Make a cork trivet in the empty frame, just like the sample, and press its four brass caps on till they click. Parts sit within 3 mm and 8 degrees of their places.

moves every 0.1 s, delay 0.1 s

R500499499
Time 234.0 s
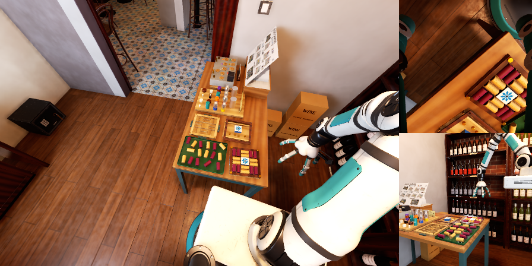C558 R623686334500600500406500534158t500410647i585472647m553573647r447573647l415472647e585543284

B499502500
B498506499
B496512497
B494519496
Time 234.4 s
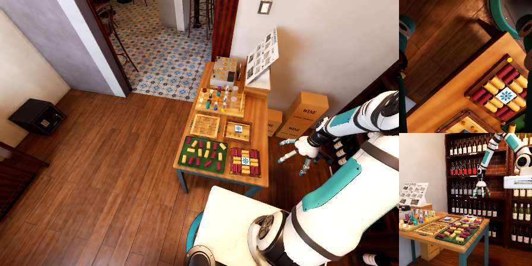C558 R622686334500600500406500534158t500410647i585472647m553573647r447573647l415472647e584543284

B492525496
B490531495
B488536493
B487541492
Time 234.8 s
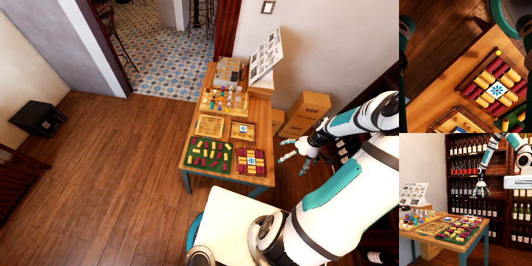C558 R622686334500600500406500534158t500410647i585472647m553573647r447573647l415472647e586543284

B485545492
B484548491
B483551490
B483554490
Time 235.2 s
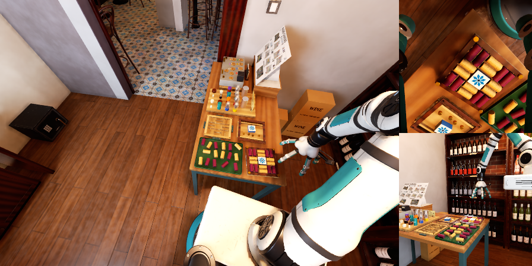C558 R623686334500600500406500534158t500410647i585472647m553573647r447573647l415472647e587543284

B482556490
B481557490
B481558489
B482558489
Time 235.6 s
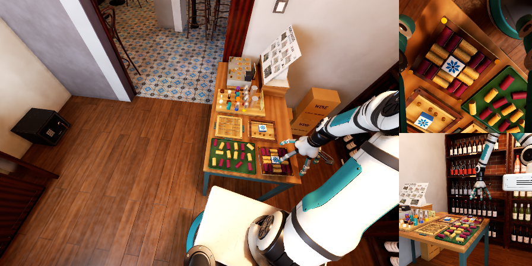C558 R623686334500600500406500534158t500410647i585472647m553573647r447573647l415472647e585543284

B482557489
B482555490
B483552491
B484549491
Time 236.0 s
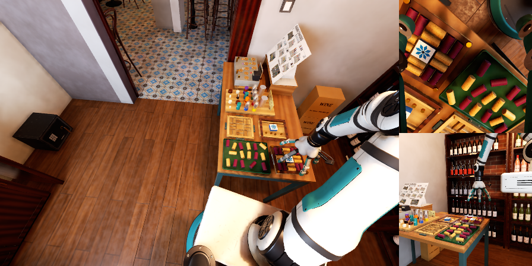C558 R623686334500600500406500534158t500410647i585472647m553573647r447573647l415472647e585543284

B485545491
B486541492
B488537493
B490532494
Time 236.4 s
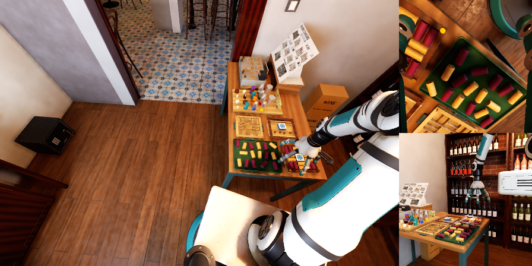C558 R623686334500600500406500534158t500410647i585472647m553573647r447573647l415472647e585543284

B491526495
B493520497
B495514498
B498508498
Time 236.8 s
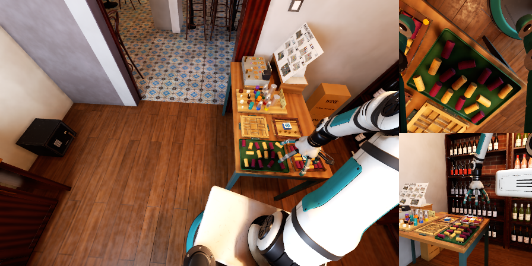C558 R623686334500600500406500534158t500410647i585472647m553573647r447573647l415472647e585543284

B499503498
B500504495
B499510489
B499517482
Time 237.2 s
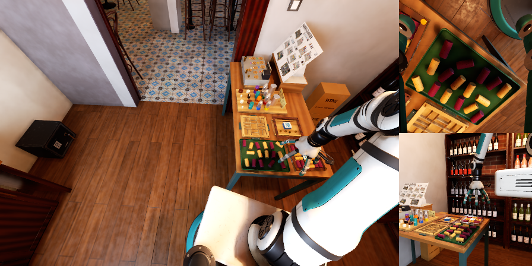C558 R622686334500600500406500534158t500410647i585472647m553573647r447573647l415472647e583543284

B499523475
B498528469
B498533463
B498538457
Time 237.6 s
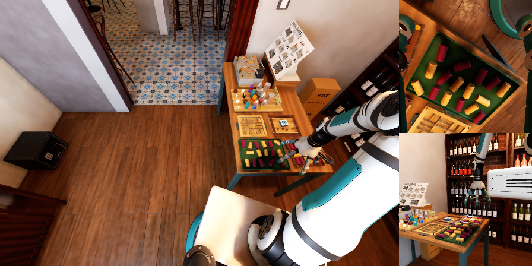C558 R622686334500600500406500534158t500410647i585472647m553573647r447573647l415472647e584543284

B498543452
B498548447
B498552443
B498555439
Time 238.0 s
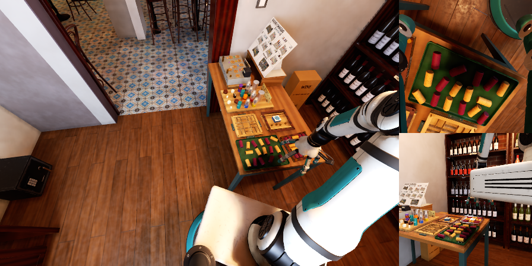C557 R623686334500600500406500534158t500410647i585472647m553573647r447573647l415472647e584543284

B499558435
B499561432
B499564430
B498565428
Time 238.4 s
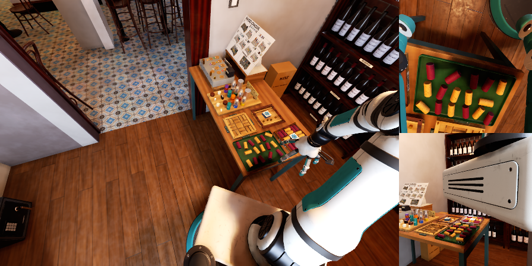C558 R623686334500600500406500534158t500410647i585472647m553573647r447573647l415472647e586543284

B498566426
B499567426
B499567426
B499566426
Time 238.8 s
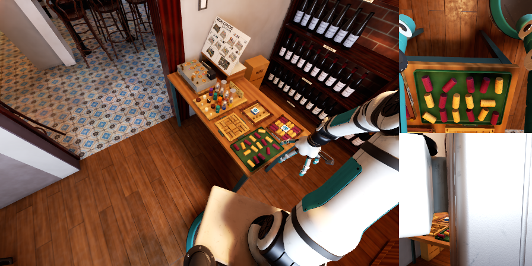C557 R623686334500600500406500534158t500410647i585472647m553573647r447573647l415472647e585543284

B499565427
B499564429
B498562431
B498559434
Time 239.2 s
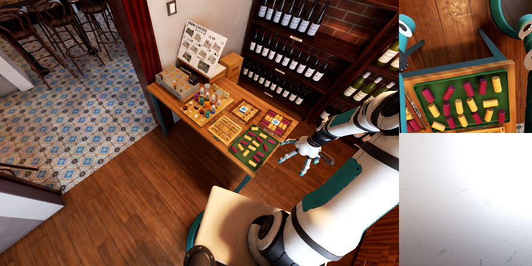C558 R623686334500600500406500534158t500410647i585472647m553573647r447573647l415472647e585543284

B498556437
B498553441
B498549446
B498544451
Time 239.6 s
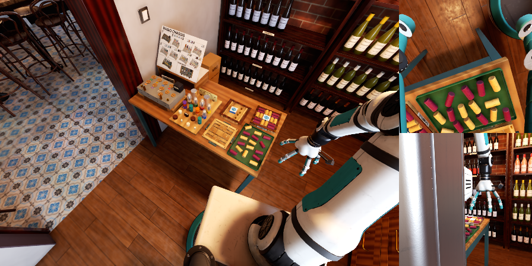C558 R623686334500600500406500534158t500410647i585472647m553573647r447573647l415472647e585543284

B498540456
B498535461
B499530467
B499524473
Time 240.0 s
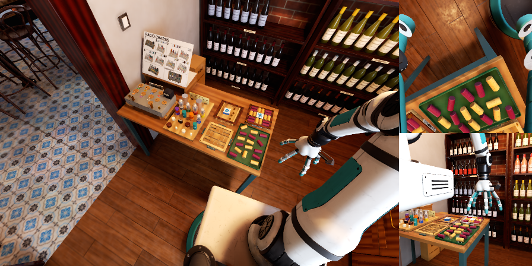C558 R623686334500600500406500534158t500410647i585472647m553573647r447573647l415472647e585543284

B499518479
B499512486
B499507493
B500505497
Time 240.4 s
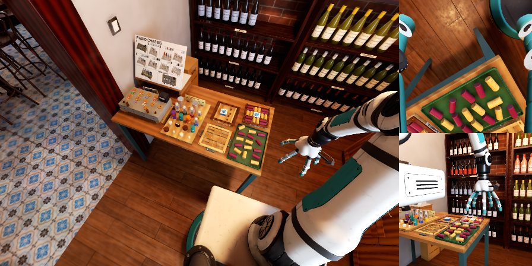C558 R623686333500600500406500534158t500410647i585472647m553573647r447573647l415472647e585543284

B502509499
B505519498
B508530497
B510540496
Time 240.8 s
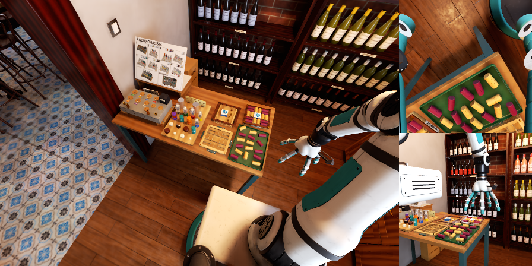C557 R622686334500600500406500534158t500410647i585472647m553573647r447573647l415472647e583543285

B512548495
B513555493
B515559493
B516563493
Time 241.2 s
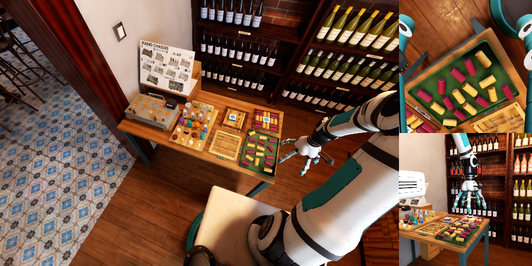C557 R623686334500600500406500534158t500410647i585472647m553573647r447573647l415472647e584543284

B516565492
B516565492
B516563493
B515560493
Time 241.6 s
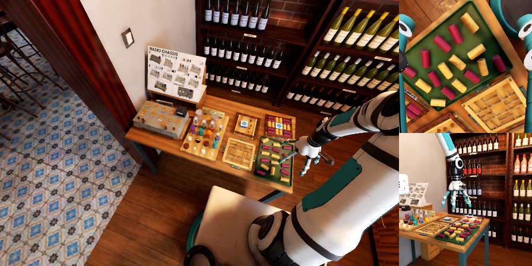C558 R623686334500600500406500534158t500410647i585472647m553573647r447573647l415472647e585543284

B514555493
B512548494
B510540496
B507531497
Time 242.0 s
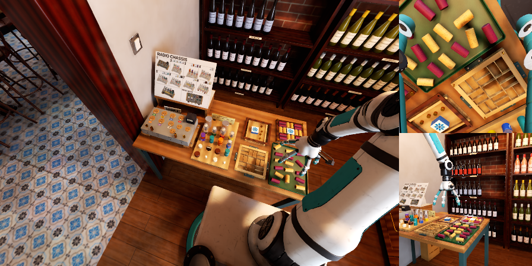C558 R623686333500600500406500534158t500410647i585472647m553573647r447573647l415472647e587543282

B505522497
B503511498
hold
hold
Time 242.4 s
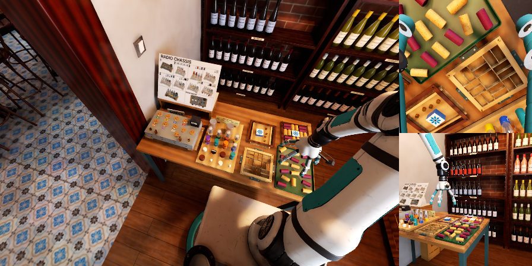C558 R623686333500600500406500534158t500410647i585472647m553573647r447573647l415472647e586543283

hold
hold
hold
hold
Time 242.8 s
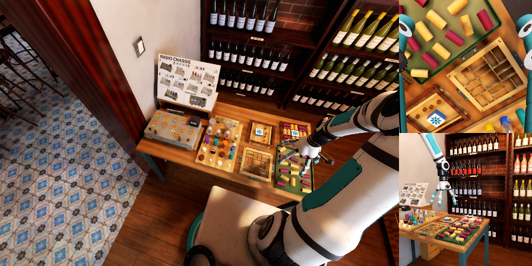C558 R623686334500600500406500534158t500410647i585472647m553573647r447573647l415472647e585543284

hold
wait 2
R500499499
Re497503497
R500498499e496505494
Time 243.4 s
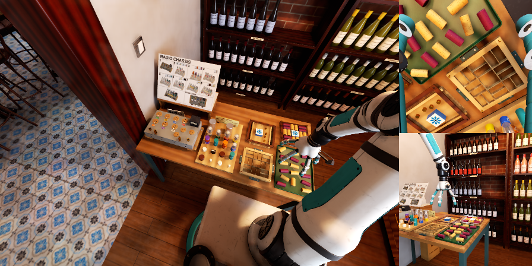C558 R623686334500600500406500534158t500410647i585472647m553573647r447573647l415472647e585543284

Re495506493
Re494507493
Re494509492
Re493510491
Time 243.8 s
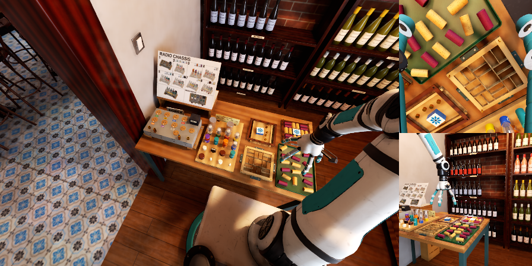C558 R623679334500600500406500534158t500410647i585472647m553573647r447573647l415472647e582540280

Re492511490
Re492513490
Re492514490
Re492514489
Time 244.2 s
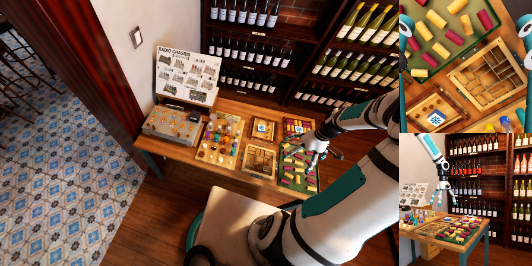C558 R623671334500600500406500534158t500410647i585472647m553573647r447573647l415472647e578537276

Re492515490
Re492515490
Re492515490
Re492516490
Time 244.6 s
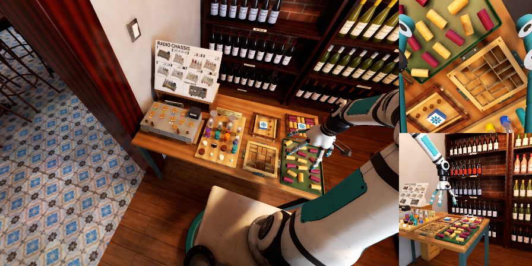C558 R623662334500600500406500534158t500410647i585472647m553573647r447573647l415472647e575534271

Re492517490
Re493517490
Re494515492
R500500499e495513493
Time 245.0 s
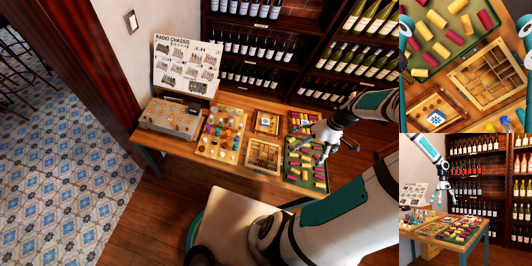C558 R623653334500600500406500534158t500410647i585472647m553573647r447573647l415472647e572532267

Re496512495
Re497510496
Re497508497
hold
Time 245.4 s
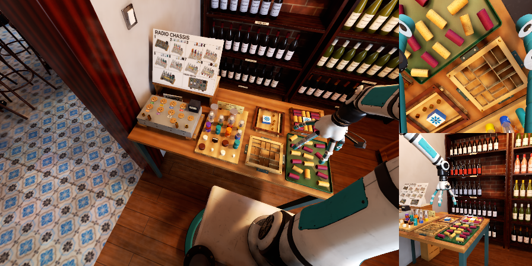C558 R623648334500600500406500534158t500410647i585472647m553573647r447573647l415472647e570531265

R500500499
Re500502499
hold
hold
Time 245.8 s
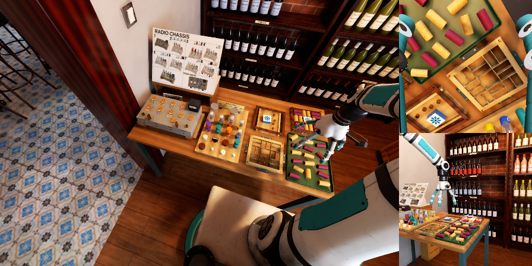C558 R623647334500600500406500534158t500410647i585472647m553573647r447573647l415472647e570531265

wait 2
Ri501500500l499500500
Ri506498497l494498497
Ri515495492l485495492
Ri518494489l482494489
hold
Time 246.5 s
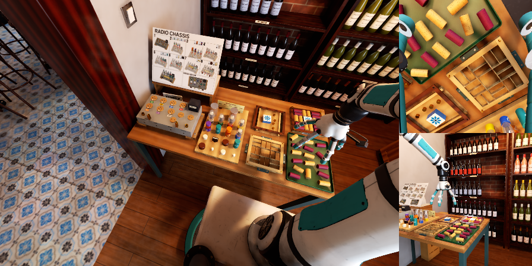C558 R623647334500600500406500534158t500410647i594469643m553573647r447573647l406469643e570531265

Ri515495489l485495489
Ri511496491l489496491
Ri507498494l493498494
Ri502499498l498499498
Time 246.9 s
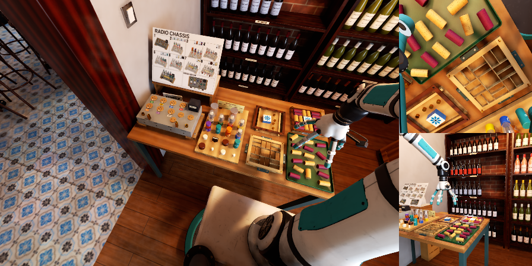C558 R623647334500600500406500534158t500410647i611464631m553573647r447573647l389464631e570531265

R502502498t500502500m499498500r501498500
R509509497t500506500i503499497m497495500r503495500l497499497
R516516497500501500500t500509500m495493500r505493500
R519519497t500511500m494492500r506492500
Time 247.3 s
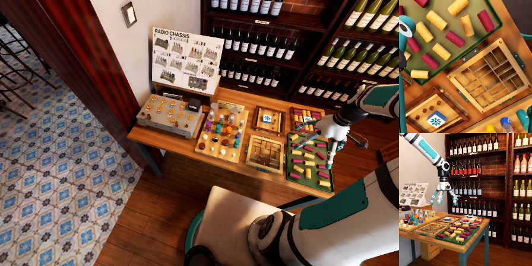C558 R625649333500600500406500534156t500414647i611464631m551569647r449569647l389464631e573532267

R520520496500502500500t500510500m494492500r506492500
R520521495t500507500m493491500r507491500
R519521495501502499500t500505500m494491500r506491500
R519520496501502499500t500505500m494491500r506491500
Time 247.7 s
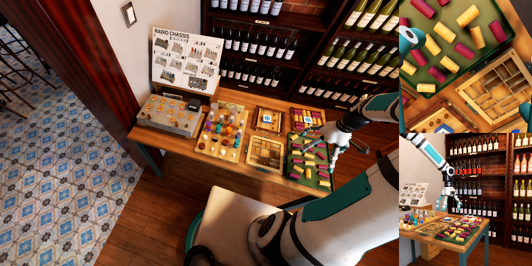C558 R634659332500600500407500536131t500426647i610464632m543559647r457559647l390464632e580536272

R519520496t500506500m494491500r506491500
R519520496500502500500t500507500m493491500r507491500
R520520496t500508500m493491500r507491500
R519520495500502500500t500508500m493491500r507491500
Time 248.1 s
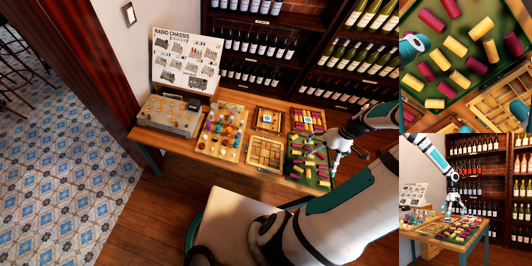C558 R641667331500600500408500539112t500432647i610464632m537550647r463550647l390464632e585539276

R519520495500502499500t500508500m493491500r507491500
R519520496500502499500t500508500m493491500r507491500
R519520496t500508500m497496500r503496500
R519521496500502500500t500509500m497495500r503495500
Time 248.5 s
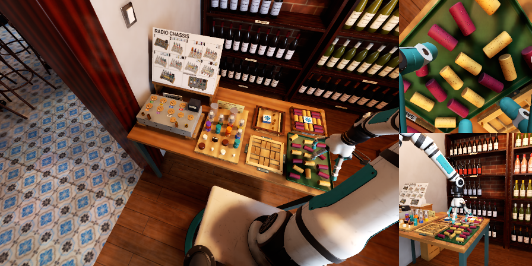C558 R651677329500600500409500541086t500443647i610464632m528539647r472539647l390464632e595546280

R519520496t500510500
R519520496501501499500m499499499r501499499
R517519496501501499500t500509498i502500498m494492498r506492498l498500498
R514517497t500502500i503499497m499499500r501499500l497499497
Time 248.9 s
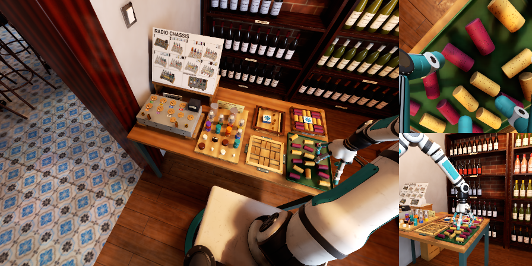C558 R659686328500600500410500543074t500453647i610464632m526536647r474536647l390464632e603553283

R510513498t500502500m499499500r501499500
R504507499i503499498m502503501r498503501l497499498
Rt500501500i504499496l496499496
Ri503499497l497499497
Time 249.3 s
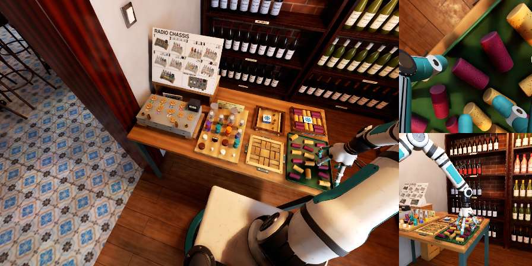C558 R662691327500600500410500543069t500456647i610464632m524534646r476534646l390464632e605556284

hold
hold
hold
R499498499
hold
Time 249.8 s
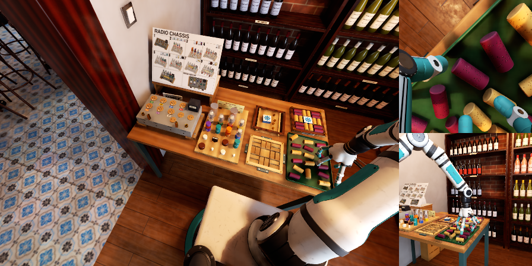C558 R662691327500600500410500543071t500456647i613463629m525535647r475535647l387463629e605556284

hold
hold
R500508499t500502500m498498500r502498500
R499517500500501500500t500506500m496495500r504495500
R499518500t500509500m494492500r506492500
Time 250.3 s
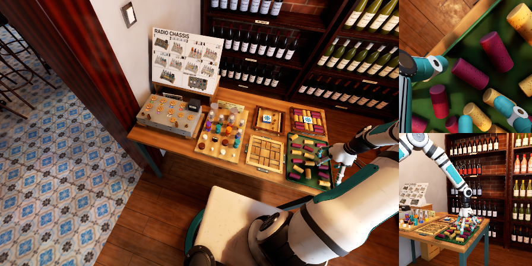C558 R662694327500600500410500544069t500457647i613463629m525534647r475534647l387463629e607558285

R500512500t500511500m493491500r507491500
R500506499t500511500m496494500r504494500
Rt500503499i498501502m498497499r502497499l502501502
Rt500501499i495502504m499497499r501498499l505502504
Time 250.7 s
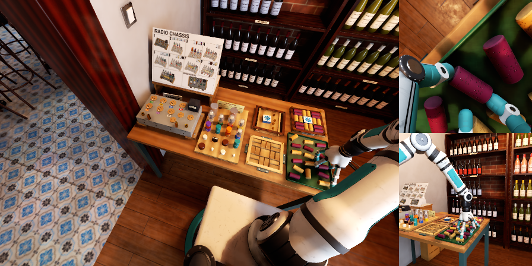C558 R662698328500600500410500544048t500468647i613463629m519527647r482526647l387463629e608560286

R499499499i494502505m498496498l506502505
R499498499t500504499i494502505m497495498r502498499l506502505
R499497499m497496499
R499496500i496501503m498496499l504501503
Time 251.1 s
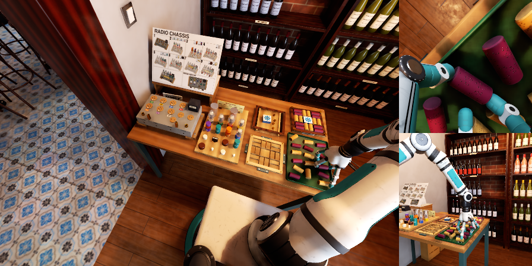C558 R662698327500600500410500544047t500467646i608465633m519526647r482524646l392465633e608559286

R500494500
R500492499
R499490499
R496486501
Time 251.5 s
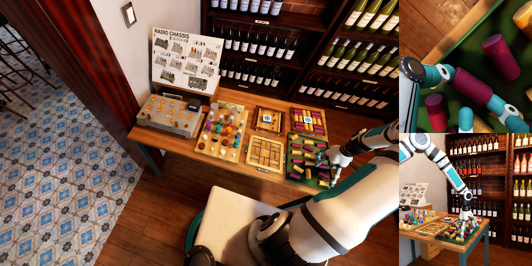C558 R662696327500600500410500544046t500468647i604466636m518527647r484523645l396466636e607558285

R491482504
R480482509500502500500
R468484514500503500500
R456490521500504500500
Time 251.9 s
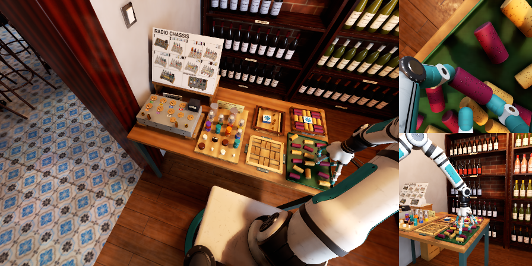C558 R656689331500600500411500546046t500468647i604466636m518527647r484523645l396466636e600552285

R447495525500505501500
R443498526500506501500
R443499526500506500500
R444501526500505500500
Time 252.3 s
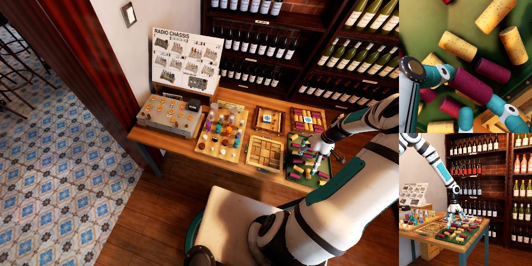C558 R637687340500600500414500552046t500468647i604466636m518527647r484523645l396466636e592549288

R446502525500505501500
R455508521500504501500
R465513516501503501500
R479515509
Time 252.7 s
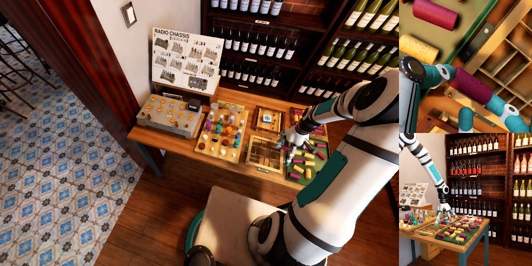C558 R614689351501600499418501558046t500468647i604466636m518527647r484523645l396466636e582548294

R491513503
R498508500
R500502499500500500500
hold
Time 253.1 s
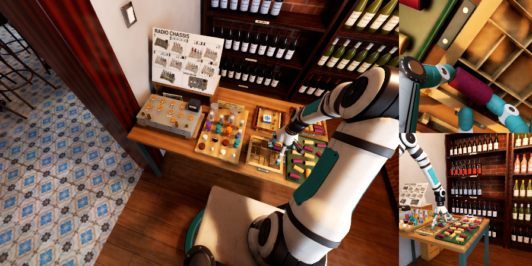C558 R608695353500600500419500559046t500468647i604466636m518527647r484523645l396466636e581551298

hold
Rm499495499
hold
R501499499
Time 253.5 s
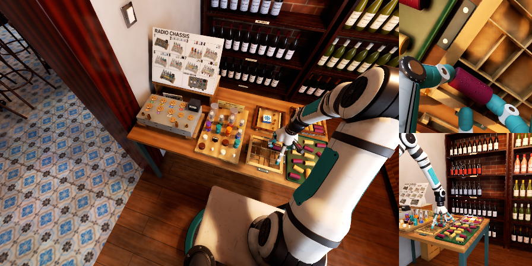C558 R608694354500600500419500559046t500468647i604466636m519527647r484523645l396466636e581551298

hold
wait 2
R501501498t500501499m499497499
R501502498t500501500m499500500
R500505498t500499500m500501500r500501500
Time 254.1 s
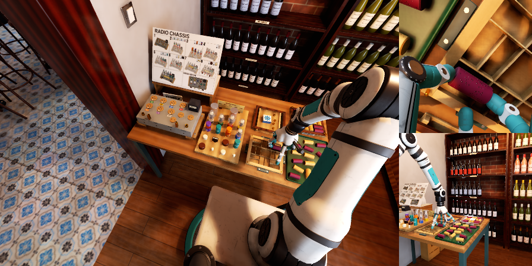C558 R609695353500600500419500559046t500468646i604466636m519527647r484523645l396466636e581551298

R500507499m501501500r499501500
R500505499t500499500r499502500
R500500499t500498500m502501500r498502500
R500491498t500495500i501500500m503504500r496505500l499500500
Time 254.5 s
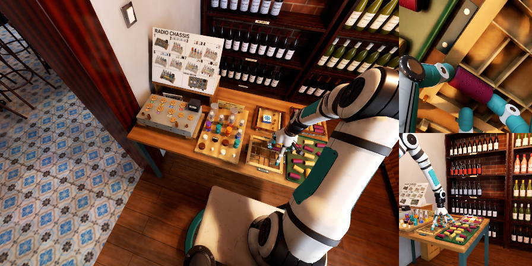C558 R609697353500600500419500559049t500467647i604466636m520528647r483524645l396466636e582552299

R502485497t500492500i504499497m505506500r494508501l496499497
R514486489500501500500t500492500i506498495m505507499r493509501l494498495
R528491480500502500500i506498495m503504499l494498495
R540495471500504500500i505498496l495498496
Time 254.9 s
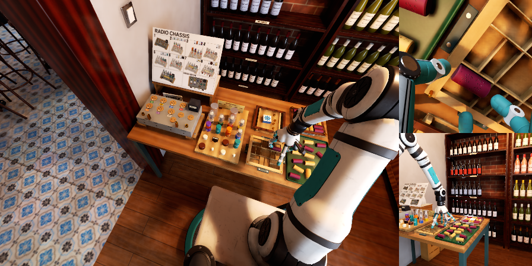C558 R611693351500600500420500559063t500459647i607465634m524533647r478531646l393465634e582549296

R548498465500505500500i503499497l497499497
R551499462500506500500
R552500462500507500500
R551499462500506500500i504499496l496499496
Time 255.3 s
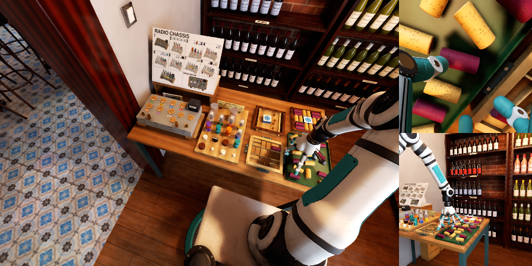C558 R633692336500600500425500566070t500457647i610464632m525535647r475534646l390464632e593549287

R550499463500506499500i504499496l496499496
R544499467499505499500i504499496l496499496
R537500473499503499500i504499496l496499496
R526501481i504499496l496499496
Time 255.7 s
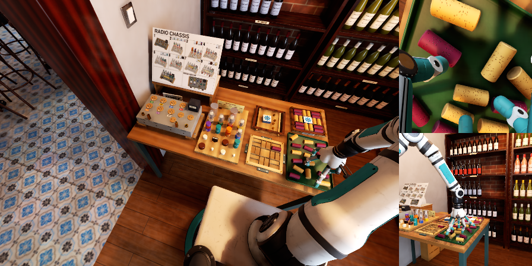C558 R651692323500600500430499571070t500457647i610465632m525535647r475534646l390465632e601551282

R517503487i504499496l496499496
R507502493
R502500498500501500500
hold
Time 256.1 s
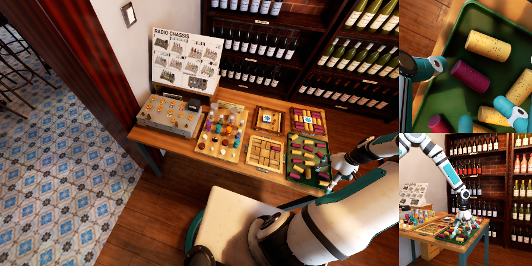C558 R660693316500600500431500572070t500457647i610465632m525535647r475534646l390465632e605553279

hold
hold
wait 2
R498499500
hold
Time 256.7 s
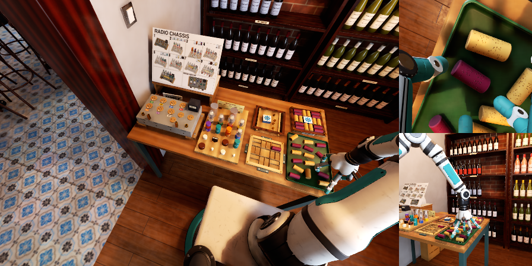C558 R660693317500600500431500573070t500457647i610465632m525535647r475534646l390465632e605553279

hold
Rl496498496
hold
R500502499t500504500i503499497m498497500r502498500l497499497
R500509499t500507500m496494500r504495500
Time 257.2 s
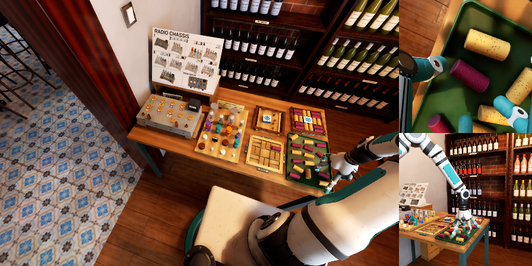C558 R659693317500600500431500573070t500457647i610465632m525535647r475534646l388464630e605553280

R500513500t500510500m494492500r506492500
R499511500t500511500m493491500r506491500
R499506499t500502500m499499500r500499500l498499498
Rt500503499i501499499m498497499r501498499l500500499
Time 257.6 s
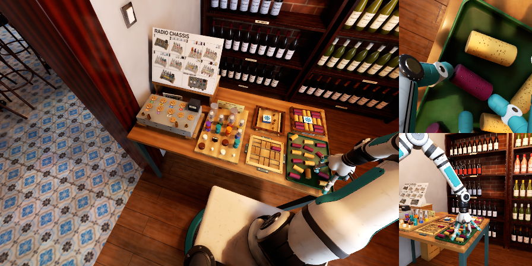C558 R660698317500600500431500573050t500468647i610465632m519527647r481527646l389464631e607555281

Rt500504498i500499500m498496498r501498499l501500501
Rt500505499i499500501m498496499l502500501
Rl501500500
R499498500i498501501l501500500
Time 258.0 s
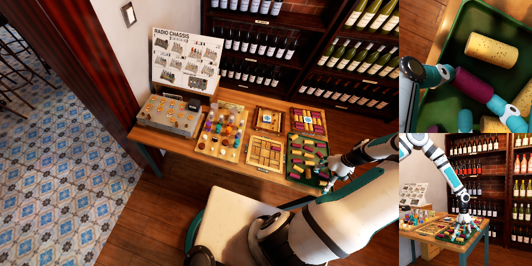C558 R660698317500600500431500573048t500469646i609464632m519527647r482525646l392465633e607556281

R499497500m498496499l504501503
R499495499i499500501
R500494499t500502499i497501503
R500492499
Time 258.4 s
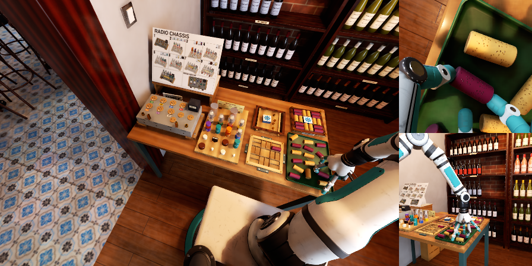C558 R659697317500600500431500573048t500469647i607465634m519528647r482525646l395465635e607555281

R498488501i499501501l501501501
R495483502
R486481508
R475482517500499500500
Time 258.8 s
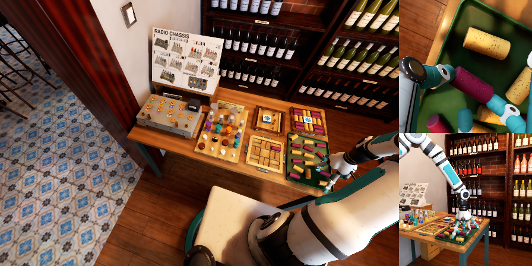C558 R658692318500600500431500573048t500469647i605466636m519527647r482525646l396466637e602551280

R462487525500497500500
R453493531500496500500
R448497534500496500500
R447499536500496500500
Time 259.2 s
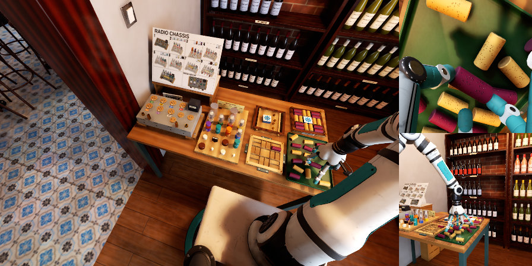C558 R641687330500600500428500570048t500469647i605466636m519527647r482525645l397467637e592547284

R447499536500496501500
R446500536500495501500
R447499536501495501500
R447499536501496501500
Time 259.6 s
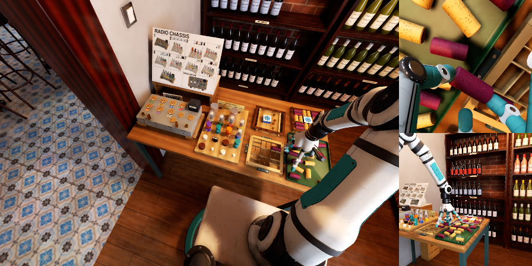C558 R618687346501600499424501565048t500469647i605466636m519527647r482525645l397467637e582546291

R447500535501496501500
R447501535501496500500
R453504532501497500500
R462510526500498501500
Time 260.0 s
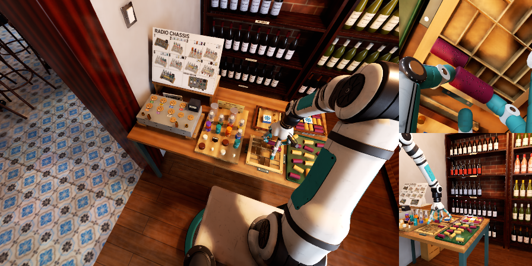C558 R595687361501600500420501560048t500469647i605466636m519527647r482525645l397467637e572548299

R474515518
R486515509501499501500
R495511502
hold
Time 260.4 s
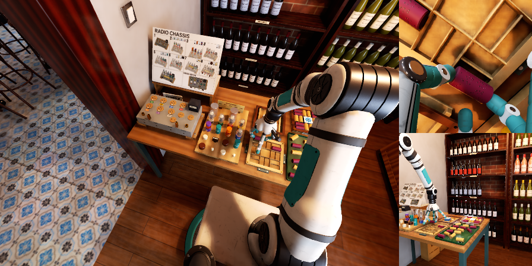C558 R585693368500600499419501559048t500469647i605466636m519527647r482525645l397467637e569552304

R501500499
hold
hold
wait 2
R502499498
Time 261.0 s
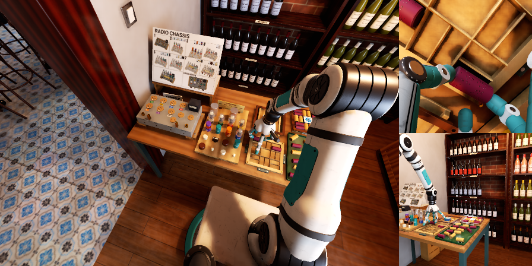C558 R585694368500600500419500559048t500469647i605466636m519527647r482525645l397467637e570553305

hold
hold
hold
R500500499t500501499i501499499m499498499
R501502499t500499500i501500500m500499500
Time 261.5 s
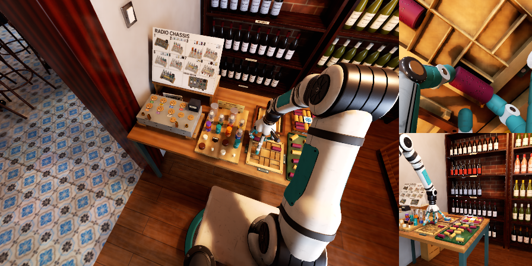C558 R586695368500600500419500559048t500468647i605466636m519527647r482525645l397467637e570553305

R501506499m500501500r500501500
R501508499m501501500r499501500
R500505499t500499500i500500501m501501500r499502500
R501500499i500499500m501501500r498502500
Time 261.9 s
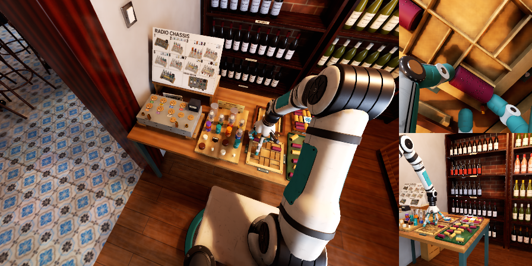C558 R586697368500600500419500559050t500467647i605466636m520528647r481525646l397467637e570555306

R501492499t500495500i500500501m503504500r497504500
R501485499i501500499l498499498
R500488499t500496500i505499496m502502500r498503501l494498496
Ri507498494l493498494
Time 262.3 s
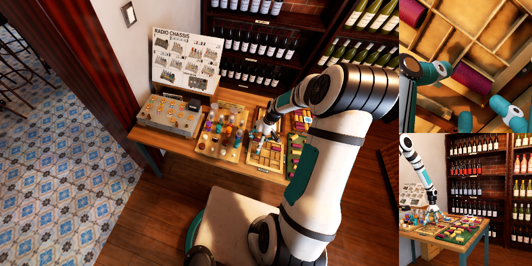C558 R586694368500600501419500559058t500463647i605466636m522531647r479529646l396466636e570553305

Ri506498495r499502501l493498495
Ri503498497
R502498498500501500500t500502500i503499497m499498500r501499500l497499497
R510495492500504500500t500505500i502499498m497495500r503496500
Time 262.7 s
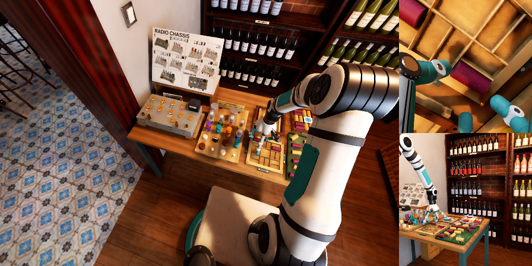C558 R586694368500600500419500559060t500462647i612464631m522531647r478530647l388464630e570552304

R521493484499509499500t500505500
R533495474498519498500t500505500m497495500r503496500
R543498468498528498500t500505500m497495500r503496500
R548499464497533498500t500503499m498498499r501498499l501500501
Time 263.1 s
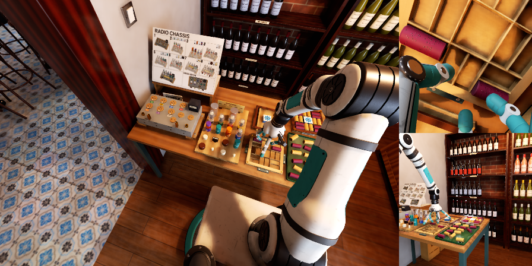C558 R599692358502600498438503578048t500468647i613464630m519526647r481526647l388464629e575550299

R549499463497535498500t500503499i498501502m498498499r502498499l503501503
R548500464496535498500t500501500i500500499r499500500l499500500
R547500465496534499500t500502500i499500501m498498500r501499500l501500501
R542499469497527499500i499500501l503501503
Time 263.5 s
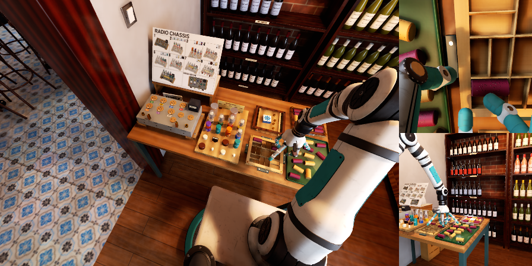C558 R617692345501600493479508598043t500471646i611464631m517524646r482524646l388464630e583549295

R535500474498520499500i495501504l505501504
R524503481498511499500t500499500i501500499m501500500r499501500l498499498
R515505488r500500501
R507503495l496499496
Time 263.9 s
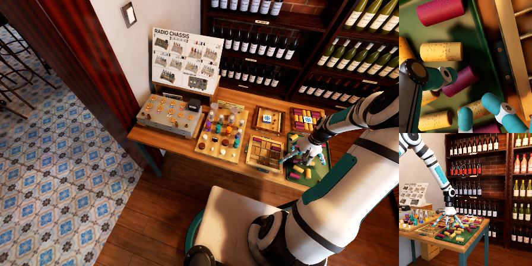C558 R631693335499599489505511599042t500471646i611464631m517523646r482524646l389464631e592551292

Ri502499498
hold
hold
hold
hold
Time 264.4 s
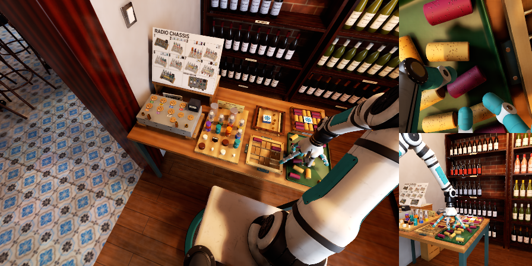C558 R631694334500599489504511599042t500471646i613463629m517523646r483524647l388464629e592551292

R499499499
hold
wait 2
R500507499t500503501m498498501r502497500
R500513500t500506501m496495501r504494500
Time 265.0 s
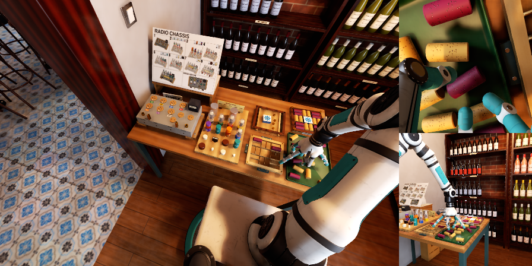C558 R631694334500599489504511599042t500471646i613463629m517523646r483524647l387464629e592552292

R500513500t500509500m494493500r506491500
R500509499t500511500m493491500r507490500
Rt500506499m496495499r504495499
Rt500505500m496495500r503496500
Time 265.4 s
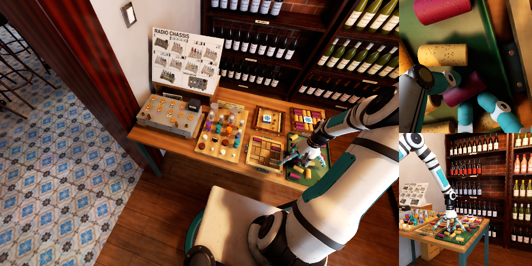C558 R631699334500599489504511599023t500480647i613463629m512516647r489516648l387464629e594554294

Rt500503498i498501501m499497498r502497498l501500501
Ri495502504l502501502
Ri495502505l503501503
R500498499i497501502m500498499r500497499l504501503
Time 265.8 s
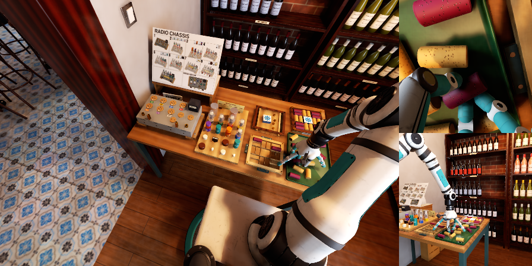C558 R631699334500599489504511599022t500480647i610464631m511515647r490515647l388464630e594554294

R500496499i496501503r500497499l504501504
R500494499i498500501l504501504
R500492499
R499490499500501500500
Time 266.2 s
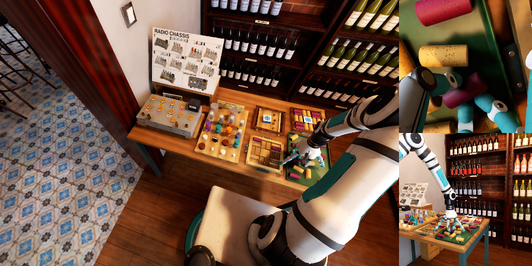C558 R631697334500599489504511599022t500480647i603466637m511515647r489515647l392465634e593553293

R497486499501502500500t500504498m500498499l500500499
R492481498501503500500
R479480494502505500500
R465483490503508500500m501498499r500497498l502501502
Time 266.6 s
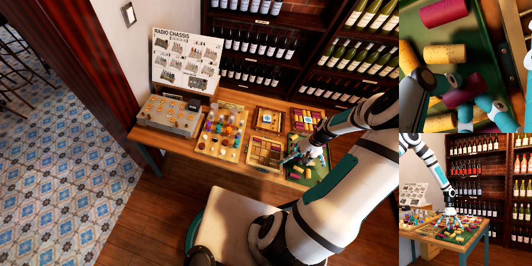C558 R629691334500600490508510599022t500480647i603466638m511515647r489515647l394465634e588547289

R452490487505511500500
R446498485505513499500
R451507486504512499500
R462515489504509500500
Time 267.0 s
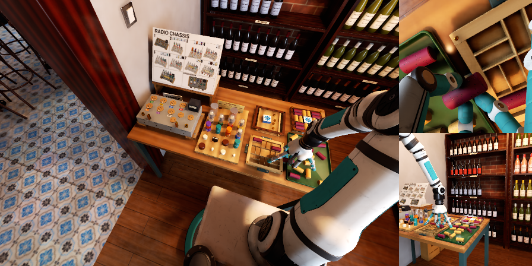C558 R608688329500600497525503597022t500480647i603466638m511515646r489515646l395466636e578540283

R477517493502505501500
R490515496
R498508498
R500502499501500500500
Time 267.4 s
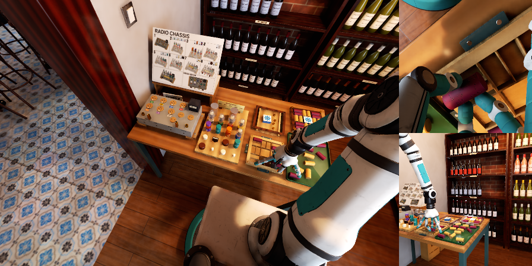C558 R600694326500600499531501595022t500480647i603466638m511515646r489515646l396466637e577541286

hold
hold
R501501499i504499497r500498500
R501502499t500501500i501500499m500499500r500499500
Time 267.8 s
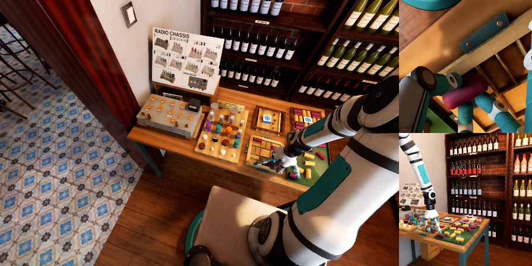C558 R599695326500600500531500595022t500480647i603466638m511515646r489515646l396466637e577541286

R500504499t500499500i500500501m500501500r500501500
R500505499i499500501m501501500
Rt500499500i499500501r499501500
R500499499t500499500m501501500r499501500
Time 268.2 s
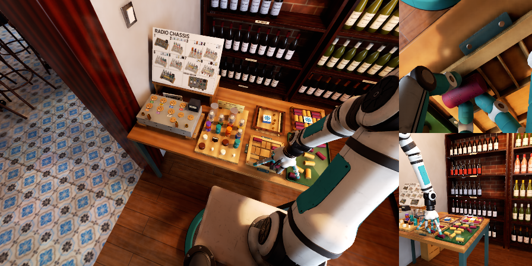C558 R600697326500600500531500595024t500479647i604466637m511516646r489516647l396466637e578543288

R500492499t500497500m502503500r497503500
R502486498t500494500i503499498m504505500r495506500l497499498
R515486495500503500500t500491499i506498495m506508500r494508500l494498495
R529490491500506500500t500490499i508498493m507510500r493509500l493498494
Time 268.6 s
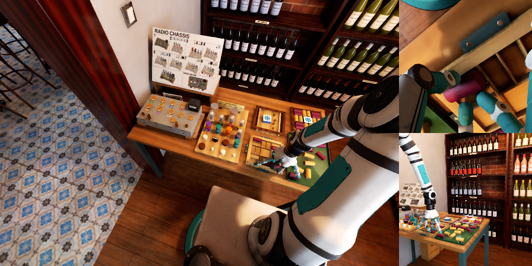C558 R601694326500600500531500595033t500475647i604466637m514519646r486520647l394466636e578540284

R544494489500509500500t500489499m507510500r493510500
R553498486500512500500t500489500i505499496m507510500r492510500l496499496
R556500485500514500500t500490500i503499497m506509500r493509500l498499498
R554500484499513500500
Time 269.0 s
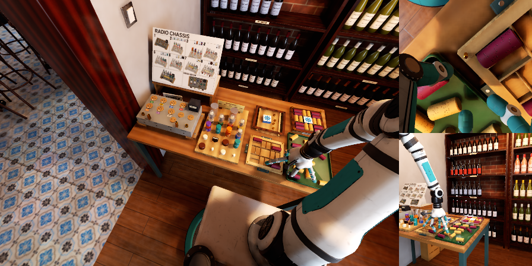C558 R620692321500600500546500589060t500462646i611464631m522531646r478531647l389464630e587542281

R548499486500511499500
R539499489500509499500m501501500
R527501492
R517503495
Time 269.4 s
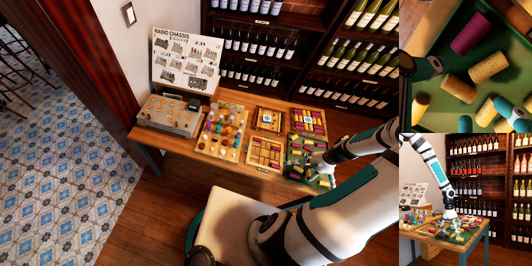C558 R639692316499600500559500581070t500457646i612463629m525535646r474535647l388463629e596546279

R509502497
hold
hold
hold
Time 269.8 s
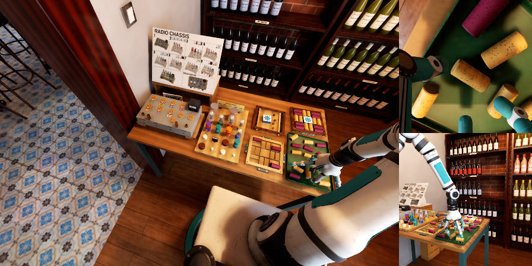C558 R642693315500600500559500581070t500457646i612463629m525535646r474535647l388463629e597547279

R499506500t500501500m499499500r501499500
R500512499500499500500t500505500m497496500r503496500
R500513499t500508500m495493500r505493500
R500509499t500510500m494491500r507491500
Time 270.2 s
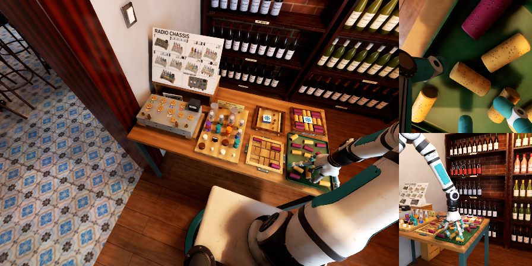C558 R643696315500600500558500582066t500459646i612463629m524533646r476533647l388463629e599549281

R499504499t500511500m493491500r507490500
Rt500502499i500500501m499498499r501498499
Rt500502499i496501503m499498499r501499499l503501503
Ri494502505l505502504
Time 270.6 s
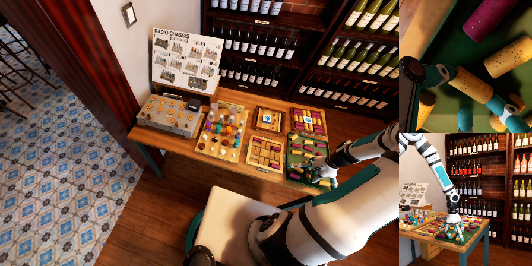C558 R642698315500600500558500582049t500467646i613463629m519527647r482525646l388463629e600550281

R500499500t500504500i496501504m498496500r502498500
R500497500
R500496499i503499498l504501503
R500495499m498496499
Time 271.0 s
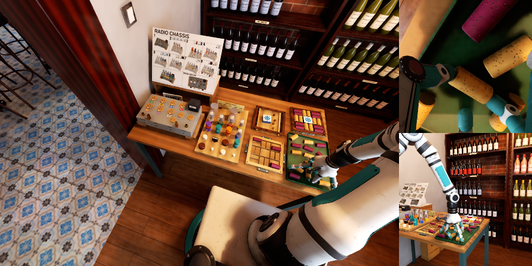C558 R642698315500600500558500582047t500468647i606465635m519527647r483524646l393465634e599549281

R500492499
R499490499
R496486500
R491483502i499500501
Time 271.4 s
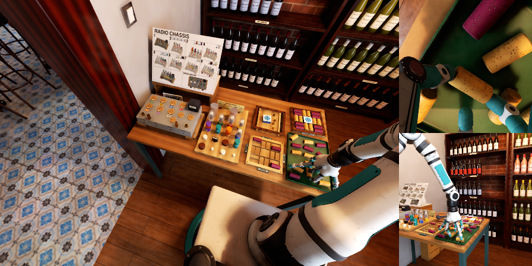C558 R642694315500600500558500582047t500468647i608465634m519527647r483524646l396466636e597547279

R480482506
R467485510
R454490514
R446495517500501500500
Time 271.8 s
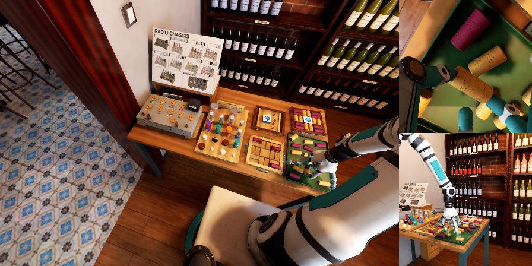C558 R632688319500600500558500582047t500468647i607465635m519527647r483524646l396466636e587541278

R442498518
R441499518
R441501518
R444503518
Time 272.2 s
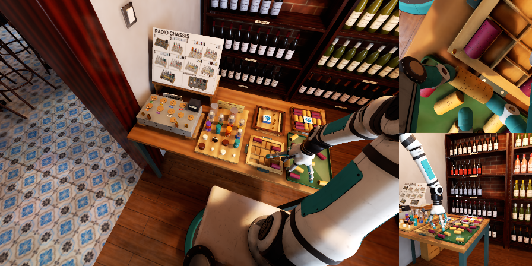C558 R610687326501600499559500581047t500468647i607465635m519527647r483524646l396466636e579539280

R453508514
R464513510
R479515506
R491513503
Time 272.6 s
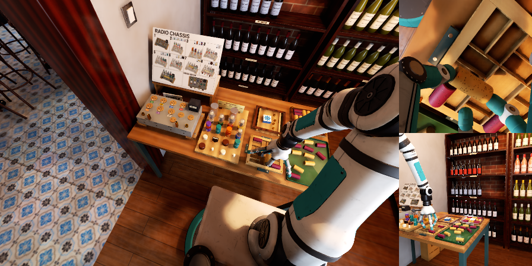C558 R590691332501600499559500581047t500468647i607465635m519527647r483524646l396466636e571539286

R498508500
hold
hold
hold
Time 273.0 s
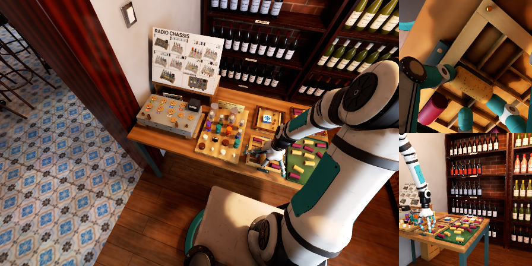C558 R587694333500600500559500581047t500468647i607465635m519527647r483524646l396466636e571541289

R500500499t500502499i501500499m498497499
R500502499t500501500i501500500m499499500
R500505499t500499500m501500500
R501507499m501501500r499501500
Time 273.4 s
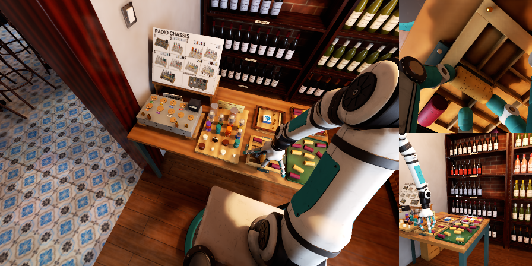C558 R587695333500600500559500581047t500468647i606465635m519528647r483524646l396466636e571542290

R501505499t500499500
R500500499t500499500i499500501m501501500r499502500
R500491499t500497500m502503500r498503500
R503485498500499500500t500494499i502499499m504505499r495506500l497499498
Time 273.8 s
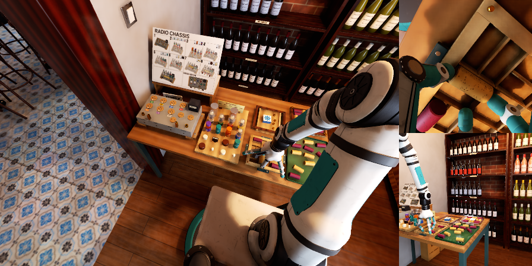C558 R587696333500600500559500581051t500466647i607465635m520529647r482525646l396466636e571542290

R514486495500492500500t500491499i504499497m505506499r493509500l494498496
R527491493500482500500t500492500i505499496l493498495
R537496492500472500500t500495500i504499496l495498496
R541498491500464500500r498503500l497499497
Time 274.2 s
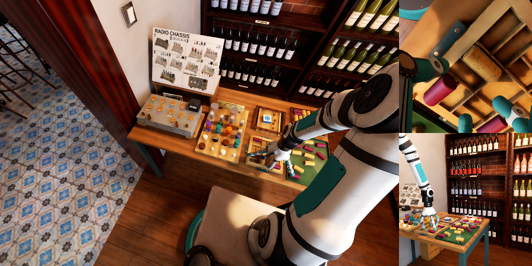C558 R597692331500600500536500593069t500457647i610464631m525534647r476533646l389464631e575541286

R541499491500461500500i502499498
R540499490500461500500l498500498
R540499490500461499500i503499497l497499497
R540499491500462499500i503499497
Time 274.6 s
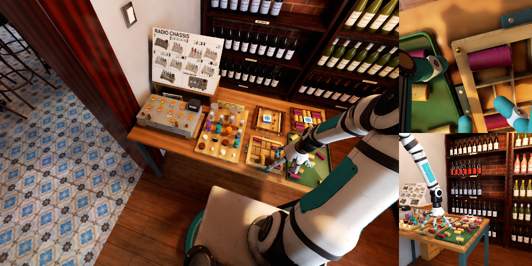C558 R612692328499600500486500599071t500456646i611464631m525535647r475535646l390464632e581542285

R537500492500467499500
R533500492500473499500
R526501494500484499500
R518502495500494500500
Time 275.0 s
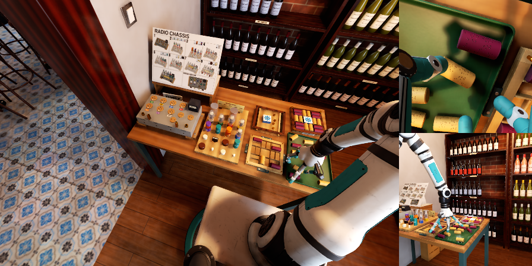C558 R628692325500600500444500583071t500456646i611464631m525535647r475535646l388464630e589544283

R508502497
R502500499
R500499499500500499500
hold
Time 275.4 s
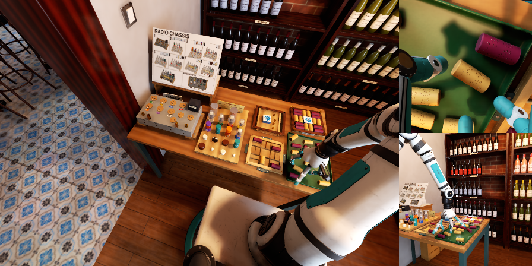C558 R631693324500600500442500582071t500456646i611464631m525535647r475535646l388464630e592546283

hold
R499506500t500501500m499499500r500499500l499500499
R498513500t500505500m497496500r503496500
R499513500t500508500m495493500r505494500
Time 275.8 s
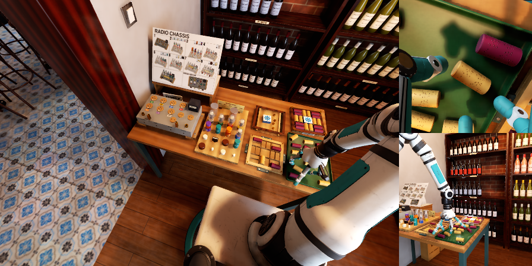C558 R631696324500600500442500582068t500458646i611464631m525534647r475534646l389464631e593547285

R500509499t500510500m494491500r506492500
R499504499t500511500m493490500r507491500
R499501499t500501500i501500499m499499500r500499500
Rt500502499i500501500m499498499r501499500l500500499
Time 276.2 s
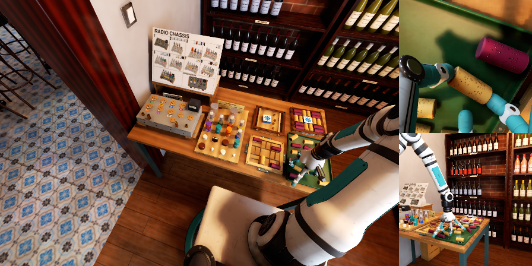C558 R630698324500600500442500582049t500467647i611464631m519527647r481526646l390464631e594549286

Rt500504499i498501501m498496499r501498500l501500501
R500498499i498501501l501500501
R500497500
R500496499i501499499m497496498l501500500
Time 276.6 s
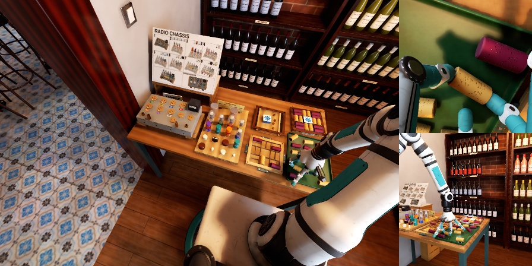C558 R631698324500600500442500582048t500468647i606466636m519527647r482525646l391465633e594548286

R500495499
R500493499m498496498
R499490499500501500500l503501503
R496485500500505500500
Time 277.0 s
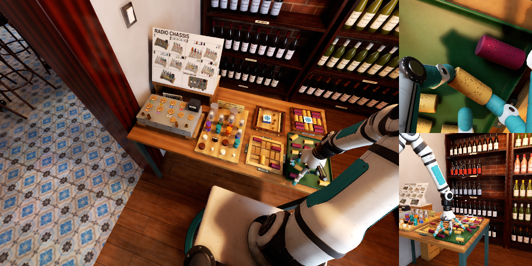C558 R631695324500600500443500582047t500468647i605465636m518527647r482524646l393465634e592547284

R491482501500511500500
R480483503500520500500l499500499
R470486505500528500500
R463491506500536500500
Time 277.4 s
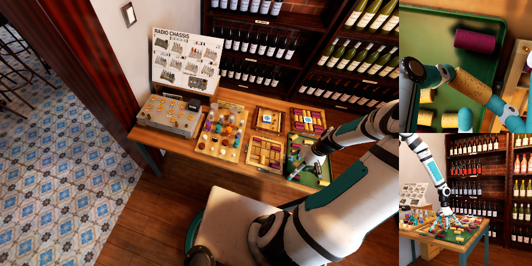C558 R623688326501600500468500595047t500468647i605465636m518527647r482524646l395466636e585542282

R460495506500540501500
R459498506500541501500
R459501507500541501500
R461506506500538500500
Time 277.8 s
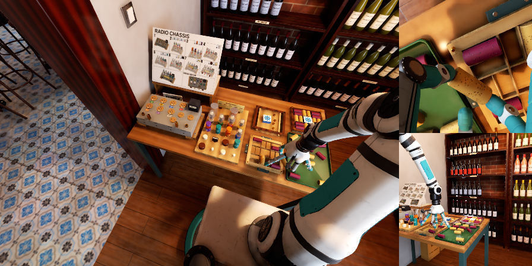C558 R607687329500600499520501598047t500468647i605465636m518527647r482524646l396466637e579539282

R465511506501533500500
R474514503501523501500
R486514501500511501500
R495510500
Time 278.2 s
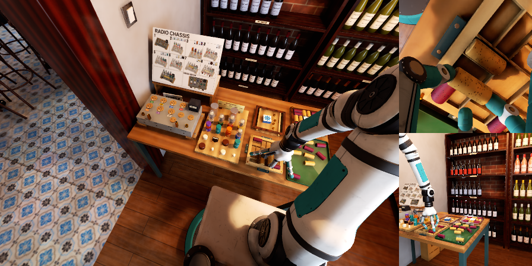C558 R594692331500600499558500581047t500468647i605465636m518527647r482524646l396466637e574540286

hold
hold
R501499498
R501500499501500500500
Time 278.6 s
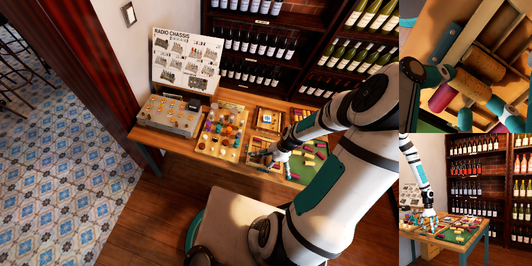C558 R593694331500600499559501581047t500468647i605465636m518527647r482524646l396466637e574541288

R500500499t500502499i501500499m500497499l497499498
R499501499t500501500m500499500l499500499
R499503499t500499500i501500500m500501500l501500500
R500506499m500501500r499501500l501500501
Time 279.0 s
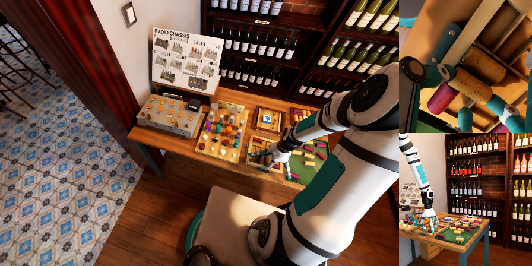C558 R593695331500600500559500581048t500468647i604466637m519527647r482524646l395466636e574542288

R500506499t500499500
R500503499t500499500m501501500r499502500
R500498499t500496500i499500501m502503500r497504500
R500490499t500496500i498500502m503503500
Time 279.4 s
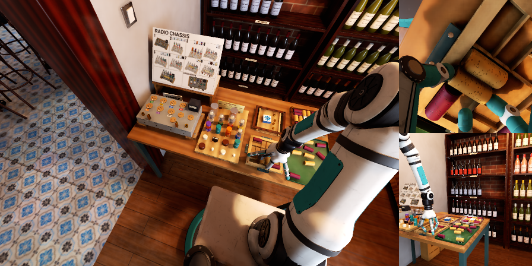C558 R593697331500600500559500581051t500466647i606465635m520529647r481526646l396466637e575543290

R500486499i503499497m502502499r497504500l496499497
R500491499i506498495l494498495
R501497499i507498494m501499499l494498495
Ri505499495m501499500l495498496
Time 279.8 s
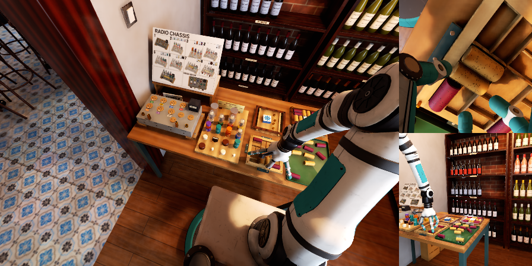C558 R593693331500600500559500581058t500463647i610464632m521531646r478529646l392465633e574541287

Rl496499496
Ri501500499
Rt500502499i503499497
R508497494499498501500t500506499m498497500r502497500
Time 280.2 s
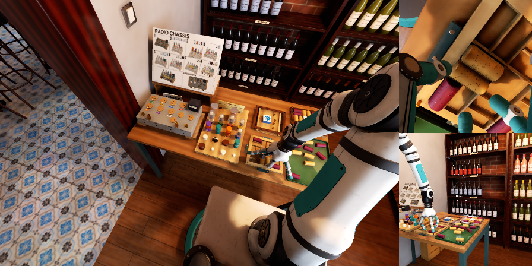C558 R593693331500600500559500581058t500463647i609465633m522530646r478530646l391465633e573541287

R520495487498496501500m497497500r503497500
R534495479497492502500t500505500m497497500r503497500
R546497473496488503500t500504500m497497500r503497500
R548499471495487503500m497496500r502496500
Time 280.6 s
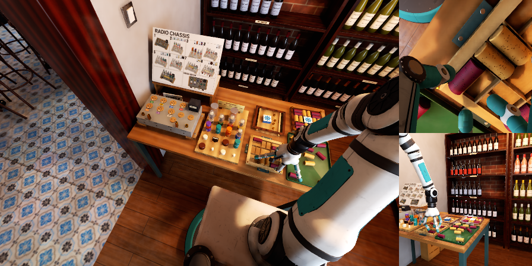C558 R607692324497600496549505587048t500469646i610464632m519527646r481526646l391465633e580541284

R543500473495488502500t500501500m500499500r500499500
R532502480497492500500t500502499i501500499m499498499r501498499l498499498
R521505487498496500500t500500501i503499497m499499500r501499500l496499496
R511504493t500502500i502499498m499498500l497499497
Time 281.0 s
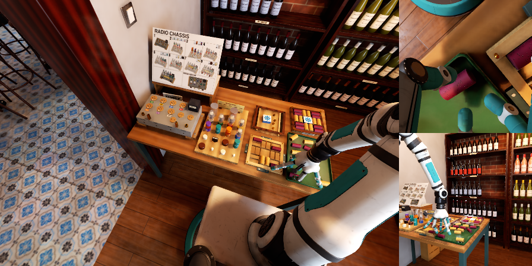C558 R621693315495599491538510592043t500472646i609465633m518524646r482524646l391465633e588543282

R504502496t500501500i501500499r501499500l499499499
Rt500499500i504499496l495498496
Rt500499500l496499496
Rt500500501
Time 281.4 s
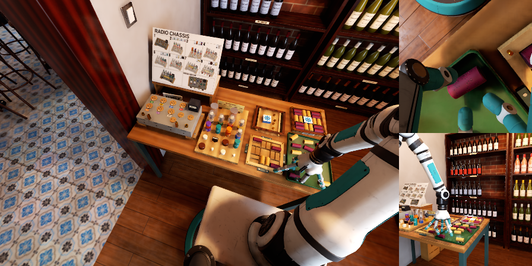C558 R622694314496599490537511592042t500471646i609465633m517523646r483523646l389464631e589544282

R500504500t500504500i504499496m498498500r502498500
R500511499t500508500m496495500r504495500
R500513499500501500500t500510500m494492501r506492501
R500510499t500510500m493491500r506491500
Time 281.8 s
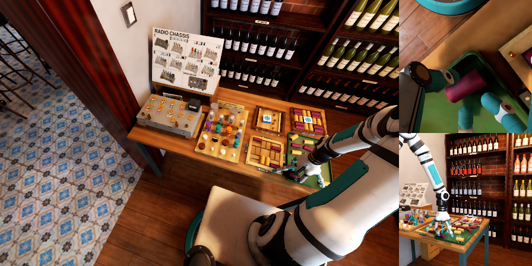C558 R622697314496599490538511592031t500478647i610465632m514519647r486520647l387464629e591546284

R500505499t500505500m497496500r503496500
R500502499m497496500
Rt500504498i502499498m499497499r501498499l501500501
Ri501499499l504501504
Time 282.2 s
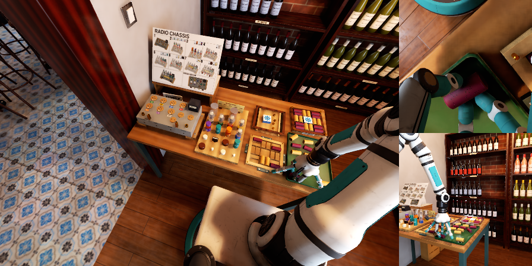C558 R622699314496599490538511592023t500481648i610465632m511516648r489516647l387464629e592547285

R500499499i499500500l505501504
R500498499l506502505
R500497499
R499495499t500504498i501500499m500497498r500497499l504501503
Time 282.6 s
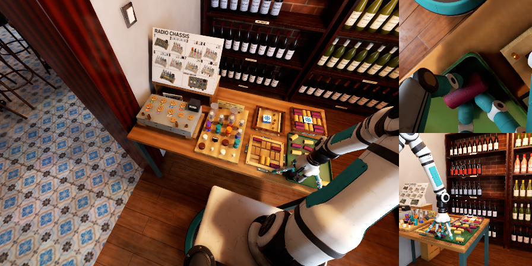C558 R622698314496599490538511592022t500481647i605466636m511516648r489516647l393465634e592547285

R499493499
R500491499
R499488500
R497483502499499500500
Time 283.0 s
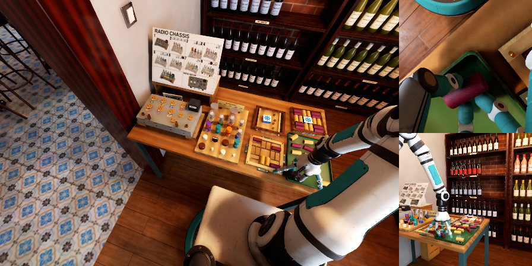C558 R622695314496599490538511592023t500481647i605466636m511516647r489516647l396466636e589544283

R490481509497498501500
R481481518495498502500
R472488527493497503500
R465496534491496504500
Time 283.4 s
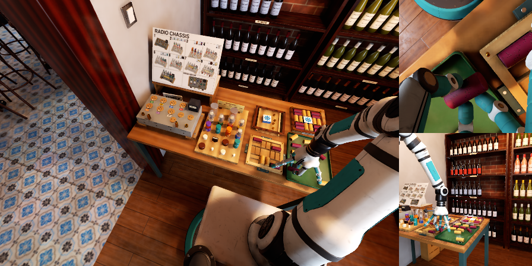C557 R616688320494599484536517592023t500481647i605466636m511516647r489516647l396466636e585542283

R467506533491497504500
R473515526493498503500
R484518514496498502500
R493515505
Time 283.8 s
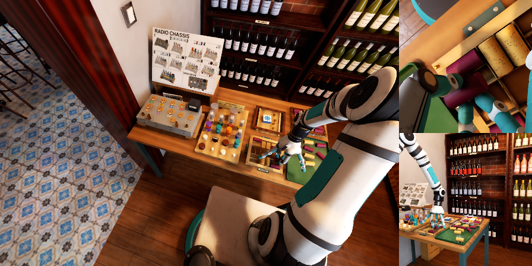C558 R603693332491595471530530591023t500481647i605466636m511516647r489516647l396466636e581550297

R498509501
hold
hold
hold
R501500499
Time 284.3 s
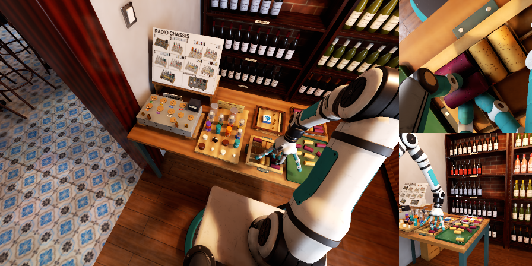C558 R602695333491596472530530591023t500481647i605466636m511516647r489516647l396466636e582551299

Rt500503498i502499498m500498499r499498499
R501501499t500501500i501500500m500499500r500499500
R501502499t500499500m500501500r500501500
Rm501501500r500501500
R501500499t500499500m501501500r499501500
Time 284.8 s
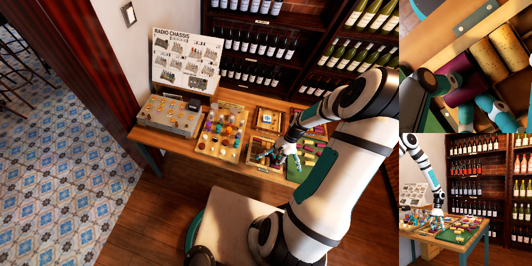C558 R602696333491596472530530591024t500480648i605467636m511516647r489517647l396466636e582552299

Rt500499500m501502500r498502500
R501497499t500496499m503504500r496504500
R500490499t500493499i503499498m506507500r494507500l497499497
R505486496501497500500t500490499i505498496m506508500r494508500l494498495
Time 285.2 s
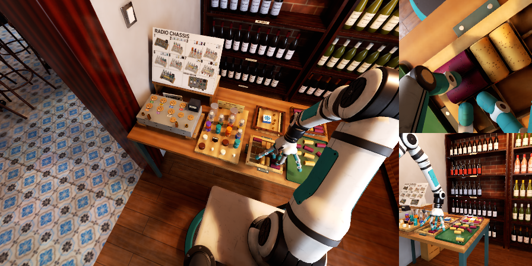C558 R602694333491596472530529591032t500476647i606466636m514520647r486520647l396466636e582551298

R519489488502489499500t500489500i506498495m507509500r494509500l493498495
R535495481505479499500t500489500i505498496m506509500r493509500
R545498476507468500500t500489500m507509500r493509500l497499497
R548499474508462500500t500490500i502499498m506508500r494508500
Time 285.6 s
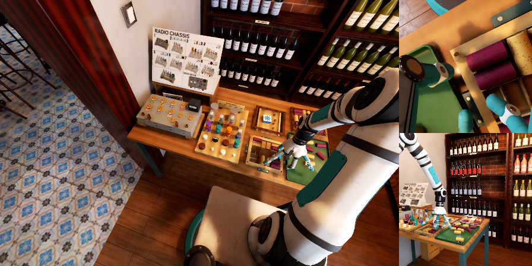C558 R616692326499597477501523597058t500463647i611464631m521530647r478530647l389464631e585547291

R544499476508462501500i502499498r496505500l499500499
R540499478508464501500t500497500
R537499480507467502500
R534499481506469503500
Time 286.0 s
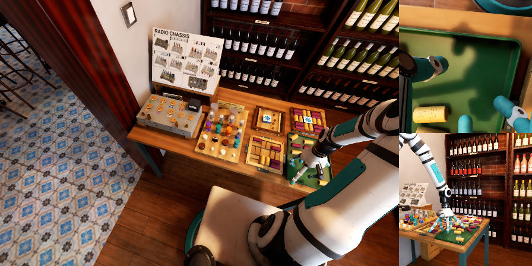C558 R634692318505599490450511586070t500457647i612463630m525535647r475535647l387464629e591545283

R533499482505471503500
R535499481504472503500
R537499480504473503500
R533500482503479503500
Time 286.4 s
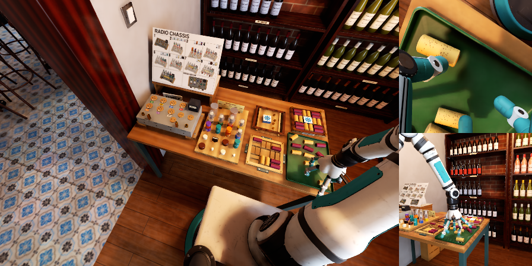C558 R649692310502600499419502558071t500457647i613463629m526535647r475535647l388464629e599547276

R524502487
R514502492500497500500
R505501496
hold
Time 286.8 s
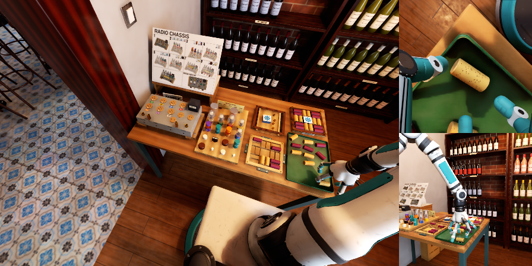C558 R656693306500600500413500550071t500457647i613463629m526535647r475535647l388464629e603549275

hold
hold
hold
R499506499t500504500m498497500r502497500
R498513499t500507500m496494500r504494500
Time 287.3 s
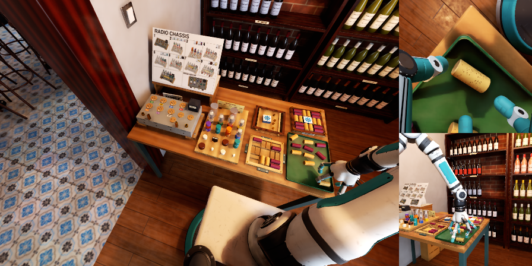C558 R656693306500600500414500550071t500457647i613463629m526535647r475535647l388464629e604549275

R499513499t500510500m494492500r506492500
R499509499t500511500m493491500r507491500
R499504499t500502500m499499500r501499500
Rt500503499i498501502m498498499r502498499l503501503
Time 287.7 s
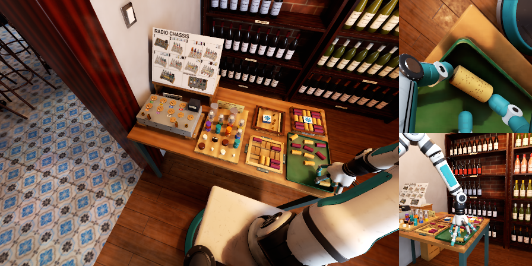C558 R656698306500600500414500550050t500468647i613463629m520527647r481527647l388464629e606552276

Rt500504499i497501503m498497499r502498499l505502505
Ri496501503l505502505
R500498500i497501503l503501502
R500497500m498496499
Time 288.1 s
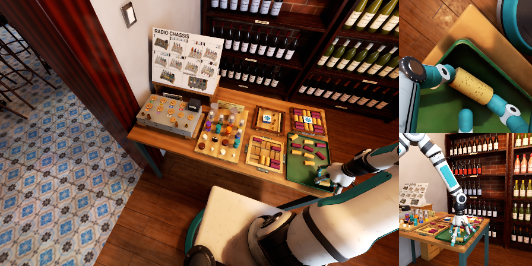C558 R655698306500600500414500550048t500469647i609464633m519528647r482525646l392465633e606552276

R499496499t500502499i496501503
R499495499i498501501
R500492499
R499490500i498501502
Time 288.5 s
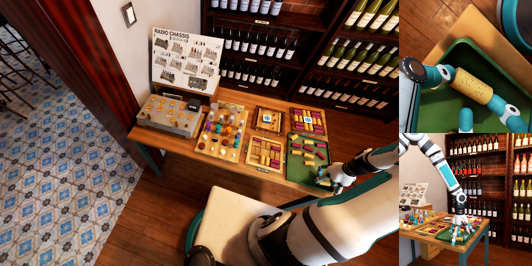C558 R655697306500600500414500550047t500469647i606466635m519528647r483524646l396467637e605551276

R497486501500502500500
R493483504500504500500
R485483512500510500500i500500499
R476485521500518500500i503499498
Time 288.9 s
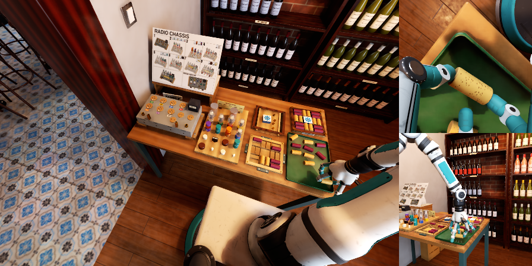C557 R654691308500600500416500554047t500469647i605466637m519528647r483524646l396467637e600547275

R466489529500526500500
R459494534500532500500i499500501
R457498536501536500500i498501501
R457499536501538501500
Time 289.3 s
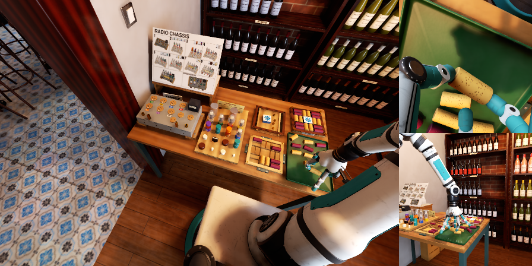C558 R639687321501600499445501584047t500469647i606466635m519528647r483524646l397467637e591544280

R458499535501538501500
R458499535500538501500i499500501m499496499
R458499535500538500500
R458500536501538500500
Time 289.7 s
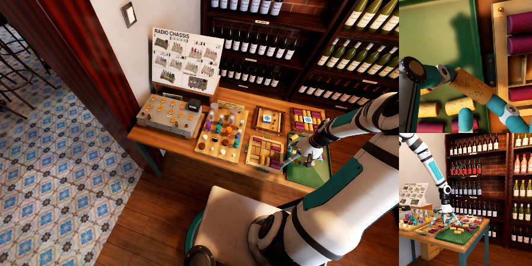C558 R620687337500600499499501600047t500469647i605466636m519527647r483524646l397467637e583544287

R458501536501536501500
R458502536501534501500
R463507531501527501500
R471512525501517501500
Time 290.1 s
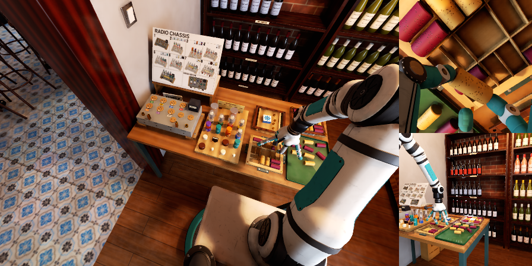C558 R602688353501600499549500587047t500469647i604466637m519527647r483524646l397467637e576547295

R482514515501509501500
R492513507
R498509502
hold
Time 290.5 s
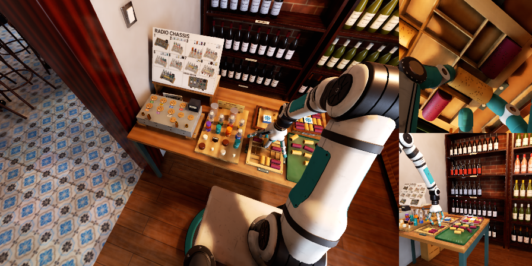C558 R595694359500600500559500581047t500469647i603466637m519527647r483524646l397467637e575550300

hold
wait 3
R501499499
hold
hold
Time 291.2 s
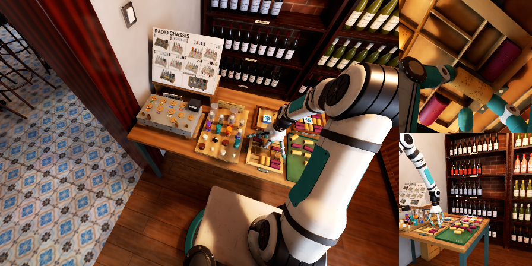C558 R595694359500600500559500581047t500469647i603466637m519527647r483524646l397467637e575550300

R500500498m498497499l496498497
R500502498t500501500m499499500l498499499
R500505499t500499500m501500500l499500500
R500507499m501500500r500501500l501501501
R500505499t500499500m501501500r499501500
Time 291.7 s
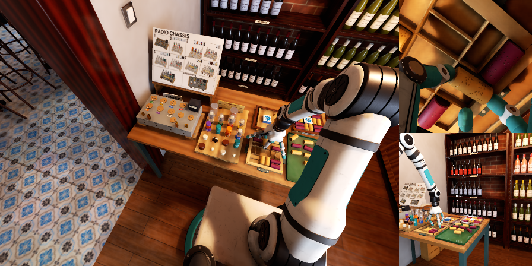C558 R595697359500600500559500581049t500467647i603466637m520528647r483524646l395466637e575552302

R500500499t500499500r499502500
R500491499t500498500m501502500r498502500
R503485497500501500500t500494500i502499499m503504500r496505501l498499499
R516486489500509500500t500491500i505498496m505506500r494508501l495498496
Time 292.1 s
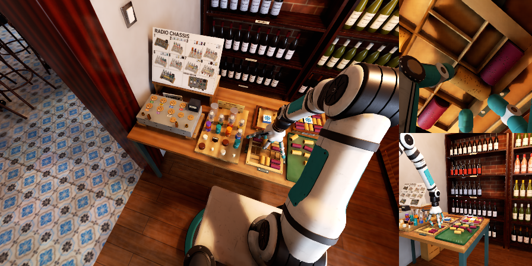C558 R595695358500600500559500581052t500466647i603466637m521529647r482526646l396467637e575551301

R531490481500519500500t500492500i507498494r494508501
R542495474500530500500i506498494l493497494
R548498470500539500500i505499496m501502499l496498496
R549499470499543500500i503499497l496499496
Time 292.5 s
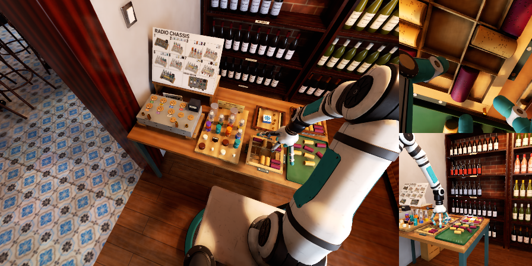C558 R609692350500600500583500556069t500457647i610464632m525535647r476534647l391465633e579548296

R547499471499544500500i502499498l496499496
R547500471500543499500l496499496
R547500470500542499500l496499496
R545499472500537499500
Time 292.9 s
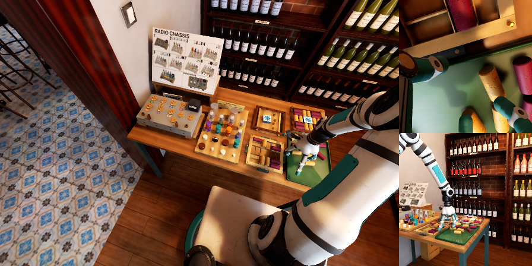C558 R630692338499600500600501494070t500457647i612463629m525535646r475535647l391465633e589548290

R540499475500529499500
R530501482499516499500
R519503488499506500500
R508502494r499500500
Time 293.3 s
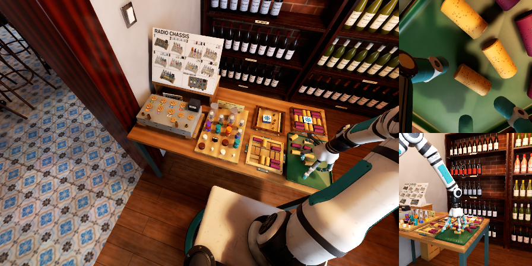C558 R646693328499600500591500459070t500457647i612463629m525535646r475535647l391465633e598551285

R502500497
hold
hold
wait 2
R498499500
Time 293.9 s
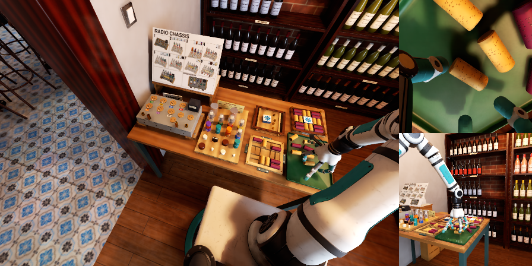C558 R647693328500600500591500459070t500457647i612463629m525535646r474535647l391465633e599551285

hold
hold
hold
R499506499t500504500m499497500r503497500
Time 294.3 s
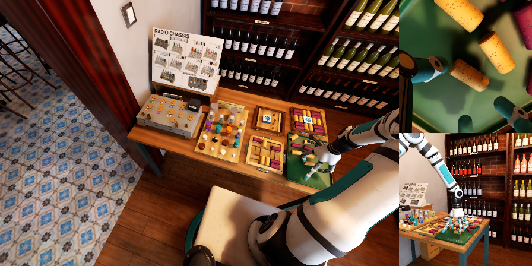C558 R646693328500600500591500459070t500457647i612463629m525535646r474535647l391465633e599551285

R498513499t500508500m497495500r505494500
R499513499t500511500m495492500r506492500
R500509499t500511500m493491501r507491500
R500504499t500506500m493491500r503495500
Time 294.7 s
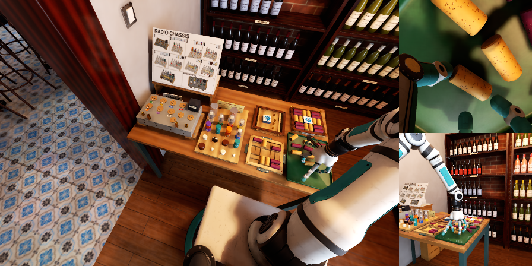C558 R646697328500600500591500459055t500466647i612463629m522530646r479529647l391465633e600553286

Rt500505500m497496500r503495500
Rt500503498i499500501m499498498r501499499
Rt500504498i497501503m500498498r501499499l498499498
Ri496502504m500497498l499499499
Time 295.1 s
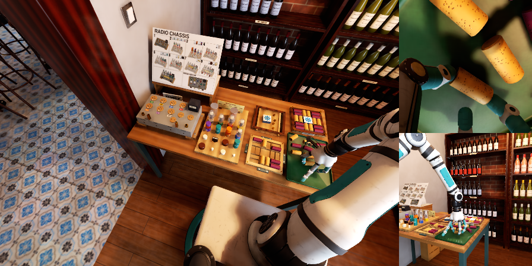C558 R646698328500600500591500459047t500469647i612463629m519528647r483524647l391465633e601554287

R499497499i495502505m499496499l500499500
R499496499i494502505
R500495499
R500493499i499500501l500501500
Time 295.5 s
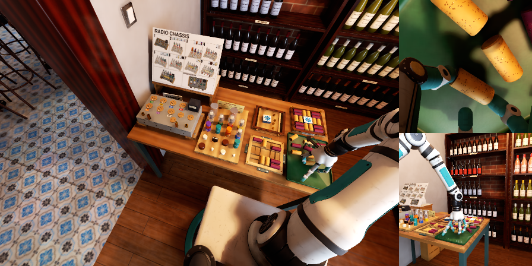C558 R646697328500600500591500459047t500470647i607465635m520528647r483524646l392464633e600553287

R499490500i499500501
R496486501500497500500
R492482504500493500500i501500499l502500501
R482482511500484500500l503501502
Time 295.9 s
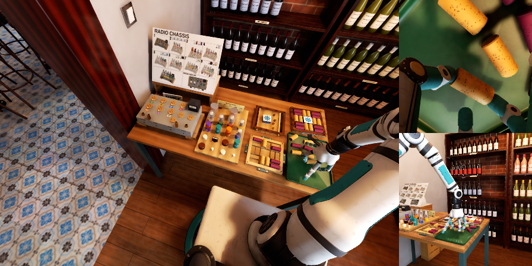C558 R644692329500600500593500463047t500470647i605466636m520528647r483524646l393465634e597550285

R472484518500475500500
R463490523500467500500l502501502
R458495526500462500500
R457498527500459500500
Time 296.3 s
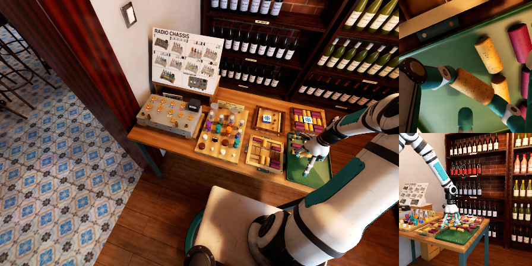C558 R630687338500600499600500509047t500470647i604466637m520528647r483524646l395466636e588546287

R457499527500458501500
R457501527500459501500
R457503527501461501500l499500499
R461508524501467501500
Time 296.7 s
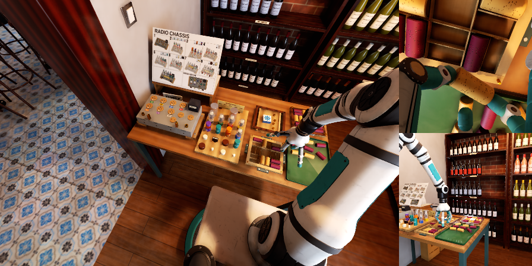C558 R611688351500600499576500565047t500470647i604466637m520528647r483524646l396466637e580547293

R469512519500476501500
R481514511500487500500l501500500
R492513505
R498508501
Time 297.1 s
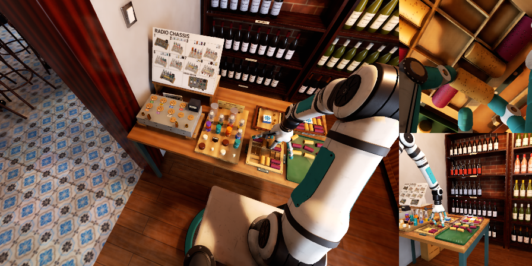C558 R602694356501600499559500581047t500470647i604466637m520528647r483524646l397467637e577550299

hold
hold
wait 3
R501499498
hold
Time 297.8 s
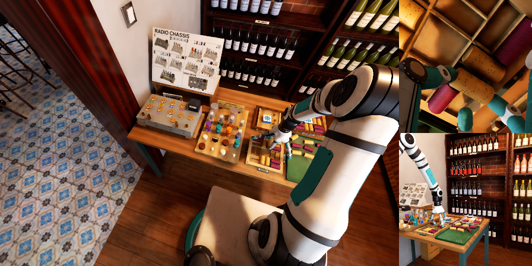C558 R602694357500600499559500581047t500470647i604466637m520528647r483524646l397467637e577551300

hold
R501499499
hold
Rt500501500i503499498m498497499
R500500498500501500500i501500499m499499500
R499502498500502500500t500499500i499500500m500501500
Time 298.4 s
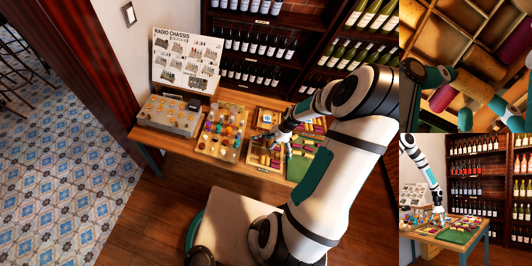C558 R602694356500600500559500581047t500469647i605466636m520528647r483524646l397467637e578551300

R499506498i499500501m501501500r499501500
R500508499t500499500
R501506499t500499500m501501500r499502500
R501500499t500497500m502502500r498503500
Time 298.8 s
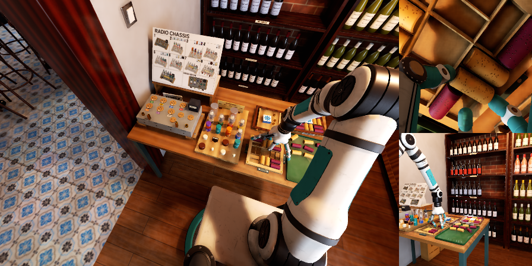C558 R602697356500600499560500580049t500469647i605466636m521530647r482524646l397467637e578552301

R500491499t500493500i502499498m504506500r495506500l497499498
R500485502t500490500i505498495m506508500r493509501l494498495
R502485515501497500500t500489500i507498494m506507500r493509501l493498495
R504489531500493501500t500493500i506498494m503504500l494498495
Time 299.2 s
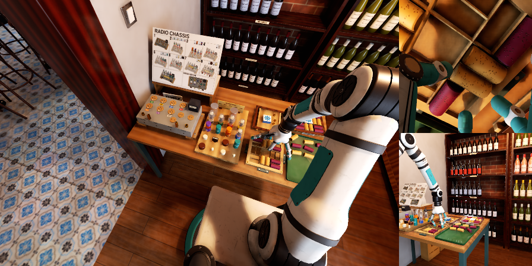C558 R602693357501600500560500580065t500460647i607465634m525535647r477531646l393466634e577551300

R506495547500487501500i504499496m501501500l496498497
R507498557500483500500i502499498m499499500r499502500l498499498
R507499561500481500500
R507499560501482500500i501500499
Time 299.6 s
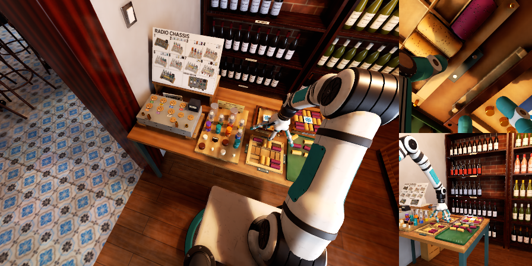C558 R604691379500600499542501591074t500455647i612463630m527537647r474536647l388463630e578562310

R507499552501485500500l498500498
R506499543501488500500l498499498
R504501531501493500500
R502502520i501500500
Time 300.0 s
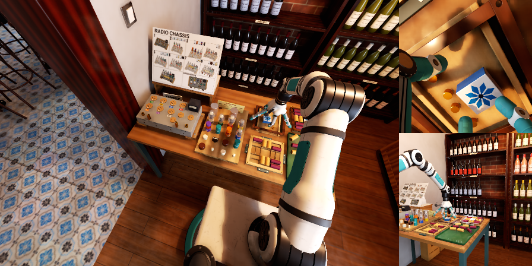C558 R607692400500600499522501598074t500455647i612464629m526536647r474536647l391465633e579576319

R502501509l496499496
R501500502
hold
hold
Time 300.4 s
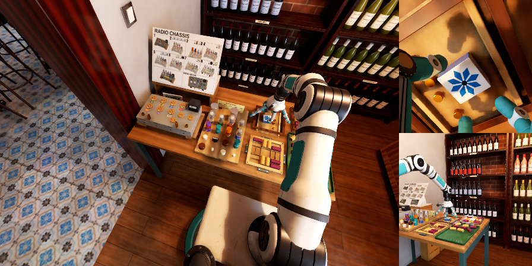C558 R607693404500600499521501598074t500455647i613463629m526536647r474536647l390464632e580579320

R500506499t500503500m498498500r501498500l497499497
R500512498t500506500m496495500r503495500
R500513498t500509500m495492500r505493500
R500508499t500511500m494491500r507491500
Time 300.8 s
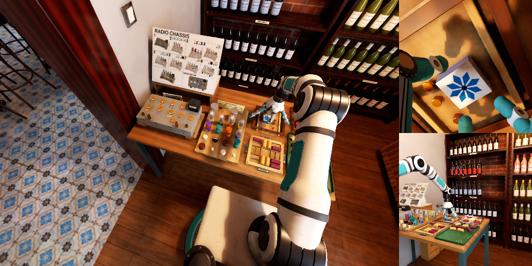C558 R607696404500600500522501598067t500459647i613463629m524534647r475534647l390464632e580581321

R500504499t500506500m497495500r505494500
Rt500506500m496495500r504495500
Rt500503499m498497499r501498499
Rt500506498i498500502m497495498r502496498l499500499
Rt500509496i494502505m496493497r504494497l502501502
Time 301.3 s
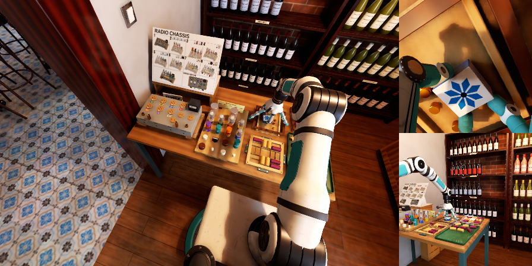C558 R607698404500600500522500598053t500466647i613463629m520528648r480528647l390464632e580582322

Ri493502506l505502504
R501498499t500509496i494502505m496492497r504493497l506502505
R501497499t500509497i494502505l506502504
R501495499i494502505r503493498l506502504
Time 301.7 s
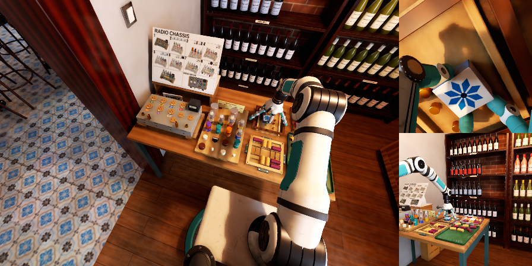C558 R607698404500600500522500598051t500467647i606466635m519528647r481528646l396467637e580581322

R500494499i494502505
R500492498i494502504r502493498l506502504
R500489498500499500500i498501502l506502504
R499484495500497500500
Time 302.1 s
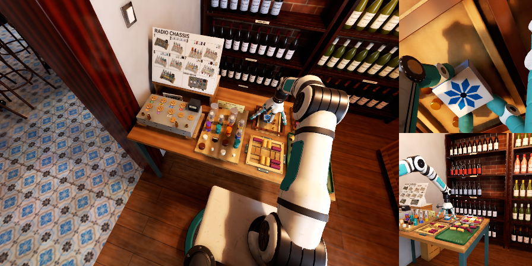C558 R607695404500600500521500598051t500467647i599468641m519527647r481527647l403469642e580580321

R498481488500493500500i498501501m497492498
R494481475500483500500
R491484461500473500500
R488490450500465500500i497501501m498492497
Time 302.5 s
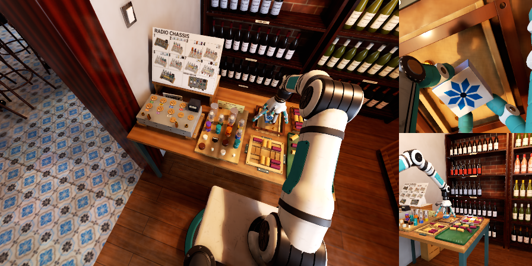C558 R605689397500600500503500600051t500467647i597469642m519527647r481527647l406470643e578572317

R486495445500459500500
R486498444500456500500i496501502r502493498
R486499444499455500500i495501502
R486500442499455500500
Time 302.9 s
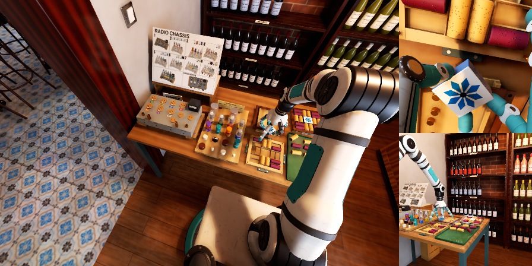C558 R598687371500600501437500578051t500467647i593470643m519527647r481527646l406470643e574552302

R485501442499457500500
R487507448499464500500
R489512458499474500500
R494515474499486501500
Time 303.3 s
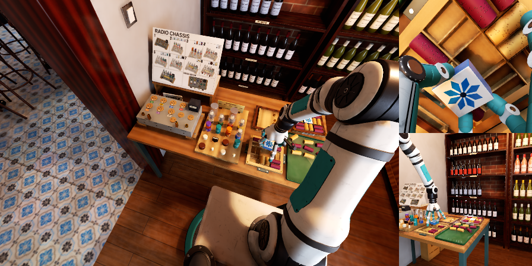C558 R592690349501600500406500535051t500466647i590471645m519527647r481527646l406470643e572544294

R497514487
R499509495
Rm498492497r501493498
hold
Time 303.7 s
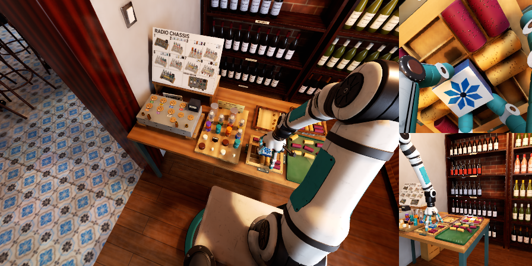C558 R591695346500600500405500531051t500466647i590471645m519527647r480527646l406470643e573546295

hold
R500500499
R500501499
R500503499
R500504499
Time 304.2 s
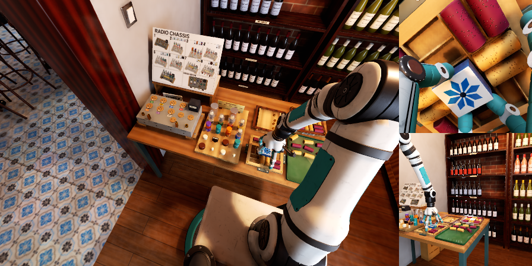C558 R591695346500600500405500531051t500466647i590471645m519527647r480527646l406470643e573546296

R500504499t500510496m499492498r500493498
R500503499
hold
hold
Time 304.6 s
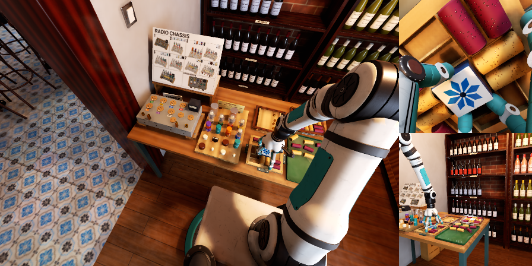C558 R591697346500600500405500531051t500466647i590471645m520526647r480526646l406470643e573547297

R501500499t500508497m500494498r500495499
R501500499500499499500t500503499m500498499r500498499
Rt500499500m500501500r500501500
R500500499500500500500r499501500
Rt500499500m501501500
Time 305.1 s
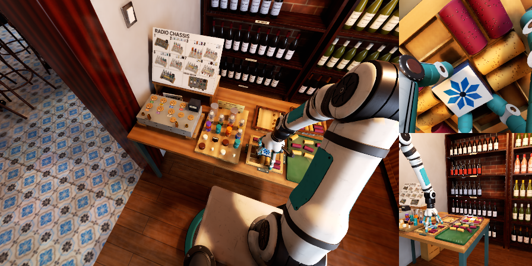C558 R591697346500600500405500531053t500464647i590471645m520527647r480527646l406470643e573547297

R500498499r498502501
R500492499t500498500m502502500r497504501
R501486499t500495499i508498496m503504500r496505500l494498496
R501489499t500496499i513496493r498504500l489496493
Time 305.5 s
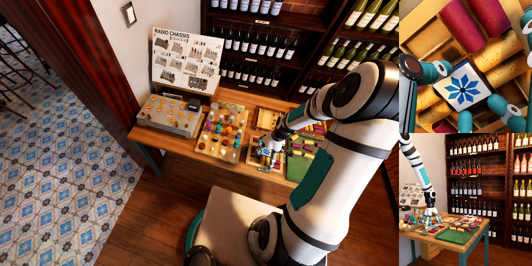C558 R591694346500600500405500531058t500462647i591470644m521529647r478530647l405469643e573545295

Rt500498499i513496492r499502500l489496492
R500499499i513496491l490496492
Rt500501500i511496491l492497493
R502498499500501500500i510497492m499498500r501499500l492497493
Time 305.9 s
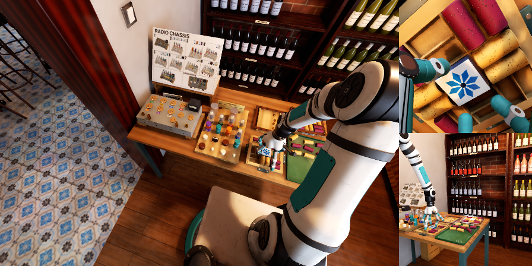C558 R591693346500600500405500531063t500460646i606465634m523532647r477532647l393465634e572545294

R512496502500505500500t500505500m497496500r503496500
R525494506500511499500t500508500r505493500
R540496509500521499500t500510500m497496500r503496500
R551498512499531498500t500504500m497496500r503496500
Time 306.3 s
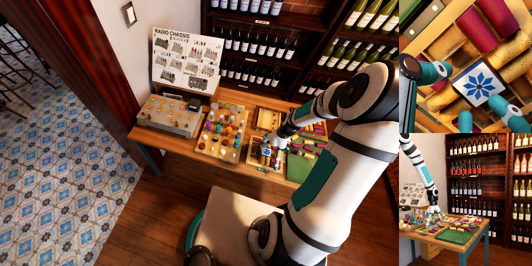C558 R601692349501600499412501547051t500467646i612464629m520528647r480527647l388463630e577546295

R556499513498538498500t500504500m497496500r503497500
R555499513498540497500t500502499m499498499r502498499
R554500513498540497500t500506498i496501503m497496498r503496498l503502503
R554499513497540498500t500499500i501500500m499499500r500499500l499500500
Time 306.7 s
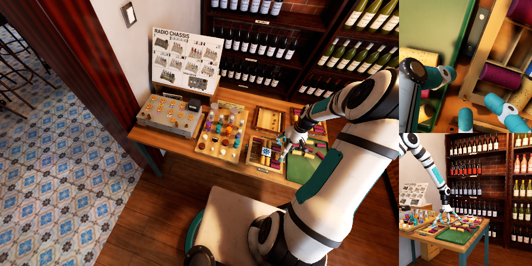C558 R625692355502600495453506588043t500472646i612464630m518524646r483524646l388463630e587554299

R555499514497540499500t500502500i499500501m498497500r501498500l501501501
R555499514498538499500t500504499i496501503m497496499r503496499l504501504
R549500512498530499500t500499501i501499499m500500501r500500501l500500499
R541500509499522499500t500498501i502499498m501501501l496499497
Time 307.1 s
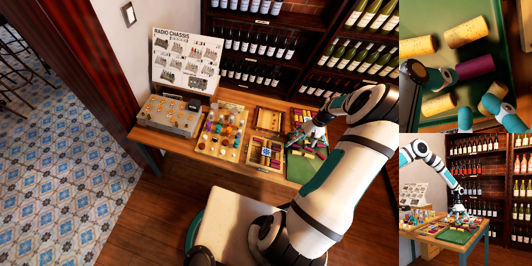C558 R648692361499599490505510599036t500475645i609464632m515521646r485521645l391465633e599567303

R529503506500512499500l496499496
R518505504m501501500
R508503502
R502500500
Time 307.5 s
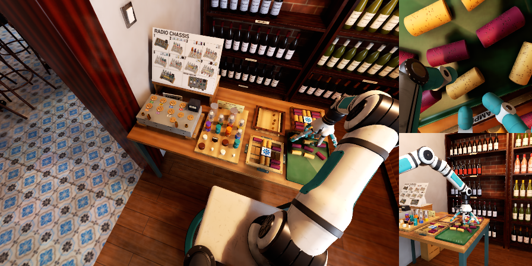C558 R657694363498599490516510598041t500471646i613463629m517523647r483523647l388464629e604574304

hold
hold
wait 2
R499499500
R498499500
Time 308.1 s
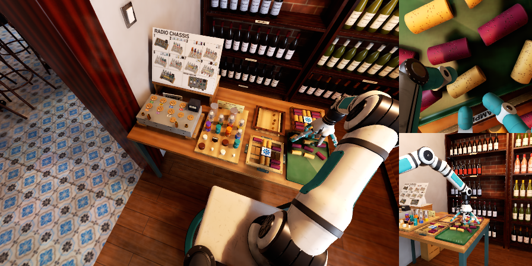C558 R657694363499599490516510598041t500471646i613463629m517523646r483523647l388464629e604574304

hold
hold
hold
R500506499t500503500m498497500r502497500
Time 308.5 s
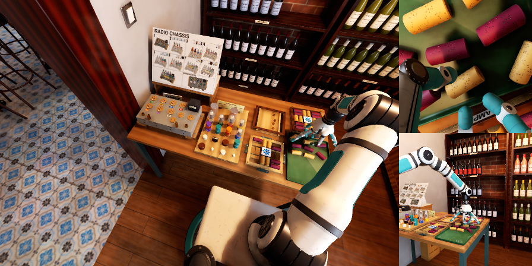C558 R656694363499599490516510598041t500471646i613463629m517523646r483523647l388464629e604574304

R501512499500501500500t500507500m496495500r504494500
R501513499t500510500m494492500r506491500
R500509499t500511500m493491500r507491500
Rt500503499i498501502m498497499r502497498l501500501
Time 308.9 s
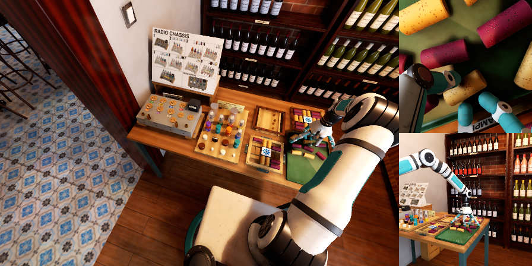C558 R657699363498599490517510598024t500480647i613463629m512517647r488516647l388464629e605577305

Rt500499500i500501500m499499500r501499499l499500500
R499500499t500504498i499501502m499498498r502496498l501500501
Ri496501503r502497499l504501504
R500498499i495501504r501497499l504501504
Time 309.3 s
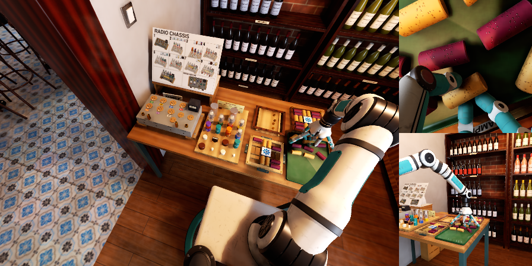C558 R657699363498599490517510598023t500480647i612464630m511516646r489515647l388464630e605577305

R500497499i494502505
R500496499m500498499l501500501
R499495499i497501503
R499492499
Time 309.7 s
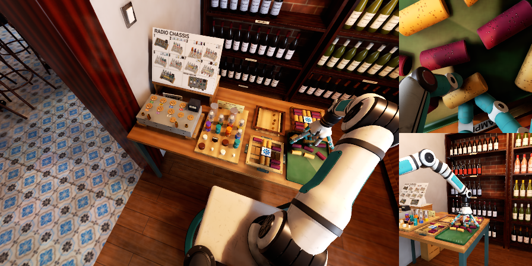C558 R657698363499599490517510598022t500481647i606466635m511516646r489515647l392465634e605576305

R499490499
R497485498499503500500
R493481497499508500500
R482480493498517501500
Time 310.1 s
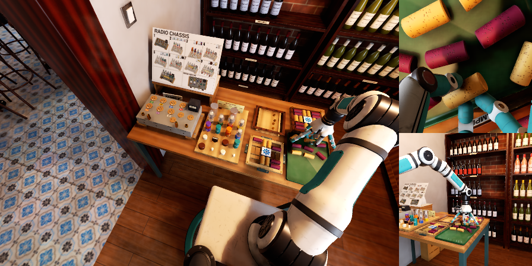C558 R655692362498599489522511597022t500481647i605466636m511516646r489515647l392465634e603572304

R471483488497525501500
R463489485497533502500m501497500r500496499
R459494483497539503500
R458497483496542504500
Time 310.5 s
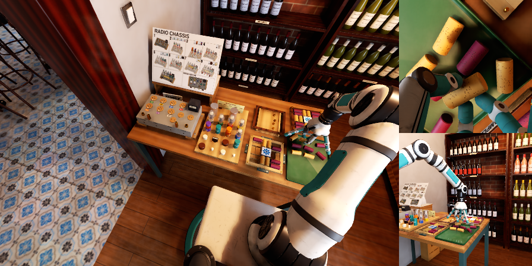C558 R643687357491599488557515581022t500481647i605466636m512516646r489515647l392465634e599565301

R458499483496542504500
R458500483498542505500
R458500482499543505500
R457500481499542505500
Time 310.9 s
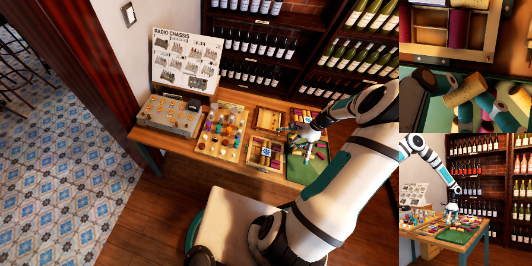C558 R624687351479598493593522530022t500481647i605466636m512516647r489515647l392465634e594556297

R456503481500540505500
R460509483500534505500
R468515486500525504500
R480517492501514502500
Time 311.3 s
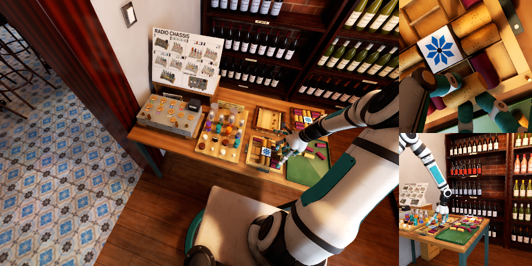C558 R605691344472596507592529474022t500481647i605466636m512516647r489515647l392465634e588548291

R491514495
R498508497
R500502499
hold
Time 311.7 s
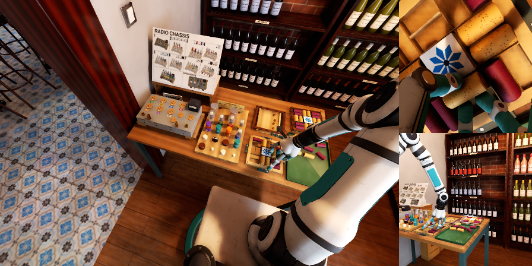C558 R602695342472596509591529470022t500481647i605466636m512516647r489515647l392465634e588549292

hold
R501500498500498500500t500503498m500498499r500498499
R501501498500497500500t500501500m500499500r500499500
R501501498t500499500m500501500r500501500
R500500499500499500500m501501500r499501500
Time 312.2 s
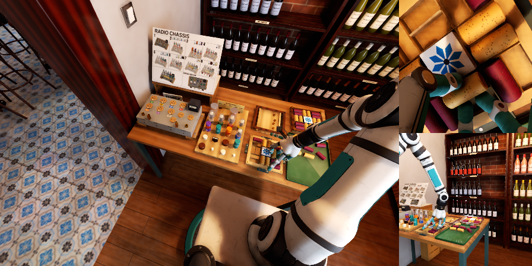C558 R602696342472596508592529473023t500480647i605466636m512516647r489515647l392465634e588550292

Rt500499500m501501500
R500498499m501501500r499501500
R500491499t500497500m502503500r498503500
R503486499500498500500t500494500i503499498m504505500r496506500l498500499
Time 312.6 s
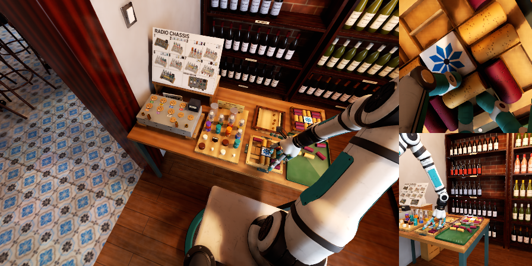C558 R602696342472596508592529473025t500479647i605466636m512517647r489516647l392465634e588550292

R517489503500490499500t500492500i505498496m505507500r495507500l497499497
R533495507500481497500t500494499i506498495m503505500l496499496
R543499509499471495500t500497499i505498496m502503500
R546499509500462494500
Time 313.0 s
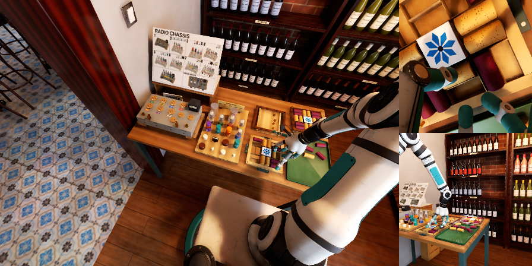C558 R612692344474596502596527492041t500471647i610464632m517523647r484523647l392465633e592552293

R545499509501459494500i502499498l497499498
R544499508502458494500i502499498
R544499508503459494500l496499496
R544499509503460495500l497499497
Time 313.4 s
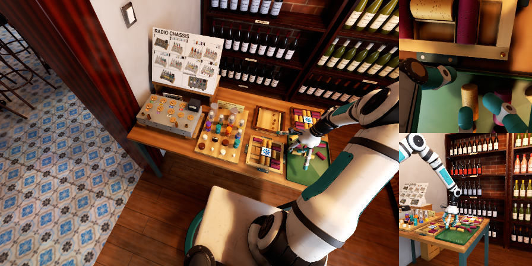C558 R632692348484598491584518551042t500471646i612463630m517523647r483524647l390464632e597559297

R543499508503464496500i501500499
R539500507503471496500
R529503505503483497500
R518505503
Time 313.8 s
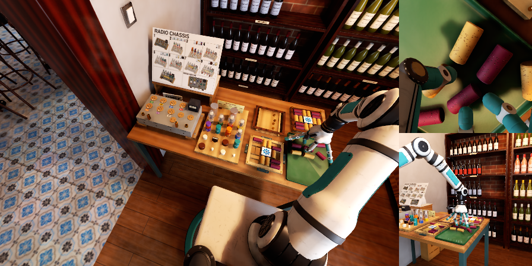C558 R650692351494599490552511585042t500471646i611463630m517523647r483524647l388463629e602565299

R508504501500499500500
hold
hold
hold
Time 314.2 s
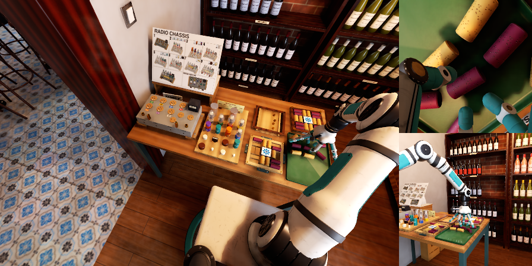C558 R653694352494599490549511586042t500471646i611464631m517523647r483524647l388463629e604567299

R500505500t500503500m498497500r502496500
R500512499t500507500m496494500r504493500
R500513499501499499500t500510500m494491500r506491500
R500509499t500511500m493491500r504495499
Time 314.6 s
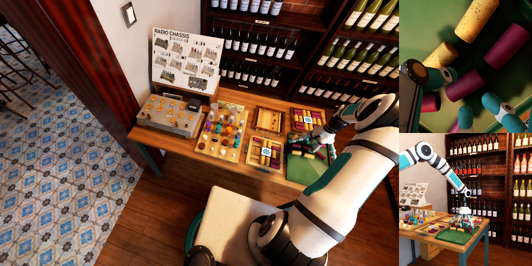C558 R653697352495599490549511586034t500475647i611464631m515520647r485520647l388463629e604569300

R499504499500500500500t500505500m496495499r504495499
Rt500501500
Rt500502498i500500499m499497498r502497499l502501502
Rt500503498i499501501l505502504
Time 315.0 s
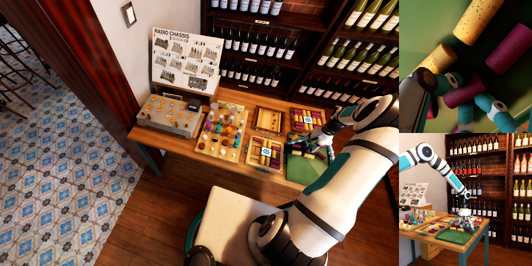C558 R653699352495599491549511587023t500480647i611464631m511516647r489516647l388463629e605570301

R500499499i498501502m500498499r500498499l506502505
R500497499l506502505
R500496499
R499494499
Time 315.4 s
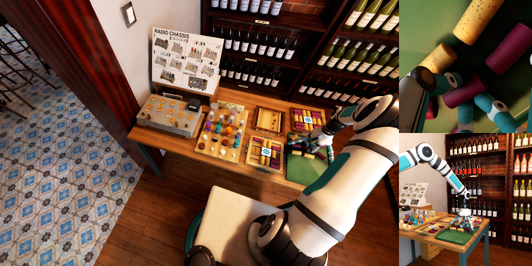C558 R653699352495599491549511587022t500480647i608465634m511515647r489515647l393465634e605570300

R499492499i499500500m500498499l502500502
R499490500
R497486500
R492482500499499501500i497501502m501498499r499498499l499500499
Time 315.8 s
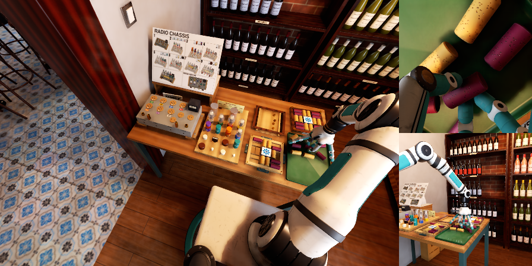C558 R653695352495599491549511587022t500480647i607465634m511515647r489515647l395466636e603567299

R480481502497497501500l497499498
R466483505496495502500
R453488508495493503500l500501500
R444494508493492504500l501500500
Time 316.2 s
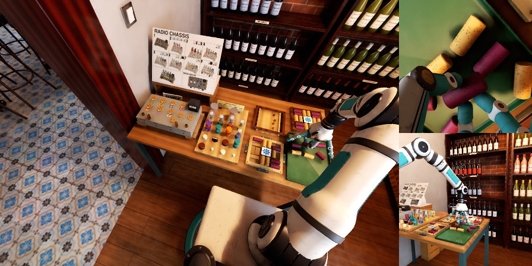C558 R642688354493599486544515588023t500480647i604466636m511515646r489515646l393465635e596562300

R441499508492492503500
R443503508493493503500l502500501
R452510506495494503500
R464516505496495502500
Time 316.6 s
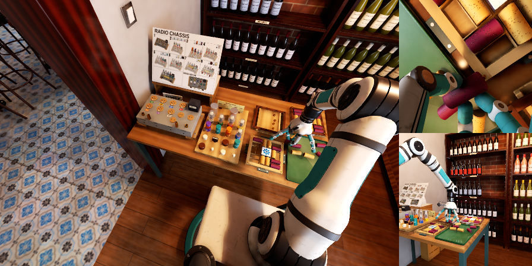C558 R621688357492597476534525591023t500480647i604466636m511515646r489515646l395466635e588560304

R479517502
R491514500
R498507499
R500502499
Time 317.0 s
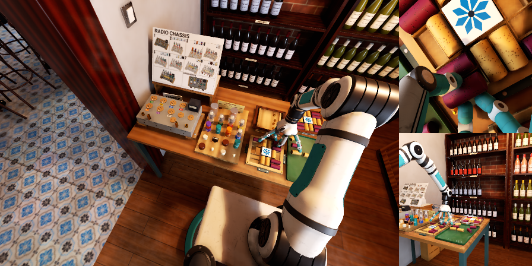C558 R610695358492596472530529591023t500480647i604466636m511515646r489515646l396466636e585564309

hold
hold
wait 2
R502499498
hold
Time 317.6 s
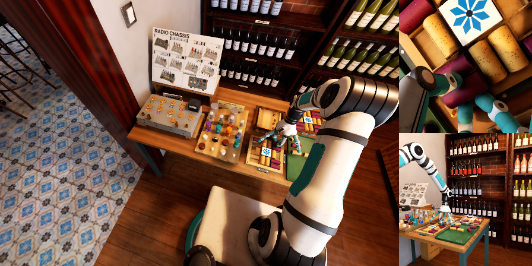C558 R610695358491596472530529591023t500480647i604466636m511515646r489515646l396466636e585564309

hold
hold
R500501500t500502499m500499500r500499500
R500502500t500499500m500499500r500499500
R500502500m500501500r500501500
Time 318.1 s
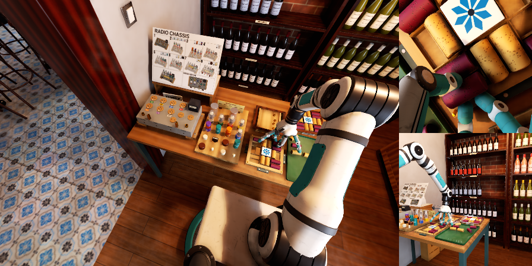C558 R610696358491596472530529591023t500480647i604466636m511515646r489515646l396466636e585564310

Rt500499500m501501500r499501500
R500500499t500499500
R500498499t500498500m502501500r498501500
R500492499t500494500i501500500m503504500r497504500l499500500
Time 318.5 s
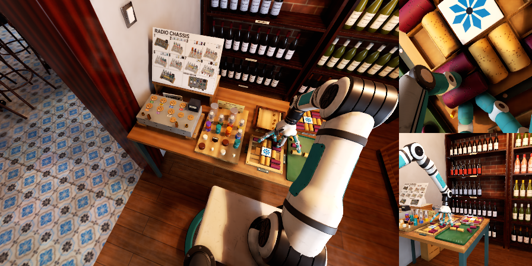C558 R610696359491596472530529591025t500479647i604466636m512516646r488516647l396466636e585565310

R502486498t500492500i504499497m505507500r495507500l495499497
R514487492501501500500t500494500i506498495l494498495
R528493486503502499500i506498495l494498495
R542497481506503498500i505498496l495498496
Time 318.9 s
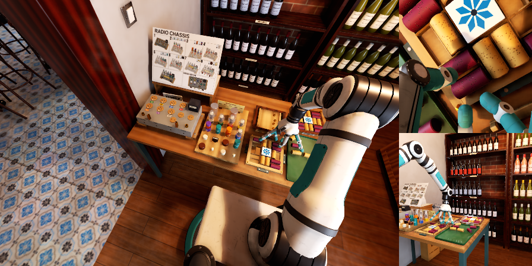C558 R614692357491596473531528591040t500471647i608465633m516522646r484522647l392465633e587562306

R549499477507503498500i503499497
R552499475508503497500
R550499476508503497500l499500498
R543499479506503497500i504499496
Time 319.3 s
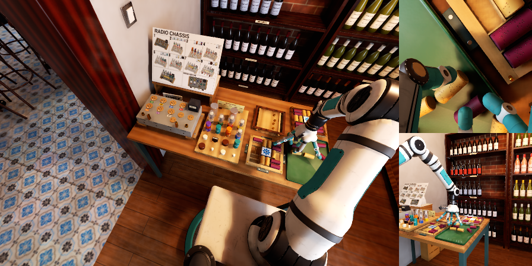C558 R635692348494599484535517592042t500471647i610464632m517523646r483523647l389464631e596559298

R536500483504503497500i504499496l497499497
R525503488503501498500i504499496
R515505493i504499496
R506503496i504499496l497499497
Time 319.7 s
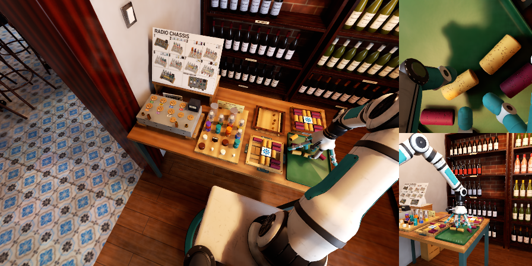C558 R649693342496599490538510592042t500471647i609465632m517523646r483523647l389464631e601560294

Ri504499496
R500499499
hold
R500500500t500502500i503499497m499499500r501499500l499500499
R500506500500501500500t500506500m497496500r503496500
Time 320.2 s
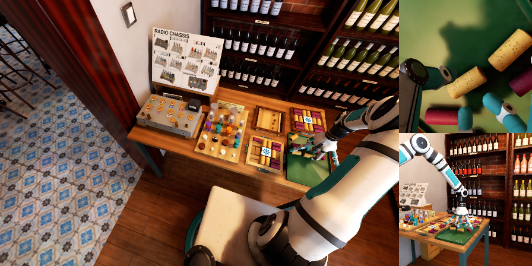C558 R650694341496599490538510592042t500471647i610465632m517523646r483523647l388464630e602561294

R500512500t500509500m495493500r505493500
R500512499t500511500m494491500r507491500
R499509499t500506500m494492500r505494500
R499504499t500506500m497496500r504495500
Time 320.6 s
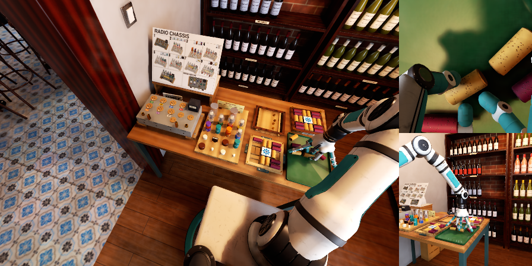C558 R650698341496599490539511591028t500479647i610465632m513518647r487518647l389464631e603563296

Rt500502499m499499499r501498499
Rt500505497i501499499m500498498r501497498l499500499
Ri500499500l501500501
Ri499500501r500497499l502500501
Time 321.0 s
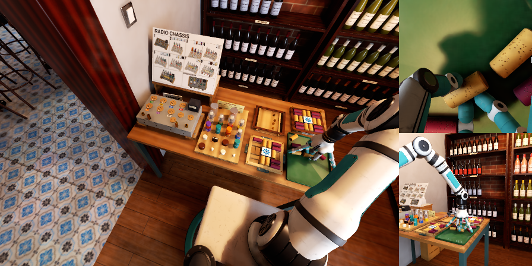C558 R650699342496599490539511591022t500481647i610464632m511516647r490516647l390464632e603564296

R500498499t500504498l501500501
R500496499
R499494499i498501501l503501502
R499492499m500497499l501501501
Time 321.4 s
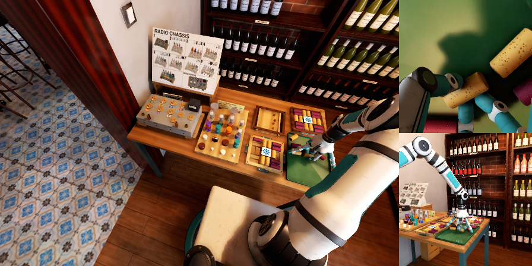C558 R650698341496599490539511591022t500481647i609464633m511516646r489516647l391464633e603563296

R499490499500501500500
R497485500500502500500i497501503l502501502
R492481501500505500500r500496498l502501502
R479480502501511499500m501497499l501500501
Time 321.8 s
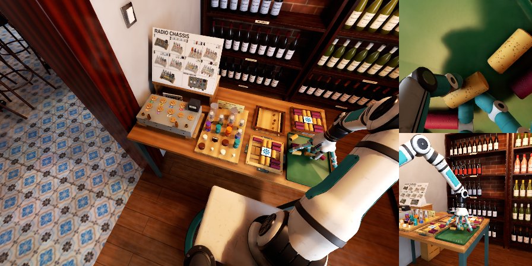C558 R649694341496599490541511591022t500481647i607465634m511516646r489516647l392465634e602561294

R464483503501519499500i500500499l499499499
R450488505502528499500
R442494506502535499500
R439498506502538499500
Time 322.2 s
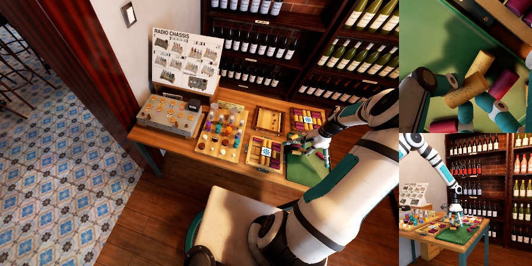C558 R635687343495600493564508576022t500481647i604466637m512515646r489515647l393465635e593552292

R439499507502539498500
R441499507501538498500
R443499506501537498500
R444501506501536498500
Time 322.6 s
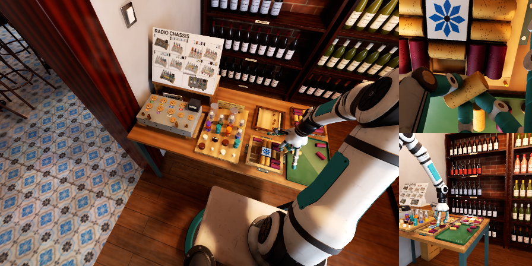C558 R606687347497600498597503523022t500481647i602467638m512515646r489515647l393465634e577544291

R443502506500534499500
R447505505500529499500
R456512504500521499500
R470516502500513500500
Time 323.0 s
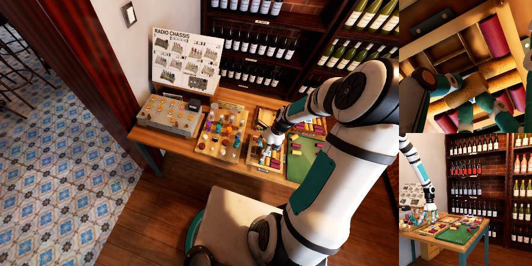C558 R585688350500600500598500481022t500481647i602467638m512515646r489515647l393465634e569543293

R485516501
R495511500
hold
R500500499
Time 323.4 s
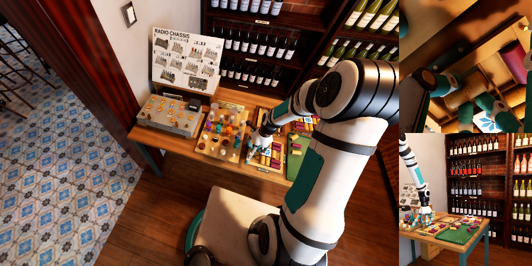C558 R577695351500600499595500469022t500481647i602467638m512515646r489515647l393465634e566546298

hold
hold
R501501498t500502499i503499498m500499500r500499500
R501502498t500501500i501500500m500499500r500499500
R501504498t500499500m500501500r500501500
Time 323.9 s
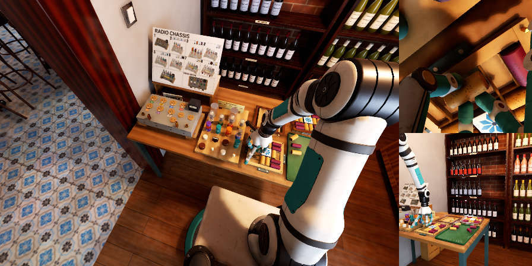C558 R577696350500600499595500470023t500481647i602467638m512516646r489516647l393465634e566546298

R501505499m501501500r499501500
Rt500499500i499500501
R500499499t500499500i498500501m502501500r498501500
R500492499t500494500i499500501m503504500r497504500
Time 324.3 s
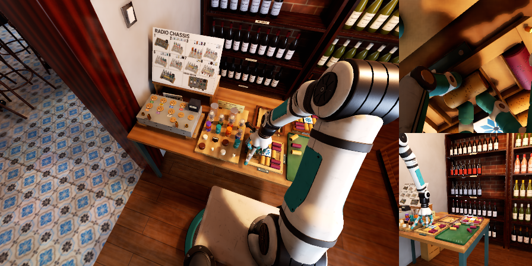C558 R577697350500600499595500470025t500479647i602467638m512517647r489517647l393465634e566547299

R503485499501502500500t500492500i506498496m505507500r495507500l497499497
R519485497501511500500i509497493m504506500l496499496
R536490495500521501500i506498495l496499496
R548495495501532502500t500499499i504499496r498502500
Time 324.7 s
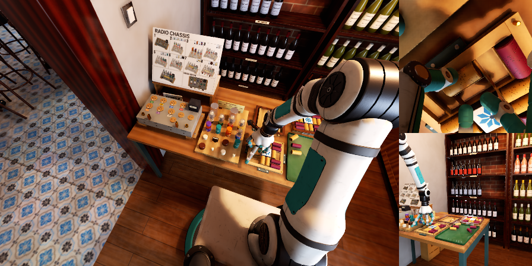C558 R580693350500600500593500463038t500472647i606466636m516522646r485522647l393465634e567545296

R553498494502540503500i504499496l497499498
R553499493503544502500i504499496
R552499494503545501500l496499497
R551499494503545501500i502499498l496499496
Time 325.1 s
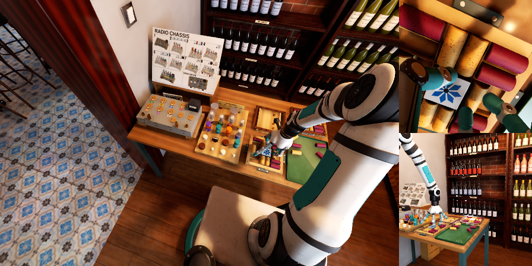C558 R604692348497600505552506415042t500471646i611464630m517523647r483524647l391464633e580546292

R552500494503543501500
R550500494503538500500l497499497
R546500494502532499500
R534502495501519499500
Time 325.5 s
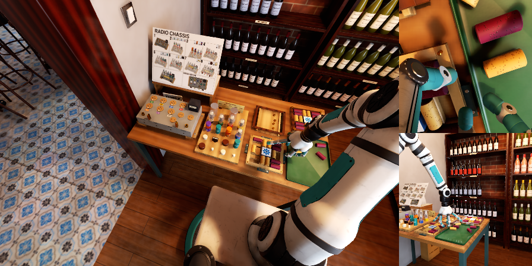C558 R626692346500600510493510401042t500471646i612463629m517523647r483524647l390464632e590549290

R522504497500507499500
R510504499
hold
hold
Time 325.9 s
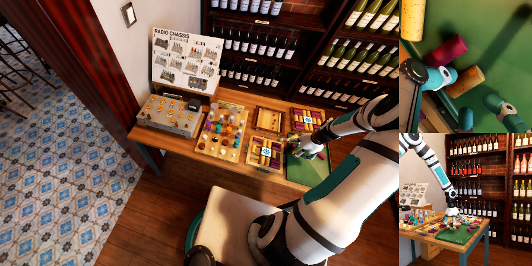C558 R634694345501599510481510402042t500471646i612463629m517523647r483524647l388464630e593551291

hold
R500499499
hold
R500503499t500503500m498497500r502497500l499500499
R499509499500499500500t500506500m496495500r504494500
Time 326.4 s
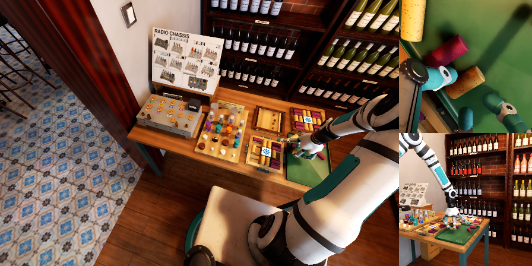C558 R634694345502599510482510402042t500471646i612463629m517523647r483524647l388464630e593551291

R499513499t500509500m494492500r506491500
R499511499t500511501m493491500r507490500
R500506499t500502499i499500501m498498499r502497499l499499499
R500502499t500503498i497501503m498497498r502497498l501500500
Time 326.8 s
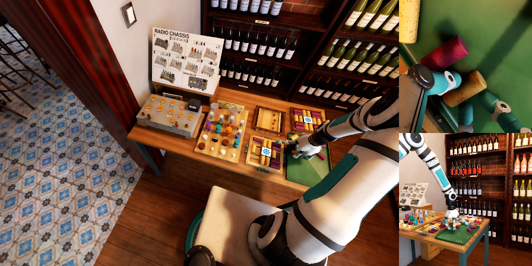C558 R634698345502600510482510402025t500480647i612463629m512517647r488516647l389464631e594554293

Rt500502498i496502504l502500501
Rt500505499i495502505m499497500r502497499l502501502
Ri494502505l505502504
R499498499t500504499i496501503
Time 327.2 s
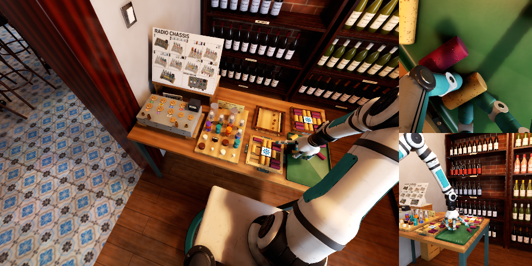C558 R634699345502599510482510402022t500480646i609465633m511515646r489515646l391464632e595554293

R499497499i499500500r501497499l503501503
R500496499i499500501l503501502
R500494499
R500492499
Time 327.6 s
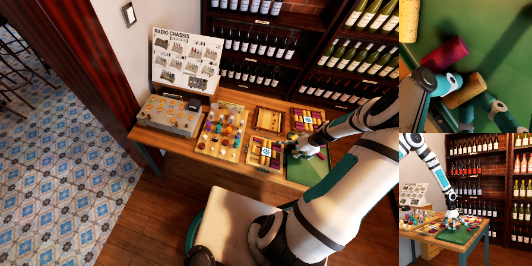C558 R634698345502599510482510402022t500481647i606465635m511515647r489515647l395466636e594553292

R498488499500498500500i501500499m500497499r500496499
R496483500500495500500
R487480500500488500500
R474481501499478500500i499500500
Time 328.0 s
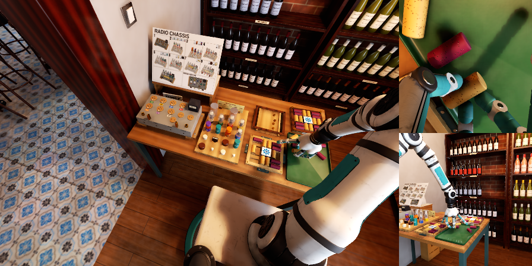C558 R632692345501599510488510401022t500481647i606466635m511515647r489515647l396466636e591549289

R462486502497469500500
R455492503497463500500i497501502
R453496503497459499500
R452498502497458499500
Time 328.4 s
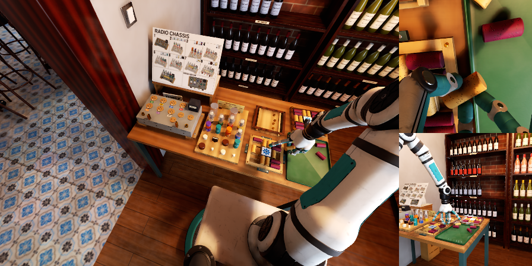C558 R616687346498600506536506407022t500481647i604466636m511515647r489515647l396466636e582545289

R452499503497458499500
R451501503498458499500
R453504502499462499500
R458509502499469498500
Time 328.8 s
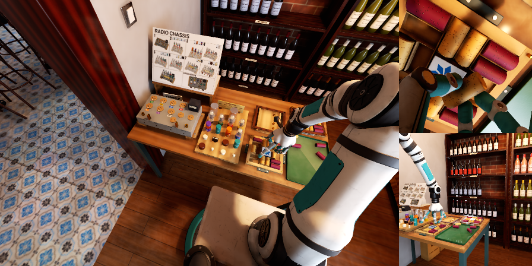C558 R595688348499600501584502446022t500481647i603466637m511515647r489515647l396466636e572543291

R468513501499480499500
R483514500500491500500
R494511499
hold
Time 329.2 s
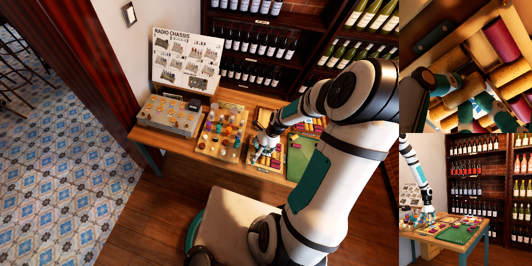C558 R583693348501600500595499469022t500481647i603466637m511515647r489515647l396466636e569545296

hold
hold
hold
R501499500t500502499m500498499r500499499
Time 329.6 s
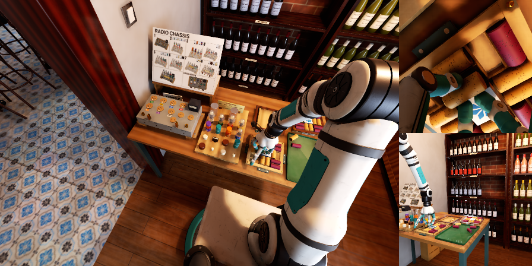C558 R583694349500600500595500469022t500481647i603466637m511515647r489515647l396466636e569545296

Rt500501500m500499500r500499500
Rt500499500m500501500r500501500
Rm501501500r499501500
Rt500499500m501501500r499501500
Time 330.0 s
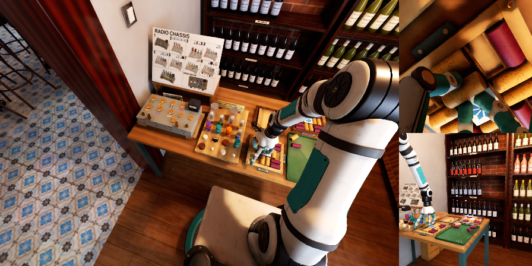C558 R583694349500600500595500469024t500479647i603466637m511516647r489516647l396466636e569545296

R501498499t500499500m502502500r499501500
R501491499t500495500i501500500m503504500r497504500
R503486500500501500500t500492500i505498496m505507500r495507500l495498497
R518489500500505501500i507498495l493498495
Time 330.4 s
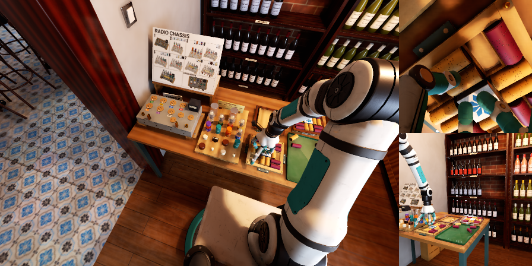C558 R584691349500600500595500468032t500475647i605466636m514519647r486519647l395466636e568544294

R536496502500510501500i507498494l493498494
R551500504501518501500r498502500l496499496
R559502504501525502500t500500499i503499497l498499498
R563501503502529502500l496499496
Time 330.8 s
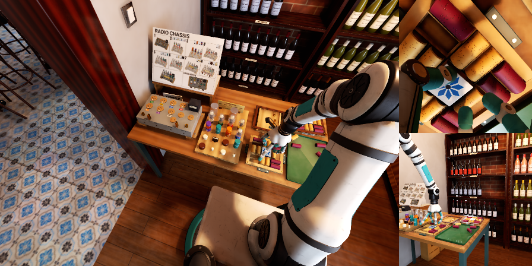C558 R600690350498600501587502450042t500471647i611464631m517523647r483523647l391465633e575545294

R563501503502532501500l496499496
R562500503502534501500l497499497
R562500504502534501500l496499496
R563500504502534500500l496499496
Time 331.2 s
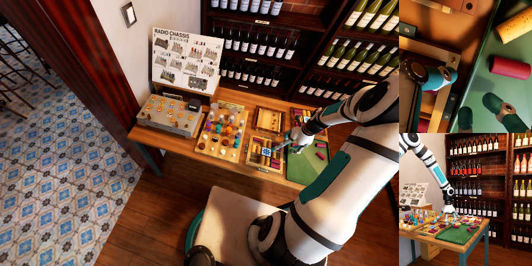C558 R627691353496600504553506415042t500471646i612464629m517523647r483523647l390465632e588551294

R562501504502533500500
R561501504503530500500l497499497
R560501504503527499500
R553500503502522499500
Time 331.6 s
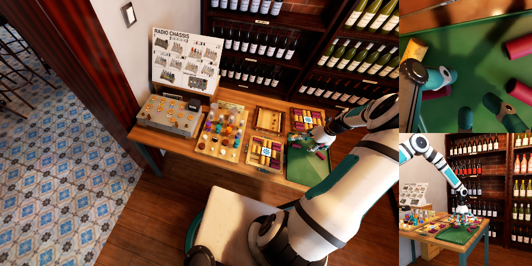C558 R657692355499600509503509400042t500471646i612464629m517523647r483523647l389464631e604562294

R544500503501515499500
R531503502501507499500
R519505501
R508504500500500499500
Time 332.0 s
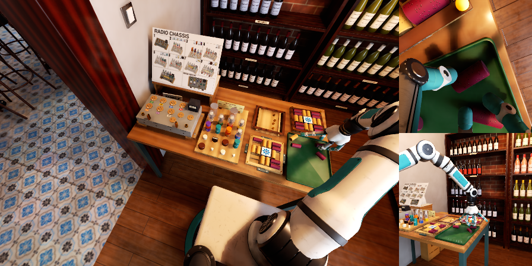C558 R672693356500599511489511401042t500471646i612464629m517523647r483523647l389464631e610570295

R502500500
hold
hold
hold
hold
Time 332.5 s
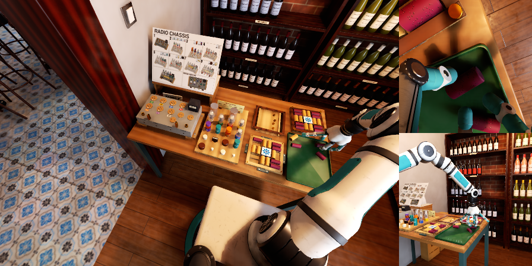C558 R672694356501599510489510401042t500471646i612464629m517523647r483523647l389464631e611571295

hold
R498499500
hold
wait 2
R500506499t500503500m497496499r503496499l498499498
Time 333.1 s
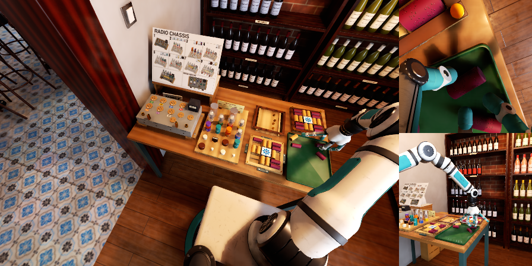C558 R672694357501599510489510401042t500471646i612464629m517523647r483523647l389464631e610570295

R499512498t500506500m495493499r505494499
R499513498t500509500m493491499r507491499
R499509499t500511500m494491500r507491500
Rt500502499i499500501m499498499r501498499l500500499
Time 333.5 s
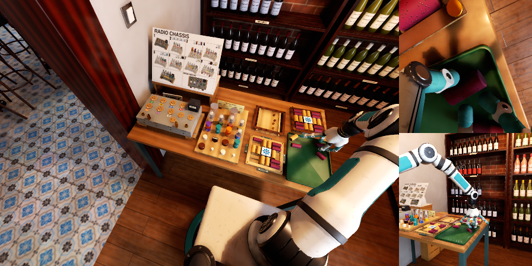C558 R672698356501599510489510401026t500478646i612464629m512517647r488517646l388464630e612573296

Rt500502499i496501504m499498499r501499499l502500502
R500500499i494502505l503501503
Rt500505499m498497500r501497500
R500498499i498501502l502501501
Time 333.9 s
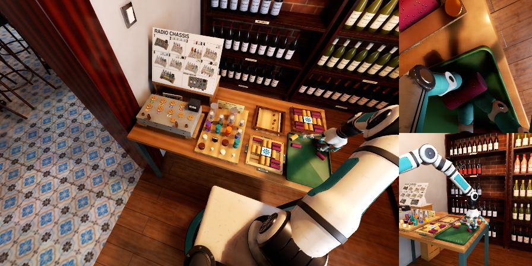C558 R672699356501599510489510401023t500480646i608465633m511515646r489516646l390464632e612573296

R499497499i497501502m499497499
R499496499r501497499l501500501
R499495500i498500501l504501503
R499492500i499500501
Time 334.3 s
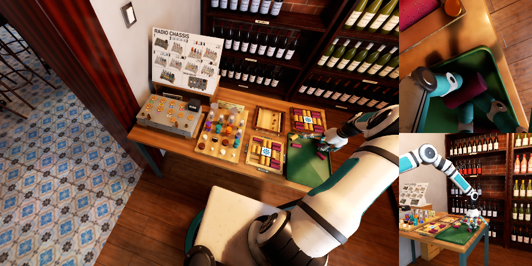C558 R672698356501599510489510401022t500480647i604466636m510515647r489515647l392465633e611573296

R499489499l502501502
R497485498500498500500l501501501
R492482497500495500500
R480481495500485500500l499500499
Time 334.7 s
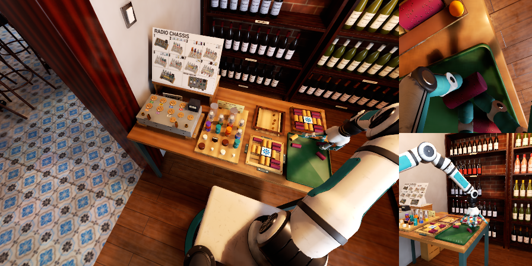C558 R671693356501599510491510401022t500480647i604466636m510515647r489515647l395466636e609569295

R467482493500475500500l500499499
R457488490500466500500
R452494489500460501500m500497499r501497498l501500501
R453497489500458501500
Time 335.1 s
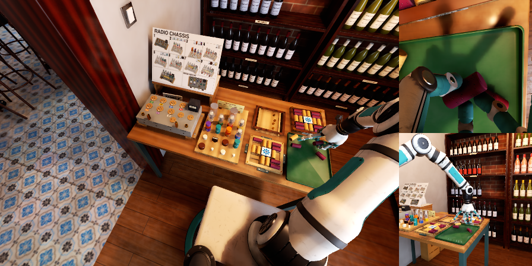C558 R656687353497599510532511406022t500480647i604466637m510515647r489515647l396466636e601558292

R454499490500458500500
R455499490500457500500
R456499490499457501500r500497499l499500499
R458499490499457501500
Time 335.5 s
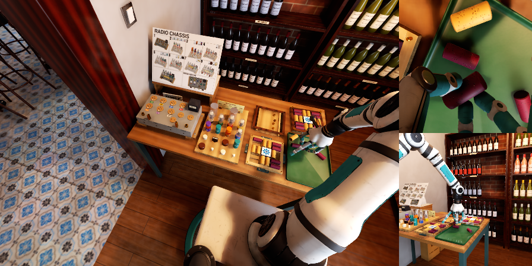C558 R637687349492599506582510444022t500480647i604466637m511515647r489515646l396466637e593551291

R458500490500457501500
R458499490500457501500l501500500
R457499490500458500500
R457499490500458500500
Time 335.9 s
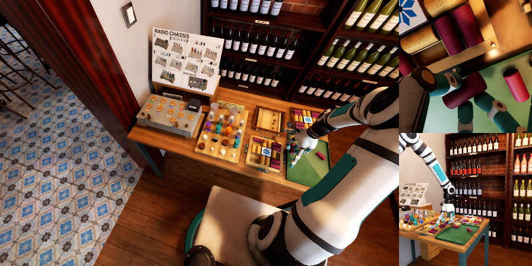C558 R620687345490599500599510497022t500480647i604466637m511515647r489515646l395466636e587548290

R456499490500457501500
R455499490499457501500
R453500489500458500500
R450501488500458500500
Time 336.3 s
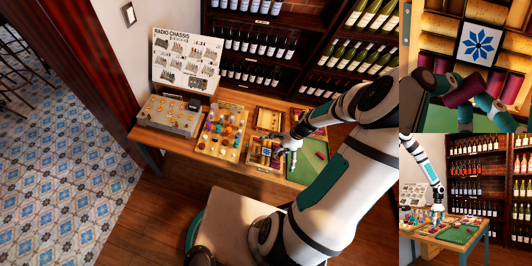C558 R601687341492599494581510557022t500480647i604466637m511515647r489515646l397466636e578544290

R449503488500460501500
R455509490500470501500
R464515491500481501500
R479516494500491501500
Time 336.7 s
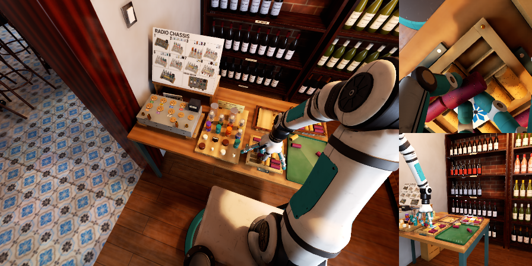C558 R581689336497599490538510592022t500480647i604466637m511515647r489515646l397466636e568541290

R491514496
R498508498
hold
hold
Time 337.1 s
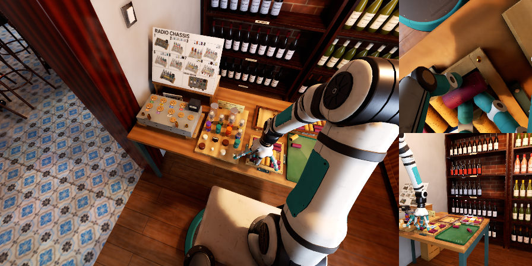C558 R574695334497599490531511595022t500480647i604466637m511515647r489515646l397466636e566543294

hold
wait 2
R502499499
hold
hold
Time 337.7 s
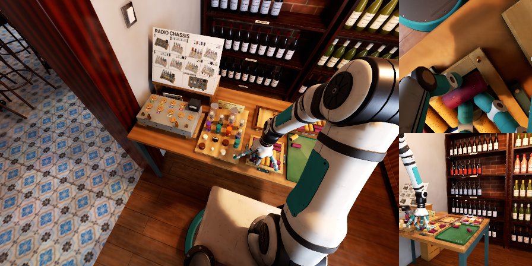C558 R575695335496599490531511595022t500480647i604466637m511515647r489515646l397466636e566543294

hold
R500501500500502500500t500502499m500499500r500499500
R500502500500503500500t500501500m500499500r500499500
R500503500t500499500m500501500r500501500
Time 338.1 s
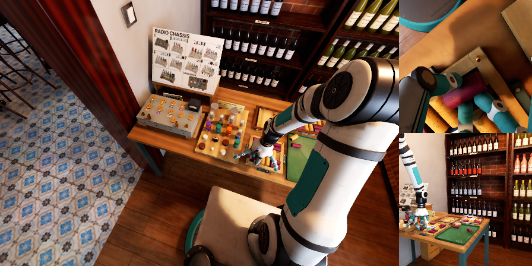C558 R575696335496599490533511594022t500480647i604466637m511515647r489515647l397466636e566544294

R500503499t500499500m501501500r499501500
R500502499t500499500
R500499499t500499500m501501500r499501500
R500492498t500495500i501500500m503504500r496504500
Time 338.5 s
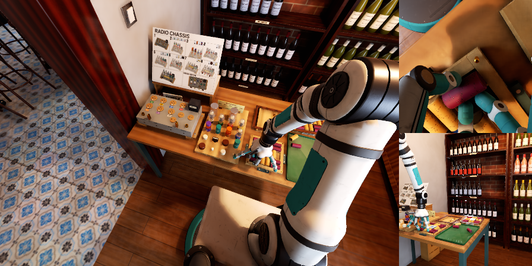C558 R574697335496599490533511594025t500478647i604466637m511516647r488516647l397466636e566544295

R501483499t500492500i504499496m505507500r495507500l495499497
R502473501t500490499i506498495m507509500r493509500l493498495
R505465506501500499500t500490499i507498494m508510500r493510500l493498494
R512463520t500489499m508510500r493510500l496498496
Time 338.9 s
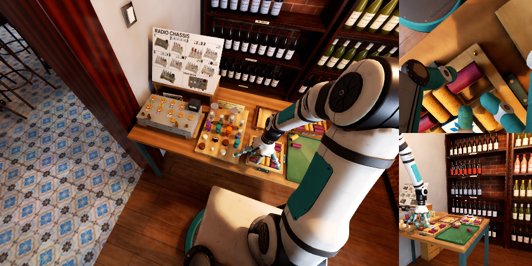C558 R575686336497600491533510594045t500468647i608465634m518524647r482524647l391465632e564539287

R519466534501500500500t500489500i504499496m507510500r493510500l497499497
R525479544502499500500t500489500i502499498m507510500r493510500
R528491549502499499500t500489500m507510500r493510500
R528498551502500499500t500489500m507510500r493510500
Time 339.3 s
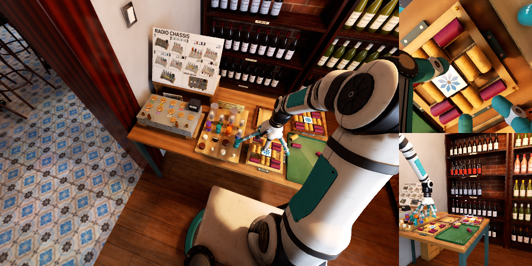C558 R585677355498600493532508594073t500455647i612463629m526536647r474536647l388464630e567541290

R528499551502500499500t500488500m507510500r493510500
R528499550503499499500t500488500m507510500r493510500
R529499551503499499500t500488500m507510500r492510500
R529499551503500499500t500489500m507510500r492510500
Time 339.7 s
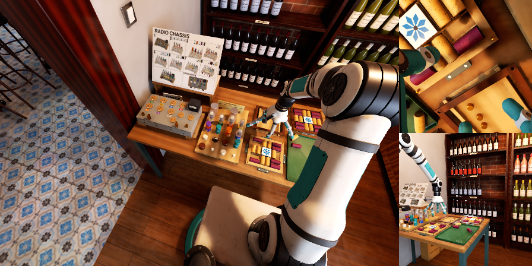C558 R597676377499600495532505595101t500441647i613463629m534547647r466547647l388464630e573552303

R528501551503500499500t500489500m507510500r493510500
R527508548503500499500t500489500m507510500r493510500
R525517543503500499500
R518526531
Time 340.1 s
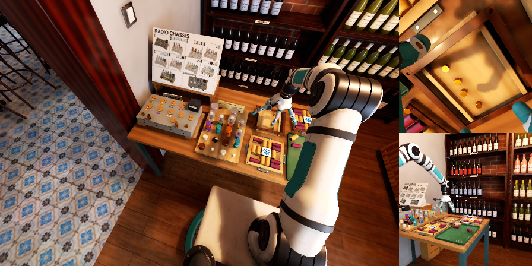C558 R608680398499600498532502595128t500427647i613463629m542558647r458558647l388464630e579569315

R510530519
R505526508
R502519502
R501509499
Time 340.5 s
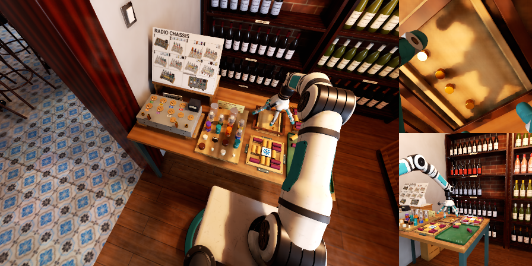C558 R611692404500600499532501595131t500426647i613463629m543559647r457560647l388464630e581579320

R500503499
R500499499501499500500
hold
hold
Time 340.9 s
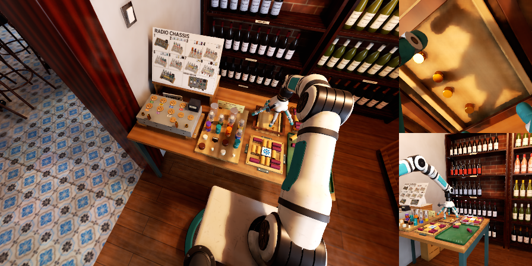C558 R611693404500600500531500595131t500426647i613463629m543559647r457560647l388464630e582579320

R500504499
R500509499
R500512498
R501511498
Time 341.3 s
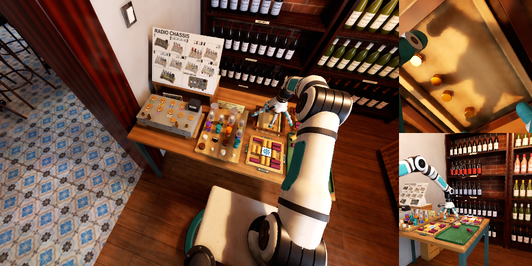C558 R611695404500600500531500595131t500426647i613463629m543559647r457560647l388464630e582581321

R501508498
R500504499
R500501499
hold
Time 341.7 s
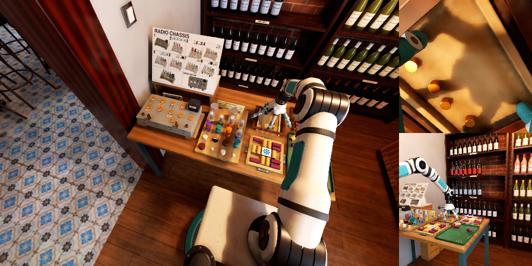C558 R611699404500600500531500595131t500426647i613463629m543559647r457560647l388464630e582583322

hold
Rt500497500m503503500r498503500
Rt500493500m505506500r496506500
Rt500493500r496506500
Rt500495500
R500498499m502503499r498503499
R500496499t500496499
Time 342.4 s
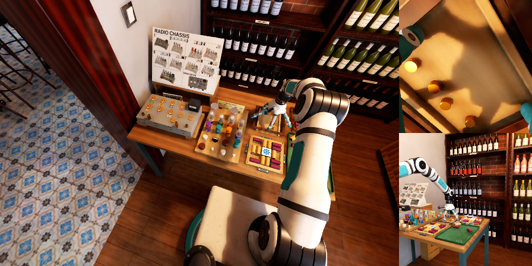C558 R611699404500600500531500595142t500421647i613463629m547564647r453564647l388464630e582583322

R500492499
R500488498t500495499m501504499r498504499
R499483493500496500500t500494499m502504499r498504499
R496481486500491500500t500493499
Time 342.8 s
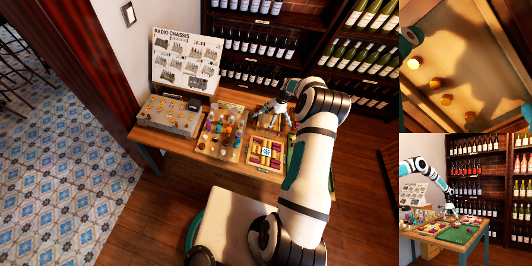C558 R611695403500600500531500595143t500422647i613463629m547564647r453564647l388464630e581579320

R491483473500481500500t500493498m502505499r498505499
R486487461500471500500t500492497m502505498
R485492456500466500500m502506498r498506498
R485496456500464500500t500491497
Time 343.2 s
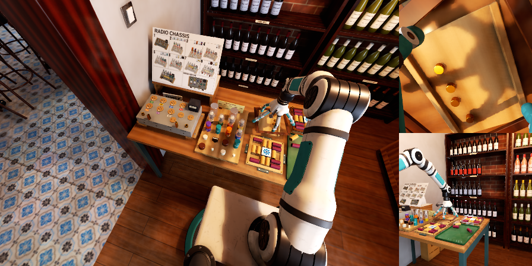C558 R607689391500600500497500600143t500422647i613463629m548564647r452564647l388464630e578564312

R486499457499463500500t500490497r497506498
R486499457499463500500m502507498
R485499457499463500500t500489497r497507498
R485499457499463500500t500488497
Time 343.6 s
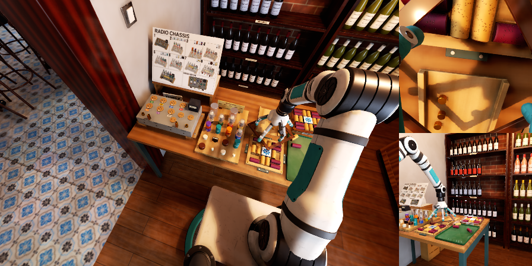C558 R600689373500600500445500583143t500421647i613463629m547564647r452564647l388464630e575553303

R485500456500463500500m503508498r497508498
R485502455500465501500t500487497m503508497
R486505459499472501500m503509497
R489509467499481500500t500486496r497509497
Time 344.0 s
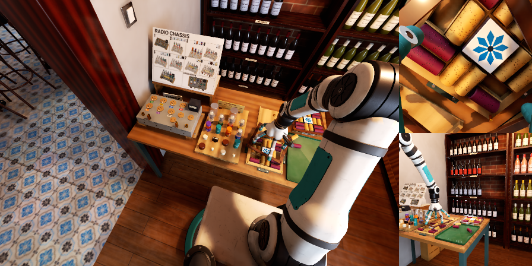C558 R593690354500600501410500544143t500421647i613463629m547564647r452564647l388464630e573545295

R493511479500490500500m503510497r497510497
R497510489500497500500
R499506495m504511497r497511497
hold
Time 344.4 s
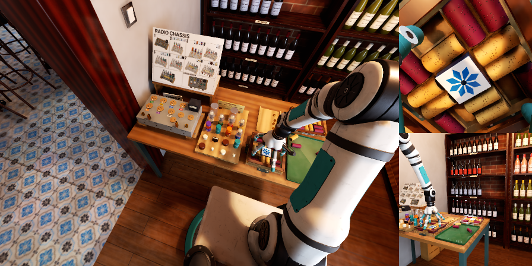C558 R591694346500600500405500531143t500421647i613463629m547564647r452564647l388464630e572545295

hold
Rm504511496r497511496
Rm504512496
R501500499t500485496r497512496
R501501500
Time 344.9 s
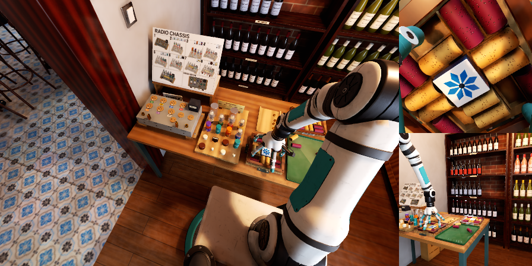C558 R591695346500600500405500532143t500422647i613463629m548565647r452565647l388464630e572546295

R501502500
R500503499t500484495m504513496r496512496
R500504499
R500504499t500483495
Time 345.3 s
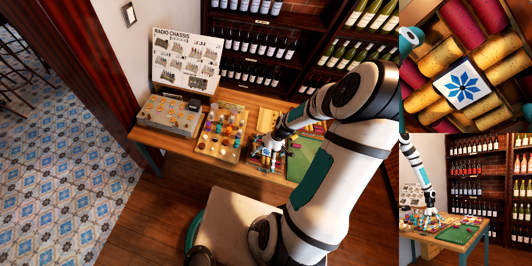C558 R591696346500600500405500532143t500423647i613463629m548565647r453565647l388464630e573547296

R501503499r496512496
R501504499
Rt500482494m504513495
hold
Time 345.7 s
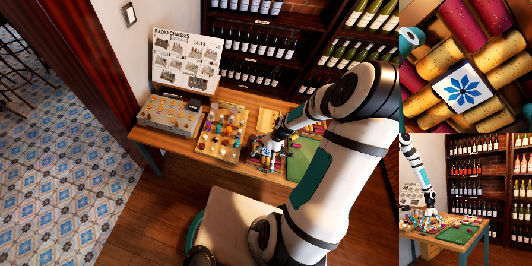C558 R591697347500600500405500532144t500423647i613463629m548565647r453566647l388464630e573547297

Rt500481494r495512495
hold
R500500499t500491498m500506498r498505498
Rt500500499m497498500r502498500
R500498499t500505499m494494500r504494500
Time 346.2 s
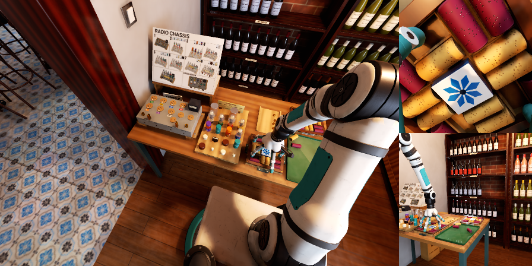C558 R591698347500600500405500532143t500423647i613463629m548565646r453566646l388464630e573547297

R500492499t500509499m492491500r507491500
R503486498t500510500m493489500r507489500
R516485497500502500500m493490500r507490500
R532489496500504500500t500504500m493490500r507490500
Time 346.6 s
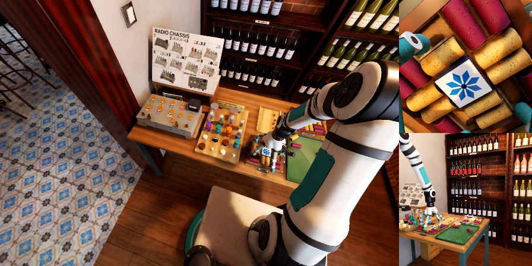C558 R592694346500600500405500532122t500432646i613463629m540556646r459556646l388464630e573546295

R548494495500506500500t500504500m493490500r507490500
R558497493500508500500t500506500m493490500r507490500
R561499493500510500500t500508500m493490500r507490500
R561500493500511500500t500509500m493490500r507490500
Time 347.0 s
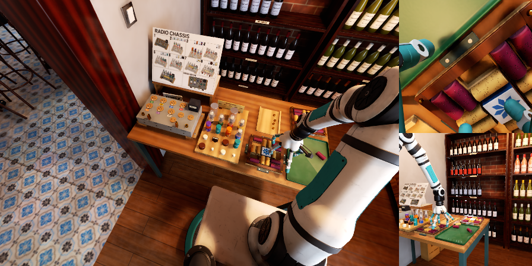C558 R613692344500600500409499542099t500437646i613463629m532544646r467545646l388464630e581546292

R562499493500511499500t500508500m494492500r506492500
R562499493500511499500t500509500m497496500r503496500
R561499493500510499500t500510500m498497500r502497500
R559500493500509499500t500510500
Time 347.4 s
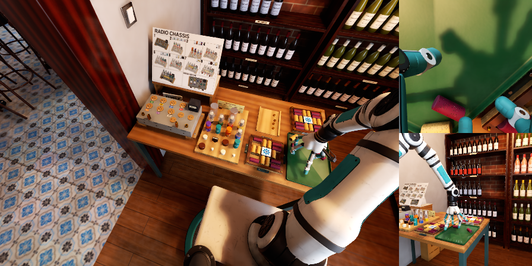C558 R643692342499600500418499557077t500450646i613463629m526536646r473537646l388464630e597554291

R552499494500508499500t500501500i499501501m498497500r502497500l501500501
R543499495500506499500t500500501i500500499m500499500r500500501l499500499
R531501496t500502500i500500499r500500501
R519503497i500500499m499499500r501499500l500500501
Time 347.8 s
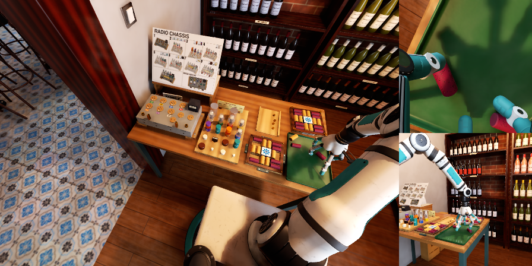C558 R662692340500600500423500564073t500453647i611464630m525534646r474535647l388464629e606560290

R509502499t500504499i498501502r502498499l503501503
Rt500501500i501500500m500501500r501499499l500499500
Rt500501500r500501500l499500499
Rl498499498
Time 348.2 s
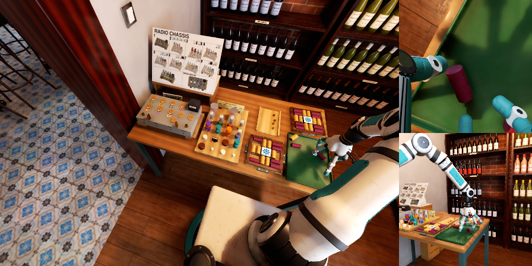C558 R665693339500600500423500564069t500456646i612464630m524534646r475534646l389464630e607562290

Rl499500499
hold
R498499499
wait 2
R499499500
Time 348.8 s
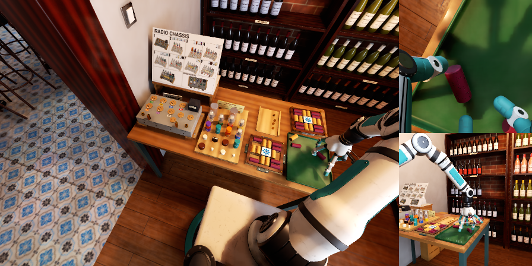C558 R664693340500600500423500564070t500457646i613463629m525535646r475535647l387463629e607561290

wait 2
R500506500t500503500m498498500r502497500
R500512500t500506500m496495500r504494500
R499513500t500509500m495492500r506492500
R499509499t500511500m494491500r506491500
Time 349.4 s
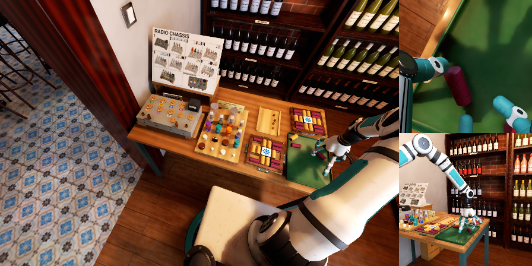C558 R664696340500600500423500564065t500459646i613463629m524533646r477533647l387463629e608563291

R499504499t500506500m497496500r502496500
Rt500502499i498500501r501497499l502501502
Rt500501499i497501503m500500499r501498499l504501504
Rt500503499i495501504m499498499r503496499l505502505
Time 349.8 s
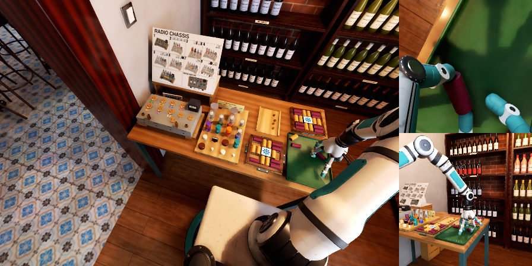C558 R664698340500600500423500564050t500467646i611464630m519527646r481527647l388464630e608564292

R500498499i494502505l506502505
R500497499i496501503r502497499l502501502
R500496499i496502503
R499495499l501500501
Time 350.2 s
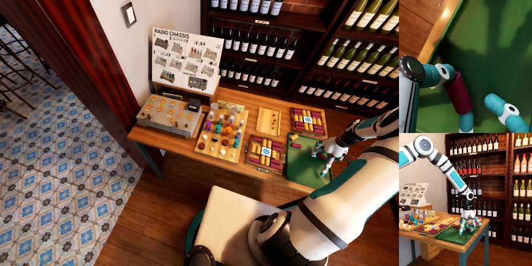C558 R664698340500600500423500564048t500468646i606465635m518525645r482527647l393465634e608564291

R499492499l501500500
R499490500
R496486500500501500500
R491483500500505500500
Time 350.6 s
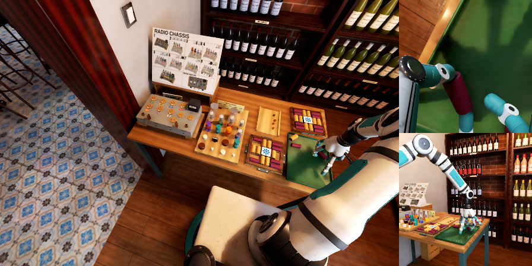C558 R664695340500600500423500564048t500468646i604466636m518525645r482527647l396466637e607562290

R480482500500513500500
R469484500500523500500
R459489501500531501500
R454494501500536501500
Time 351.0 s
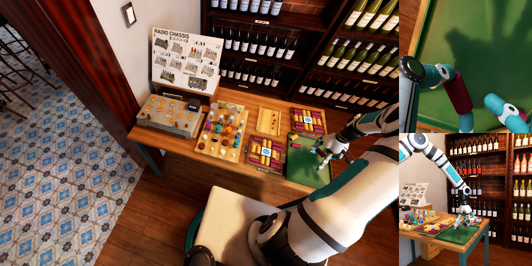C558 R654688340501600500442500582048t500468646i604466636m518525645r482527647l397467638e599554289

R453498501500539500500
R454499501500541500500
R455499501500541501500
R457499500500541501500
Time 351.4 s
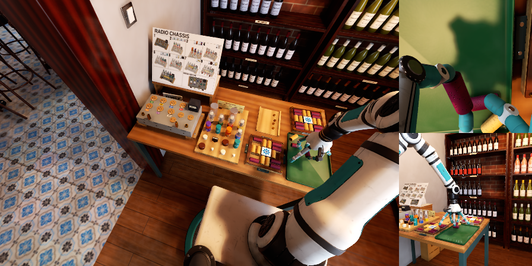C558 R634687341501600500497500600048t500468646i604467636m518525645r482527647l397467638e589548288

R458499500500541501500
R458499501500541501500
R457500501500541501500
R456500501500541500500r500496499
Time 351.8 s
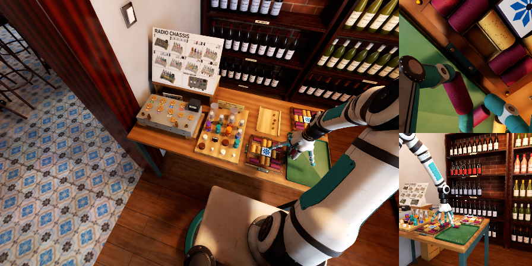C558 R618687341500600500549500587048t500468646i604467636m518525645r482527647l397467638e583545288

R455499500500541500500
R454499501501540500500
R452500501501540501500
R451502500500538501500
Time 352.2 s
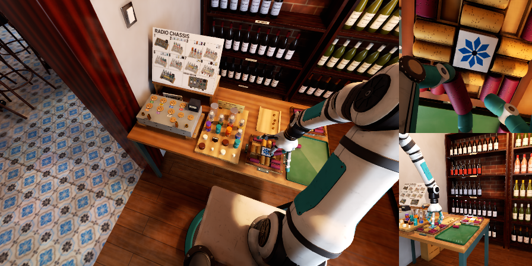C558 R595687342501600500593499536048t500468646i604467636m518525645r481526647l397467638e571541288

R456507500500528501500
R465512500500518501500
R479513500500509501500
R491512499r502497499
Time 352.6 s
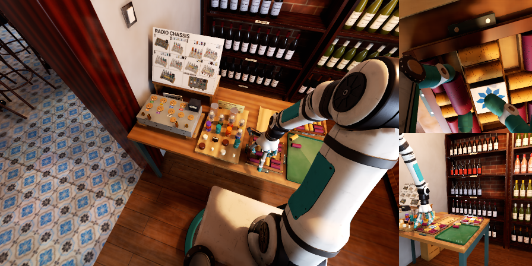C558 R579690343500600499600500501048t500468646i604467636m518525645r480526647l397467638e566541291

R498507499
hold
R500499499
R500499499501500500500
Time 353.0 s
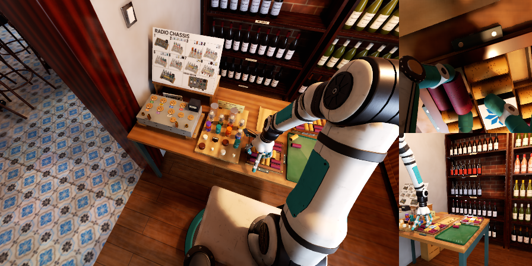C558 R577694343500600499600500499048t500468646i604467636m518525645r481527647l397467638e566543293

hold
hold
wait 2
R501499498
R502499498
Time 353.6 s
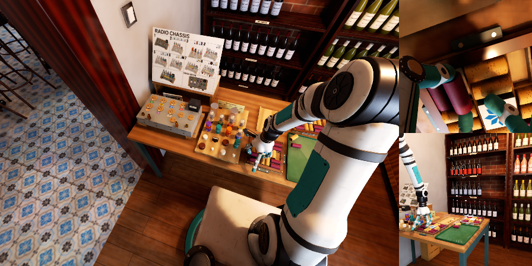C558 R577694343500600500600500499048t500468646i604467636m518525645r481527647l397467638e566543293

hold
hold
hold
R500501499t500501499r501498499l497499498
R500502500t500501500r500499500l499500500
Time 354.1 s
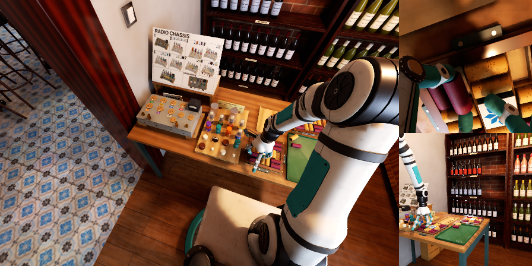C558 R577694343500600500600500499048t500468646i604467636m518525645r481527647l397467638e566543293

Rt500499500m500501500r500501500
Rt500499500m501501500r499501500
R501499499t500499500m502502500r499501500l501500501
R501498499t500498500m502502500r499501500l500499500
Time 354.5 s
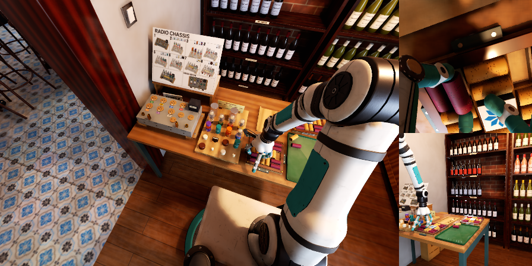C558 R577694343500600500600500499050t500466646i604467636m518525645r480528647l397467638e566543294

R501492499t500495500i501500500m504505501r497504500l501500501
R503486499t500492500i504498497m506508501r495507500l495498496
R518489503t500492500i506498495l494498495
R535496508500499500500i506498495m504506501l492498493
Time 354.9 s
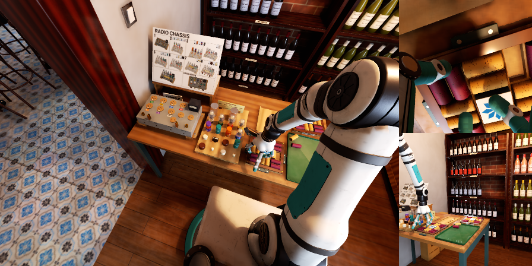C558 R580690344500600500600500499065t500459646i607465634m523532646r476533647l394465635e567542291

R550500512500498500500i505498496l495499496
R557501514500497500500i503499497l496499497
R561501515500496500500l496499496
R561500515500496499500i502499498
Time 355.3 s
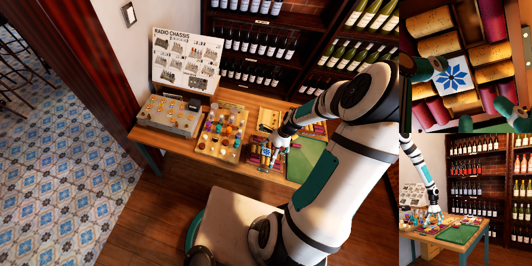C558 R603691350499600500600501504070t500457647i610464632m525535647r475535647l390464632e578547295

R561500514500497499500
R559500514500497499500
R552500512i501500498
R544501510500498499500
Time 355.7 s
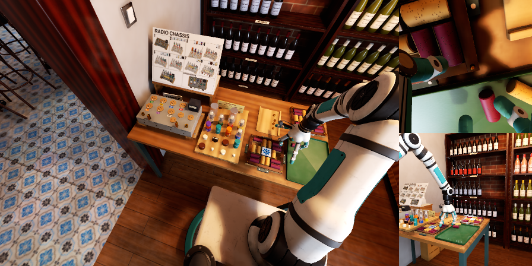C558 R628692356499600500600501508070t500457647i613463629m525535647r475535647l388464630e589555298

R531502507
R520503505
R509502502i500500501
R502500500i499500502
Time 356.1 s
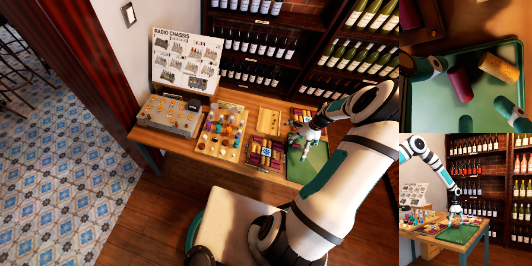C558 R638693359500600499600500509070t500457646i613464629m525535647r475535647l388464630e594560299

Ri500500501
hold
R500499499
hold
R500503499t500503500m498497500r502497500
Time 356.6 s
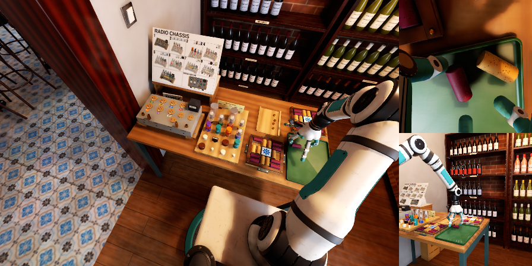C558 R638693359500600500600500509070t500457646i613463630m525535647r475535647l388464629e594559299

R500509499500501500500t500507500m496494500r504494500
R500513500t500510500m494492500r506491500
R500511500501501500500t500511500m493490500r507490500
R500506499t500503500m499499500r501498500
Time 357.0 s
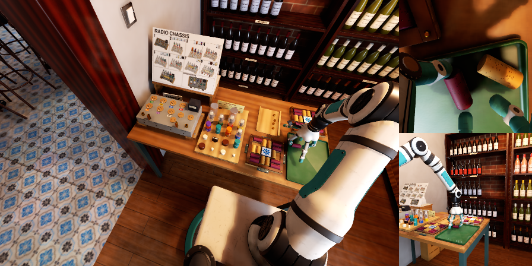C558 R638698359500600500600500508052t500466647i613463629m520528647r480527647l388464629e596562301

R500502498t500503499i499500501m498497499r502497499l502501502
Ri497501503l504501504
Rt500504499i496501503m497497499r503496499l505501504
Ri497501503l506502505
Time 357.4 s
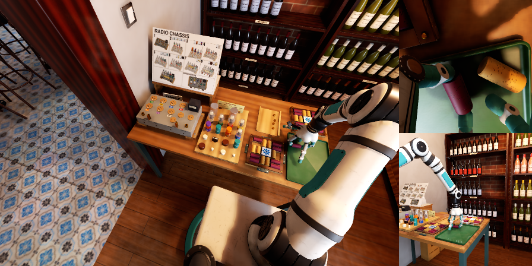C558 R638698359500600500600500507048t500467646i610464632m518525646r481527647l391464632e596562301

R500497500i498501502l504501503
R500496500i497501503l503501503
R499495499i499500501
R499494499
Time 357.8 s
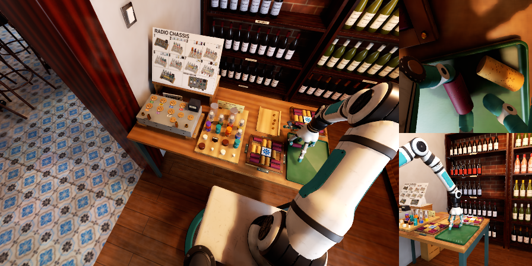C558 R638697359500600500600500507047t500468646i607465634m517524646r482527647l394466636e596562301

R500492499r501495498l498500499
R498488499
R495484499
R487483500
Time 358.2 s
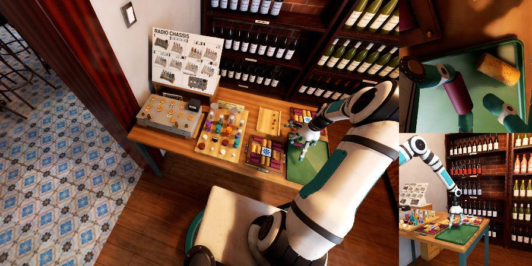C558 R637693359500600500600500508047t500468646i608465634m517524646r481526647l394466636e595560300

R475484500500501500500
R462486501500502500500
R451491502500503500500
R444496502500503501500
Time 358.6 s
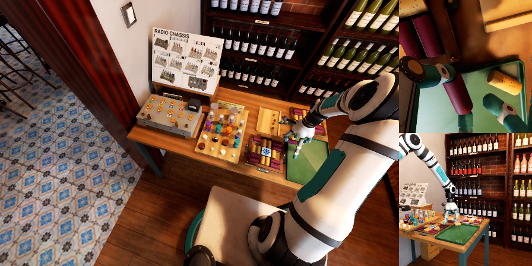C558 R625687360500600500600500505047t500468647i608465634m517524646r481526647l394466636e588554298

R442499502499503501500
R442500502500503500500
R443501502500502500500
R449504501500502501500
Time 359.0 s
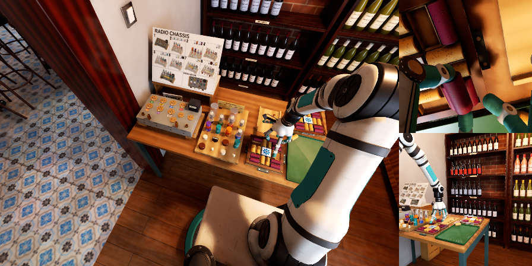C558 R597687361501600500600499501047t500468647i608465634m517524646r481526647l394466636e574548298

R459510501
R473513500
R486513499
R495509499
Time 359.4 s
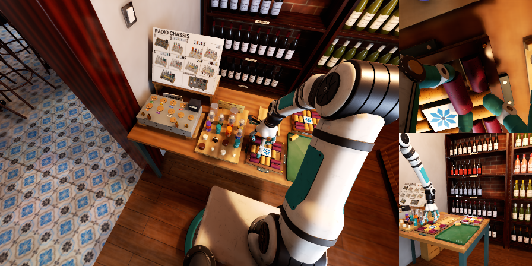C558 R584692362500600499600500499047t500468647i608465634m517524646r481526647l394466636e569549300

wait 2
R501499499
hold
R501500499t500502500r501498500l499499499
R501501499t500501500r500499500l499500500
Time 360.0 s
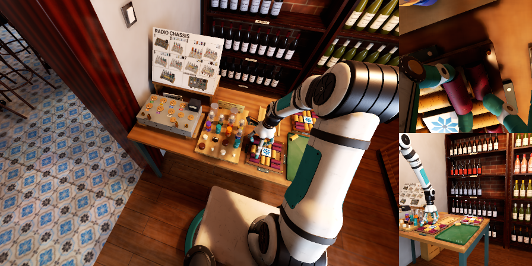C558 R583694362500600500600500500047t500468647i608465634m517524646r481526647l394466636e569550302

R501501500t500499500m500501500r500501500
R501501500m501501500r500501500
Rt500498499m501502500r499501499l500500501
Rt500498500m502502501l502500502
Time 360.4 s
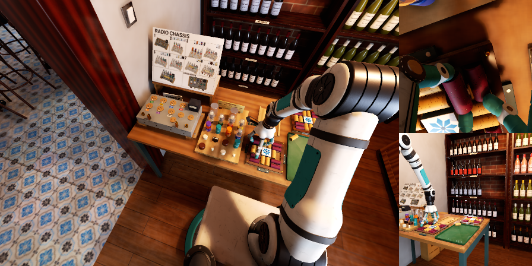C558 R584695362500600500600500500048t500466647i608465634m517524645r481527647l394466635e569550302

R500496498t500495500m504505501r496504500l501500501
R500488498t500497500m504506501r497504500
R501486499i501500499m504505500r498503500l497499498
R501492499i503499497l495498496
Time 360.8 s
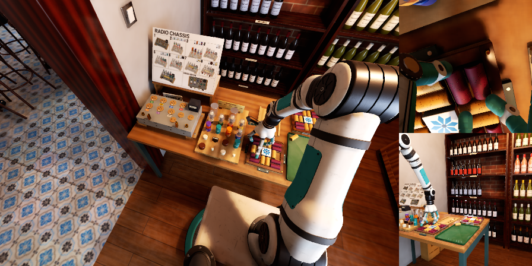C558 R583692362500600500600500500058t500462647i608465634m520529646r478531647l395466636e568549300

Ri504499496l495498496
Ri504499497
Rm501500501l496499496
R507499500500503500500t500503500i505499496m499498501r502497500l496499496
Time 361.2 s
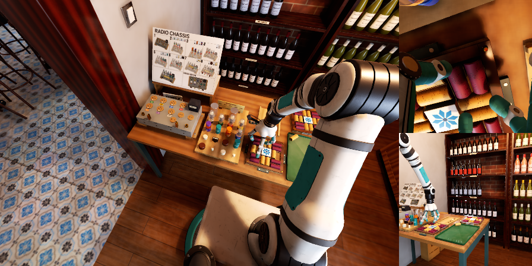C558 R584691362500600500600500500060t500463646i609465633m522530646r478531647l391465633e568548300

R519499501500507500500t500504500i503499497m498497500r503496500
R535500503501515502500t500504500m497496500
R548501505501525503500t500504500m497496500r503496500
R556501506501532503500t500504500m497496500r503496500
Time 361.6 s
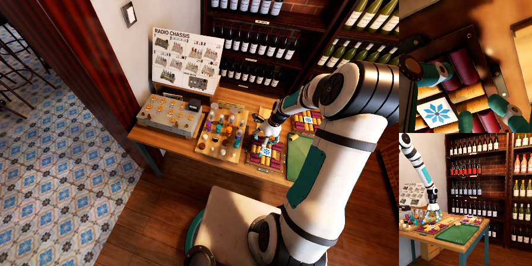C558 R592691363499600500599501488053t500466646i611464631m521528646r480528647l391465632e573550300

R559500506501536503500t500502500m499499500r501498500
R559500506502538503500t500502499i501500499m498498499r501498499l498499498
R558500506503537502500t500501500i502499498m499499500r501499500l497499497
R553500505503532502500r501499500
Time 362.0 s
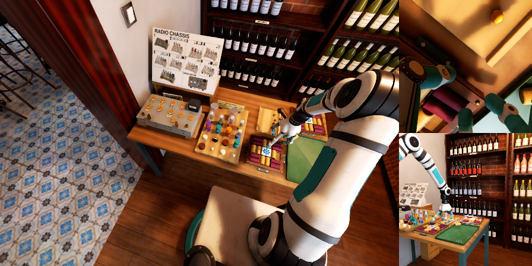C558 R619692367494600504575507434045t500470646i610464632m518525646r482525646l391465632e588557301

R545500505502525501500t500502500i501500499m499499500r501499500l499499499
R535502504501516500500i499500501m499498499r501498499l500499500
R523505502t500500501i502499498m500499500r500499500l497499497
R512505500t500501500i501500499m499498500r501498500l498500498
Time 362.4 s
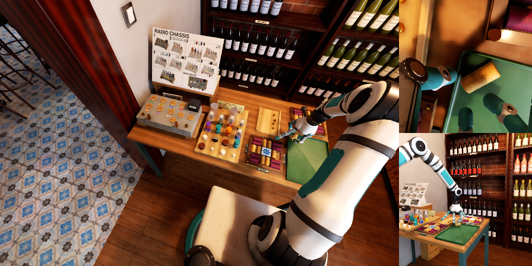C558 R637693369494599509550510414042t500471646i609464633m517523646r483523646l391464632e596563302

R504501500t500500501i503499497m500500501r500500501l497499497
Rl496499496
Ri504499496l496499496
hold
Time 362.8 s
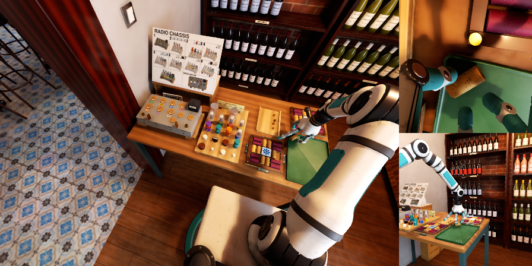C558 R639693369495599509550510414042t500471647i610464632m517523647r483523647l390464632e597564302

R500500499l496499496
hold
R499500499
hold
hold
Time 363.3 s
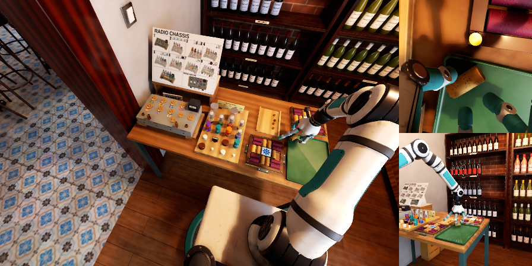C558 R639694369495599509550510414042t500471647i611464631m517523647r483523647l389464631e597564302

hold
R500506499t500505500i502499498m497497500r502497500l498499498
R500512499500501500500t500508500m495494500r505494500
R500513499t500511500m494491500r506492500
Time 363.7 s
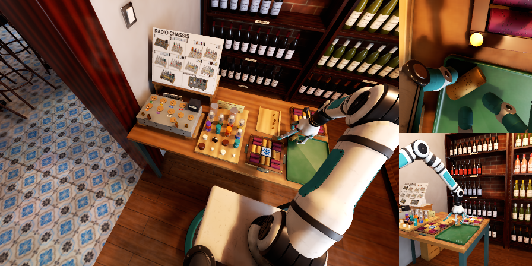C558 R639697369495599508550510414036t500475647i611464631m515521647r484521647l389464631e597566303

R500508500t500506500m493491500r507491500
R500504499t500506499m496495499r504495499
Rt500503499m499498499r501499499
Rt500505498i500500499m500498498r500498498l500500499
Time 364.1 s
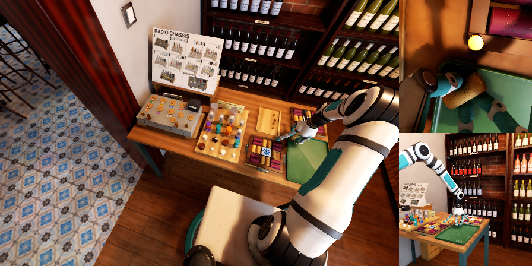C558 R639699369495599509549510414022t500481648i611464631m511516647r489516647l389464631e598567304

Ri499501501l501500501
R500499499i498501502l502501502
R500498499i499500501m500497499l501500501
R500496499
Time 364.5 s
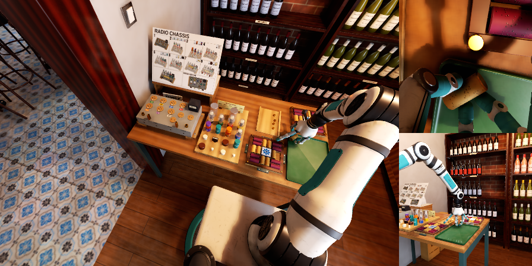C558 R639699369495599509549510414023t500481648i609465633m511516647r489516647l391465633e598567304

R499494499
R499492499
R499490499
R499486497501498500500i499501501r499497499l501501501
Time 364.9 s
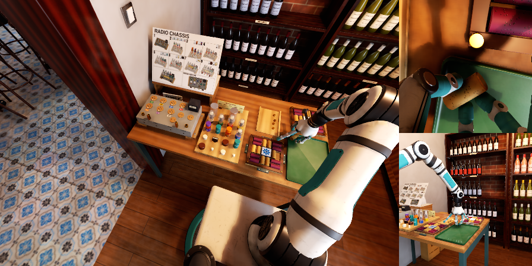C558 R639696369495599509549510414023t500481648i609464633m511516647r489516647l391465633e597565303

R496482494501495500500
R487481486501490501500
R477483478502484502500
R468488469503477503500
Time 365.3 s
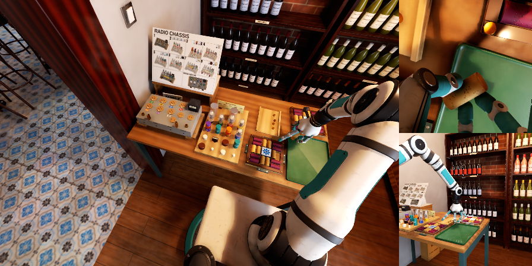C558 R635690365493599510559512420023t500481648i608465634m511516647r489516647l392465634e595560299

R462493462503472503500
R460499459502471504500
R461503461502472504500
R467509467501477503500
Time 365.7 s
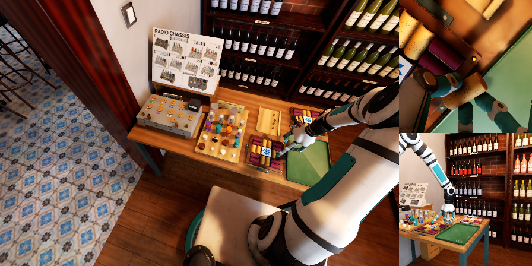C558 R616688348484598509587519455023t500481648i608465634m511516647r488516647l392465634e588548290

R475514475500483503500
R485515485500491502500
R493513493
R498507496
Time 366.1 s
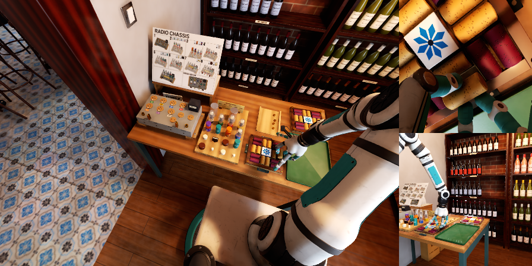C558 R609694340480598507593521469023t500481648i608465634m511516647r488516647l392465634e588548290

R500502498
hold
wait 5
R500500500t500503499m500498500r500499500
R500501500t500501500m500499500r500499500
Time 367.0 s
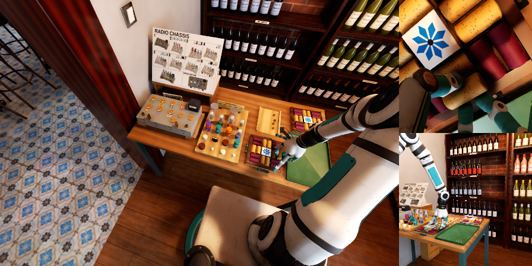C558 R609695340480598507593521469023t500481648i608465634m511516647r488516647l392465634e588548291

Rt500499500m500501500r500501500
R500500499m501501500r499501500
R500500499t500499500
R500499499t500499500m502501500r498501500
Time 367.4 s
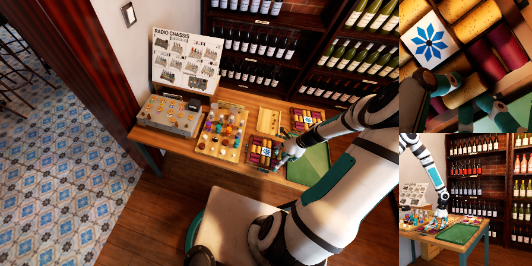C558 R609695340480598507593521469025t500480648i608465634m511517647r488517647l392465634e588549291

R500492499t500494500m504505500r497504500
R500485502500500499500t500491499i503499498m506507500r495507500l497499498
R499482513499500496500t500493499i504498496m504505500r496505500l496498496
R499484525497500492500r498503500
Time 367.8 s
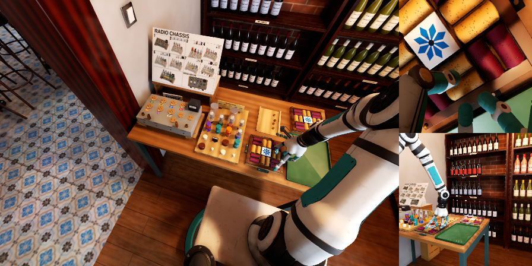C558 R609691342482598506593520469037t500473647i609465633m515521647r485521647l391465633e585546290

R500490534496500488500i503499497l497499497
R500497536496500488500i504499496l496499496
R500501528497500491500t500501500
R501503517499500495500
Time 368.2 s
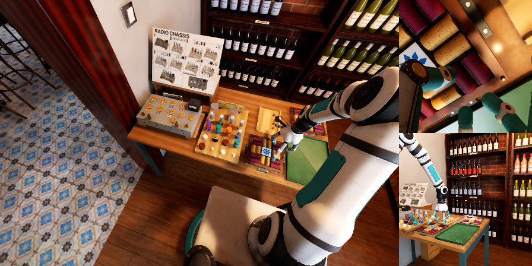C558 R609688356497600501595503468041t500471647i609465632m516523647r484523647l390465632e580549296

R501501507500500498500l497499498
R500500501
Rl497499497
hold
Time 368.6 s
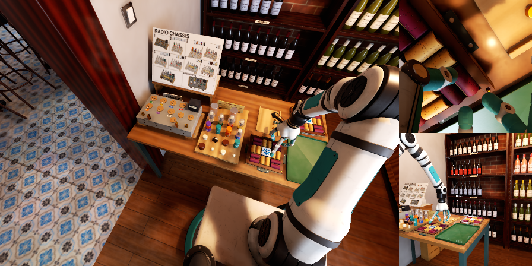C558 R609689359500600500595500468040t500472647i610465632m516523647r484523647l389464631e580550298

Rt500499500i502499498
Rt500491503i499500501m505507503r495507503l503501503
Rt500472506i491503507m517523506r483523506l512504510
Rt500450503i482506512m529540503r471540503l521507515
Rt500451497i479507512m531543496r469543497l524508514
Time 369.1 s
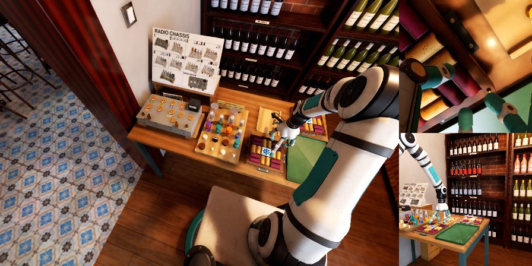C558 R609689359500600500595500468071t500455652i605466636m525535652r475535652l393465634e580550298

Rt500466495i484505509m523531494r477531494
Rt500481494l510503504
Rt500491497i496501501
Rm501502499l501500501
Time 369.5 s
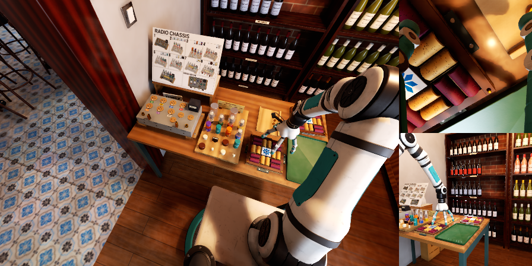C558 R609689359500600500595500468158t500411647i587472647m552572647r448572647l414472646e580550298

Rt500499500
R501499500t500506501i499500500m499499500r501499500l503501501
R502499506500503500500t500510501i496502500m497496500r503496500l506502500
R503500511500507500500t500512500i492503500m495493500r505493500l509503500
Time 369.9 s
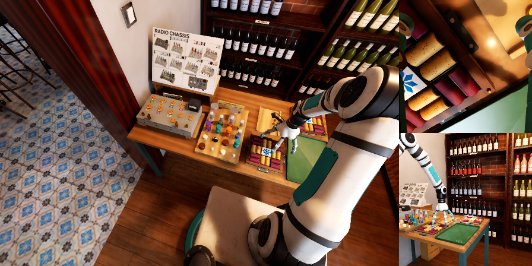C558 R609689359500600500595500468158t500410647i585472646m553572647r447572647l414472647e580550298

R503500514500509500500t500510500i490503500m494492500r506492500l510503500
R502501512500510500500t500508499i490503499m494492499r506492499l510503499
R502500511500511500500t500505500i490503500m494492500r506492500l511503500
R503500511501511500500t500504500i490503500m494492500r506492500l510503500
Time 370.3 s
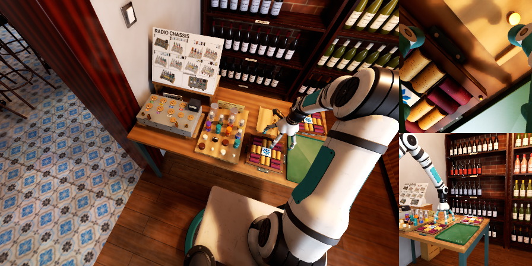C558 R610690364500600499590500457139t500424647i574476647m546563647r454563647l426476647e581553301

R503500510501511500500t500504500i489504500m494492500r506491500l510503500
R502499510500511500500t500506500i489504500m494491500r507491500l511504500
R502499510500511500500t500507500i489504500m494492500r506491500l511504500
R502500510500511500500t500508500i489504500m494491500r507491500l511504500
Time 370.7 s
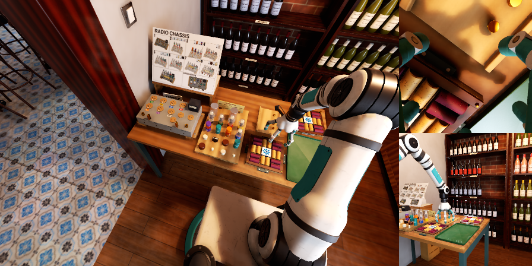C558 R611690370500600500582500442119t500430647i562480647m539554647r461553647l438480647e581556303

R502500509500511500500t500508500i489504500m494491500r507491500l511504500
R502500508501511500500t500508500i488503500m493491500r507491500l511504500
R502500509501511500500t500509500i488503500m493491500r507491500l511504500
R502500509500511500500t500509500i489503500m493491500r507490500l512504500
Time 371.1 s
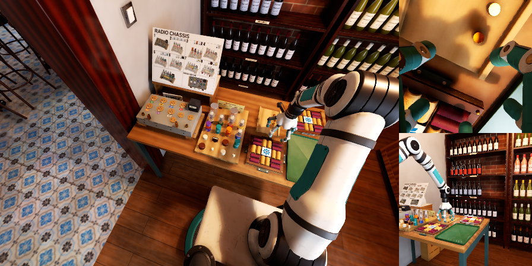C558 R612690374500600500569500428093t500440647i548485647m531542647r470542647l453485647e582559306

R502500509500511500500t500509500i489504500m493490500r507490500l512503500
R502500509500511500500t500510500i489504500m493490500r507490500l512503500
R502499509500511500500t500511500i489504500m493490500r507490500l511503500
R502499509501511500500t500511500i488504500m493490500r507490500l511504500
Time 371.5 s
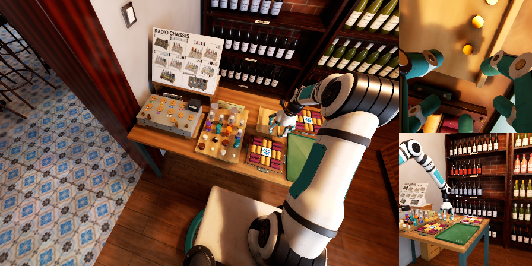C558 R613691379500600499556500417067t500452647i535489647m523531647r478531647l466489647e582562308

R502500509501511500500t500511500i488504500m493490500r507490500l512504500
R502500509500511500500t500511500i488504500m493490500r507490500l512504500
R502500509500511500500t500512499i495502499m494492499r504495499l506502499
R503500510500511500500t500512499i495502499r504495499l505502499
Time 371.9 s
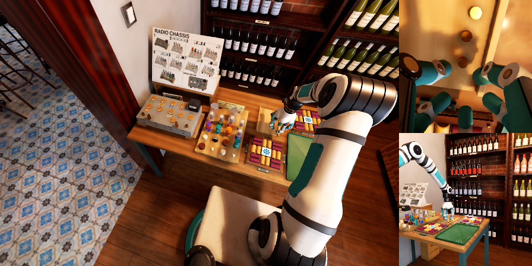C558 R614691383500600500541500409040t500466647i522493647m515521648r486520647l479493647e583564310

R503500510500511500500t500512499i497501499m497496499r503496499
R502499510500511500500t500506500i499500500m499499499r501499499l501500500
R502500510501512500500t500500499i495501498m496495498r503496498l505502498
R503500511501511500500t500500501i500500501m499499500r501499500l501500500
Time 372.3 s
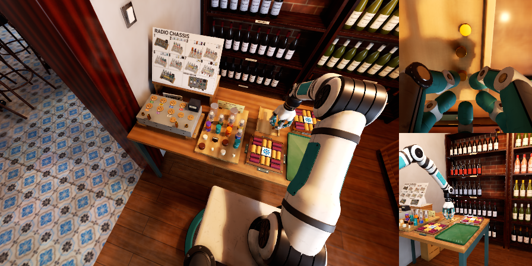C558 R615691388500600500525500403025t500478646i519494646m512516646r488516646l482494646e583568313

R503500512500511500500t500504501i499500501
R503500512500511500500t500503501
R503501512500507500500t500501499i499500499m500500501
R502503510500503500500t500502499i500500499
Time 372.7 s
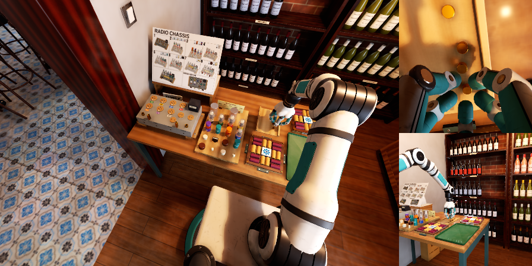C558 R616692393500600500511500401022t500479647i518494647m511515646r489515646l483494646e584571315

R501502506t500502500
hold
hold
hold
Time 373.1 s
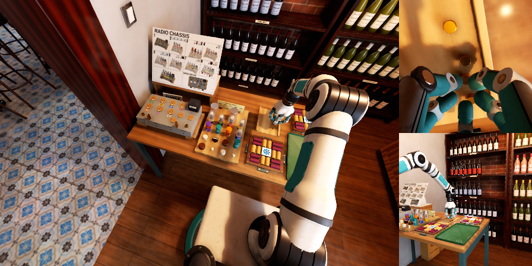C558 R616693396500600499508500400021t500481647i518494646m511515647r489515646l483494646e584575317

R499507499i500500501
R498514499
R499515499
R500512499
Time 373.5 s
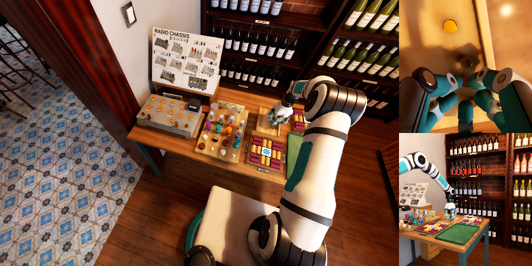C558 R616697396500600499508499400021t500481647i518494647m511515647r489515646l483494646e584577318

R500509498
R500507498
R500504499
R500503499
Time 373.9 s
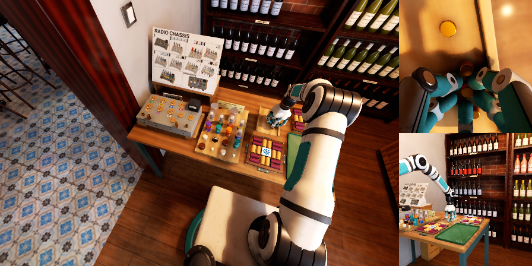C558 R616700396500600500508500400021t500481647i518494647m510515647r489515646l483494646e585579319

Rm501500500
hold
Rt500502500i498501500m500498500r501499500l501500500
Rt500505500i495501500m498496500r503496500l504501500
R500503498500500500500
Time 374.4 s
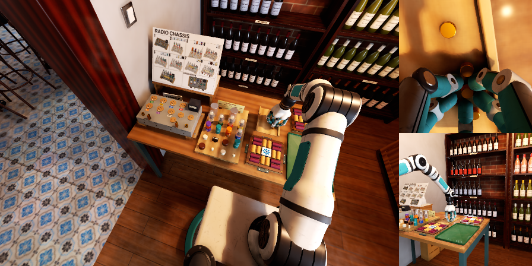C558 R616700397500600500508500400019t500483646i517495646m510514646r490515646l483494646e585579319

Rt500505500i495501500m497496500r503496500l504502500
Ri496501500m498497500r502496500l504502500
Rt500502499i496501498m498496498r502497498l503501498
R499503498t500503498i496502497m497496497r503496497l504501497
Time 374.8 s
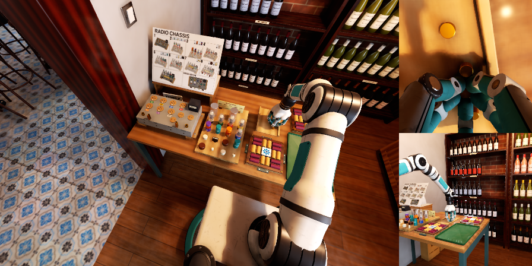C558 R616700397500600500508500400011t500487647i513496647m508511647r492511647l487496647e585579319

R499500498
R499496498l503501498
R497488497500499500500r502497498
R492481494500498500500
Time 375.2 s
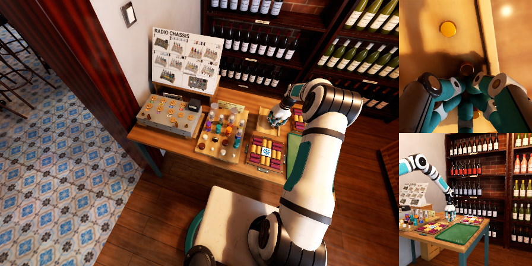C558 R615698396500600500508500400010t500487646i513496646m507511646r492511646l487496646e584577318

R481479487500495500500
R469481479500493500500
R460487474500491500500
R456493471500489501500
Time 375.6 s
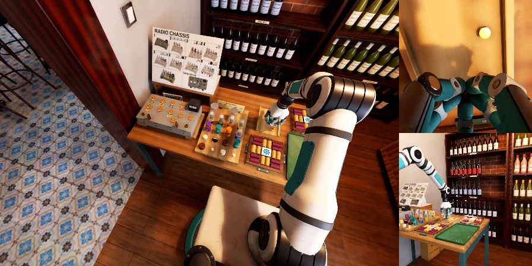C558 R603691388501600500518500402010t500487646i512496646m507511646r492511646l487496646e577564312

R455496470500489501500
R457497472500490500500
R463498476500492500500
R471498480499494501500i496500498m498496498r503497498l502501499
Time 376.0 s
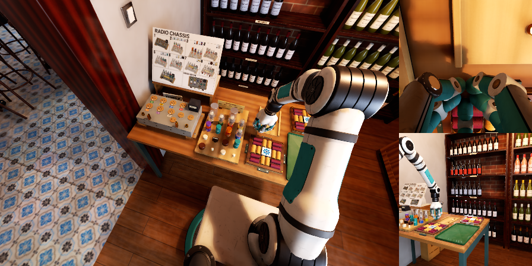C558 R585690377501600501533500405010t500487646i512496646m507511646r492511646l487496646e569554307

R480499486
R487499490
hold
hold
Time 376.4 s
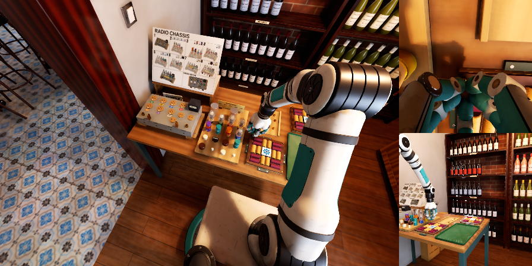C558 R578690373500600500535500406010t500487646i512495646m508511646r492511646l487496646e566552305

R501499499
hold
R500500499
R500505500
R500511500
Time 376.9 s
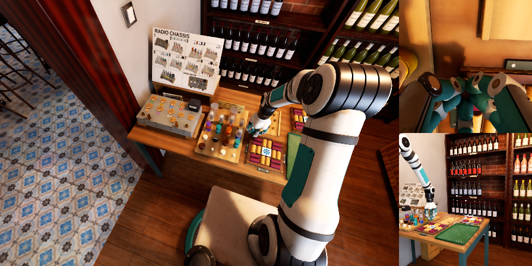C558 R578691373500600500535500406010t500487646i512495646m508511646r492511646l487496646e566553305

R501512500
R501509499
R500505499
R500503498
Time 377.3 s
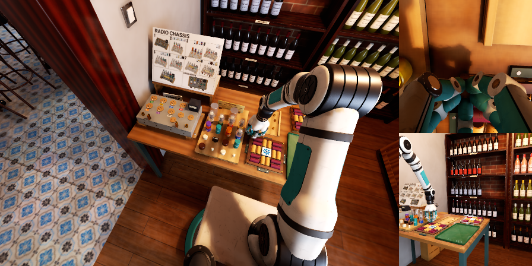C558 R578695373500600499535500406010t500487646i512495646m508511646r492511646l487496646e566555307

hold
R501501499
Ri498501499m498497498r502498498l501499499
hold
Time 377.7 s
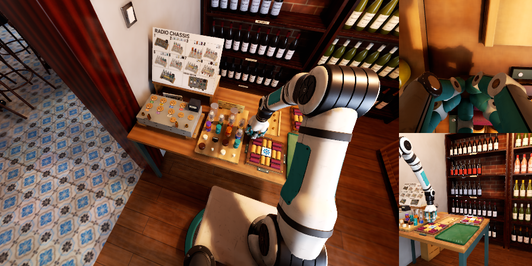C558 R578696373500600499535500406010t500487646i512495646m508511646r492511646l487496646e566556308

Rt500502498m499498498
Rt500501500i499500500m500499500r501499500l501500500
Rt500499500i500499500m501500500r500500501l500501500
Ri501500500m500501500r500501500l499500500
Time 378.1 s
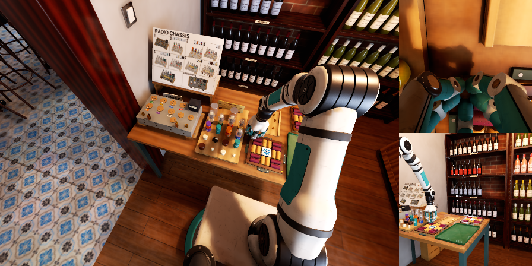C558 R578696373500600500535500406012t500486647i513495646m508511646r492511646l487495646e566556308

Rt500499500i501500500m500501500r499501500
Rt500499500i501500500m501501500l498500500
R500498498t500497500i503499500m502502500r498503500l497499500
R500494498m502502500
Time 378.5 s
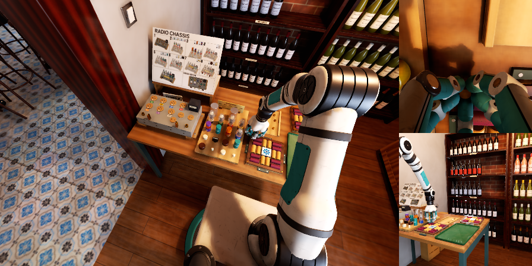C558 R578696373500600499535500406015t500485647i514495646m509512646r491512646l485495646e566555308

R501491498t500497500m502502500l498499501
R502490496496500498500i502500500m501502500
R503491493492500497500
R503496493491500496500
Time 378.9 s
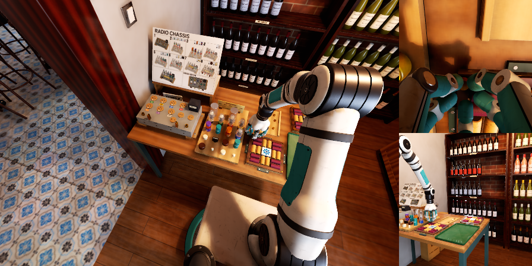C558 R579692371502600494535494407020t500482647i517494646m510514646r490515646l483494647e566555307

R503500493491500496500
R502503495494500498500
R501505498
R500506500
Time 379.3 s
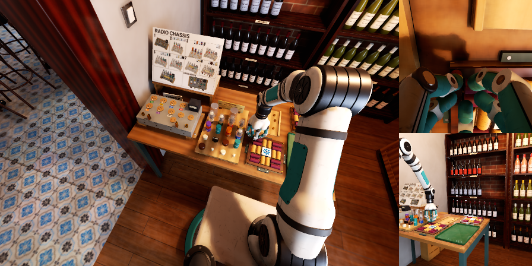C558 R579693370505599485534484407020t500483646i517495646m511515646r490515646l483494647e565557310

R499506500
R499506499t500497502
R500505498t500495503
Rt500494503
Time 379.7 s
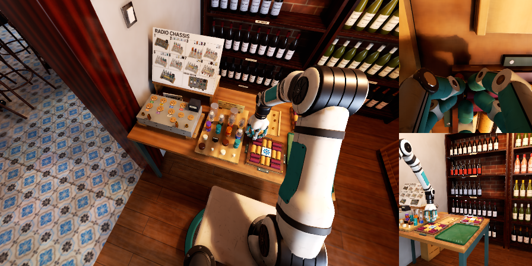C558 R579694371505599486534485407017t500486644i517495646m511515646r490515646l483494647e565558310

Rt500492504
R502502498t500491504
R509497505500497500500t500490505
R518491516501492500500t500490505
R530492529503485501500
R540495538504479502500t500502499
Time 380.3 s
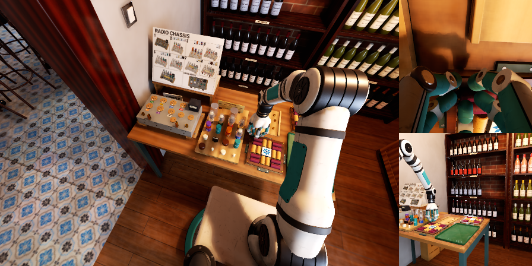C558 R584692376506599487542486410024t500477649i517495646m510515646r490515646l483494647e568560312

R545498542504474503500t500505498
R545498543504472504500
R545499544505473504500
R545499543505474504500
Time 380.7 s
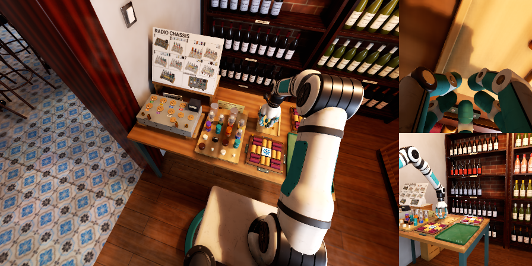C558 R603692395504600495573493432021t500481647i517495646m510515646r490515646l483494647e578573318

R540499538504478503500
R533500532503484503500
R524501522501491501500
R516502514501497500500
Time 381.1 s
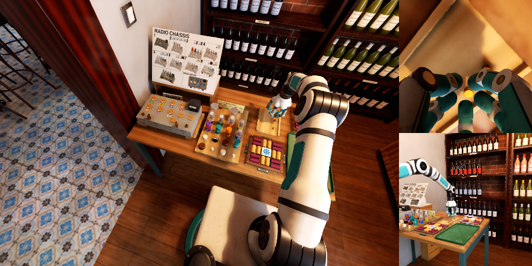C558 R619692410500600499590500456021t500481647i517495646m510515646r490515646l483494647e585591323

R507501507
hold
hold
hold
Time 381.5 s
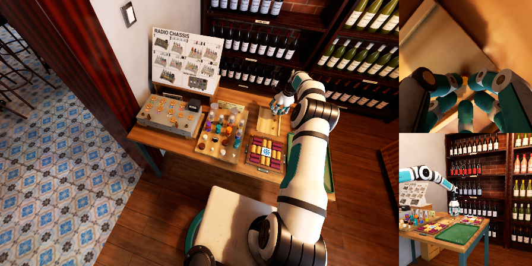C558 R621693413500600500590500457021t500481647i517495646m510515646r490515646l483494647e586595324

R499506498
R498513498
R498515498
R500512499
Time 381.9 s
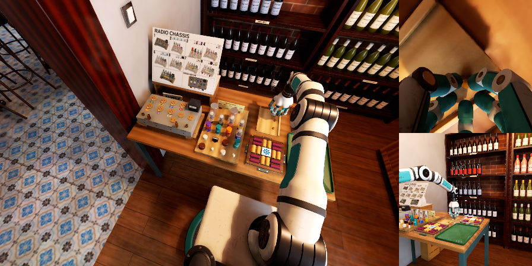C558 R621697413500600500590500457021t500481647i517495646m510515646r490515646l483494647e586597325

R500510498
R500508498
R500504499
hold
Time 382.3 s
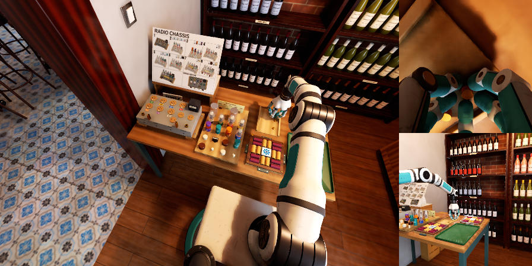C558 R621700413500600500590500457020t500482647i517495646m510515646r490515646l483495646e586599325

Rl499500500
hold
Rt500501500i499500500m500499500r500499500l501500500
Rt500505500i496501500m498496500r502497500l504501500
hold
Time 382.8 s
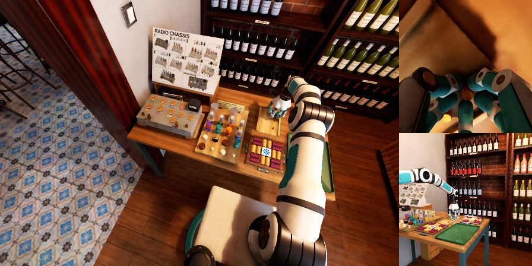C558 R621700414500600500590500457020t500482646i517495646m510515646r490514646l483495646e586599325

Ri496501500m498496500r503497500l504501500
Rt500503500i496501500m497496500r503496500l504501500
Rt500501499i498501499m498498499r502498499l502501499
Rt500503498i496502497m497497497r503497497l504501497
R500500498
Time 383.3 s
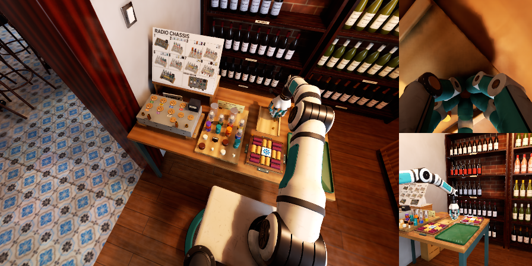C558 R621700414500600500590500457011t500486647i513496647m508511647r492511647l487496647e586599325

R500496497i497501498r502498498
R500487494m498497498
R499480489500501500500
R497479477
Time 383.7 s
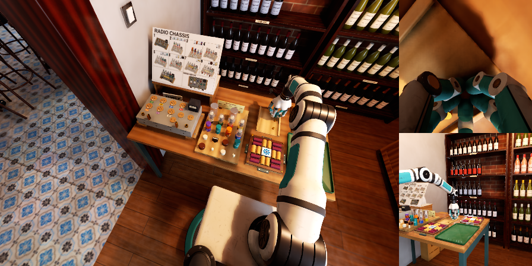C558 R621697412500600500590500457011t500487646i512496646m508511646r492511646l487496645e586593323

R495483464500502500500
R493487453500503500500
R492493447500504500500
R492497444499504500500
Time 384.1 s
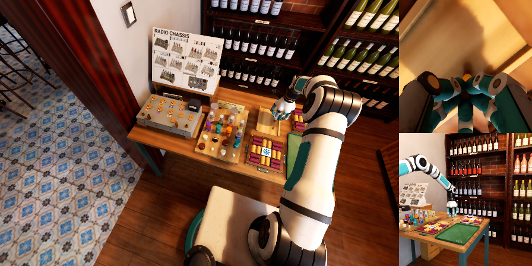C558 R618691396500600500589500454011t500487646i512496646m508511646r492511646l487496645e584571314

R492499443499504501500
R491499442499504501500
R491498441499504500500
R491498442500504500500
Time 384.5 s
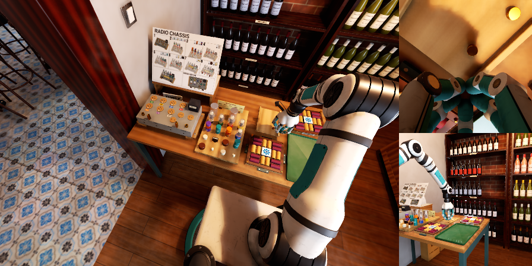C558 R614691371500600500586500448011t500487646i512496646m508511646r492511646l487496645e582556303

R491498442500504500500
R492499442499504500500
R492499443499504500500
R492499443499504501500
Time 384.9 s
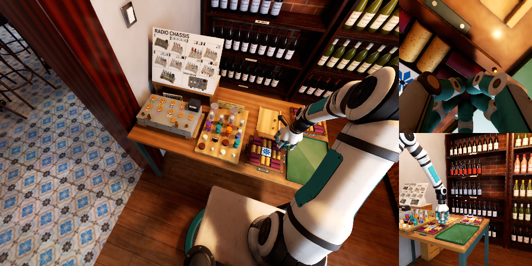C558 R611690347500600500582500443011t500487646i512496646m508511646r492511646l487496645e581545291

R491498445499504501500r501497499l502501499
R492498451
R494499459500501500500
R496499470
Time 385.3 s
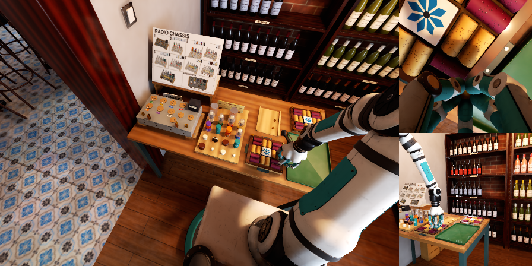C558 R607690325500600500580500440011t500487646i512496646m508511646r491511646l487496646e579539281

R497499480
R498500489
R500500495
hold
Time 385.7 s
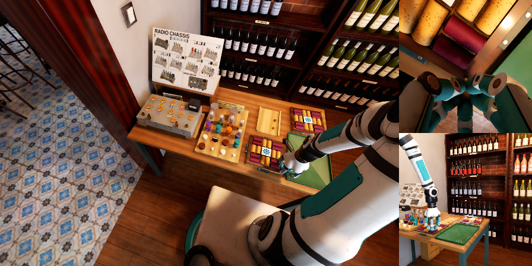C558 R606690318500600500579501439011t500487646i512496646m508511646r491511646l487496646e578538278

hold
R500505501
R500512502
R500512502i497500499r502497498
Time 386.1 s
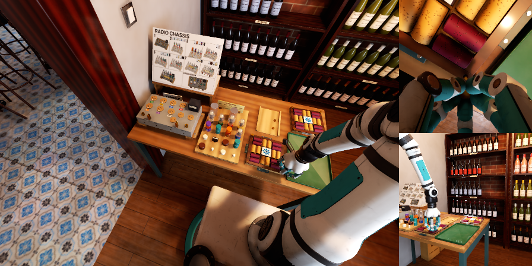C558 R606691318500600500580500439011t500487646i512496646m508511646r491511646l487496646e579538279

R500509500
R500506499
R500504499
hold
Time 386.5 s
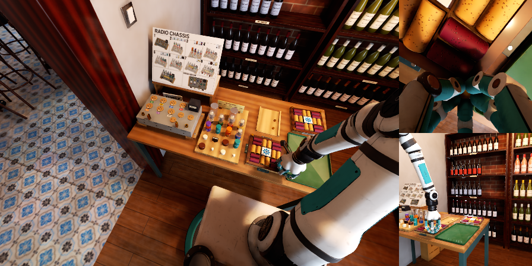C558 R606696318500600500580500439011t500487646i512495646m508511646r492511646l487496646e581541283

hold
hold
Rt500501499i498500499m499499499r501499499l501501499
Rt500501500i499500500m500499500r500499500l501500500
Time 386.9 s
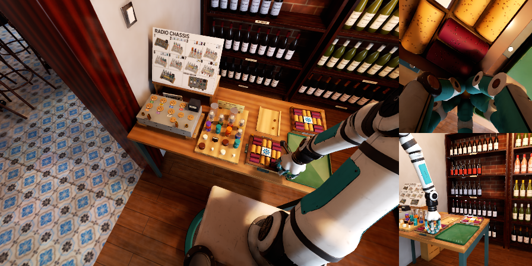C558 R606696318500600500580500439011t500487646i512495646m508511646r492511646l487496646e581541283

Rt500499500i501500500m500501500r500501500l499500500
Rm501501500r499501500
Rt500499500i502500500m501501500l499500500
Rt500498500i502499500m501501500r499501500l498499500
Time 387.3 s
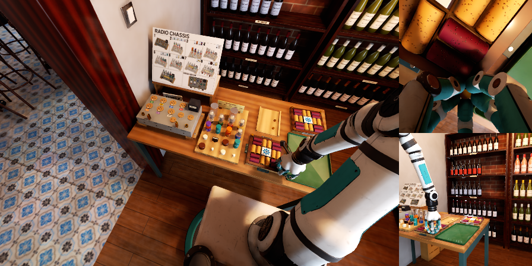C558 R606696318500600500580500439013t500486646i513495646m509512646r491512646l486496646e581541283

R500495498t500498500i502499500m501502500r499502500l498499500
R501491498499500499500t500497500i503499500
R503490497497500496500l498499500
R505492496495500494500m501502501r499501501l498500501
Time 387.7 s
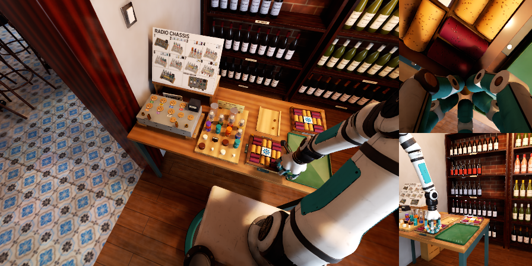C558 R606694318501600499579499439017t500483646i516494646m510513646r490513646l484495646e579539281

R505496494494500492500r499501501
R506500495494500492500l499500501
R503504497496500495500t500499500
R500506499
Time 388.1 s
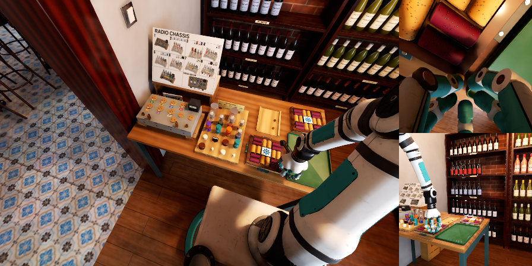C558 R609693316511599491579485440020t500482646i517494646m510515646r489514647l482495647e578540283

R498506500
R498506500t500498502
Rt500496503
Rt500494504
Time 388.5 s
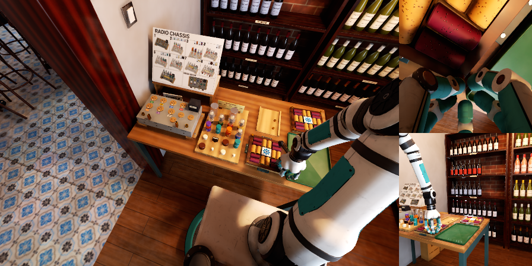C558 R608694317512599490579485440018t500486644i517494646m510515647r489514647l482495647e578541285

Rt500493504
Rt500492505
R501502500500499500500t500491505
R502497510500495500500t500490505
R503492524501487501500t500489505
R504492542501475502500
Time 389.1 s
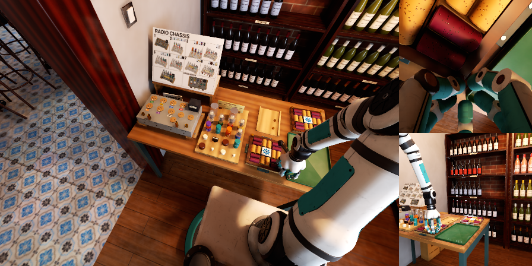C557 R609693320512599491582485445022t500480648i517494646m510515647r489514647l482495647e577541285

R504495554501464503500t500501499
R504498557501459504500t500505498
R505499554501458504500
R505499552501458504500
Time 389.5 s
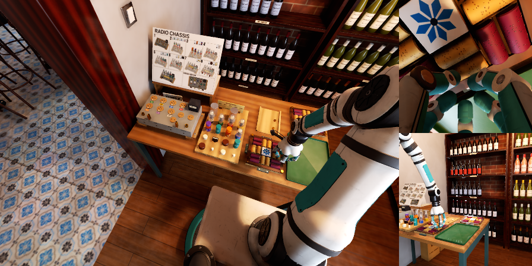C558 R610692340511599497598489486023t500478648i517494646m510515647r489514647l482495647e578544291

R505499552500458505500t500501499
R505499554499457505500
R505499557499457504500
R505499555499462503500
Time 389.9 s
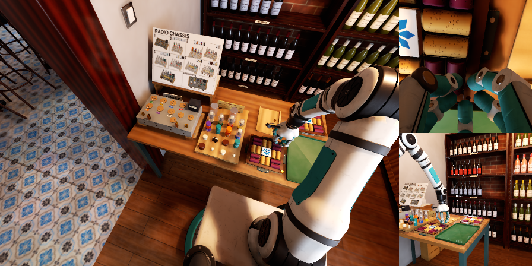C558 R612692366503600501584497554021t500481647i517494646m510515647r489514647l482495647e581556304

R505500549499470502500
R503501537499482501500
R502502524500493500500
R502501512
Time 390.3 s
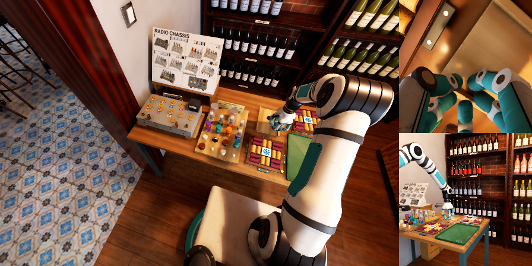C558 R613692386500600499558501581021t500481646i517494646m510515647r489514647l482495647e582567312

R501500503
hold
hold
R499508499
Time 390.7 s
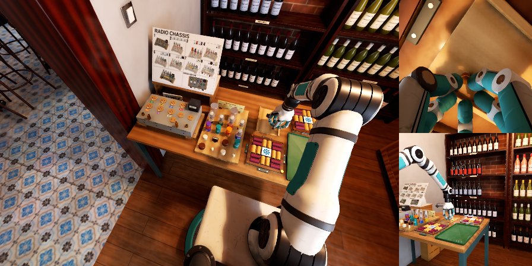C558 R614693388500600499558500582021t500481646i517494646m510515647r489514647l482495647e583568313

R498517499
R499517499
R500511500
R500505499
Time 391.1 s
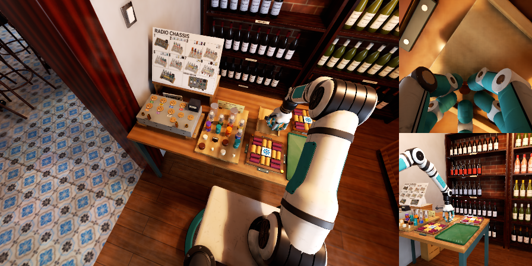C558 R613699388500600500558500581021t500481646i517494646m510515647r489514647l482495647e583571315

R500503498
R500502499
R500503499
Rr500501500
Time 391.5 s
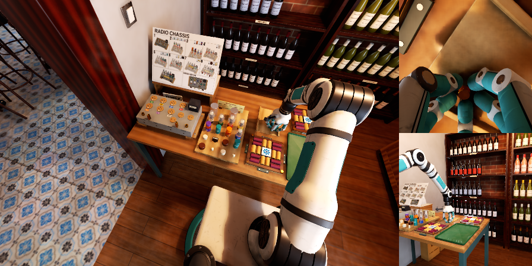C558 R613700388500600500558500581020t500481646i517494646m510515646r489514647l483494647e583572316

hold
hold
Rt500503500i498501500m498497500r502497500l503501500
Rt500505500i496502500m497496500r503496500l505502500
hold
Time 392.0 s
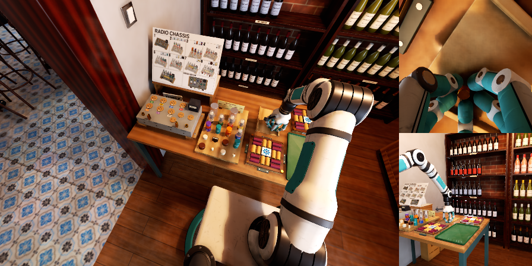C558 R613700388501600500558500581016t500483646i516495646m509513646r490513647l484495647e583572316

Rt500505500i496501500m497496500r503496500l505502500
Rt500500499i499500499m499499499r501499499l501500499
Rt500503498i496501497m497496497r503496497l505502497
R499502498
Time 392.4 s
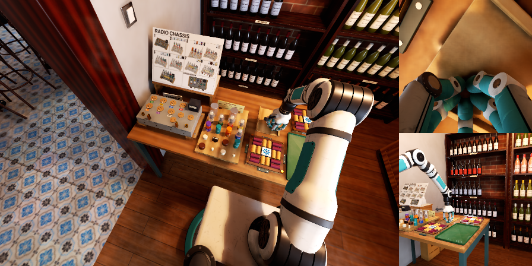C558 R613700388501600500558500581011t500486646i513496646m508511646r492511646l487496646e583572316

R499498498
R500492497i497501499l504501498
R501484494500498500500
R504480486500496500500
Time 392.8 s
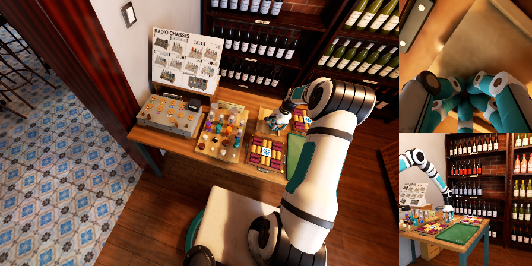C558 R613697387500600500557500582011t500486646i513496646m508510646r492510646l487496646e583570314

R507480473500494501500
R510484463500491501500
R512489457500490500500
R511494458500491500500
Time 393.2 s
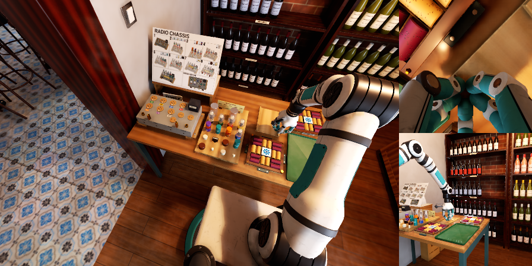C558 R617691373500600500547500588010t500486646i513496646m508510646r492510646l487496646e584559305

R509497464500493500500
R507498473500495500500
R505498481
R503499489
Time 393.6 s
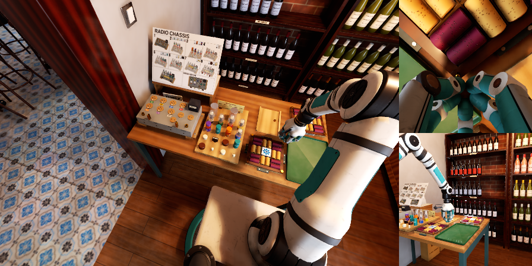C558 R620690361500600501540500592010t500486646i513496646m508510646r492510646l487496646e585554299

R501499495499500500500
hold
hold
hold
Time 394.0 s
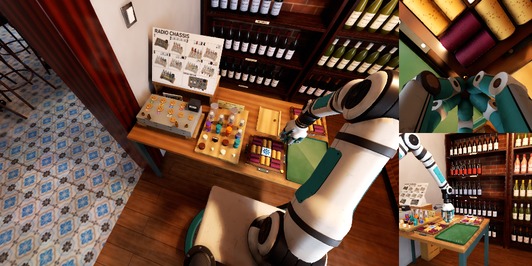C558 R620690360500600500540500592010t500486646i513496646m508510646r492510646l487496646e585553299

R499506498
R498512498
R498513499
R499509499
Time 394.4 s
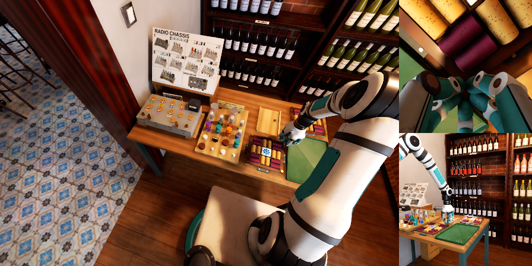C558 R620693360500600499540501592010t500486646i513496646m508510646r492510646l487496646e586555300

R500506499
R500503499
R500501499
hold
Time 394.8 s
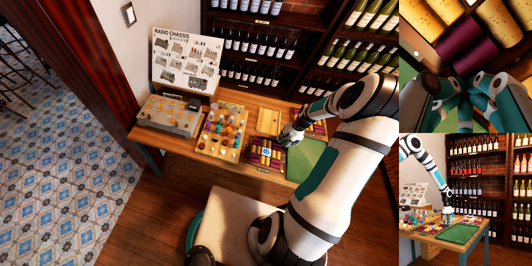C558 R619696360500600500540500592010t500486646i513496646m508510646r492510646l487496646e587556301

hold
hold
Rt500501499i498501499m499498499r501499499l502501499
Rt500499500i499500500m500499500r500499500l501500500
Ri501500500m500501500r500501500l499500500
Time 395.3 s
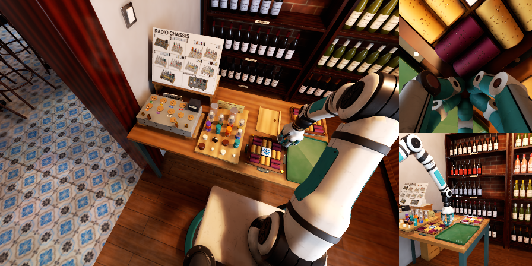C558 R619696360500600500540500592011t500486646i513496646m508511646r492510646l487496646e587556301

Rt500499500m501501500r499501500
Rt500499500i501500500m501501500l499500500
R500498499t500499500i502499500m501501500r499501500l498499500
R500495499t500498500i502499500m501502500r499502500
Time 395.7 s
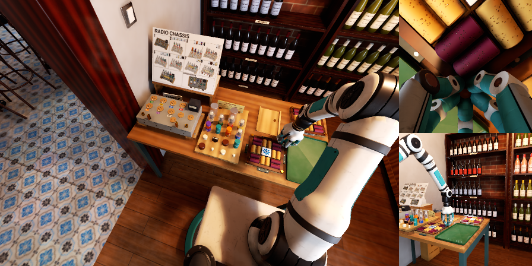C558 R619696360500600500540500592014t500484646i514496646m509512646r491511646l486495646e586556301

R500491499501500500500m501502500r498502500l498499500
R502490502504500498500i502499500m501502500r498502500l498500500
R503492505508500496500t500499500m501502500l498500500
R503496507510500496500r499502500
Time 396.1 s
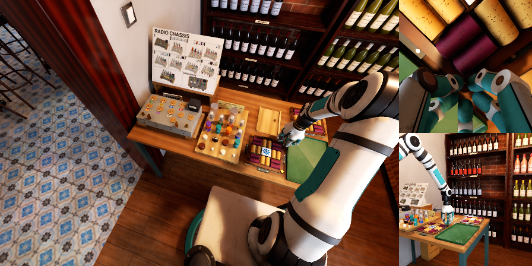C558 R620693361502600504540496592018t500483646i516495646m510513646r490513646l484495646e585553299

R503500506509500496500r500501501
R502503502505500498500t500499501
R500505499502500499500
R499506497
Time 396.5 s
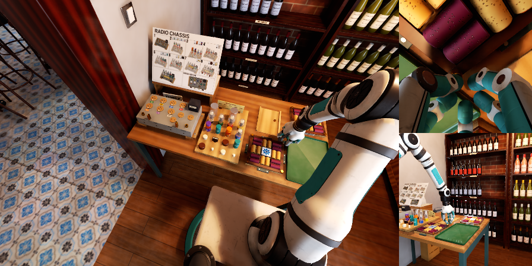C558 R621693363506599514539485591020t500482646i517494646m510515646r489515647l483495646e585553298

R499506496
R499506497
Rt500495502
Rt500494503
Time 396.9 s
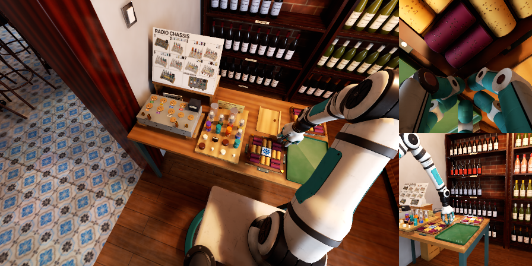C558 R621694363507599514539485591018t500486644i517494646m510515646r489515647l483495646e585553299

Rt500493504
R500503501t500492504
R500497509500501501500t500491505
R500493520499503501500
R499493536496506502500t500494503
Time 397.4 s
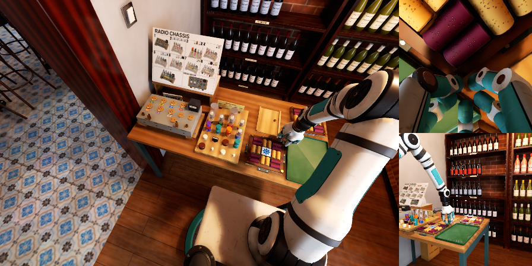C558 R621693365506599513541486590022t500479648i517494646m510515646r489515647l483495646e585554300

R498495548495508503500t500501500
R499497554494509503500t500504498
R500499554494509503500
R500499547496508503500t500503498
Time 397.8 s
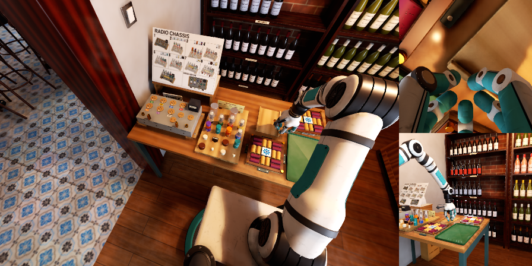C558 R620692386503600504552495586022t500479648i517494646m510515646r489515647l483495646e585568312

R500499538497506502500
R500500527499503501500
R500503517500501501500
R500502508
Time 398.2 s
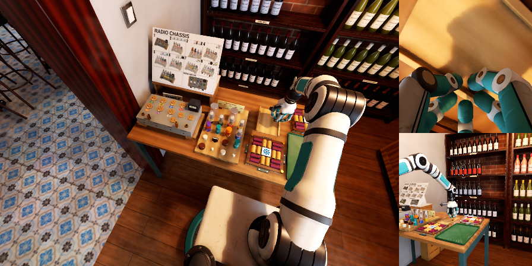C558 R620692401500600499558500582021t500481647i517494646m510515646r489515647l483495646e585581319

hold
hold
hold
R500510499
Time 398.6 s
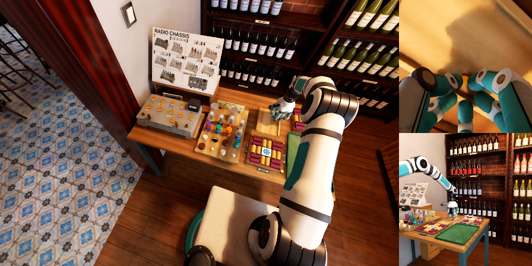C558 R620693402500600500558500582021t500481647i517494646m510515646r489515647l483495646e585581320

R498520499
R496518500
R496509501
R497505501
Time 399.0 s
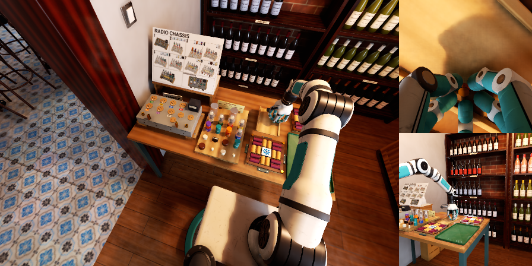C558 R619699403500600499558501582021t500481647i517494646m510515646r489515647l483495646e585585321

R499504500
R499503499r500501500
hold
hold
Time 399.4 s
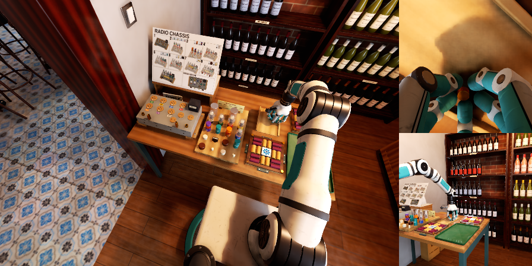C558 R618700404500600500558500582020t500482646i517494646m510515646r489514646l483495646e585586322

Rr500502500
Rt500503500i498501500m499498500r502498500l503501500
Rt500504500i496501500m498497500r503497500l504501500
Rt500504500
Rt500504500i496501500m498497500r503497500l504501500
Rt500504500i496502500m498497500r503497500l504501500
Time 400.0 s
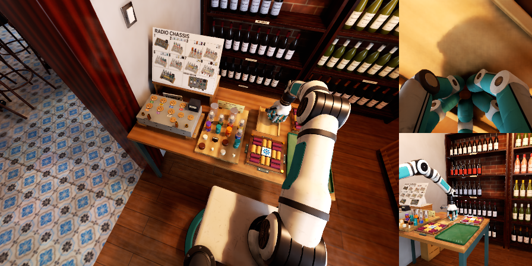C558 R618700404500600500558500582015t500485646i515495646m509513646r491512646l486495646e585586322

Rt500501499i498501499m499498499r501498499l502501499
Rt500502498i496502497m497496497r503496497l504501497
hold
R500501498m498497498r502497498
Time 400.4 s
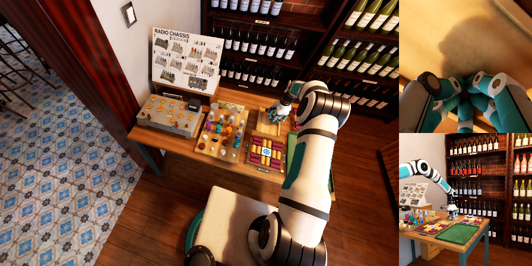C558 R618700404500600500558500582011t500486646i513496646m508511646r492511646l487496646e585586322

R500498498i497501498
R498491496500501500500
R496482493
R489478484500502500500
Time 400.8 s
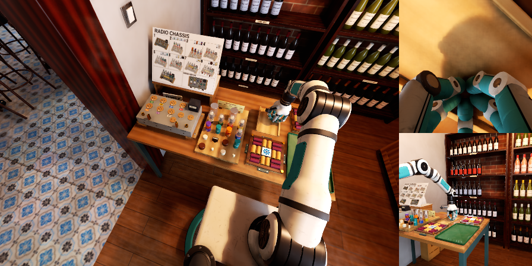C558 R617698402500600500558500581011t500486646i513495645m508511646r492510646l488496646e585582320

R480480471500505500500
R472485460500507500500
R467492454500508500500
R465497451500509500500
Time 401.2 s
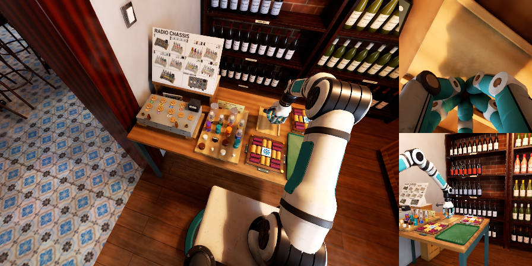C558 R610691392500600500563500577011t500486646i513495645m508511646r492510646l488496646e581569314

R464498451500509501500
R465498451499509501500
R465498451499510500500
R465498451499510500500
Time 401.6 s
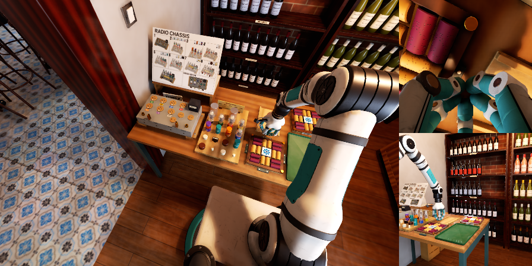C558 R592691369500600500575499567011t500486646i513495645m508511646r492510646l488496646e571551302

R465499451499509501500
R466499451500509501500
R466498452500508501500
R469498456500506501500
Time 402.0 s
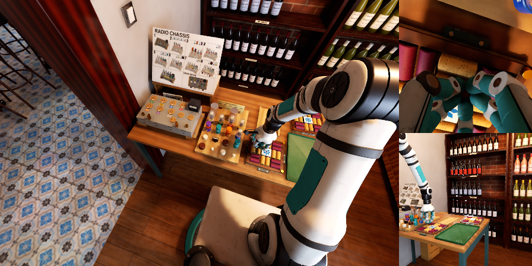C558 R579690351500600500582499557011t500486646i513495645m508511646r492510646l488496646e566543294

R474499463499504500500
R480499472499503500500
R487499481
R493499488
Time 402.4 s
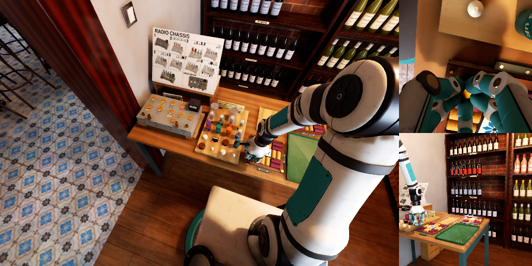C558 R567690334501600500586499550011t500486646i513495645m508511646r492510646l488496646e560537285

hold
hold
hold
R500506498
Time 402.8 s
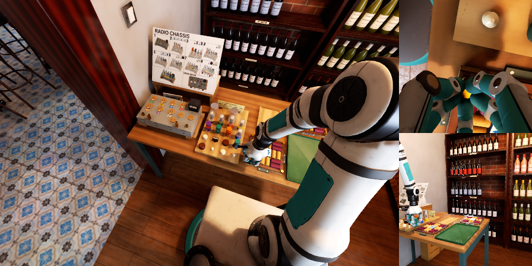C558 R565690332500600500586500550011t500486646i513495645m508511646r492510646l488496646e560537285

R499512498
R499512499
R500509499
R501506499
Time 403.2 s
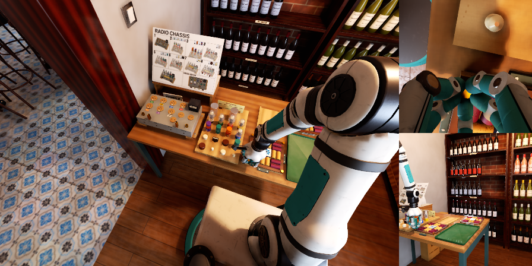C558 R565694332500600499586500550011t500486646i513495645m508511646r492510646l488496646e560539288

R501503498
R501501499
Ri497500499r502497498l503501499
hold
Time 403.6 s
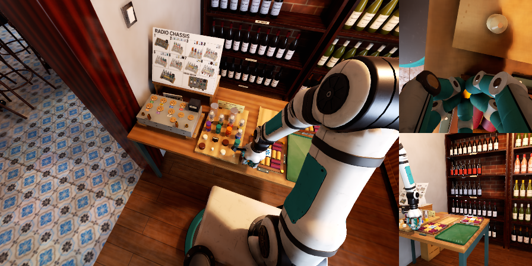C558 R565696332500600500586500550011t500486646i513495645m508511646r492510646l488496646e560540290

hold
Rt500501499i498500499m499499499r501499499l502501499
R501499499500499500500t500501500i500501500m499500500r500500501l500500499
Rt500499500i501500500m500501500r500501500l499500500
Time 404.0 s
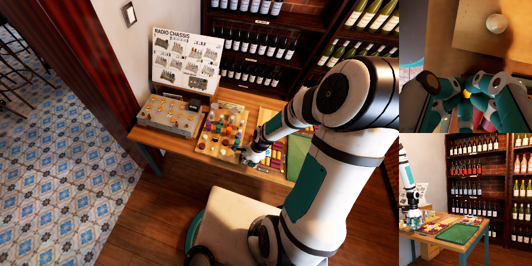C558 R565696332500600500586500550011t500486646i513495646m508511646r492510646l487496646e560540291

Rm501501500r499501500
Rt500499500i501500500m501501500l499500500
R500498499t500498500i502500500m501501500r499501500l499499500
R500495499m501501500r499501500l498499500
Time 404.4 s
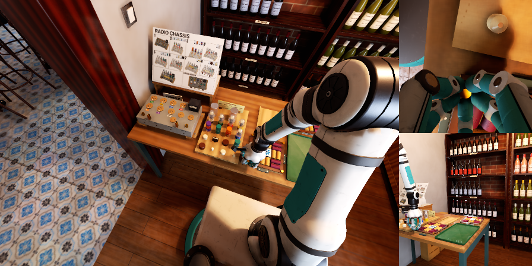C558 R565696332500600499586500551013t500485646i514495646m509512646r491512646l486495646e560540291

R501491499501501500500m501502500r499502500
R504490500503501497500t500499500i502500500m501502500r499502500l498500500
R506492501504500493500t500499500l498500500
R507496502505500491500m501501501r499502501
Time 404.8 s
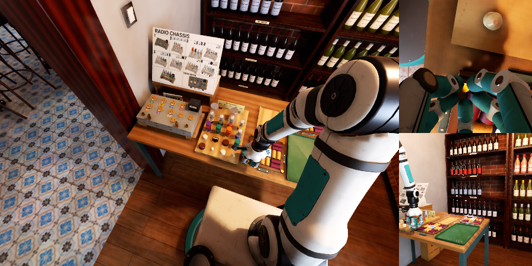C558 R566693332504600502586496550017t500483646i516495646m510514646r490513646l484495646e559538287

R506500503505500491500t500499501i501500501m501501501
R503504502l499500501
R500506499501500498500
R499506497
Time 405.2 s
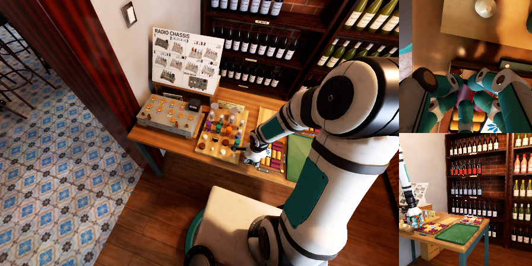C558 R568693334513599507585485550020t500483646i517495647m511515647r490515647l483495646e557539288

R499506497
R500505498t500496502
Rt500494503
Rt500492504
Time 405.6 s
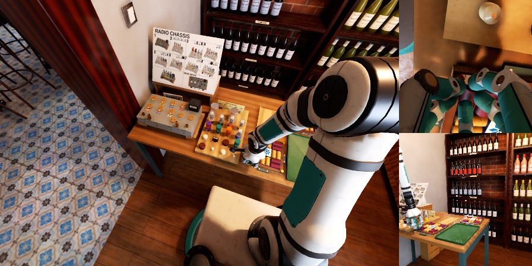C557 R567694333513599508585485550017t500487644i517495647m511515647r490515647l482495647e557539289

Rt500491505
R502502499t500488505i502499500m501501500r499501500l499499500
R502496499t500483505i505498500m503504500r497504500l495498500
R502487499500499500500t500477505i508497500m505507500r495507500l492497500
R502472498500497500500t500475503i510497500m507509500r493509500l490497500
R505460499500494501500t500490499i511496500m507510500r493510500l489496500
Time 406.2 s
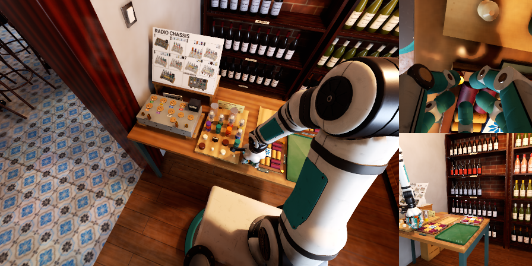C558 R567692333513599508585485551031t500473648i521493647m513517646r488517646l479493647e557538285

R516455500499490502500t500496498i512496500m507510500r492510500l488496500
R528455501498486503500t500498498i512496500m507510500r492510500l488496500
R541465502497483503500t500494499i512496500m507510500r492510500l488496500
R552478503497481502500t500491500i512496500m508510500r493510500l488496500
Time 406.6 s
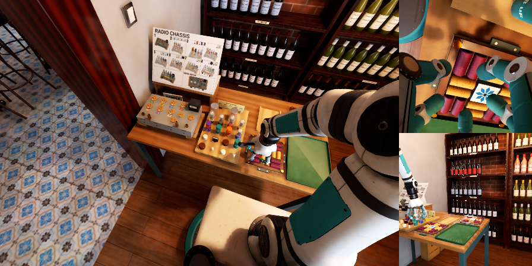C557 R576672334509599508575488565060t500460647i535488647m522530646r478530646l465488647e559530266

R558488503497481502500t500489500i512496500m508510500r493510500l488496500
R560492503497480502500t500489500i512496500m508510500r493510500l488496500
R561494503496480501500t500489500i512496500m507510500r493510500l488496500
R561494504496481501500t500489500i512496500m507510500r493510500l488496500
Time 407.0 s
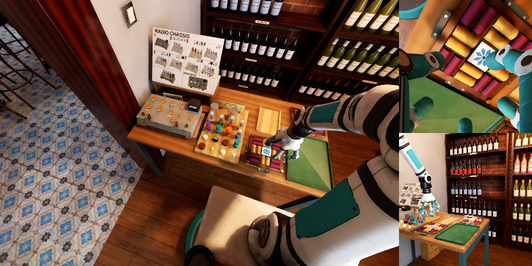C558 R600666335503600506553494584087t500448647i549484647m531541647r470541647l451484647e568532269

R560494504496482501500t500488500i511496500m507510500r493510500l489496500
R558494503497484500500t500488500i511497500m507510500r493510500l489496500
R551495502498488500500t500488500i511497500m507510500r493510500l489497500
R543496501498491500500t500489500i512497500m507510500r493510500l488497500
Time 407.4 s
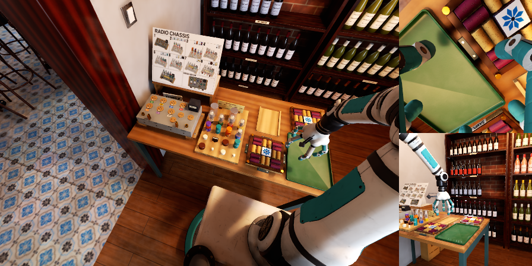C558 R625664337500600501531499595116t500434647i562480647m539553647r462553647l438479647e579537275

R531497501499495499500t500488500i512496500m507510500r493510500l488497500
R521497501t500489500i512496500m507510500r493510500l488496500
R511498500t500490500i511496500m507510500r493510500l489496500
Rt500491500i511496499m507509499r493509499l489496499
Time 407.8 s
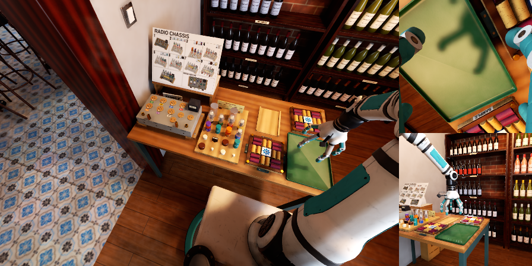C558 R637663338500600500525500597145t500419647i577475647m547565647r453565647l423475647e583539277

hold
Rt500495500m502503500r498503500
Ri501500500
hold
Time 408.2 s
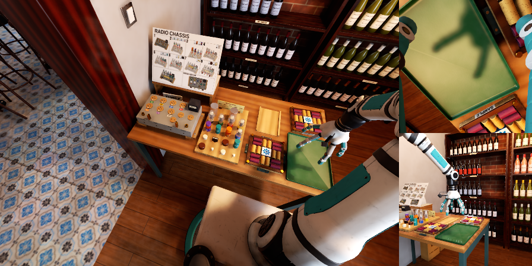C558 R638663338500600500525500597158t500411647i586472646m553573646r447573646l414472646e583539277

hold
R500499499
hold
hold
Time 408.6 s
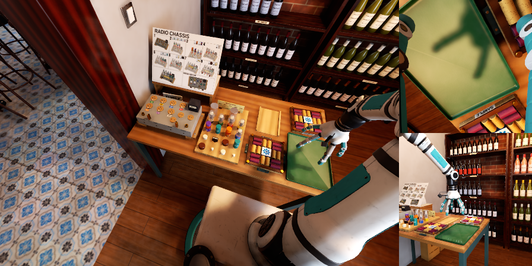C558 R638663338500600500525500597158t500410647i586472646m553573647r447573647l414472646e583539277

hold
hold
hold
hold
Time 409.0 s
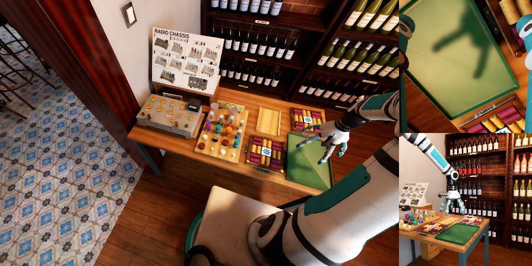C558 R638663338500600500525500597158t500410647i586472646m553573647r447573647l414472646e583539277

done
